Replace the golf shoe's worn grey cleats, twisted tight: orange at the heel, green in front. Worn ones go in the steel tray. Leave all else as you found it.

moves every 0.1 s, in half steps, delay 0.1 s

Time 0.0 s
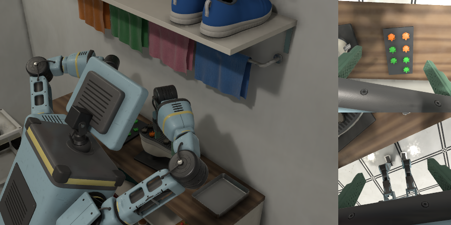C534 R496743555500600499553500415110e516707482 L437761651500600501447500585110e360713646

hold
B503503504
B510510513
B517519524
B523525532
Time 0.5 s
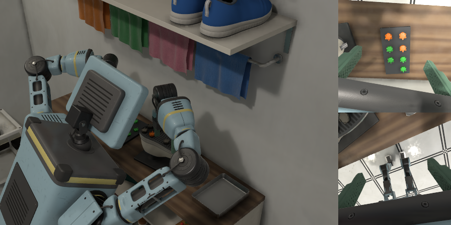C534 R496743560500600500555500417110e517707486 L434761654500600501445499583110e358713648

B525526533
B521523529
B514515519
hold
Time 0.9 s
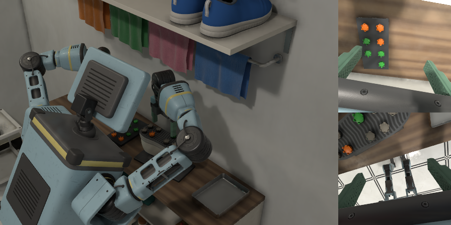C534 R494744585500600499563499422110e521707512 L423762673500600500437500578110e348713658

hold
hold
hold
hold
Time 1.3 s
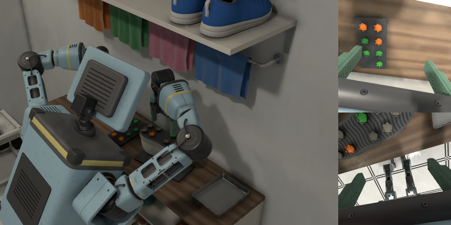C534 R493743584500600499563500422110e521707515 L423761672500600501437500578110e347713659

hold
hold
hold
hold
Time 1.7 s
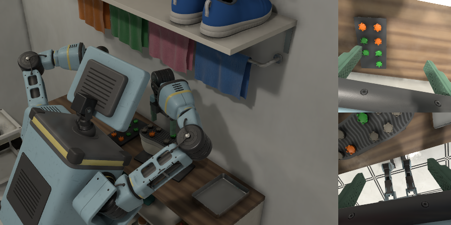C534 R493743585500600499563500422110e521707515 L423761672500600501437500577110e347713659

hold
R500498500 L500498500
R499486498e512518513 L500486500e498478494
R499468498e517524524 L499468498e498454486
R500454500502500499500e512514528 L500452500501500498500e497440482
R499448498501500498500e505500526 L500448500e498440484
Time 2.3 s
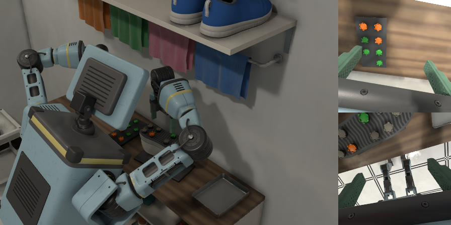C534 R493740585500600500563500422110e523710517 L423758672501600501437500577110e347708657

R498450499e499488519 L498450501e501440487
R500458500e497482513 L498456499e501442489
R500460500e494478510 L500458500e501444489
R500460500e493474506 L500460500e502446491
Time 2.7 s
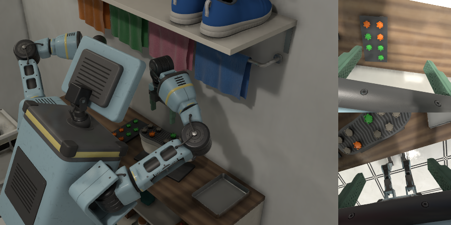C534 R493729585501600500563500423110e523708521 L422747672501600501437500578110e346695654

R502466499e494470500 L500466500e504446493
R502480501498500501500e494470493 L501478502501500502500e507448494
R505498503499500502500 L501498502499500502500e508470498
R503506503499500502500 L502506501e504494501
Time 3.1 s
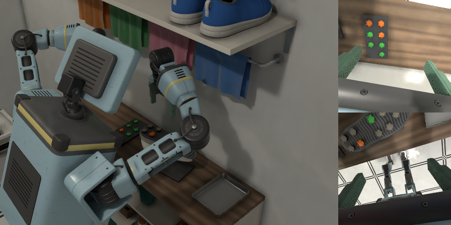C534 R493721585501600500563499422110e522701522 L423739672501600501437500578110e347684652

hold
hold
hold
hold
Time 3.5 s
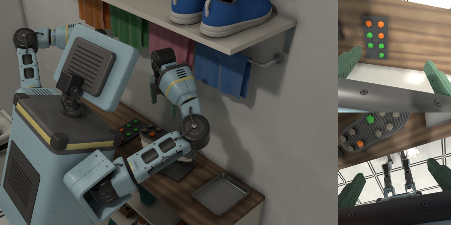C534 R493722585499600499563500423110e522702522 L423740673500600500437500578110e348683653

L499500502
L495498504500498500500
L489498505500496500500
L484498509501494498500
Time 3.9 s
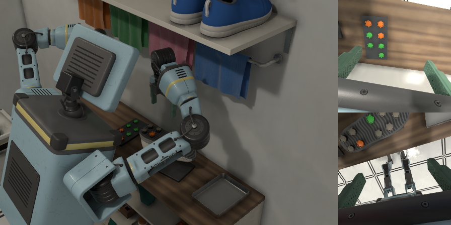C534 R493722585500600499563500422110e522702522 L422740673500600500436500577110e347683653

L476498511501492498500e477504494
L472498512499490498500e475504492
L468498513499488498500e471508494
L465500516499488498500e465516495
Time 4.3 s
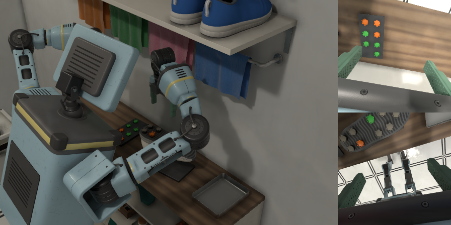C534 R493722585500600499563500423110e522702522 L418740675502600501432501573110e343684652

L461502515499488496500e461520494
L458506514497486497500e461524494
L458508514497484497500e459526495
L458514512495484495500e459532495
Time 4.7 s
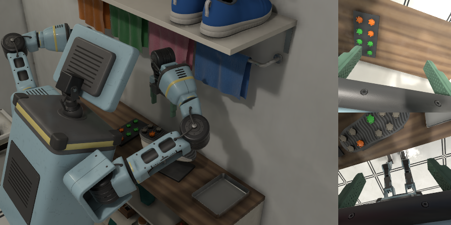C534 R493722585500600499563500423110e522702521 L409740678504600500425503566110e335689650

L459516509495486495500e459536495
L462522506495486495500e462542496
L468524503492488494500e464544498
L473530499490490494500e469548500
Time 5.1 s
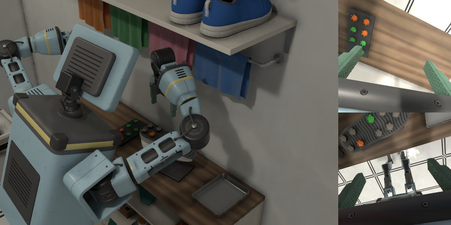C534 R493722585499600499563500423110e522702521 L401743680508600497419508558110e326697650

L478532496490490494500e474554503
L488534493490492494500e481554505
L495536491490494494500e488556508
L504536486491496496500e495558512
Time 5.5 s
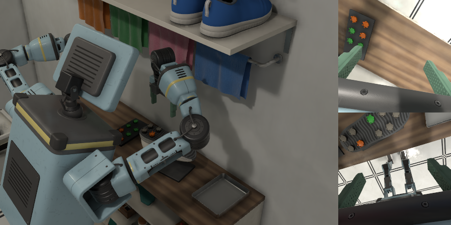C534 R493722585500600499563500422110e522701521 L396751680514599490415517550110e320708650

L514536482491500496500e502562516
L522532481491502496500e509558518
L529530479491504496500e516554520
L535528476493506498500e525548522
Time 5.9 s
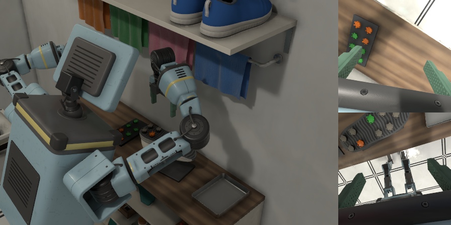C534 R493722585500600499563500422110e522701521 L398759677517597483415523548110e320721653

L540524474496510499500e530546525
L544518473496512499500e534540526
L546512472498512501500e542530525
L548510472501512502500e547526526
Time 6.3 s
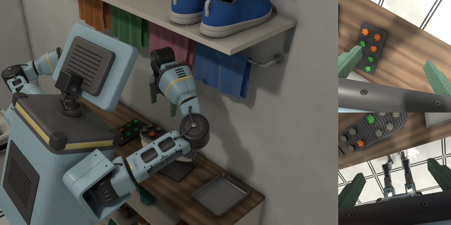C534 R493722585500600499563500423110e522701521 L406764672517596478419527552110e327730658

L549502474502514501500e548516524
L546502472505514503500e550510523
L545496475507514502500e552502521
L541496476507514504500e549498519
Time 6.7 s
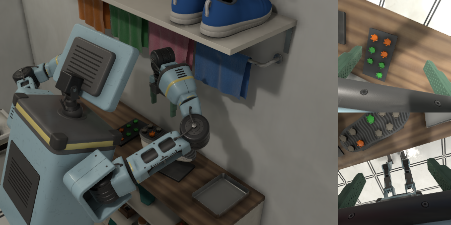C534 R493722585500600499563500423110e522701521 L417765666513597478424524560110e337734663

L540490478510512506500e549490517
L535492478510512506500e546490516
L532488481512512505500e541486513
L527490484512510505500e536484511
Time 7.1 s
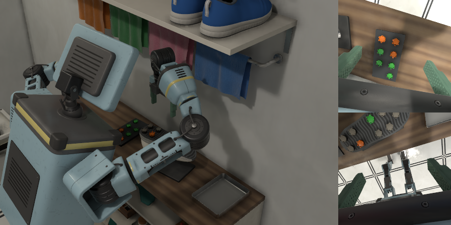C534 R493722585500600499563500423110e522701521 L425764661508598483429517568110e348733667

L523486487511510503500e533480507
L521488488511508503500e531478506
L518488491512506505500e531480506
L514490492509506504500e524484504
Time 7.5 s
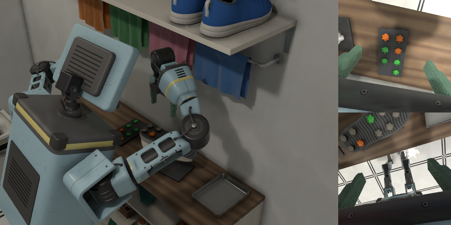C534 R493722585500600499563500423110e522701521 L430761658504599490434510574110e355729669

L510492493509506504500e519486503
L509492495507504502500e517486501
L507496496505502503500e515492502
L506494498e506490500
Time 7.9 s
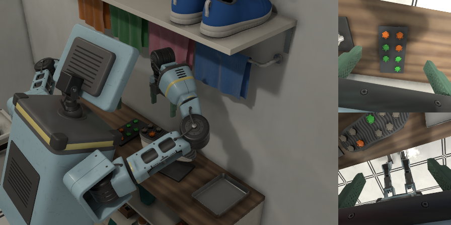C534 R493722585500600499563500422110e522702522 L433759656500600498437502577110e360726670

L502498499502500499500e502496499
hold
hold
L500502500
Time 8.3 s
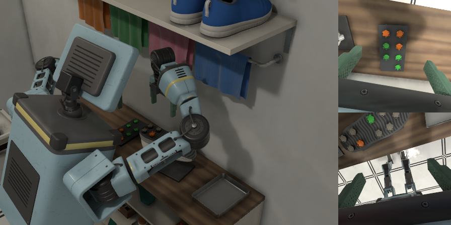C534 R493722585500600499563500423110e522701521 L434758656500600500437500578110e361724670

hold
R500500500500506500460 L500502500500498500460
R502504501502522499460e498480486 L504510501501486502460e501500502
R504510505502546499460e492454471 L509526504501468502460e509510502
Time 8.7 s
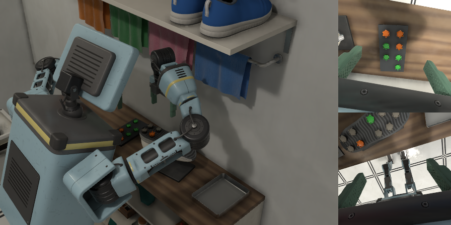C534 R493722585500600499562500421100e522701521 L434759656500600500436500577106e361725670

R509518510502578499460e489450470 L516546506500446500460e509516502
R512526513502604499464e491468484 L523566508500430500460
R515538517501614502500e498490492 L530586510500424500472
R516540518501616502500e498494499 L537598512502422499500
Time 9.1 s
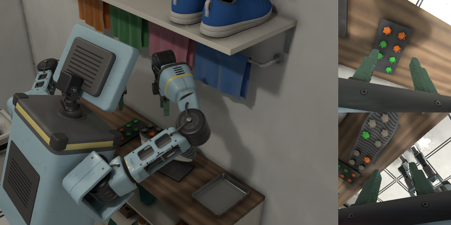C534 R495726587501600500513500401043e520693516 L437768657499600500413500549048e363727670

R518540520501616502500e498496501 L537600512502420499500
R518542520500616500500e498498501 L534596511499422498500
R518544520502616499500e497498505 L530584510501422498500
R518544520502616499500e496498507 L523570508502428499500
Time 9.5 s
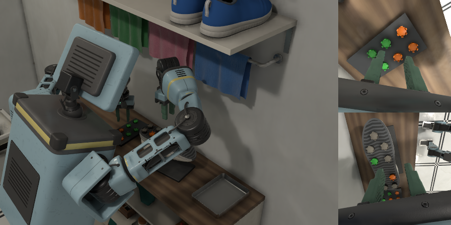C534 R499735591500600500433500426035e520692517 L445789660499600500400499493035e369735670

R518540518501616502500e496498507 L519544507500446500500
R518542518501616502500e494498510 L511526503500466500500
R516542520500616500500 L504510501501484498500
R516542518500616500500
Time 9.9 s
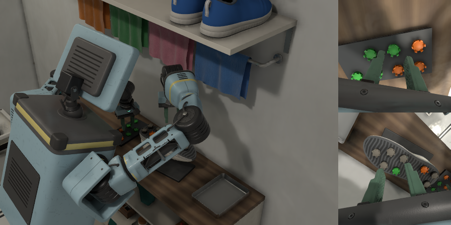C534 R502743594500600500400500492035e519692518 L449800661499600500411499455035e373740670

R515542517500616500500 L501500502500500500500
R515542517502616499500 L500500500
R515544517502618499500e490494515
R515542517501618502500e486492518
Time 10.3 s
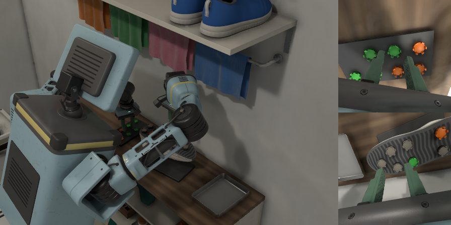C534 R506752598500600500429500570035e517692522 L449801661500600500413500452035e373740670

R516542518501616502500
R518542520500616500500
R516534518500616500500
R513528515500608500500
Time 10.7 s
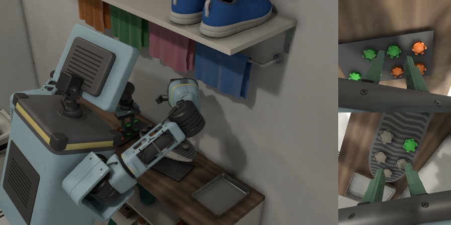C534 R510763603500600500518500598035e515692526 L449801661499600500412500452035e373740670

R511520509500580500500
R506512507500550500500
R503504503500524500500
hold
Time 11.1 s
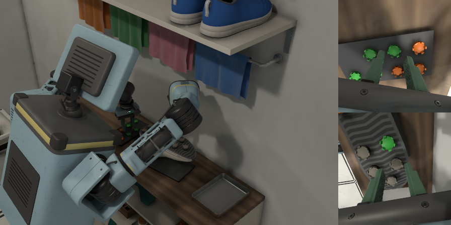C534 R512768605500600500571500570035e512692530 L449801661500600500412500452035e373740670

hold
R502516499 L500518500
R504532499 L501536502
R504534499 L501538502
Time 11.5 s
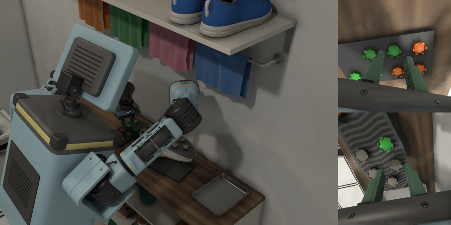C534 R512769605500600500574500568035e512692530 L449802661500600500412500452035e373740670

R502524499 L502528499
R500516500 L500518500
R500510500500500500465 L498512501499498498465
R500506500 L500506500
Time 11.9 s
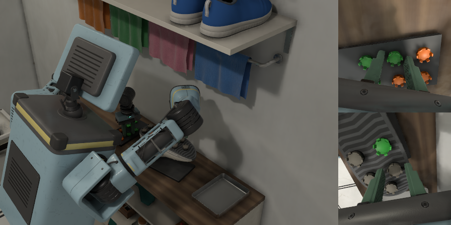C534 R513774605500600500573500568035e513695531 L449808661499600500412500452035e374743669

L500502500500500500500
hold
R500504500500498500500
R500502500500484500500
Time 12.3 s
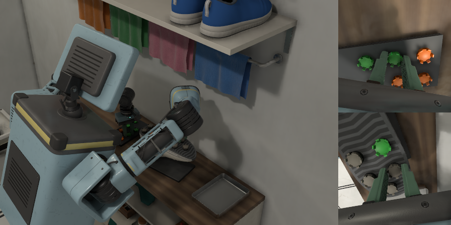C534 R513775605500600500573500568025e513695531 L449809662500600500413500451025e373743669

R500502500500466500500 L500498500
R500502500500440500500 L500488500
R500502500500416500500 L502478499
R500502500500398500500e509514495 L504470499
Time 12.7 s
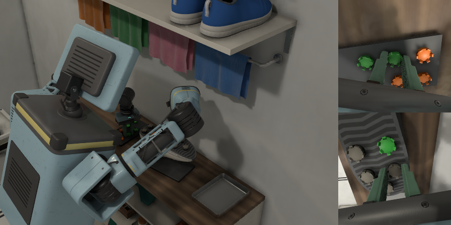C534 R513775605500600500555500583025e515697531 L449808662500600500413500451025e373743669

R500502500500388500500 L507466496
R500502500500384500500 L514462490500498500500
R500502500500382500500 L523458485
R499502498500382500500 L526460482
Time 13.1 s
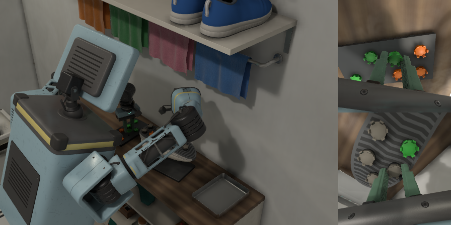C534 R513775605500600500490500600025e517700530 L450802661500600500413500451025e374741670

R501502498500384500500 L527460484500498500500e529480498
R501502498500384500500 L526460482
R501502498500384500500 L528460482
R501502498500384500500 L528462480501498502500
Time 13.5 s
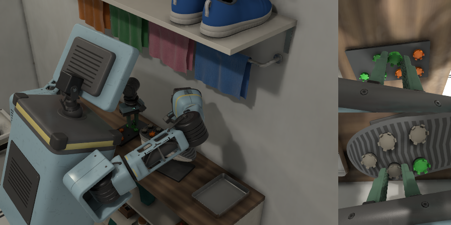C534 R512774605500600500413500549025e519705529 L456792657500600500414500450025e380737670

R501502498499384498500e506514498 L528460482
R501502498499384498500 L528460482500498500500
R503502497499384498500 L528462482
R503502497500384500500 L528462482500498500500
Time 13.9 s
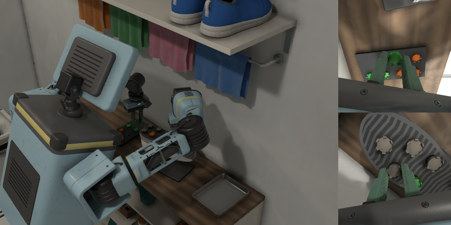C534 R512774605500600500406500466025e521708528 L462784653500600500414500449025e387735669

R503502497500384500500e505510495 L530462481
R503502497501386498500 L530460481502498499500
R504502499501386498500 L529462479
R504502499499384498500 L528464480500498500500
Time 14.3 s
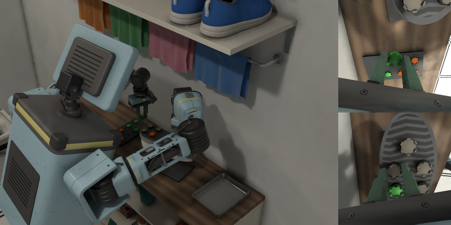C534 R512774605500600500463500407025e522711528 L468775649500600500415500448025e395731667

R504502499500384500500 L528462482
R504502499500384500500 L527466484500498500500e528476488
R504500499500384500500 L521472488
R504498499502384499500 L514482492
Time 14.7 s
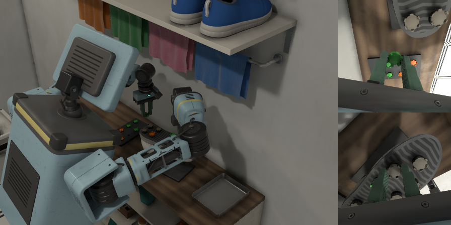C534 R512774605500600500546500411025e522714528 L474767645500600500415500447025e402727665

R504496499502392499500 L509490493
R504496499499432498500
L502498499
R502498499500496500500
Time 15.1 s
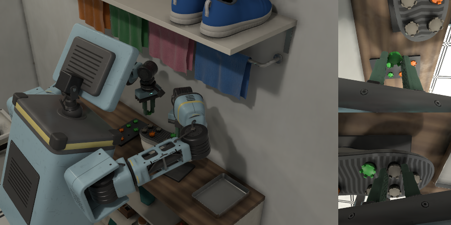C534 R512774605500600500593501463025e523716528 L476764643500600500416500446025e404725663

R502498499500500500500
hold
R500500500
R500494500e498486501 L503500497
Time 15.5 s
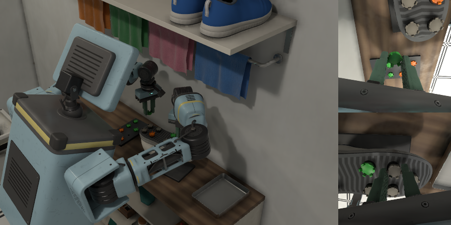C534 R513773605500600500593500465025e523716528 L476764643500600500416500446025e404725663

R500482500e498482499 L508500492
R504472486500506500500 L517500481
R516468460500518500500 L529500469
R528474430500536500500 L542502457
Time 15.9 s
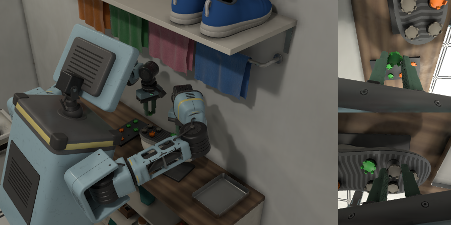C534 R513770604500600500593500463025e523713527 L478764641500600500416500446025e406725663

R537484404500556500500 L551500446
R542502391501568502500 L556500441502498499500e560490462
R541520389501572502500 L558500440e557488459
R538544398498572501500 L557500442
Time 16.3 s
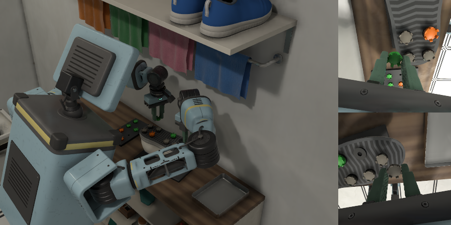C534 R520767586500600501573500431025e529711508 L489765631500600500416500446025e418724656

R535562409498572501500e511520414 L557500442
R530584423500574500500e507528423 L557502442
R527596434500574500500 L558500440
R522596444500572500500 L553502446
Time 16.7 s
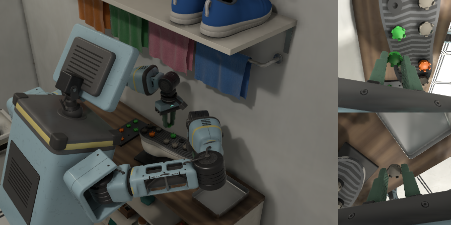C534 R527777567500600500534500406025e532716488 L499765620499600500416500446025e430723645

R519582455500572500500 L547498453
R512562468500564500500 L534500465499500498500
R507542479500546500500 L523500477
R505522488500526500500 L511500488
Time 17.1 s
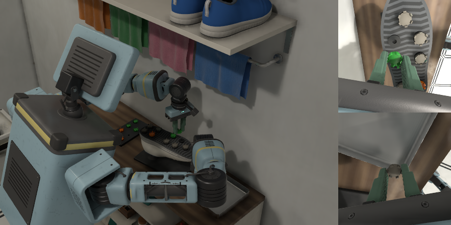C534 R532797555500600500476500403025e533724480 L511765608499600500416500446025e440722634

hold
hold
hold
R507500502 L503518497
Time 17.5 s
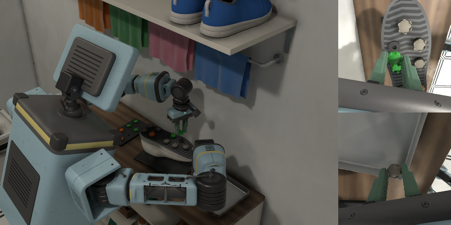C534 R533800554500600500464500407025e533725479 L512765606500600500416500446025e441722632

R514504504 L509536493
R516518506 L507538494
R514532504e501508512 L502526499
R507544502e501512512 L498518501
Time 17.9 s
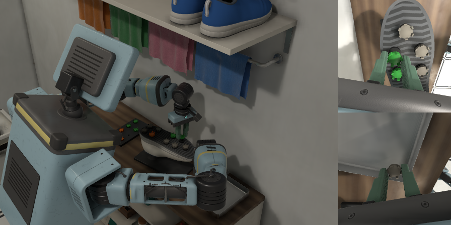C534 R535802555499600500465500406025e533726480 L513770605500600500416500446025e442725631

R503544503501500498500 L500512500500504500500
R502536499 L500508500500520500500
R502520499500500500510 L500506500500542500500e499496502
R500508500500500500506 L500506500500570500500
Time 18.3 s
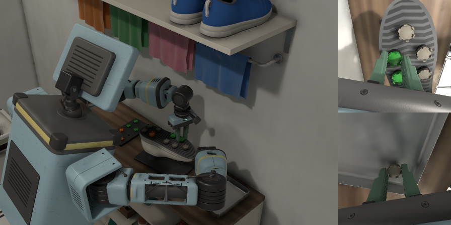C534 R536810555500600500465500406025e533729482 L513773606500600500413500451025e441727631

L500506500501596502500
L500506500501610502500
R500496500500500500504 L500506500501616502500e500500500
R500486500 L500506500501620502500
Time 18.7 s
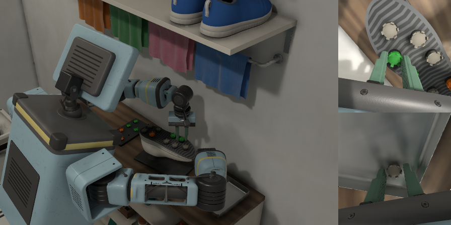C534 R536811555500600500465500406031e533730482 L513773606500600500401500512025e441726631

R501476502501504502500 L500506500501620502500
R502470501501518502500 L500506500501620502500e502498499
R504466501500538500500 L500506500501620504500
R505462503500568500500 L500506500503618503500
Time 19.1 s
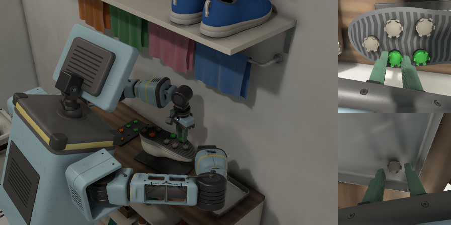C534 R536807555500600500460500409035e533728481 L513773606501600499446501584025e441726632

R508456506500596500500e499478502 L500506500502618501500
R511454509500608500500e499474502 L500506500502620501500
R511456509500610500500e499476504 L500504500501620502500
R511456509500610500500e499480504 L500504500501618502500
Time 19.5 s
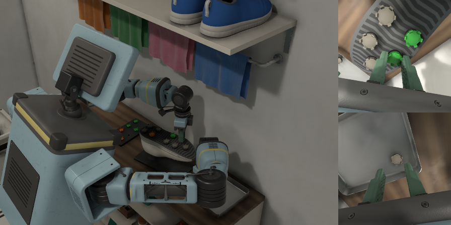C534 R537798556500600500413500450035e533724481 L513773605500600500529500596025e441726631

R511454509502610499500e499480502 L500504500502618501500
R511454509502610501500e498476507 L500504500501620502500
R513458509501610502500 L500504500501620502500
R513456511500610500500 L500504500501618502500
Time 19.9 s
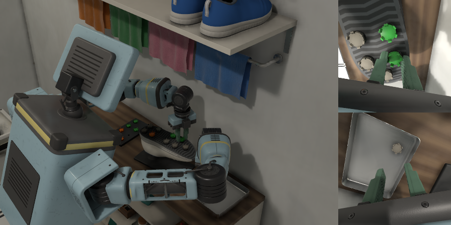C534 R540788558500600500404500529035e533719482 L513773605500600500592500539025e441726631

R512458511500610500500 L500504500501618502500e500498500
R512456511501610502500 L500504500501618502500
R513456511501610502500 L500504500501616502500
R513456509500610500500e495470512 L500504500501606502500e500498500
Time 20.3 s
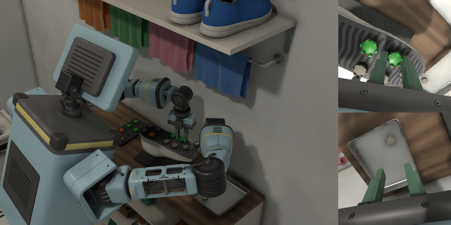C534 R542779561500600500456500590035e532715484 L513773605501600500589499454025e441726632

R513456509500610500500e494466514 L500504500501594502500
R511460509500610500500 L500504500502578501500
R508470508501606502500 L500504500502562501500
R505480505501584502500 L499502498501538502500
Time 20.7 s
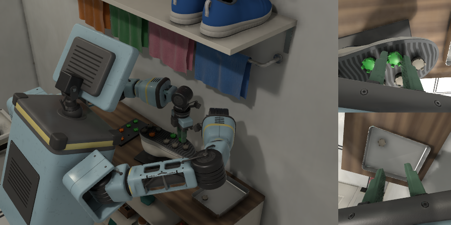C534 R545770562500600500526500597035e531709486 L513773605501600500545499411025e441725632

R505486503500554500500
R502494501500526500500
hold
hold
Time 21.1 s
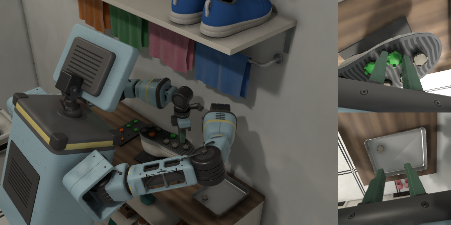C534 R546766563500600500572500569035e531707487 L513774605500600500524500403025e441726631

R500500500500500500500
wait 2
L500502500500522500500
L500502500500544500500
L502502499500552500500
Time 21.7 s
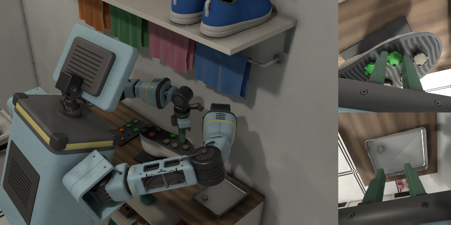C534 R546766563500600500573500569035e531707487 L513774605500600500523500403025e441726631

L500502500500552500500
L500502500500534500500
hold
hold
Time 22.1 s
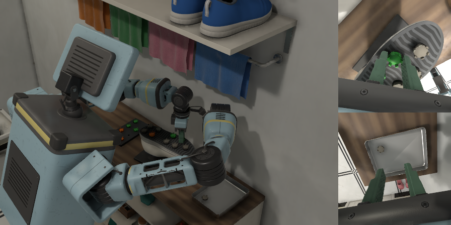C534 R546766563500600500572500569035e531707487 L513774605500600500488501401025e441726632

L500502500500504500510
hold
hold
hold
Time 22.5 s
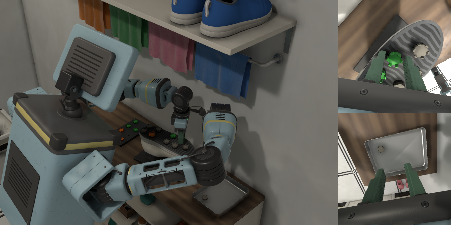C534 R546766563500600500572500569035e531707487 L513774605500600500486500401035e441726632

L500496500
L500488500
L497476503500498500500
R497502503 L483466519500488500500
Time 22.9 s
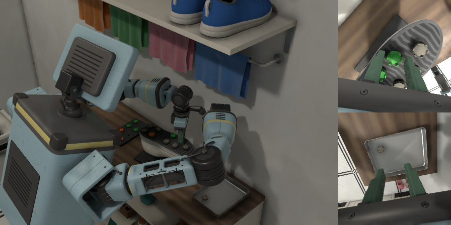C534 R546766563500600500572500569035e531707487 L513772605500600500485500401035e441726632

R492502508 L464462541498474501500e469476544
R483502519 L442470568498454501500
R475502528 L425484588500436500500
R467504536e499490532 L417494596500428500500
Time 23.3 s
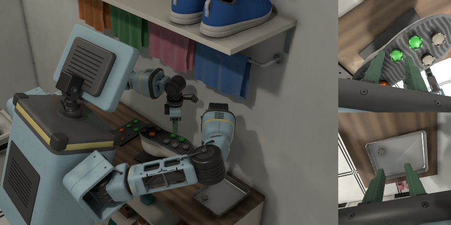C534 R543766566500600500573500569035e531707488 L504765616500600500511500401035e435722640

R464506541 L417500596498428501500
R460504542 L418508594498428501500e411506567
R460506542 L420518593501428502500e410508557
R461506544 L424532592501428502500e412516548
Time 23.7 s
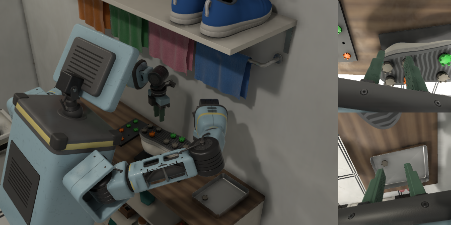C534 R535767575500600500573500569035e530706496 L486766637501600500561500420035e416723657

R462506544 L427550589500428500500e414526541
R462506542 L432566582500428500500e416534534
R462504542 L438576574500428500500e426536525
R462504542 L442588566498430501500e435538518
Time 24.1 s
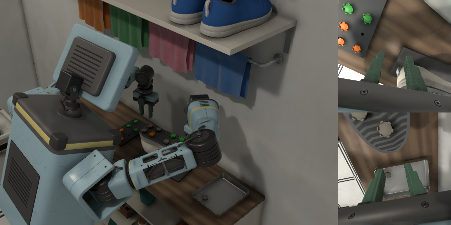C534 R527769584500600500572500569035e528705505 L471777655500600500593500463035e397728666

R462506542 L447592563500430500500
R465506537 L454584552500428500500
R471502531 L464568543500430500500
R481502522 L475548530500446500500
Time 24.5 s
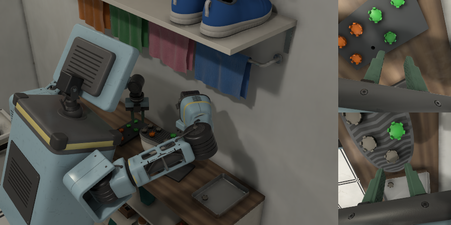C534 R519770592500600500573500569035e526705514 L460796668500600500599500515035e384737669

R489502513500502500500 L484530517500466500500
L494512508502484499500
hold
L502500499500500500500
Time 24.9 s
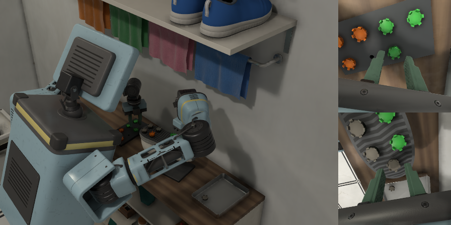C534 R517770595500600500573500568035e525705518 L457801671500600500593500537035e380740669

hold
R500502500 L500502500
R498514499 L499516498
R496528499 L499532496
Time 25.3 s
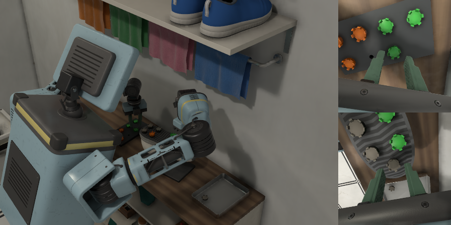C534 R517770595500600500573500568035e525705518 L457802671500600500593500537035e380740669

R498530499 L501534498
R500522500 L502526499
R500514500 L500516500
R500510500500500500465 L500510500500500500465
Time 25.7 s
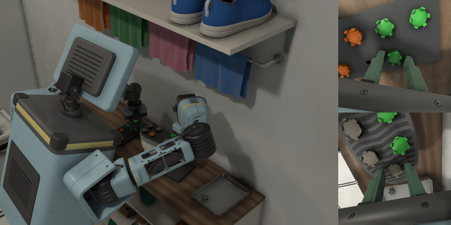C534 R516775594500600500573500568035e525708518 L457808671500600500593500537035e381743669

hold
L500502500
R500502500 L500502500
R500502500500496500500
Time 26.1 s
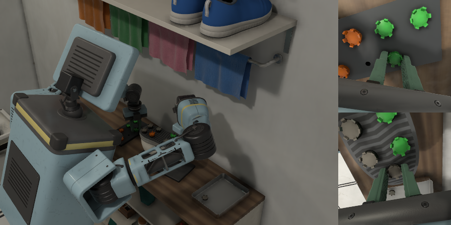C534 R516777594500600500573500568025e525708518 L457809671500600500593500537025e381743669

R500502500500484500500
R500502500500466500500 L500500500
R500502500500440500500 L500490500e499488502
R500502500500416500500 L500476500500498500500
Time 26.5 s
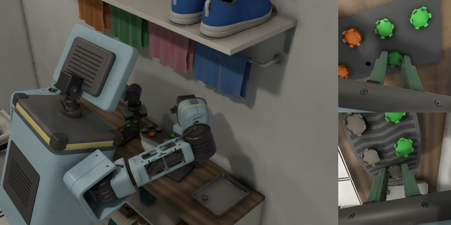C534 R516777594500600500560500580025e526709518 L457809671500600500593500537025e381744669

R500502500499398498500 L503464497500486500500
R500500500499388498500e502508499 L506460490500468500500
R500500500500384500500 L512454482500442500500
R500500500500384500500 L516450475500422500500
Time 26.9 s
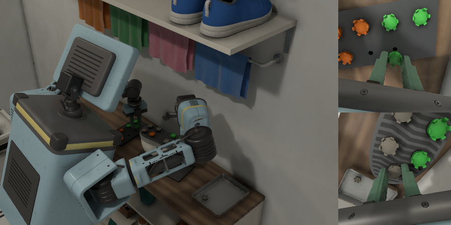C534 R516776594500600500500500600025e526711518 L458803670500600500588500547025e381740669

R502500499499384498500 L519450472500412500500
R502500499499384498500 L519448472500408500500e522480498
R502500499499386498500 L520448469500408500500e524478497
R502500499499386498500 L520450467500408500500e526480497
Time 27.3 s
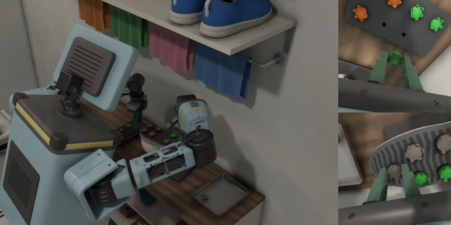C534 R516776594500600500418500557025e527714517 L462790664500600500536499593025e384737669

R502500499499384498500 L520454467498408501500e526482497
R502500499499384498500 L522452469500410500500
R502500499499386498500 L522452467500408500500
R502500499499386498500e500502500 L522452467500408500500
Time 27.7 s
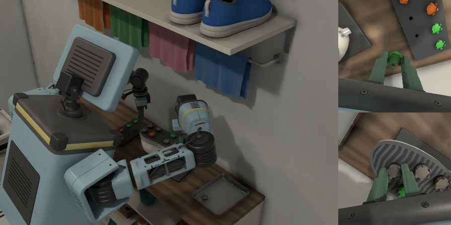C534 R516776594499600500403499475025e528716517 L466780656500600500470500595025e390733668

R502500499501384498500 L523454464500408500500
R502500499501384498500 L525456462500408500500
R502500499500386500500 L526460459500410500500e534476488
R502500499500386500500 L528464459500410500500e535474486
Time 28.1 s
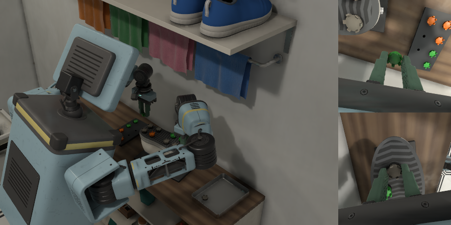C534 R516776595500600500455500411025e528718517 L471770649500600500417500555025e397729666

R502500499499384498500 L529472454500408500500
R502500499499384498500 L530484452499408498500
R502500499500384500500 L529494456501408498500
R502500499500386500500 L525498464502412499500
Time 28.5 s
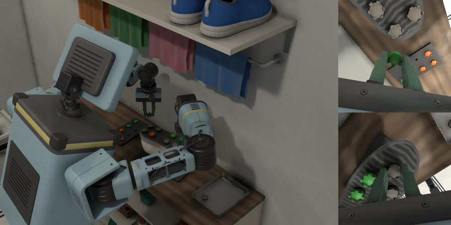C534 R516776595500600500537500407025e528720518 L478765639500600500400500491025e405725663

R502498499499386498500e500498500 L517500472500432500500e522492490
R502494499499392498500 L510500483499454498500
R500494500500432500500 L505500495499476498500
R500496500500474500500
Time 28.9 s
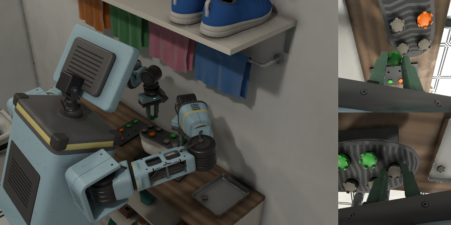C534 R516775595500600500589500455025e528720517 L481765634500600500413500451025e410724661

L500500500
R500502500
hold
hold
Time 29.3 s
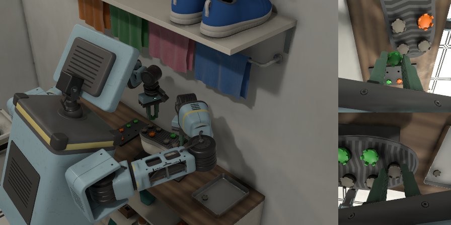C534 R516775595500600500594500466025e528720517 L481764634501600500415500448025e410724660

R500488500 L507500494
R501474496500504500500 L513502486
R514464475500516500500 L524502475
R528466451500534500500 L535504463
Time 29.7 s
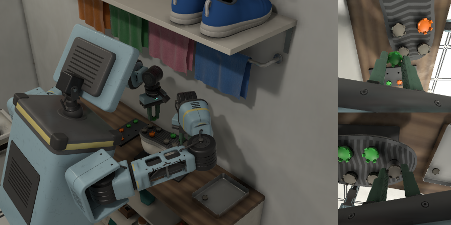C534 R517772594500600500593500463025e528719517 L483765632500600500415500448025e412724660

R545482425501560502500 L548504449
R554504406501584502500 L554504441
R557532401500596500500e515508400 L557504436
R554554406500598500500e509516406 L557504438
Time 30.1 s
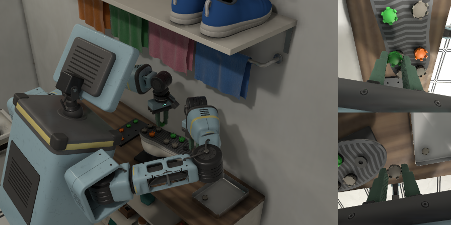C534 R527769577500600501564501423025e532718502 L493765621500600500415500448025e422724653

R550566413500596500500e505526413 L556504441
R549574416500596500500e500532419 L558504440
R548580418501598502500e496534426 L557504438
R547576422500598500500 L557500438
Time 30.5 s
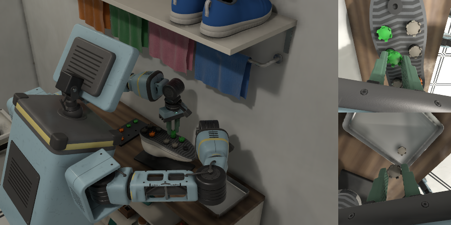C534 R536782560500600500507500400025e533723482 L504767609500600499415499448025e435724640

R541570430500598500500 L549504447502502499500
R534558443500592500500 L540504458
R524538460500572500500 L527502472
R514522475500548500500 L516500483
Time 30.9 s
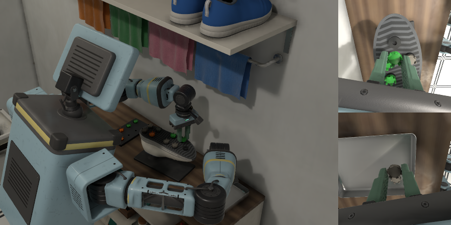C534 R546798544500600500434500425025e531729470 L515767597499600500414500449025e444723626

R506510490500524500500 L509500493
hold
hold
hold
R499500511 L499516498
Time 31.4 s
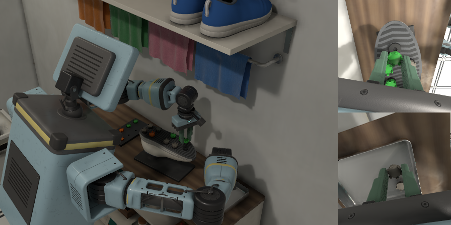C534 R547800542500600500423500436025e531731467 L517767595500600500414500449025e446723622

R498500523 L501530496
R499506542 L501532498e501510502
R499514554e511500553 L502524499
R497536542 L500516500
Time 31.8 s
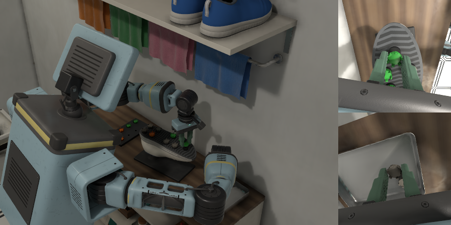C534 R547800545500600500423500436025e532731472 L517771595500600500414500449025e446725623

R500552523 L500510500499504498500
R500550506 L500508500500520500500
R501530502501500498510 L500504500500540500500
R500514500502502499506 L500504500500570500500
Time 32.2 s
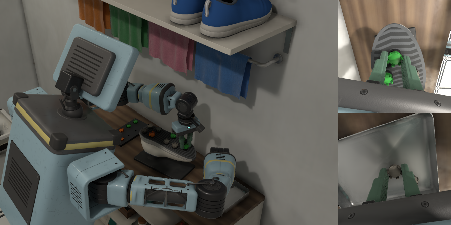C534 R547810553500600500423499436025e533734479 L517774595500600500411500454025e446726623

R500504500500500500500 L502504499501596502500
L502504499501610502500e501498498
R500494500500500500504 L502504499501616502500
R502486499 L502504499501620502500
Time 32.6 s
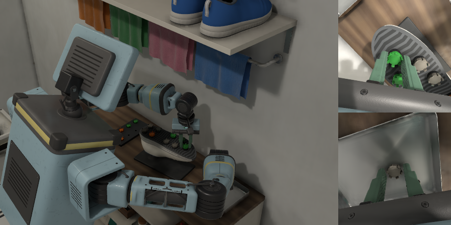C534 R547811553500600500423500436031e533735479 L517774595500600500400500505025e446726623

R502476499500502500500 L502504499501620502500
R500470500500516500500 L502504499501618502500e501496498
R499466498500534500500 L502504499501618502500
R501458498500562500500 L501504498502620501500
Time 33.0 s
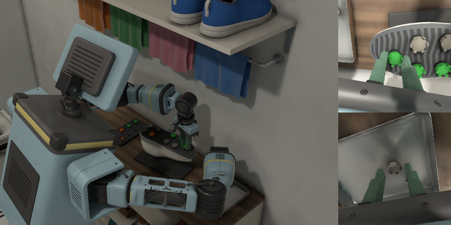C534 R547807553500600500420500440035e533733479 L517775595501600499448501586025e446726623

R501452498500588500500e500476492 L501504498502620501500
R501450498501600502500e499474490 L501504498502620501500
R501450496501600502500e498478494 L501504498502620501500
R501450496500600500500e498480492 L501504498502618501500
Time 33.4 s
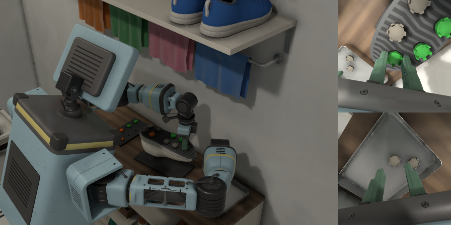C534 R547797553500600500400500494035e533729477 L517775595500600499533501595025e446727623

R501448496500600500500e498480492 L501504498502618501500
R500452494500602500500e498482492 L501504498500620500500
R501448496502602499500e498480492 L501502498501620502500
R499450498500600500500e498480494 L499502498501620502500
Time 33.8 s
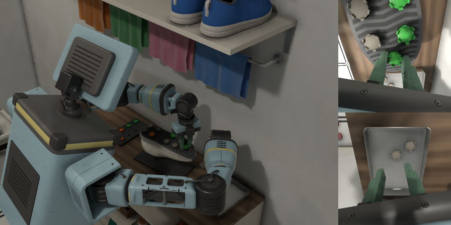C534 R547787552500600500417500555035e532725475 L517775595500600500589500546025e446726623

R501450496501600502500e498476501 L499502498501620502500
R501448496501600502500 L499502498501620502500
R501450496500600500500 L499502498501618502500
R501460496500602500500 L499502498501608502500e502498499
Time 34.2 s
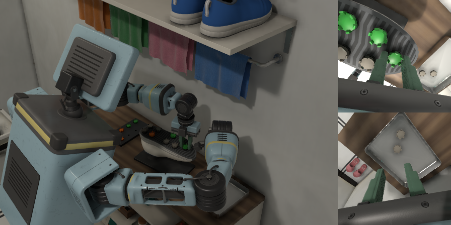C534 R547774551500600500486500599035e532720474 L517775595501600500587500451025e446726623

R501464498500598500500 L499502498501594502500
R499474498501576502500 L499502498501578502500
R499486498500548500500 L500502500501562502500
R501494498500524500500 L502502499500536500500
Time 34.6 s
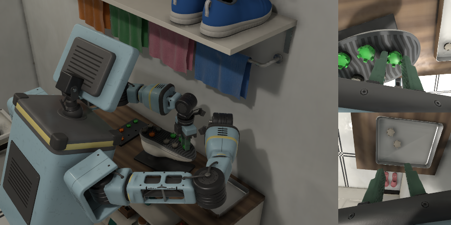C534 R547767550500600500551500586035e531717474 L517775595500600500536500407025e446726623

L502502499500514500500
hold
hold
hold
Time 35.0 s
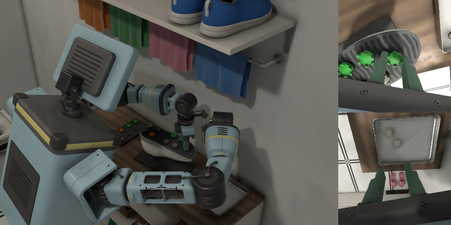C534 R547766550500600500560500580035e531717474 L517775595500600500522500402025e446726623

hold
L501502498500502500510
hold
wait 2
L499492502
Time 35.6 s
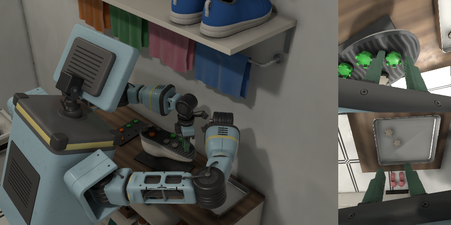C534 R547766550500600500560500580035e531717474 L517776594500600500521500402035e446727623

L499480502
R497500503 L491468513500496500500
R492500508e500492506 L474462532500486500500e476476540
R485502519 L449464562500468500500e456478573
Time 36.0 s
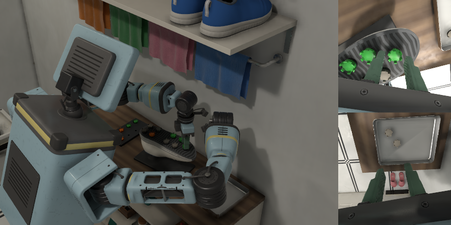C534 R547766550500600500560500580035e531717474 L516772595500600500522500402035e445725624

R473502530 L427476587498450501500e437490595
R463504539 L416490601498440501500e422500601
R455502548 L413494604500436500500e415502595
R452502551 L413496604500436500500e410504586
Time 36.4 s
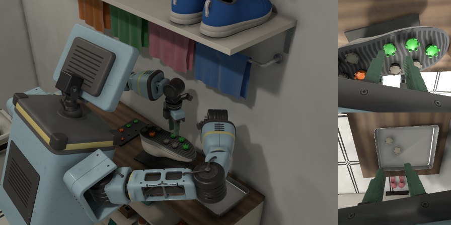C534 R542766556500600500560500580035e532715479 L503766612501600500552500415035e433722642

R451502553 L415498603498436501500e409504574
R451502555 L415504605499436502500e404506565
R451502555 L415514603499436502500e402510557
R451504553 L416530601501436502500
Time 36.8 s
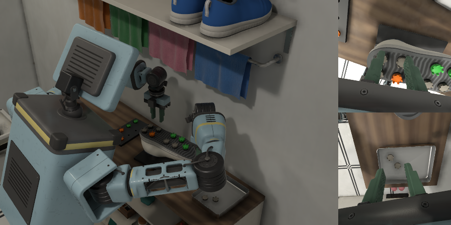C534 R531767567500600500560500580035e532714489 L484765634501600500586499448035e412723659

R451502553 L421540597500436500500
R451502553 L426556592500436500500
R451502555 L429572587500436500500
R451502555 L434584581500438500500e425530515
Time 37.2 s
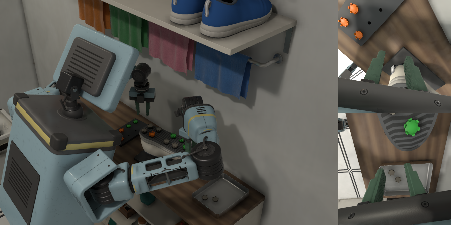C534 R520768579500600500560500580035e531713502 L467774655500600500600500494035e391728668

R451504553 L436590576500438500500
R455504548 L442584568500436500500
R462502542 L452574559500436500500
R472502533 L465556545500446500500
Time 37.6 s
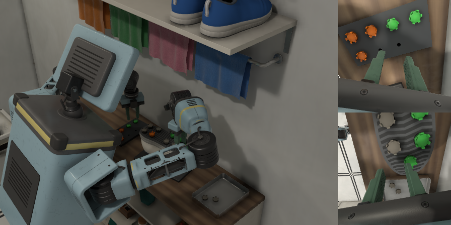C534 R510768590500600499560500580035e528713514 L453793672500600500591500541035e376735670

R481502522 L477536529500462500500
R489500512 L488518516500478500500
L495506505
hold
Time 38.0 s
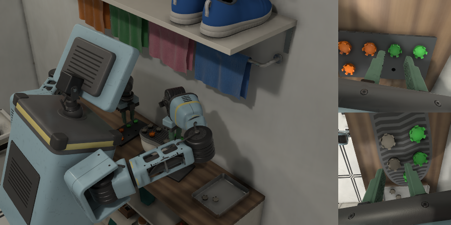C534 R505768595500600500560500580035e526713520 L447801679500600499576500565035e371739670

hold
R500500500500502500500
R500502500 L500504500
R500514500 L500516500
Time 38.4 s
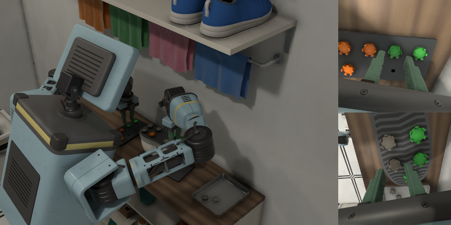C534 R505768595500600500560500580035e526713520 L447801679500600500575500567035e371739670

R500528500 L500530500
R500530500e502510499 L500532500
R500522500e501504498 L500526500
R500514500 L500518500
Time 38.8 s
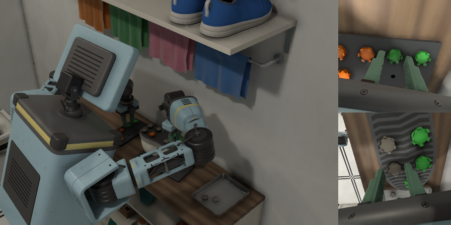C534 R505773595500600500560500580035e526715520 L447807679500600500575500566035e371741670

R500510500500500500465 L500512500500500500465
hold
R500502500 L500502500
hold
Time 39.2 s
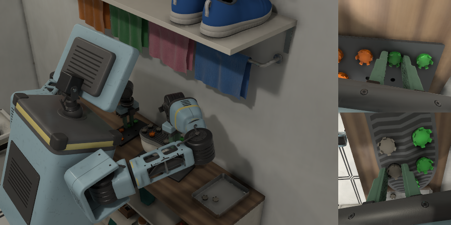C534 R505775595500600500560500580025e526715520 L447809679500600500575500567025e372742670

R500502500500498500500
R500502500500484500500
R500502500500466500500 L500498500
R500502500500440500500 L500488500
R502502499500416500500 L502476499500496500500
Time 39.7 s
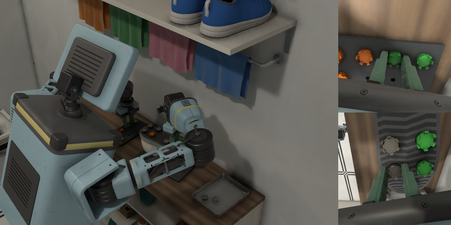C534 R505775595500600500546500589025e526716520 L447809679500600500575500566025e372742670

R502502499500396500500 L505468495500486500500
R502502499500388500500 L506464486501474502500e505480503
R502502499499384498500 L513460473501452502500
R502502499499384498500e500504500 L519456464500434500500
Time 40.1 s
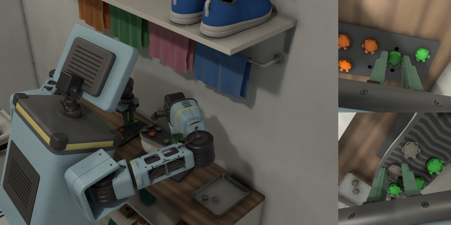C534 R505775595500600500483500599025e527718520 L448803678500600500567500574025e372739670

R502502499500384500500 L522456461500426500500
R502502499500384500500 L523458458500422500500
R502502499499384498500 L522462454500422500500
R502502499499384498500 L522462454500422500500
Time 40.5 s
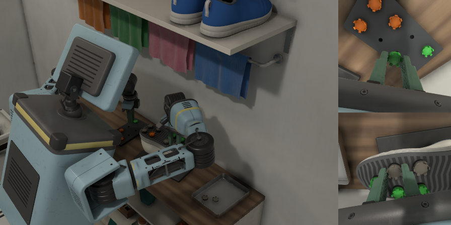C534 R505775595499600500409499542025e527719520 L453793668500600500514500599025e375736670

R500502500499386498500 L522462454500422500500
R500502500499386498500 L523462456500422500500e529484498
R500502500499384498500 L525462456500424500500e531480498
R500502500499384498500 L522462454498424501500e532482497
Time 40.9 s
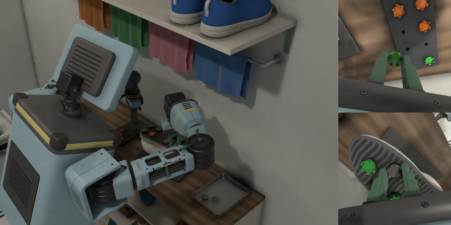C534 R505774595500600500408500460025e527721520 L458784659500600501458500591025e381734670

R500502500499384498500e500500500 L522464454500422500500
R500502500499384498500 L522462454500422500500
R500502500500384500500 L525462456500422500500
R500502500500386500500 L522464454500422500500
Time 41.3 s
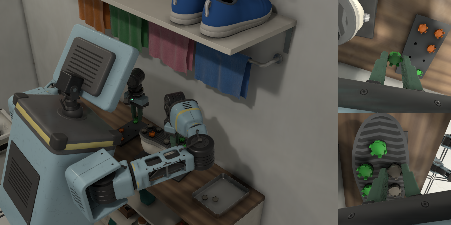C534 R505774595500600500470500404025e527722520 L463776649500600500416500554025e388730669

R500502500500386500500 L522462454500422500500
R500502500500384500500 L523462456500424500500
R500502500500384500500 L520468461500424500500e532478489
R500500500500386500500 L516474468500426500500e524478491
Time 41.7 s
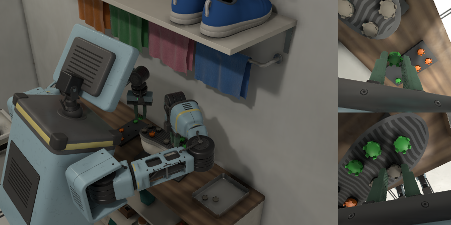C534 R505774595500600500552500415025e527723521 L468768639500600500400500500025e396727666

R500498500500386500500 L511482478499442498500
R500496500500392500500e501494496 L507490488500462500500
R500496500500432500500 L505494495500480500500
R500496500499474498500
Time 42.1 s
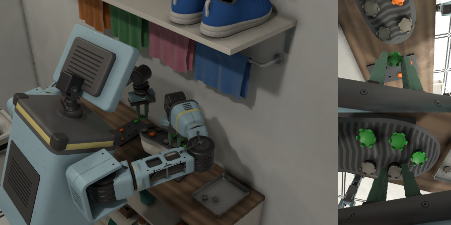C534 R505774595500600500597500477025e527724521 L470764635500600500407500463025e400724665

hold
hold
R500488500 L505500495
R503474495501504502500 L513500486
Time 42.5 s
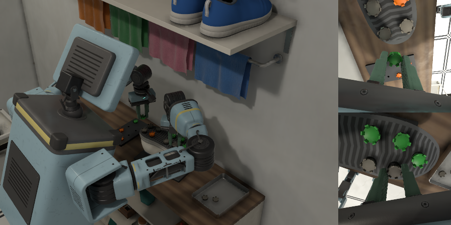C534 R505773595500600500598500482025e527723521 L470764635500600500408500462025e401724665

R522468473502516501500 L523500473
R543470446500534500500 L535502461
R564482418500562500500 L548502449502500499500
R578498401500584500500 L554502441
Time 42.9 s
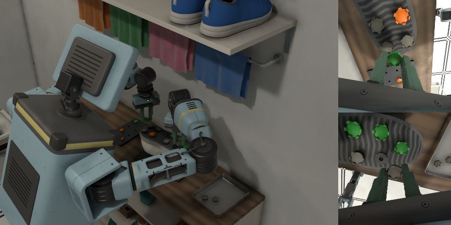C534 R511767587500600500593500464025e529720514 L476765628500600500408500462025e407724662

R583520398501594502500 L557502438
R580542401501598502500 L557502438
R573562407500598500500e503524401 L557502438e561490452
R569576412498596501500 L557502438
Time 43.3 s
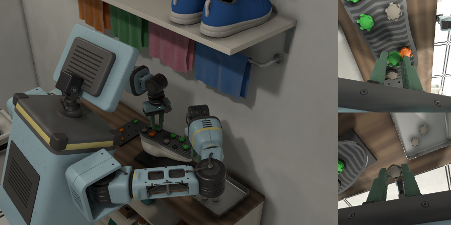C534 R528773566500600501548501412025e533723491 L488765615500600500408500462025e421723654

R565584419500596500500 L557500438
R560590425500598500500 L554502441
R552582435500598500500 L550500449
R543568446500592500500 L540500458
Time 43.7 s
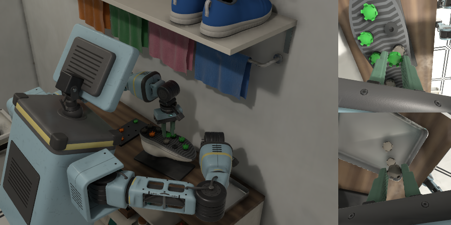C534 R542791549499600500478500403025e532731473 L500765602499600500408499462025e434722642

R529546463499572498500e492510473 L527502470
R517528479499548498500 L516502483
R508512492500524500500 L509500493
hold
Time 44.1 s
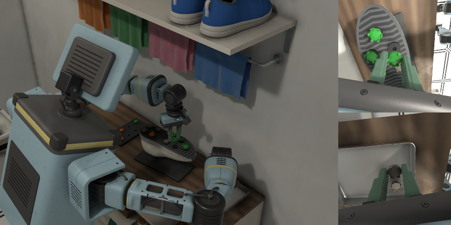C534 R548800542500600500436500423025e530734467 L506765596500600500408500462025e439722634

hold
hold
R500508500 L499518498
R502520501 L499532496
R502540501 L501534496
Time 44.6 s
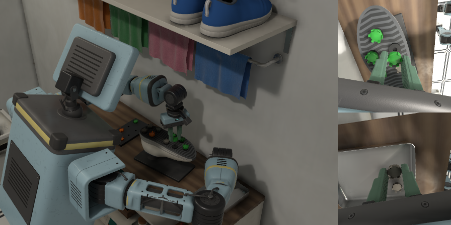C534 R548801542500600500435500424025e530734467 L506767596500600500408500462025e440722633

R503552503 L502524499
R502546501 L500518500
R502528501501500498510 L498510501500502500500
R500510500501500498506 L498506501500518500500e499496502
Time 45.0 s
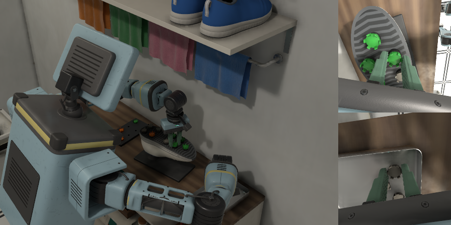C534 R548810542499600500435499424025e530738469 L506773595500600500408500462025e440726634

R500502500500500500500 L500506500500542500500
R500498500 L500506500500572500500
R501494502500500500504 L500508500500596500500
R500486500 L500506500500610500500e499502502
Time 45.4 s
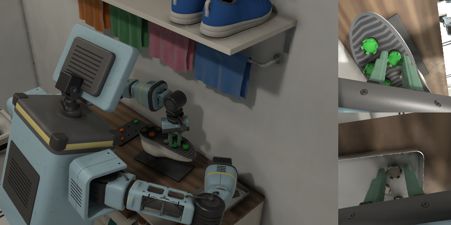C534 R548811542500600500435500424031e530739469 L506773595500600500400500490025e440725634

R500476500500502500500 L500506500501616502500
R501468502500516500500 L500506500501618502500
R499464502500536500500 L500506500501620502500e500502500
R495458505500566500500e502480501 L500506500501620502500
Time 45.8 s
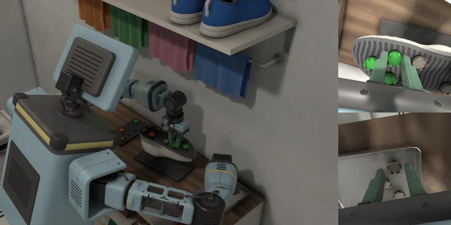C534 R548807543500600500431500427035e530737468 L506773595500600500426500567025e440726634

R493450510500590500500 L500506500501620502500
R490448515502600501500 L500506500502620501500
R490450515502604501500 L500506500502620501500e501498498
R490450515500604500500 L500506500502620501500
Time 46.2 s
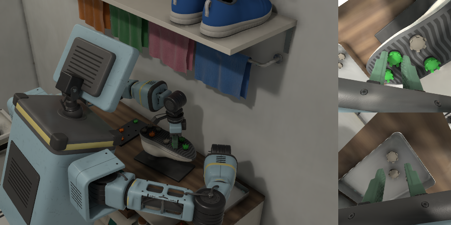C534 R547797545500600500402500478035e531734468 L506773595501600499504500600025e440726634

R488448518500604500500 L500506500501618502500
R488450518501604502500e504480513 L500506500502618501500
R488450518501604502500e504476513 L499506498502620501500e501498498
R488452516500604500500e502478516 L499506498501620502500
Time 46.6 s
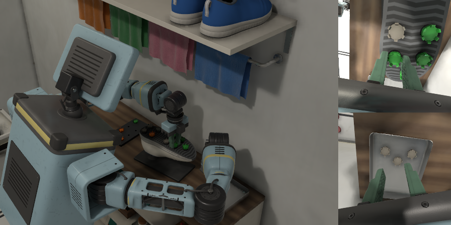C534 R544785548500600500415500552035e532730471 L506773595500600500579500562025e440726634

R488450516500604500500e502480516 L499506498501620502500
R488450518500604500500e502480516 L499506498500620500500
R490454515501604502500e502482516 L499506498501620502500
R492456515502604499500e501482512 L499506498501620502500
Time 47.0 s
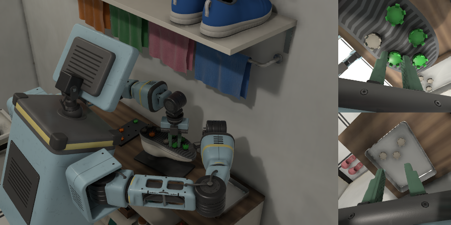C534 R542775552500600500475500597035e532726474 L506773595501600500598500479025e440726634

R491464513500600500500e501484510 L499504498501618502500
R494474510501578502500e500488508 L499504498501608502500
R497484505501552502500e500490506 L499504498501594502500
R498494501500526500500 L499504498501578502500
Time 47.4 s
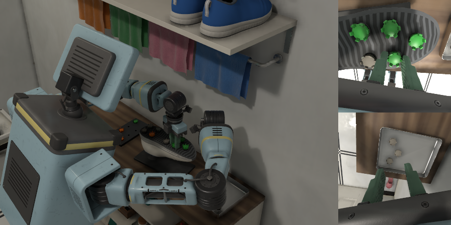C534 R540767554500600500543500590035e532722477 L506773595501600500550500413025e440726634

R500500500 L499504498501562502500
L499504498501540502500
hold
hold
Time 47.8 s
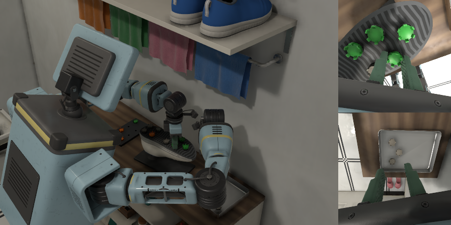C534 R540766554500600500553500585035e532721477 L506773595500600501509500400025e440726634

hold
L500500500500500500500
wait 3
L500500500500500500510
hold
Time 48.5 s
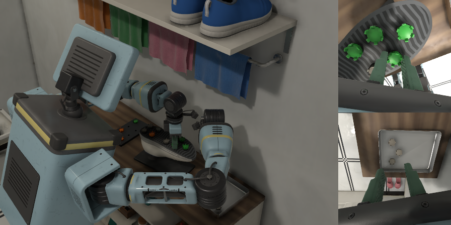C534 R540766554500600500553500585035e532721477 L506773595500600501508501400025e440726634

hold
hold
L500496500500502500500
L501486498500504500500
R498500501 L496474507500500500500
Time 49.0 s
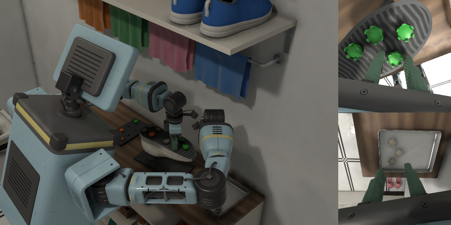C534 R540766554500600500553500585035e532721477 L506773595500600500508500400035e440726634

R493500506 L483466530500488500500
R486502516 L469466559500474500500
R475502528 L452474588498458501500
R463502539 L441488608498446501500e429496578
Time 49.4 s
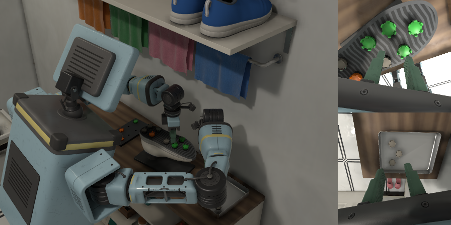C534 R538766556500600500553500585035e533721479 L503767601500600501516500401035e436723639

R454502550 L439496615500442500500e418498577
R451502555 L440502612500442500500e419504566
R449502556 L440510611500442500500e419510558
R449504556 L440524611500442500500e419514552
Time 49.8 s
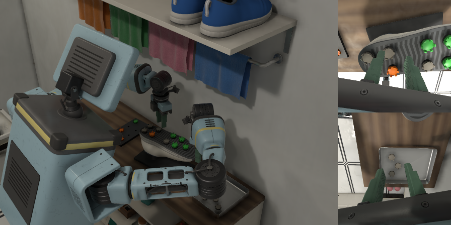C534 R529766566500600500553500585035e533721488 L490765625500600500555500416035e420723654

R447504556 L442534610500442500500
R448502558 L442544606500442500500
R450502558 L445552601500442500500
R449502556 L449562598500442500500
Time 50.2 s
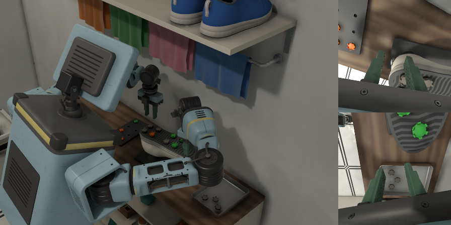C534 R518767578500600500553500585035e532720502 L477772649501600500585499447035e402728664

R449502556 L450568595501442502500e440526517
R449502556 L451572593500442500500e446524513
R449504556 L452572595500442500500e451526510
R451504553 L452570588500442500500e458526506
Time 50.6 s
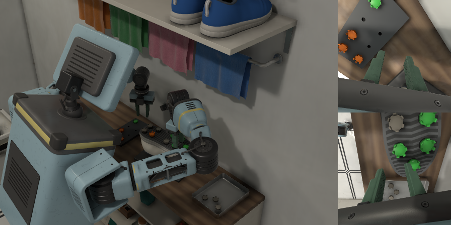C534 R507768590500600500553500585035e529720515 L466786669500600500599500489035e389734668

R457502547 L460558578502442499500
R467502536 L469546561502448499500
R477502523 L480532539500462500500
R489500513 L489516522500478500500
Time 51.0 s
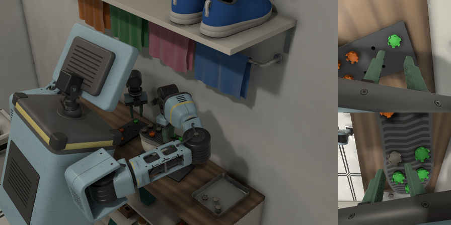C534 R497768600500600500553500585035e524719527 L457799686500600500595500530035e382739669

R495500505 L496508507500490500500
L499502502
R500500500
hold
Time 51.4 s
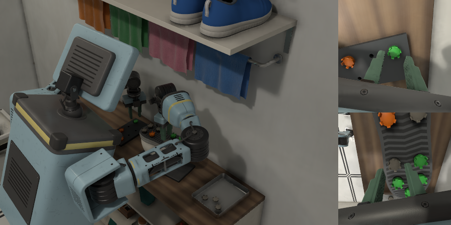C534 R496768602500600500553500585035e523719529 L455802689500600499591500540035e381740669

R500504500 L499506498
R500518500 L501522498
R500528500 L499532498
R498528501 L499530498
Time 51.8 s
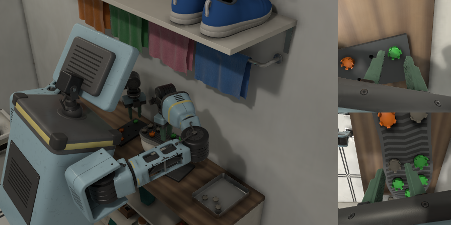C534 R496770602500600500553500585035e523720529 L455803689500600500592500540035e381741669

R500520500 L500522500
R500514500 L500516500
R500508500500502500465 L500510500500500500465
hold
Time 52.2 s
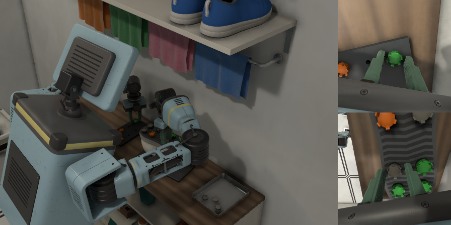C534 R496774602500600500553500585035e523722529 L455808689500600500592500540035e381743669

hold
hold
R500502500500494500500
R500500500500480500500
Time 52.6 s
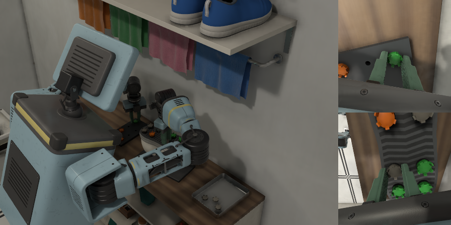C534 R496775602500600500554500584025e523723529 L455809689500600500592500540025e382743669

R500500500500458500500 L500496500
R500500500500432500500 L500484500
R500500500500410500500 L501472498502496499500
R500500500500396500500 L502466491502482499500
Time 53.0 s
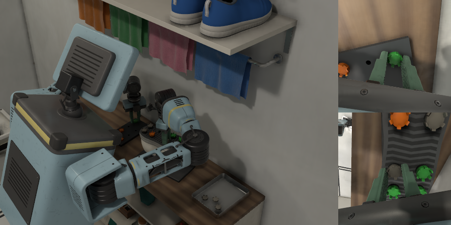C534 R496775602500600500527500596025e523723529 L455808689500600500592500540025e381743669

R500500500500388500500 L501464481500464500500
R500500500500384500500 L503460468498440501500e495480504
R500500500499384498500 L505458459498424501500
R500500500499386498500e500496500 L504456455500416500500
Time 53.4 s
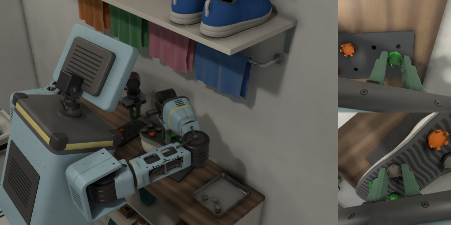C534 R496775602500600500449500586025e523724529 L455800685500600500578500563025e380740669

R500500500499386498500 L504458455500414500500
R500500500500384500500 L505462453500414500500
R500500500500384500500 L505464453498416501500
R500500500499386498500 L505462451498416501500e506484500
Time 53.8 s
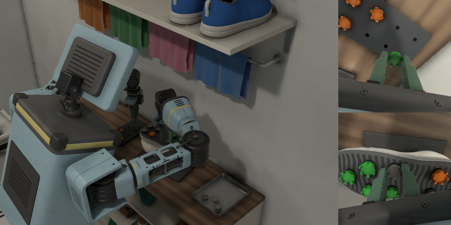C534 R496775602500600500402500518025e523724529 L457791675500600501526499596025e380737670

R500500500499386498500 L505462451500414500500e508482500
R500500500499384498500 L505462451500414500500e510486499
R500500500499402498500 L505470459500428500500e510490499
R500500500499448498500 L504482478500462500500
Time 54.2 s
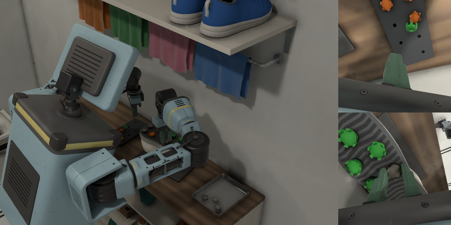C534 R496775602499600500415499447025e523725529 L457784666500600501472499596000e381734670

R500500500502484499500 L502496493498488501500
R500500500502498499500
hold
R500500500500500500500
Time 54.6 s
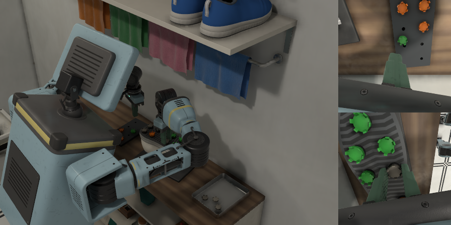C534 R496774602499600500438500421025e523725529 L458781662500600500449500586000e382733670

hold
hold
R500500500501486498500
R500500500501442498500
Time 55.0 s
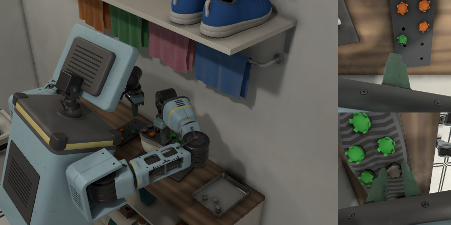C534 R496774602499600500438499421025e523725529 L458781662500600500449500586000e382733670

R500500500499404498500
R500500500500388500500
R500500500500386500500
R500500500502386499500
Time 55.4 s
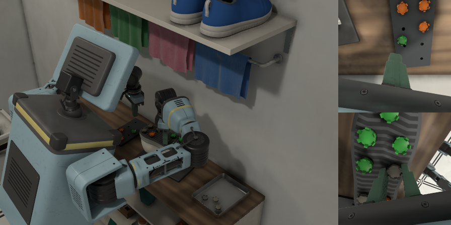C534 R496774602500600499493499400025e523726529 L458781662500600500449500586000e382733670

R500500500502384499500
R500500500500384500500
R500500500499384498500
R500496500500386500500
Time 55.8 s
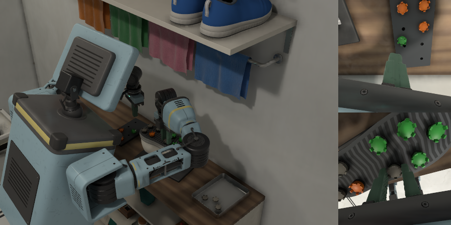C534 R496774602500600500563500422025e523726529 L458781662500600500449500586000e382733670

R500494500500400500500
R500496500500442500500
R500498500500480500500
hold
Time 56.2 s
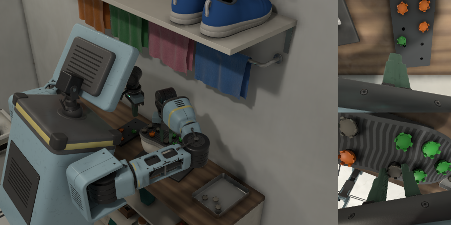C534 R496774602500600500599500486025e523727529 L458781662500600500449500586000e382733670

hold
hold
hold
L497516505497490503539
L495536512492480508500
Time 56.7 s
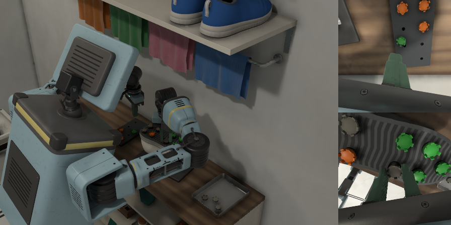C534 R496773602500600500599500490025e523726529 L458781662500600500448500586000e382733670

L489570522484464517500
L487592529481454522500
L489582526485460519500
L492550517491474513500
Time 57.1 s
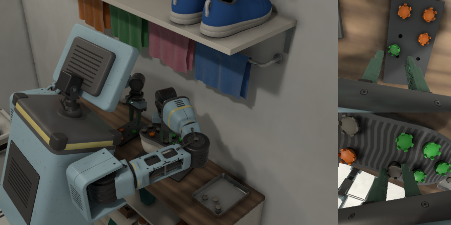C534 R496773602500600500599500490025e523727529 L456797666489598486427501568039e385740669

L496522507495486505500
hold
hold
hold
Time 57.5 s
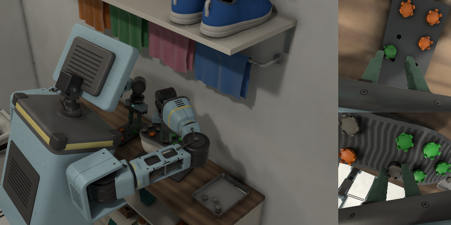C534 R496773602500600500599500490025e523726529 L455801668486597482421500561039e387743668

L502500499502512501500
L502500499503524503500
L503500497504542505500e524490495
L505500495502556508500
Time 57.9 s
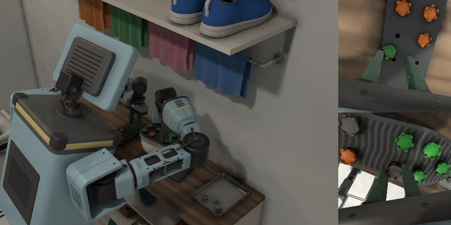C534 R496773602500600500599500490025e523726529 L455801668483597485429498570039e388743668

L509502493501564510500
L509504493499564513500
L510502493500564515500
L510500493496562516500
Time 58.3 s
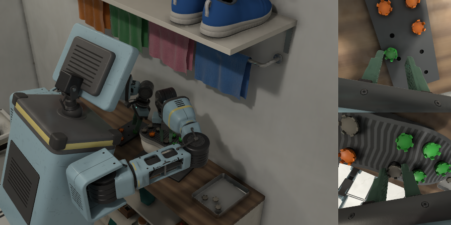C534 R496773602500600500599500490025e523726529 L457802667471596496469494595039e395741666

L509500493495562518500e542490486
L505500496493560519500e538488487
L503500497494546516500e530484489
L501500498495530512500e521480492
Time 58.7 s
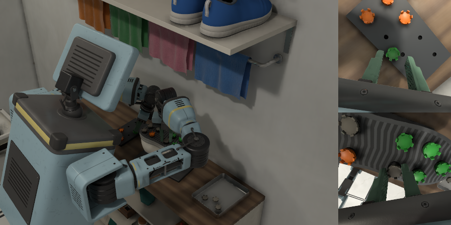C534 R496773602500600500599500490025e523727529 L459802665460591508514498599039e404740663

hold
hold
L500502500500500500500
hold
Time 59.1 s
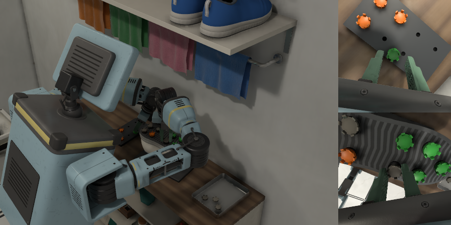C534 R496773602500600500599500490025e523726529 L459802665457590510523500597039e407737662

hold
hold
L501512498
L501524498
L498528499
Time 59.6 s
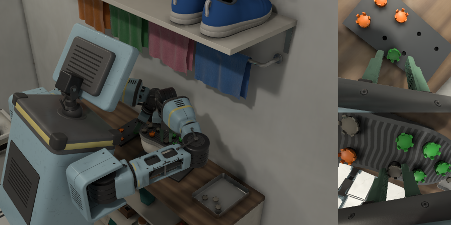C534 R496773602500600500599500490025e523726529 L459803665457590510523500597039e407738662

L494522500
L492516500
L494510502500500500461
hold
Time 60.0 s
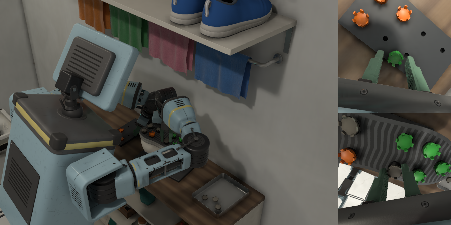C534 R496773602500600500599500490025e523726529 L458807665457590510523500597039e407740661

hold
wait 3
L500500500499500498500
L502490499500494492500
L503476497501486483500
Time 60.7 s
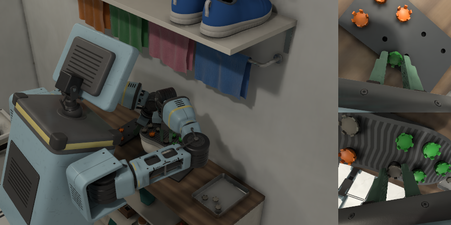C534 R496773602500600500599500490025e523726529 L458808665457590510523500597025e406741662

L502454493502474470500
L499436488501464460500e426468531
L496426485498460457500e415466530
L495428481495462460500
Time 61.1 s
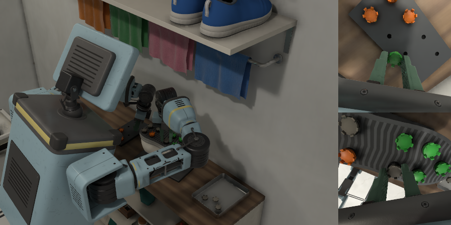C534 R496773602500600500599500490025e523726529 L458799664475597506504495600025e396736666

L496446487495470468500
L498466492496478478500
L499486496
hold
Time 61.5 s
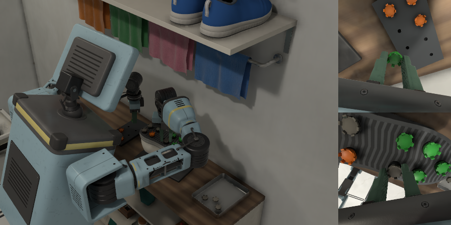C534 R495773602500600500599500490025e523727529 L457787661499600501481499598025e382733670

L502500499500500500500
hold
R500498500 L499498498500498500500
R500488500 L503490495500490500500
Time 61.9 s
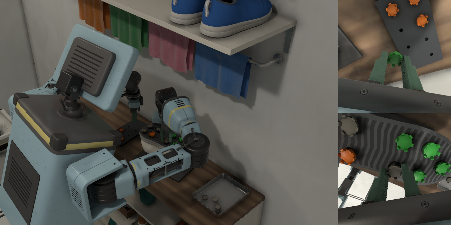C534 R496773602500600500599500490025e523727529 L457786661500600500479500598025e381733670

R503476497500504500500 L507478490500478500500
R526470480500518500500 L516456477500458500500
R553472460500538500500e521478450 L525438462500440500500
R581480440502570499500 L540428443500434500500
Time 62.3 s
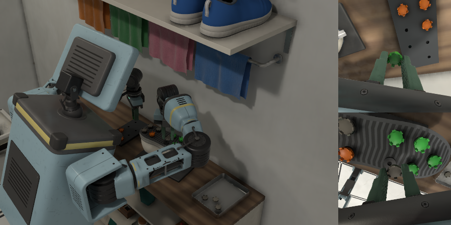C534 R499768599500600500598500481025e524725527 L460780657500600500457500590025e383731670

R598492427500598500500 L552428425500432500500
R602514419501612502500 L560448410500432500500e584466474
R601526422501614502500 L566466402502432499500
R594548428500614500500 L567486398500432500500
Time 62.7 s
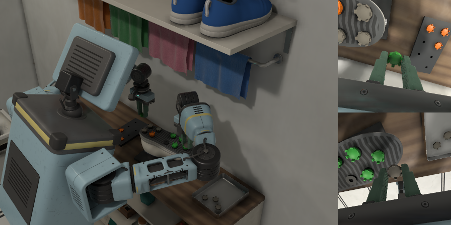C534 R517767586500600500569500427025e531723510 L469767643500600500423500564025e397724666

R586568436500614500500 L569496397499432498500
R574590446500614500500 L571500397499430498500e591488445
R564598453500614500500 L569502399499430498500e590486437
R551594461500614500500 L562502410499432498500e576490439
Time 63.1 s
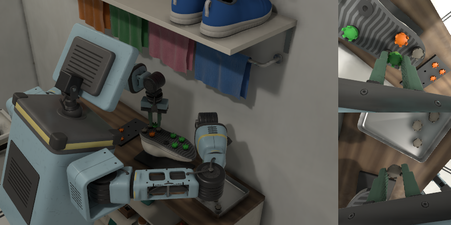C534 R537784571500600500480500402025e533730494 L486765618500600500401500512025e417721656

R541576470499608498500 L550502426501436498500
R528554480499584498500 L533500449501448498500
R515534487502556499500e499510490 L520502469500466500500
R509514495502528499500 L509500487498484501500
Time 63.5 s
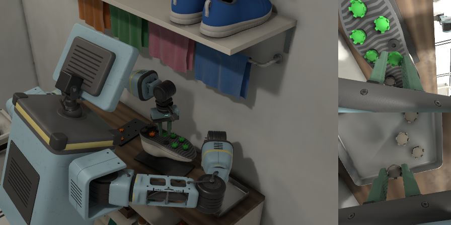C534 R545799565500600500422500438025e533738489 L496766604500600501405500470025e430719644

hold
hold
R498500501
R498502501 L500504500
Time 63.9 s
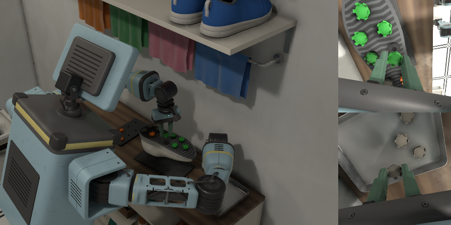C534 R546800565500600500417500444025e533738488 L497766603500600500406500466025e432719643

R500510500 L501518498
R500520500 L503530497
R500538500 L504530499
R500552500 L502524499
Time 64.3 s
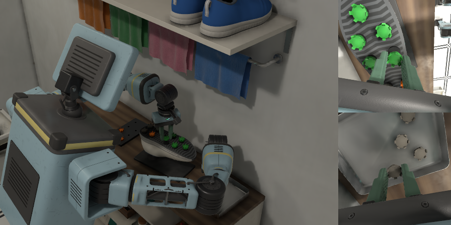C534 R546803565500600500417500444025e533739488 L497770602499600500406499466025e432721643

R500546500 L500516500
R502528499500500500510 L500510500499502498500
R500510500500500500506 L500506500500518500500
L500508500500540500500
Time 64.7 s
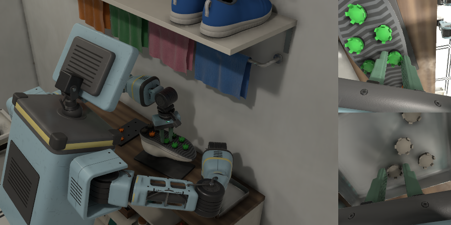C534 R546811564500600500417500444034e532743489 L497772602500600500405500468025e432723643

R500498500 L500508500500572500500e502500499
R502496499500500500504 L500508500500596500500
R502486499 L500508500500610500500
R501474502500504500500 L500508500501618502500
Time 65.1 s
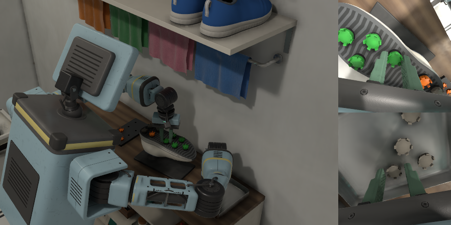C534 R546811564500600500417500444035e532743489 L497773602500600500403500524025e432723643

R499468502500516500500 L500508500501620502500e502502499
R498464501500534500500 L500506500501618502500e500500500
R498458501500560500500 L500506500501620502500
R495450504500584500500 L500506500501620502500
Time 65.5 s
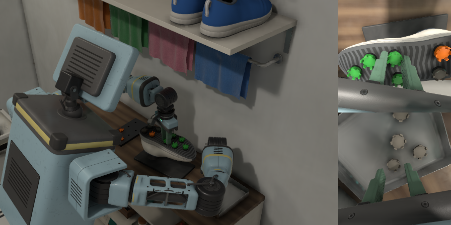C534 R546804565500600500408500460035e533741488 L497773602501600500455501589025e432724643

R491450505500596500500e502478499 L500506500501618502500e501502498
R491448505502598499500e502476499 L500506500502620501500
R490450503500596500500e502478499 L500506500502620501500
R489450505501598502500 L500506500501620502500
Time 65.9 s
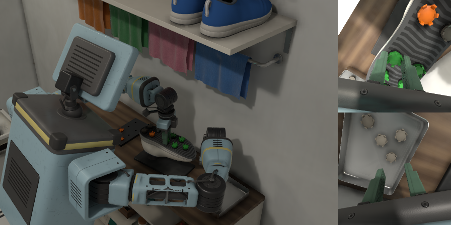C534 R544793565501600500404500528035e533736488 L497773602501600500540500592025e432724643

R487450506501598502500 L500506500501620502500
R489450505500598500500 L500506500501618502500e503502497
R489450505500598500500 L500506500501618502500
R489448505502596499500 L500506500501620502500
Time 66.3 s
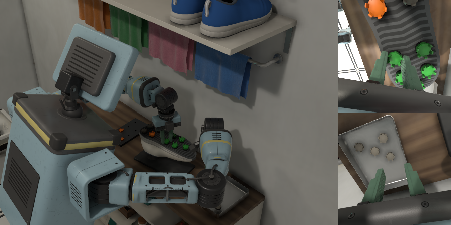C534 R541782566500600500447500585035e533733489 L497773602500600500596500529025e432725643

R489452505501596502500 L500506500501620502500e500502500
R489452505501598502500 L500506500501620502500
R491456505500598500500e500474506 L500506500501620502500
R493464504500594500500 L500506500501618502500
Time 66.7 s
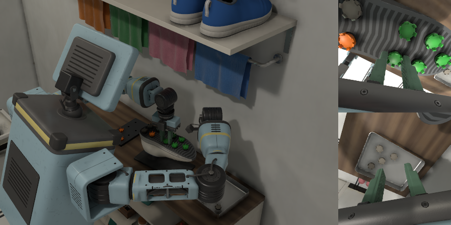C534 R539771567500600500516500599035e533729490 L497773602501600500583499445025e432726643

R497476503500572500500 L500504500501608502500e500500500
R498486501501548502500 L500504500501594502500
R498494501501524502500 L500504500502578501500
R500498500500508500500 L500504500502562501500
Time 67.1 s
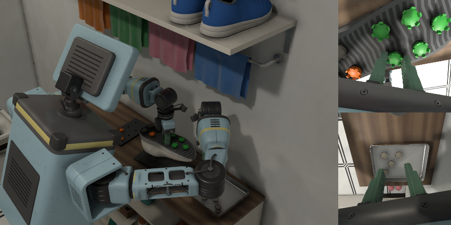C534 R538766568500600500559500581035e533725491 L497773602500600500525500403025e432726643

L500504500500538500500
hold
L500504500500506500500
hold
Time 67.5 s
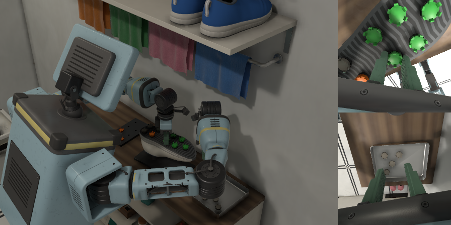C534 R538766568500600500560500580035e533725491 L497773602500600500504500400025e432726643

L500500500500500500500
hold
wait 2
L500500500500500500510
L500498500
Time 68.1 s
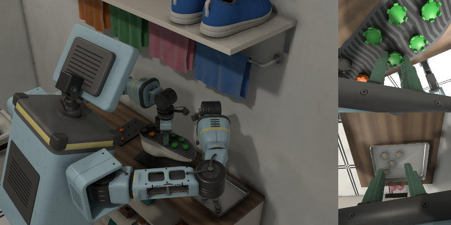C534 R538766568500600500560500580035e533725491 L497773602500600501504501400025e432726643

R494502508 L500488500498504501500
R484502517 L497478503498502501500
R471502531 L479468521500488500500
R457502547 L454464542500472500500
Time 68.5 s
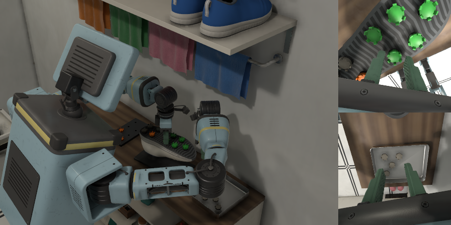C534 R536766569500600500560500580035e533725493 L497771602500600500502500400035e432725643

R443502564 L427472564500448500500
R433502573 L407484582500428500500e407492574
R430504576 L399494591500418500500e390496575
R430502576 L397500591498416501500e385500564
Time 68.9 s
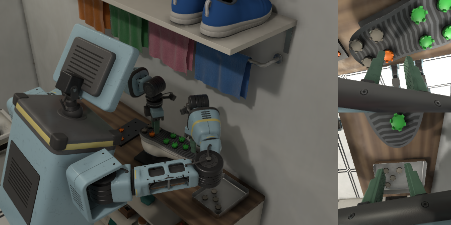C534 R525767582500600500560500580035e532725505 L483765615501600500537500407035e418723655

R431502578 L398510589498416501500
R431504578 L400524586499416502500
R430506576 L407548582501418502500
R432502575 L419570573500418500500
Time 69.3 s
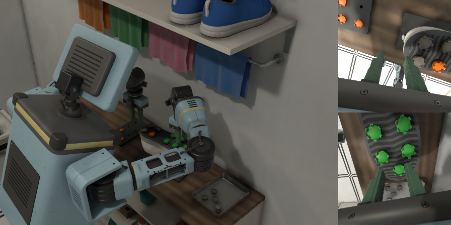C534 R510768598500600500560500580035e526724523 L461767634501600500585499447035e392725668

R432502575 L433596558500418500500
R431502573 L448610544501418502500e433540504
R439502565 L463606531500418500500e452534499
R453502555 L474588524500420500500
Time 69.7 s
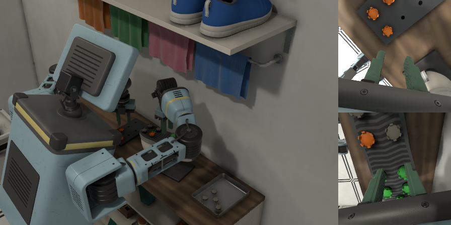C534 R495768614500600500560500580035e516724540 L446786647500600500600500505035e372733670

R467500538 L482560518500438500500
R479504522 L488540510500460500500
L497518503500480500500
R499500502
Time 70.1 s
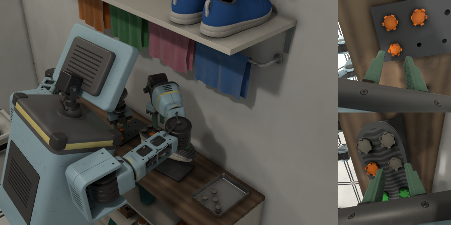C534 R487768623500600500560500580035e508723549 L441801652500600500587500549035e367739670

hold
hold
R500514500 L499516502
R500528500 L499530504
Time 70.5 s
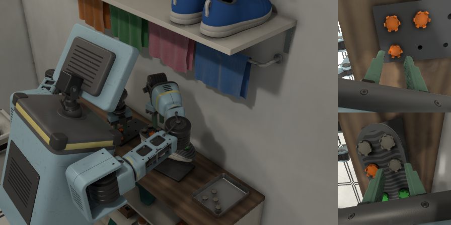C534 R486768623500600500560500580035e508723549 L441802652500600500586500552035e367739670

R500530500 L501534504
R500522500 L501524502
R500514500 L499516498
R500508500501500502465 L499510498500500500465
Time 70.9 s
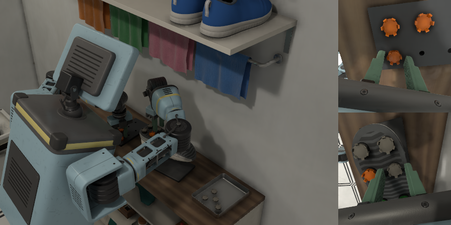C534 R486774623500600500560500580035e508726549 L441808652500600500586500552035e367742669

R500504500 L500506500
hold
hold
R500504500500496500500
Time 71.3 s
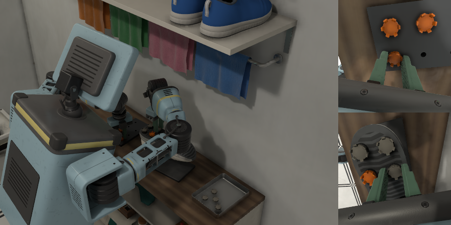C534 R486775623500600500560500580025e508727549 L441809652500600500586500552025e367742669

R500504500499484498500
R500502500498466499500 L500500500
R500502500498440501500 L500490500
R500502500500416500500 L500478500500498500500
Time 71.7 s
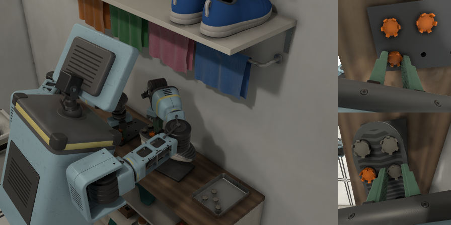C534 R486775623500600500545500589025e508726549 L441809652500600500586500552025e367742669

R500502500502398499500 L502470501500486500500
R500502500500388500500 L504468505500468500500
R500502500500384500500 L506462507500440500500e503482503
R500502500500382500500 L509458510500418500500e505480503
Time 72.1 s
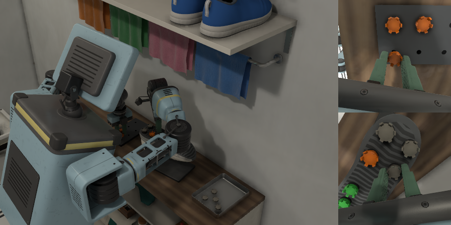C534 R486774623500600500472500596025e508726549 L441802653500600500576500565025e367740670

R501502502500382500500 L512454511500408500500
R501502502500384500500 L512454513500406500500
R501502502502386499500 L512458511501406502500
R501502502502384499500 L514456513501404502500
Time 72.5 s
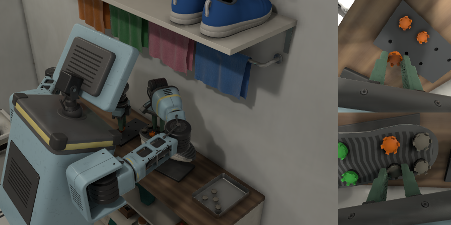C534 R486774623500600500409500542025e508726549 L444792655500600500518500598025e368737670

R501502502500384500500 L514456513500404500500e509480502
R499502502500384500500 L513456515500406500500
R499502502500384500500 L513458515500406500500
R499502502500384500500 L513458515500406500500
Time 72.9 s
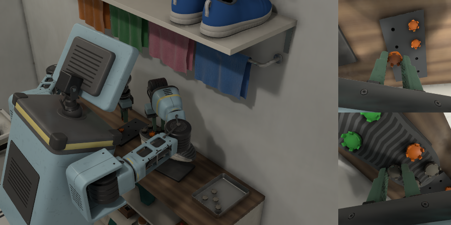C534 R487774623500600500409500459025e508726549 L446783658500600500450500586025e370734670

R499502502500384500500 L513456515502404499500
R499502502500384500500 L512456513502404499500e515478500
R498502501500384500500 L514456513500406500500e515476500
R498502501500386500500 L514458513500406500500e515478500
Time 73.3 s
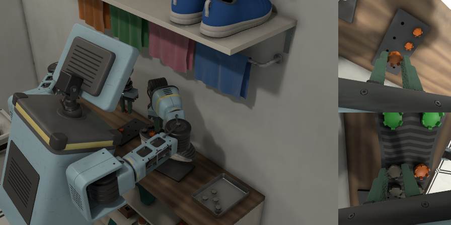C534 R487774623500600500471500404025e508726549 L449773660500600500406500533025e373730670

R498502501500386500500 L512464513500406500500
R498502501500384500500 L509468510502408499500
R498502501500384500500 L506476507502428499500
R498500501500384500500 L503486503500454500500
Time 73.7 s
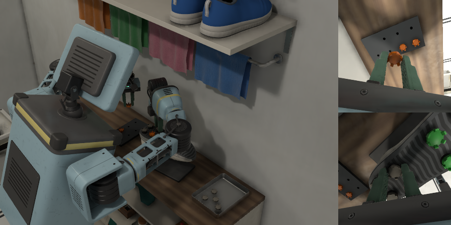C534 R487774623500600500553500415025e508726549 L451766663500600500406500467025e376727670

R498498501500384500500 L501496502500478500500
R498496499500392500500 L501500502500492500500
R499496498500432500500
L500500500
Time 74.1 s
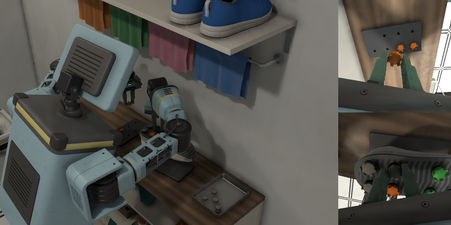C534 R486773623500600500598500478025e508726549 L452765663500600500412500453025e377726670

hold
R500500500500500500500
hold
R500500500
R500498500
R500486500
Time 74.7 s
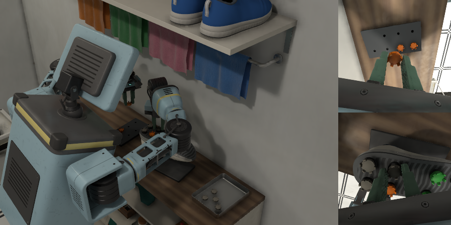C534 R486773623500600500598500482025e508726549 L452764663500600500412500453025e377726670

R503474497500502500500
R524470475500512500500 L505500495
R550472449500524500500 L511500488
R578480422500546500500 L521500478
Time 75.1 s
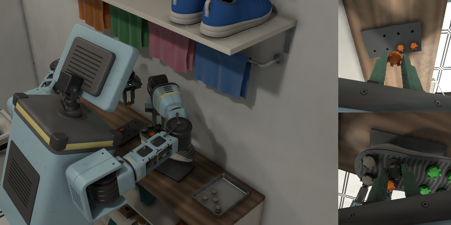C534 R488769621500600500598500479025e510723547 L452765663500600500412500453025e377726670

R592490407498564501500 L530500467
R599498401499570502500 L539502456e544494494
R596500400500572500500 L546502450e551492490
R596506400500572500500 L549502447e555496489
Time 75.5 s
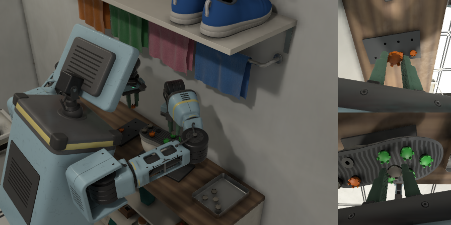C534 R507766603500600500581500441025e524723528 L458765656500600500412500453025e384726669

R597510402500572500500 L549500447e556496486
R595530403498572501500 L547504447
R592536407500572500500 L550498449
R585560412498572501500 L547504447
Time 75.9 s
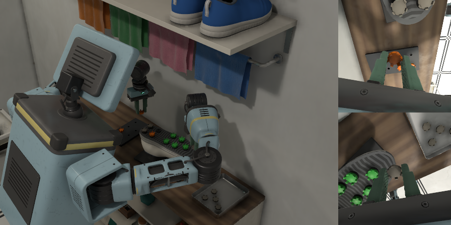C534 R525768585500600500545501411025e532725505 L467765646499600500412500453025e397725666

R582572416500572500500 L547502447
R578584422500570500500 L547500447
R571588428500570500500e497530438 L548502449
R562582439500572500500 L543502455
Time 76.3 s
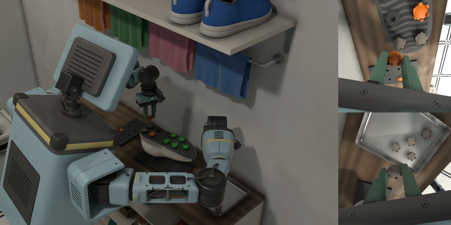C534 R546784564499600500486500401025e533733487 L479765633499600500412500453025e409725661

R550566450499570498500 L535502463501500498500
R534548465499552498500 L522500475e524492483
R521528479499534498500 L513500486
R508512492500518500500 L507500494
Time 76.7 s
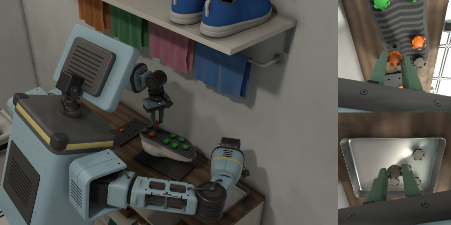C534 R557799553500600500441500419025e533738479 L487766625500600501412500453025e418724656

hold
hold
hold
hold
R500508500 L499514498
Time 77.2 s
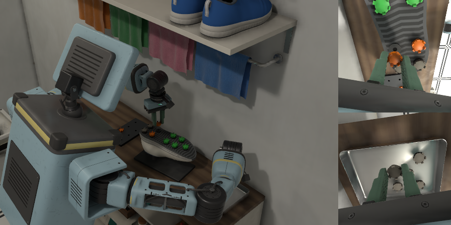C534 R558800552500600500435500424025e532738479 L488766624500600500412501453025e418724655

R501520502 L501530498
R502540501 L501534498
R502552501 L500524500
R500546500 L500516500
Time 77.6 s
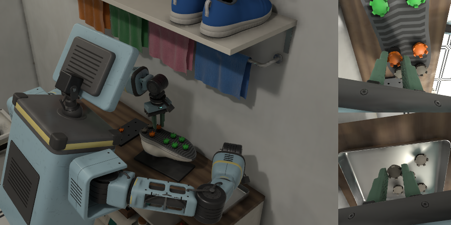C534 R558804552500600500435500424025e532740479 L488770624500600500412501453025e418726655

R500528500502500499510 L500510500498504501500
R500512500502500499506 L498508501498520501500
L498508501501540502500
R500498500 L498508501501570502500
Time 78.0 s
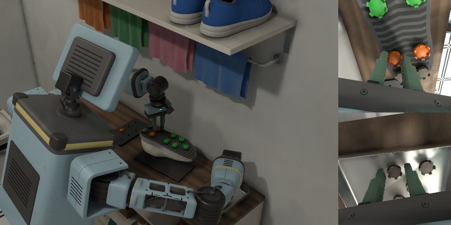C534 R558811552500600500435500424031e532743480 L488772624501600500409501458025e418728656

R500494500500500500504 L500508500499596502500e500500500
R500484500 L500508500499612502500e500498500
R500476500500502500500 L500508500501616502500e502500499
R495464504500514500500 L500508500501618502500e502504499
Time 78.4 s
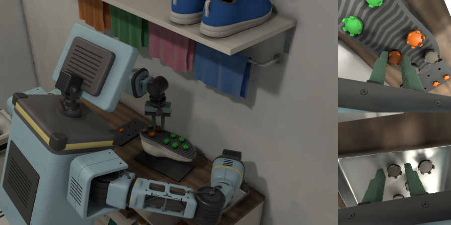C534 R558810552500600500435500424035e532742480 L488772624501600500402501521025e418727656

R488456508500530500500 L500508500501620502500e502504499
R475448515500556500500 L500508500501620502500e502504499
R464446520500580500500 L500508500501618502500e505502496
R457446525500590500500 L500508500502618501500e503502497
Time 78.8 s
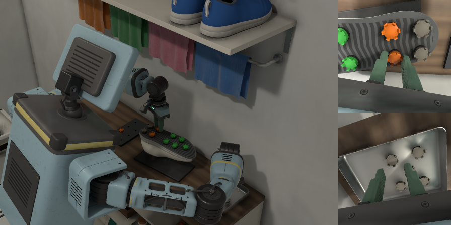C534 R555801553500600500419500441035e532739479 L488772624501600499453501588025e418727656

R455448525500592500500 L500508500502620501500e505502496
R453452526501592502500 L500508500502620501500e504504499
R453450526501592502500 L500508500501620502500e502502499
R453450526501590502500 L500506500501620502500
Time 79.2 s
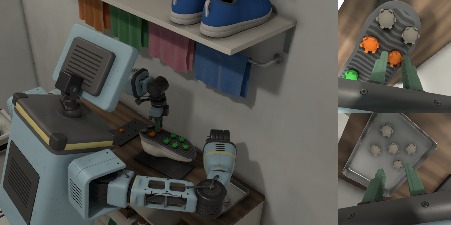C534 R545790559500600500400500504035e533736482 L488773624501600500537500593025e419728655

R454450528500590500500e502478522 L500506500501620502500
R451454526500592500500e503476524 L499506498501618502500
R449454527500592500500 L499506498501618502500
R449456527501592502500 L499506498501620502500
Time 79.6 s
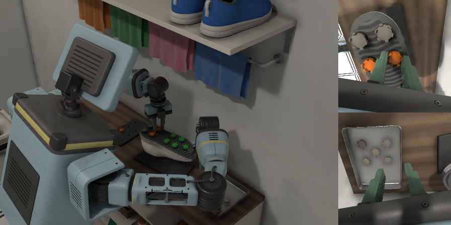C534 R535779564500600500424500565035e533732486 L488773624500600500595500531025e419728655

R450454529501592502500 L499506498501620502500e500500500
R447458527501592502500 L499506498501620502500
R446464530500592500500 L499506498501618502500
R449478527500592500500 L499506498501608502500e500500500
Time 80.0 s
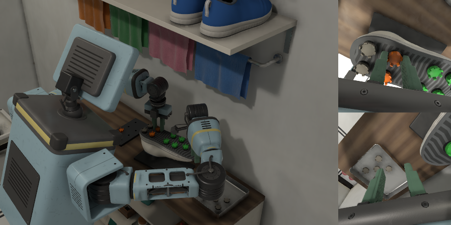C534 R524769570500600500482500598035e533728494 L488773624501600500585500447024e419728656

R457490523500588500500 L499506498501596502500
R469498517501568502500 L498506499501580502500
R482500511502546501500e497492511 L500506500501562502500
R493500506500524500500 L500504500498538501500
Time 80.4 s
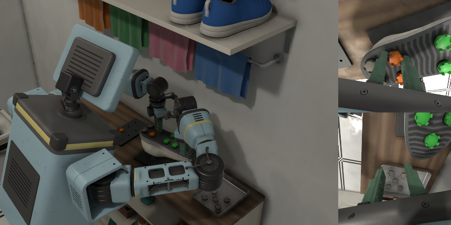C534 R515766574500600500537500593035e533726500 L488773624501600500538500407025e419728656

R498500501
L499504498500506500500
hold
L500500500500500500500
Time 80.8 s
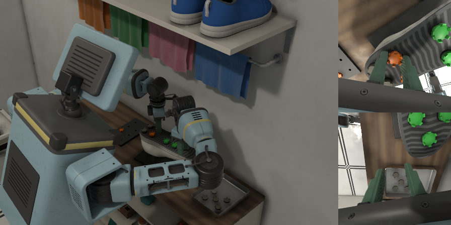C534 R513766575500600499551500586035e532725501 L488773624501600500517500401025e418728656

hold
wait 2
L500500500500498500510
hold
R498500501500500500496 L500500500500500500500
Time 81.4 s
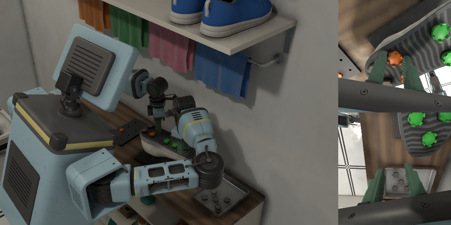C534 R513766575500600500551500586035e532725501 L488773624501600500517500401034e418728656

R495500505 L500492500500502500500
R489502513 L498482501501502502500
R478502525 L484470509501492502500
R467502536 L465462522500476500500
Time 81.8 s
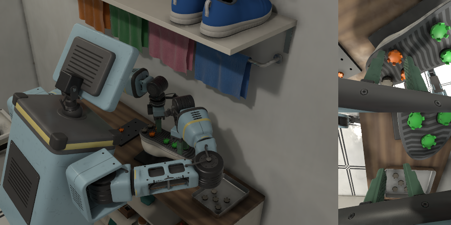C534 R512766576500600500551500586031e532725503 L488771624500600500516500401035e418727655

R456502550 L439468542500452500500
R446502559 L414482557500430500500
R441504562 L401504563500420500500e397502548
R441504564 L403520563498418501500e391508541
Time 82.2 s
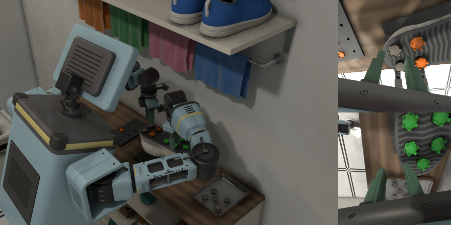C534 R503767586500600499551501586031e529724514 L475765632500600501548500412035e407725662

R443504564502500501500 L409538559498418501500e393518532
R443502562 L414554555500418500500
R443504562 L419570552500416500500
R443502562 L424576548500416500500
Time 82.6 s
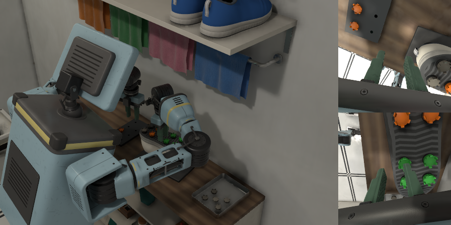C534 R491767600500600500551500586031e523724529 L455773645500600500589500455035e383729670

R443504562 L430582545498418501500
R443502564500500500500 L433584544500418500500
R448502558 L441578540501418502500e434518494
R457502547 L449566533501418502500e446512492
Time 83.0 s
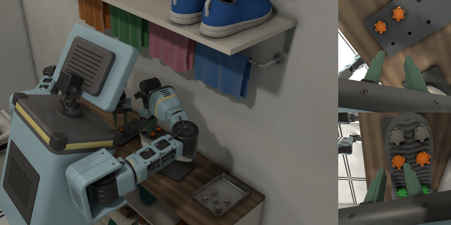C534 R478768613500600500551500586031e513723544 L440790655501600500599499516035e364736670

R470502533 L465546522500434500500e463510494
R481502520 L479530512500456500500e476506496
R492500508 L490514507500476500500
R499498502 L499502502
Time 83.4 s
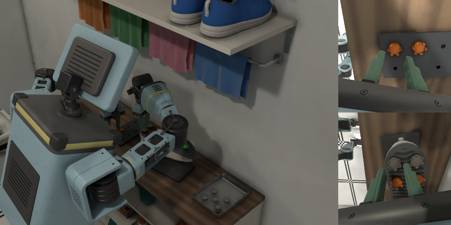C534 R471768621500600500551500586031e505723552 L431801660500600500580500560035e355738669

hold
hold
R500516500 L500518500
R500528500 L500534500
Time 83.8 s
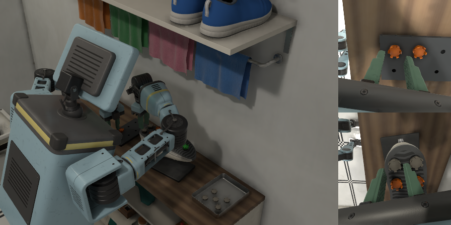C534 R471768621500600500551500586031e505723552 L431801660500600500577500563035e355738669

R502530499 L500536500
R502522499 L500524500
R500516500 L500518500
R498510501500500500469 L500512500500500500465
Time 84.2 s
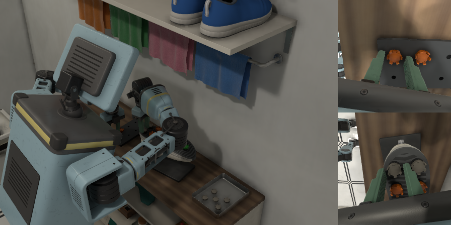C534 R471774621500600500551500586031e505726552 L431808660500600500578500563035e356740668

hold
R500502500 L500502500
hold
R500502500500498500500
R500502500500484500500
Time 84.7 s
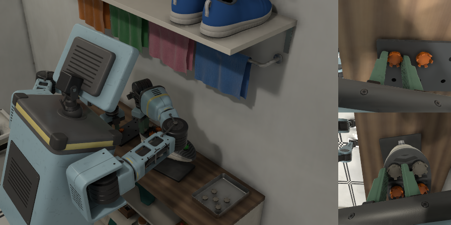C534 R471775621500600500551500586025e505726552 L431809661500600500578500563025e356741668

R500502500500466500500 L500498500
R500502500500440500500 L500490500
R500502500500416500500 L500478500500498500500
R500502500499398498500 L501470502500486500500
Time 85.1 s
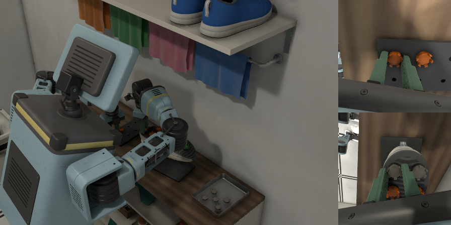C534 R471775621500600500529500596025e505727552 L431808660500600500578500563025e356741668

R500502500499388498500 L501468502500470500500
R500502500500384500500 L502464501500446500500
R500502500500382500500 L504458501500426500500
R500502500500382500500 L506454500500416500500e507482502
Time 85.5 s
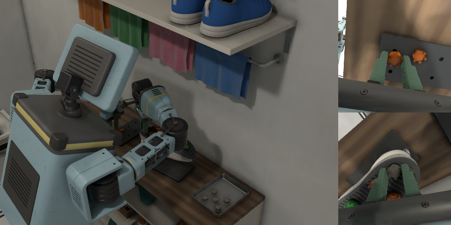C534 R471775621500600500452500588025e505726552 L431802661500600500561500579025e355739668

R500500500500384500500 L504456501501414502500
R500500500500384500500 L506456500501414502500
R500500500500384500500 L506456500500414500500
R500500500499384498500 L507454502500414500500
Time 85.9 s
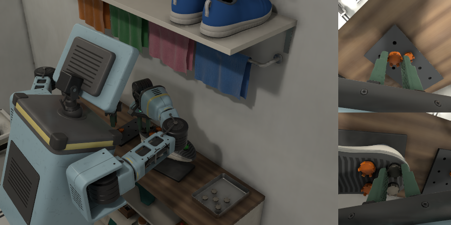C534 R471774621500600500402500521025e505726552 L432792661500600501503499600025e356736669

R500502500499384498500 L505456503500414500500
R500502500500384500500 L506456500500412500500
R500502500500386500500 L506456500500412500500e509480502
R498500501500386500500 L506456500500414500500
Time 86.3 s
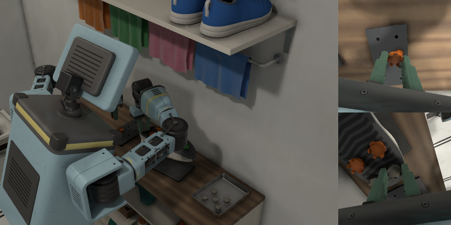C534 R471774621500600500420500440025e505726552 L434782661500600501442500582025e358734669

R498500501500384500500 L507456502500414500500
R498502501500384500500 L504456501500414500500
R498502501500386500500 L505456503500414500500
R498502501500386500500 L504462501500414500500
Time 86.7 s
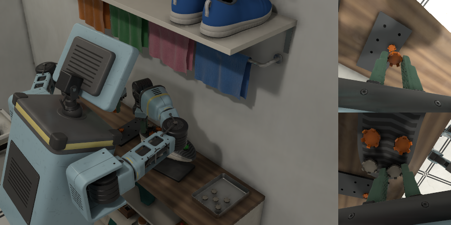C534 R471774621500600500492500400025e505726551 L435772661500600500405500531025e360730670

R498502501500384500500 L504468501500416500500e511484501
R498500501500384500500 L504478501500436500500e506484500
R498500501500384500500 L502486501500458500500
R498498501500384500500 L500494500500478500500
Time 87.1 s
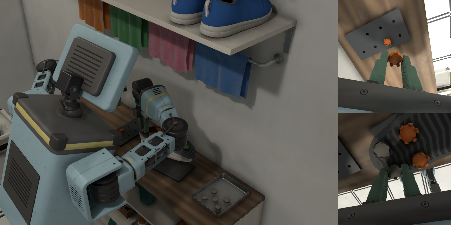C534 R471774621500600500570500428025e505726552 L436765661500600500403500474025e361727670

R500496500500392500500
R500494500500432500500 L500500500
hold
hold
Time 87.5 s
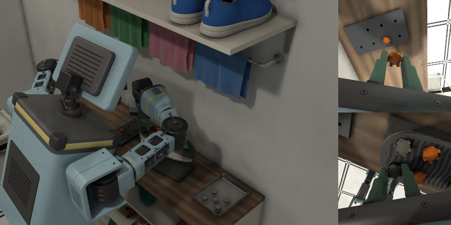C534 R471773621500600500600500491025e505726552 L436765661500600500406500465025e362727670

hold
R500488500502500499500
R505476496
R528470482500510500500
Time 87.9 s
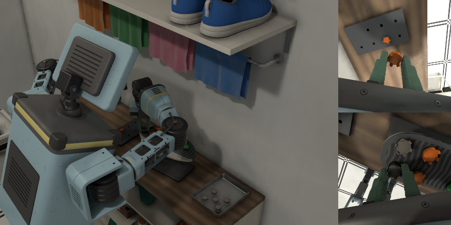C534 R471773621500600500600500493025e505725552 L436764661500600500406500465025e362727670

R554472462498524501500
R582480444500540500500 L505500495
R599490432500556500500 L511500487
R608496426500562500500 L521500478
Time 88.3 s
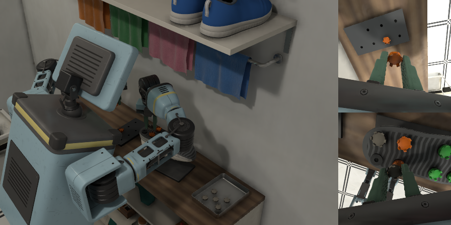C534 R481767614500600500597500476025e513722543 L436764661500600500406500465025e362727670

R607498424500564500500 L530500467
R608500426500564500500 L540502458
R608500426498564501500 L546502450
R608502426498564501500 L547502447
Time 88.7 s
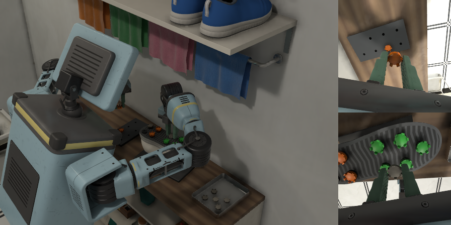C534 R504766598500600501576500434025e526723524 L442765654500600500406500465025e369727670

R608504426500564500500 L547502447
R606514426500562500500 L548502449e562492493
R603528429500562500500 L548502449
R596550434500564500500 L547500447
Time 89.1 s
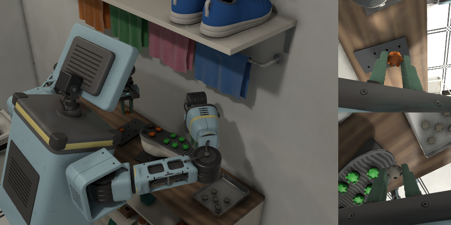C534 R528767583500600500537500407025e532725506 L453765643500600500406500465025e383727670

R589568440500564500500 L549500447
R577588447500562500500 L549502447
R565598457499562498500 L548502449
R552592464499564498500e499532475 L541502455
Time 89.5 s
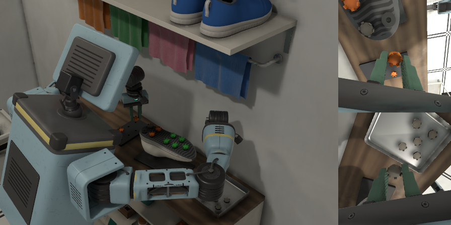C534 R547781570499600500490500400025e533732493 L464765631500600500406500465025e397726666

R542578472500562500500 L533502464
R528554482502546499500 L522500475
R516534489500530500500 L515500485
R507514496499516498500 L507500494
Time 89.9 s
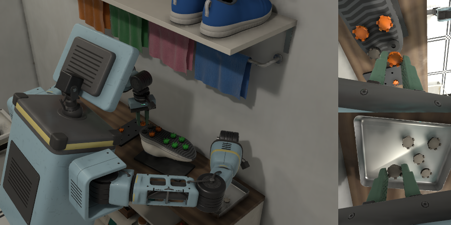C534 R556798563499600500450500414025e533738489 L471765623500600500406500465025e407726662

L502502499502498499500
hold
L500500500500500500500
R500500500 L500502500
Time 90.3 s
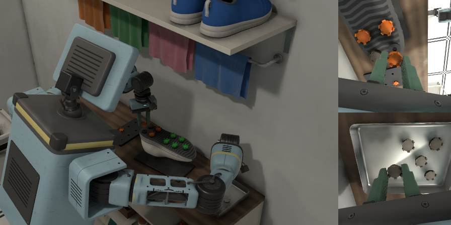C534 R557800563500600500444500417025e533739489 L472766622500600500407500464025e408726662

R500508500 L499516498e498500501
R498520501 L501530498
R498538501 L501530498
R499552502 L499524498
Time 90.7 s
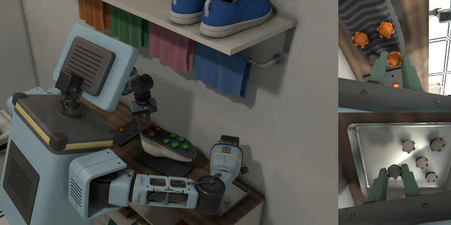C534 R557802563500600500444500417025e533740489 L472769622500600500406500465025e408726662

R499546502 L500516500
R501528502500500500510 L500510500500504500500
R500512500500500500506 L500506500500520500500
L500506500500540500500
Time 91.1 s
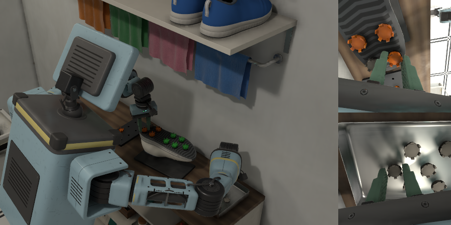C534 R557811563500600500444500417027e532744491 L472773622500600500406500466025e408729662

R500498500 L500506500500570500500
R500494500500500500504 L500506500500596500500
R500486500 L500506500500612500500e500500500
R500476500500502500500 L500506500500618500500
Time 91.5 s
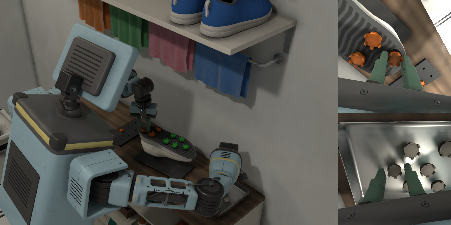C534 R557811563500600500444500417035e532744491 L472773622500600500403500523025e408730662

R497462503500514500500 L500506500501618502500
R490454507500534500500 L500506500501618502500
R479446514500562500500 L500504500498620501500e500502500
R469442521502584499500 L500504500501620502500
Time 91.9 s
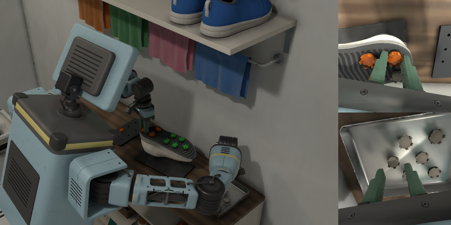C534 R555802564500600500430500429035e533741490 L473773622501600500454500589025e408730662

R461440525502594499500 L500504500501620502500
R459442524501596502500 L500504500501618502500
R459444524501598502500e501474518 L500504500500618500500e500498500
R460444526500598500500 L500504500500620500500
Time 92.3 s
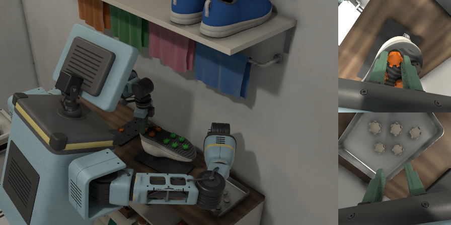C534 R548791568500600500402500481035e533737492 L473773622500600500529500596025e408730662

R458444528500598500500 L500504500500620500500
R456448527501598502500 L500504500501618502500
R456448527501598502500 L500504500501618502500e500500500
R454450530500598500500 L500504500500618500500
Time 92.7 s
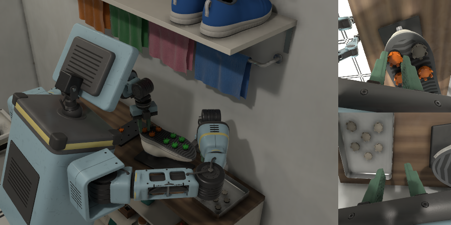C534 R539779574500600500414500550035e533732497 L472773622500600500592500539025e408731662

R451454533500598500500 L500504500500618500500
R449460531500598500500 L500504500501620502500
R445468534500598500500 L500504500501620502500e500498500
R442478537502596501500 L500504500498616501500
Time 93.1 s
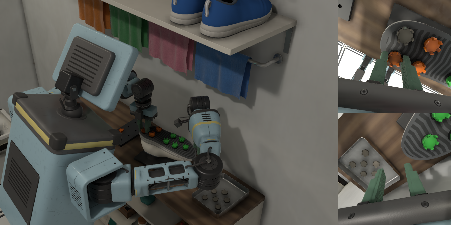C534 R527768581500600500477500597035e532728504 L472773622500600500584500445025e408731662

R447490534502596501500e491486536 L500504500499606502500
R456498527500594500500 L500502500501594502500
R470500519500574500500 L500502500500578500500
R480500512501548502500 L500502500500562500500
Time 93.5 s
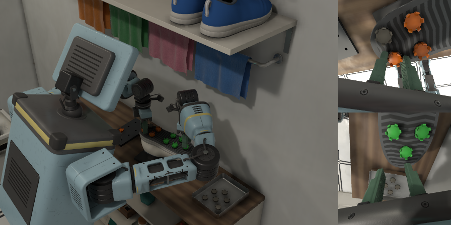C534 R517766587500600500538500593035e530726512 L472773622500600500532500405025e408731662

R491500507501524502500 L500502500500538500500
L500502500500516500500
hold
R502500499500500500500
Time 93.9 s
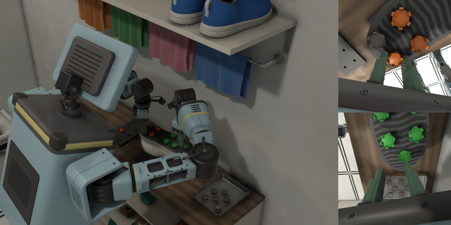C534 R514766589500600500558500582035e530726514 L472773622500600500504500400025e408731662

L500502500500502500510
hold
hold
hold
R498500501500500500496 L500498500
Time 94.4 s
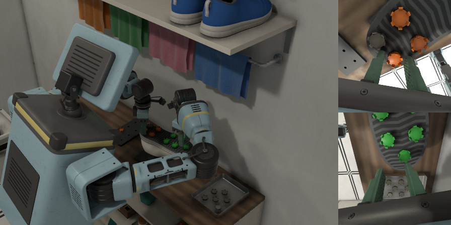C534 R515766589500600500558500582035e530726514 L472774622500600500503500400035e408731662

R493502506 L500488500
R487502514 L499476502500498500500
R475502528 L486462518500484500500e484474509
R463502539 L472458541500466500500
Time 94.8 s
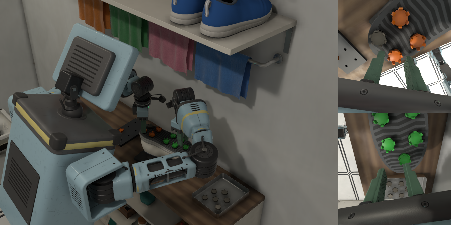C534 R513766591500600500558500582031e529726515 L472770622500600500505500400035e408730662

R451502553 L453478569500440500500
R443504562 L440508590500416500500
R440506567 L435540593498404501500
R440504567 L440560588498402501500e406524520
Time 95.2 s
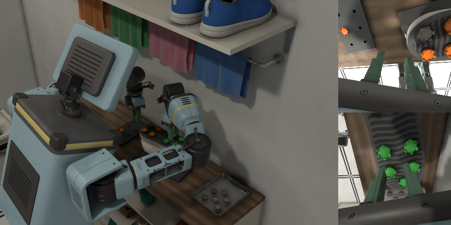C534 R502767602500600500558500582031e524725527 L461768638500600500552500415035e395728667

R441502564 L446574582500404500500e415526514
R441502564 L449580577502404499500e423530507
R439506565 L448588575500402500500e426534502
R441502564 L450584574500402500500e437524499
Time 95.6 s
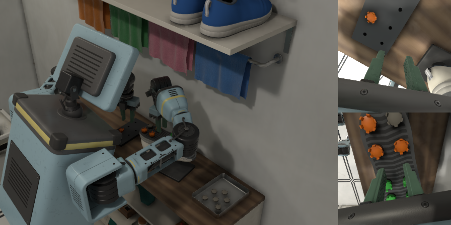C534 R489768616500600500558500582031e515725542 L449784655500600500596500471035e376734670

R447506556 L456576564500404500500
R459504545 L465562552500408500500
R471500531 L477542536500428500500
R483500519 L485526521501452502500
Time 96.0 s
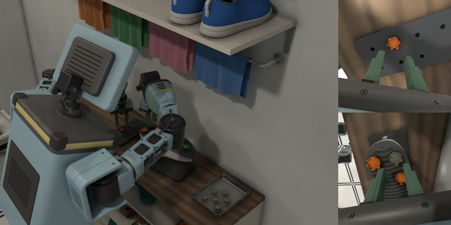C534 R479768627500600500558500582031e503724553 L441798667500600500595500532035e364739670

L494512510502476501500
R499500502
L499500498500500500500
hold
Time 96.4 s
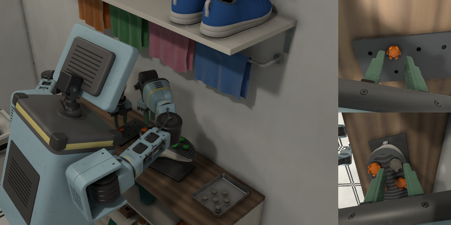C534 R477768629500600500558500582031e500724556 L439802670500600500585500553035e362741669

R500502500 L500502500
R502514501 L499516498
R502528501 L499530496
R502528501 L499532498
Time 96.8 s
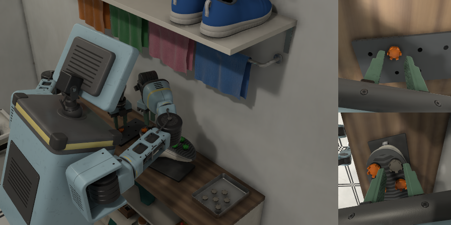C534 R477769629500600500558500582031e500724556 L439803670500600500585500553035e362741669

R501522502 L502526499
R500514500 L500518500
R498510501500500500469 L500512500500500500465
R500504500 L500504500
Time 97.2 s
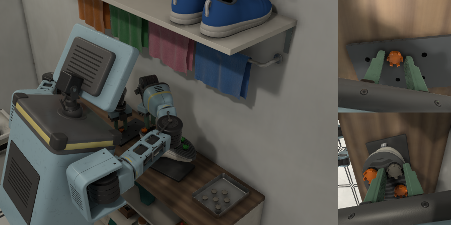C534 R477774630500600500558500582031e500727556 L439809670500600500585500553034e363743669

hold
R500504500
R500504500500498500500
R500502500500484500500
R500502500500466500500 L500498500
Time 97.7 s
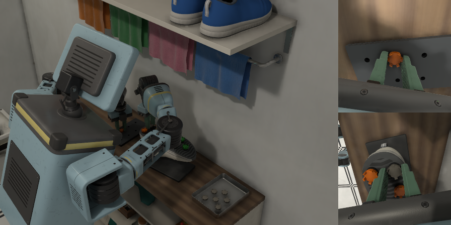C534 R477775630500600500556500583025e500727556 L439809670500600500585500553025e363743669

R500502500500440500500 L500488500
R500502500500416500500 L500478500500498500500
R500502500500398500500 L500470500500486500500
R500502500500388500500 L500468500500468500500
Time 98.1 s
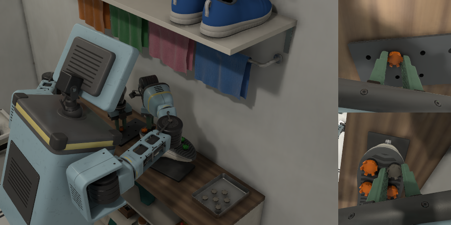C534 R477775630500600500521500598025e500727556 L439807670500600500585500553025e363743669

R500502500499384498500 L502464501500440500500e501484502
R500502500499382498500 L504458501500418500500e501484502
R500502500500384500500 L504454501500408500500e502486501
R500502500498384501500 L504456501500406500500e502488501
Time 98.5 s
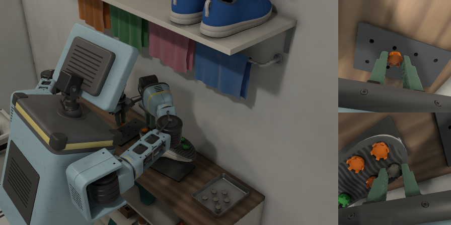C534 R477774630500600500433500574025e500726556 L439798670500600500549500587025e362740669

R500502500499384498500 L504456501500406500500e505486503
R500502500500384500500 L504456499498406501500
R500502500500384500500 L504454501500404500500
R500502500499384498500 L506454500500404500500
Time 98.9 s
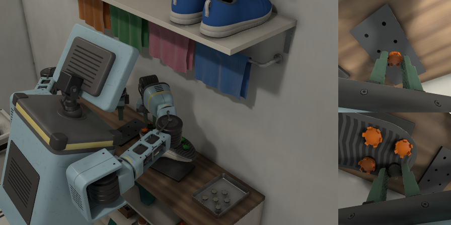C534 R477774630500600500400500498025e500726556 L440788670500600500482500598025e363737670

R500502500499384498500 L506456500500404500500
R500502500500384500500 L504456501500406500500e509482502
R500502500500384500500 L504456501500406500500e509480502
R500502500499384498500 L504456501500404500500e511482501
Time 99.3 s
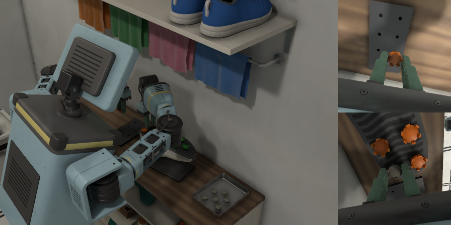C534 R477774630500600500436500424025e500726556 L441778670500600500422500563025e365735670

R500502500499384498500 L504456501500404500500
R500502500500384500500 L504456501500406500500
R500502500500386500500 L504462501500406500500
R500502500500386500500 L504468501500408500500
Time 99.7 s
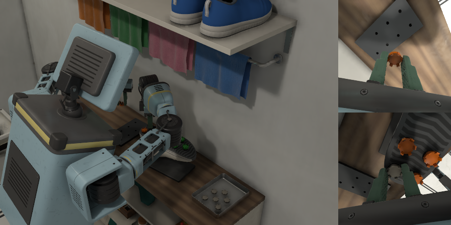C534 R477774630500600500515500401025e500725556 L442769670500600500400500498025e367731670

R500502500500384500500 L502478501500428500500
R500500500500384500500 L500486500500454500500e500488500
R500498500500384500500 L500494500500478500500
R500496500500392500500 L502498499500492500500
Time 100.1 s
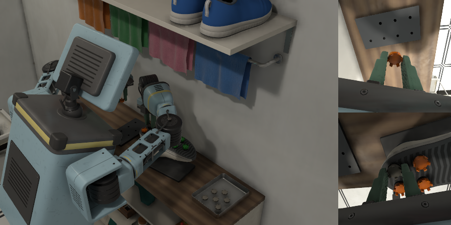C534 R477774630500600500584500446025e500725556 L442764670500600500412500453025e368729670

R500496500500432500500
hold
R500500500500496500500
hold
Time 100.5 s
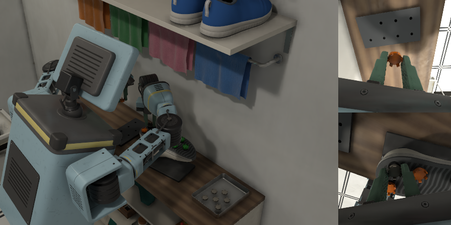C534 R477773630500600500599500485025e500725556 L443764670500600500412500452025e368729670

R500500500
R500498500
R500486500
R503474497
R528470480500504500500 L503500495
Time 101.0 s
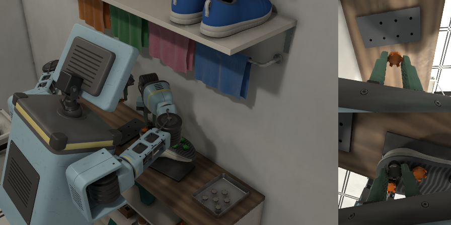C534 R477771629500600500599500485025e500724556 L443764670500600500412500452025e368729670

R559472458500508500500 L509500489
R588480438500512500500 L523500477
R605490425500514500500 L532500466
R612498417500518500500 L539502456
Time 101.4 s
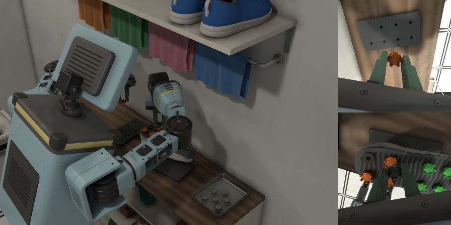C534 R491766620500600500598500478025e509722547 L446764666500600500412500452025e370729670

R609500415500518500500 L544502450
R607500416498518501500 L547502447
R609502415498518501500 L547502447
R612508419500518500500 L548502449
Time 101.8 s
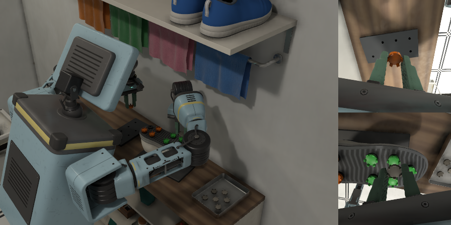C534 R515766602500600500594500465025e524723528 L455765656500600500412500452025e381729670

R611520423500518500500 L548502449e557494488
R609542430500518500500 L549502447e556492486
R600564434500518500500 L547500447e556482484
R584588443499518498500 L548502449e555476480
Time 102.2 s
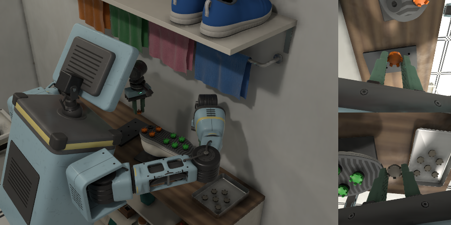C534 R539773586499600500588501453025e531726511 L466765644500600500412500452025e393729667

R570602453499518498500 L546500450e552480479
R554598464500518500500 L541500455
R541588470500518500500 L533504464
R528558482499514498500 L524500475
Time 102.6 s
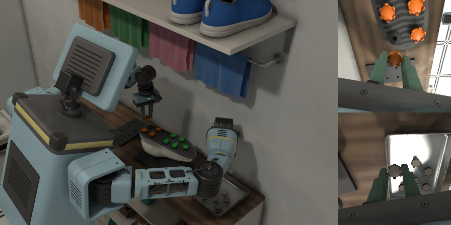C534 R551791577499600500582501443025e532735502 L475765635500600500412500452025e404725663

R516536489500508500500 L514500484
R505514496
L502500499
R500500500
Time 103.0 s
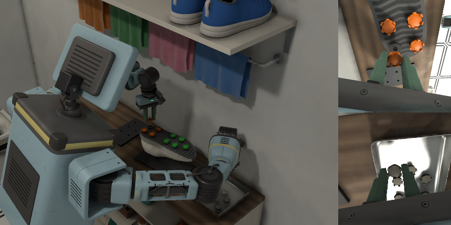C534 R556800574500600500578500437025e532739500 L478765631500600500412500452025e409725661

R500500500
R500502500 L500502500
R500508500 L501516496
R500520500 L500530494
R500538500 L501532496
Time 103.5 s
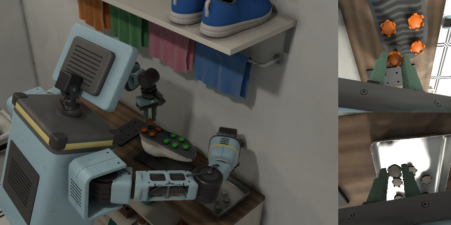C534 R556801574500600500578500437025e532739500 L478768631500600500412500452025e409726661

R501552502 L499526498
R500546500 L500516500
R500528500499500498510 L500510500500502500500
R502512499499500498506 L500506500500518500500
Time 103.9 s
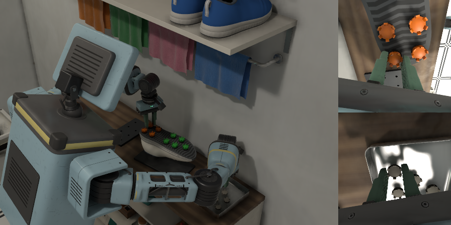C534 R556810574500600500578500437025e531744501 L479772630500600500412500452025e409729661

L500504500500542500500
R502498499 L502504499500572500500
R500494500500500500504 L502504499500596500500e500496500
R500484500 L502504499500610500500
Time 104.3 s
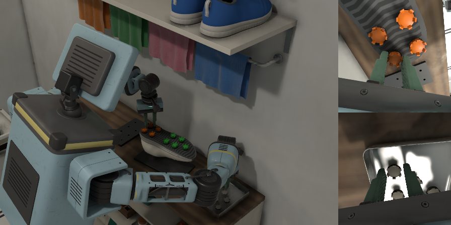C534 R556811574500600500578500437031e531744502 L478773630500600500401500489025e409729661

R500476500 L501504498500616500500
R498466499 L501504498500618500500
R495460495 L501504498500620500500e500500500
R488452487 L499504498500620500500
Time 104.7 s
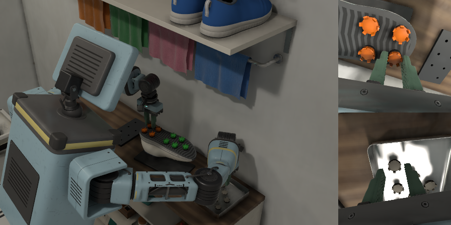C534 R555805574500600500578500437035e531742501 L479773630500600500426500567025e409729661

R480448481 L499504498500620500500
R475444478 L499504498499618502500
R473444477 L499504498499618502500e502498499
R472448475 L499504498500620500500
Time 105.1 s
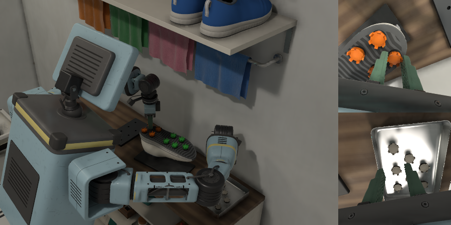C534 R551794570500600500578500437035e533737495 L479773630500600500504500600025e409730661

R474450474 L499504498500620500500
R473448477 L499504498501620502500
R473446477 L499502498501620502500e500498500
R472450473 L499502498501618502500
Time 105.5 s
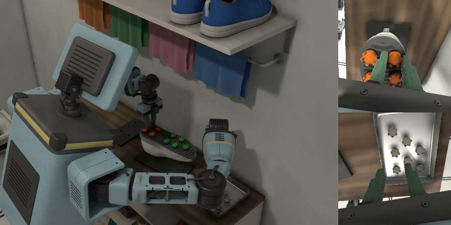C534 R546784565501600500578499437035e533733488 L479773630500600500572500569025e409730661

R472450473 L498502499501618502500
R472450475 L498502501498618501500e498500501
R472448475 L498502501499618502500
R470450473 L500502500501618502500
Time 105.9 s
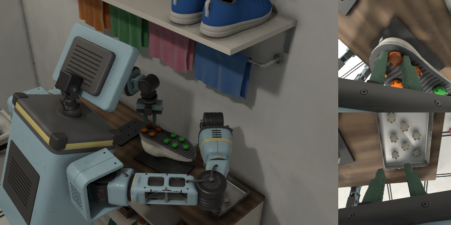C534 R539772559500600500578500437035e533729483 L478773630500600500598500478025e409729661

R472450475 L500502500501616502500
R475456478 L500502500500606500500e502496499
R481464483 L500502500501594502500
R486476487 L500502500501578502500
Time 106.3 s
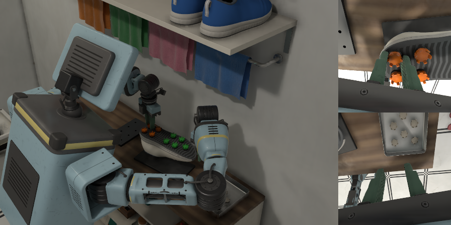C534 R533761554500600500578499437035e533725478 L478773630501600500552500414025e409730661

R492484492 L500502500500562500500
L500502500500538500500
L500500500500516500500
hold
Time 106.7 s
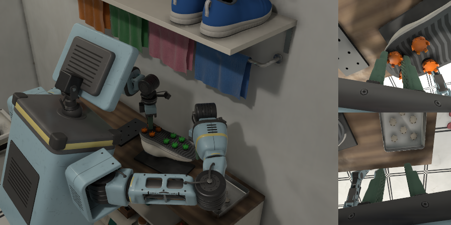C534 R532758552500600499578499437035e532723477 L478773630500600500518500402025e409730661

hold
L500500500500502500510
hold
R500500500
hold
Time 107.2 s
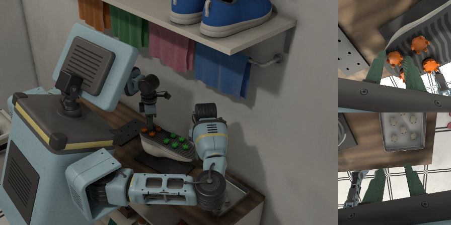C534 R532759552500600499578500437035e532723477 L478773630500600500517500402035e409730661

L500494500
L500484500
L491470498
L474458495
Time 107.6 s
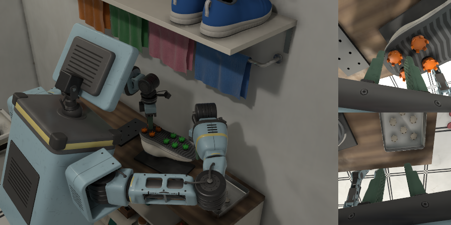C534 R532758552500600499578500437035e532723477 L478772630500600500517500401035e409729661

L445454490e463474517
L417460486e442478525
L400470483e429488528
Re499494496 L393476480e426492525
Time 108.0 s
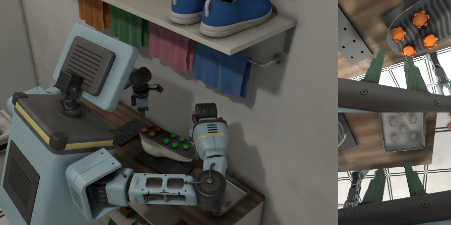C534 R532758552500600499578500437035e532723477 L470764629500600500517500401035e402724664

L400478483e429490520
L413480485499500502500
L432488488
L457492494
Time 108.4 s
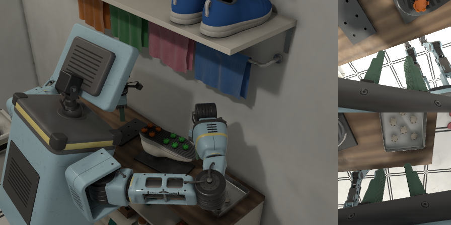C534 R532759552500600499578500437035e532723477 L446758624501600501517500401035e387723669

L478496496
L491498498
hold
hold
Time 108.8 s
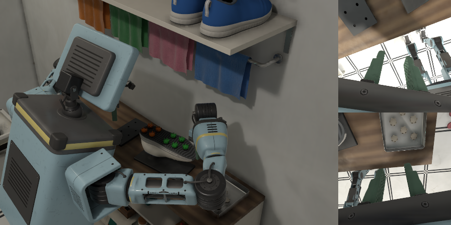C534 R532758552500600499578500437035e532722477 L440757623500600500517500401035e382722669

hold
hold
hold
hold
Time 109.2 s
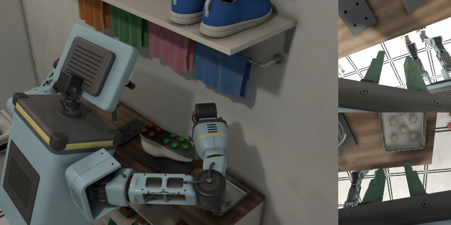C534 R532758552500600499578500437035e532722477 L440757623500600500517500401035e382722669

hold
hold
hold
hold
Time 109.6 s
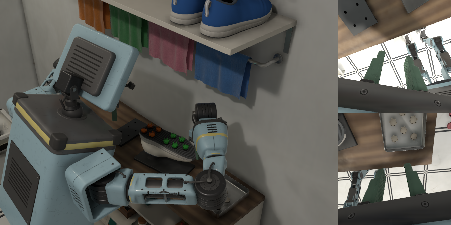C534 R532758552500600499578500437035e532722477 L440757623500600500517500401035e382722669

done
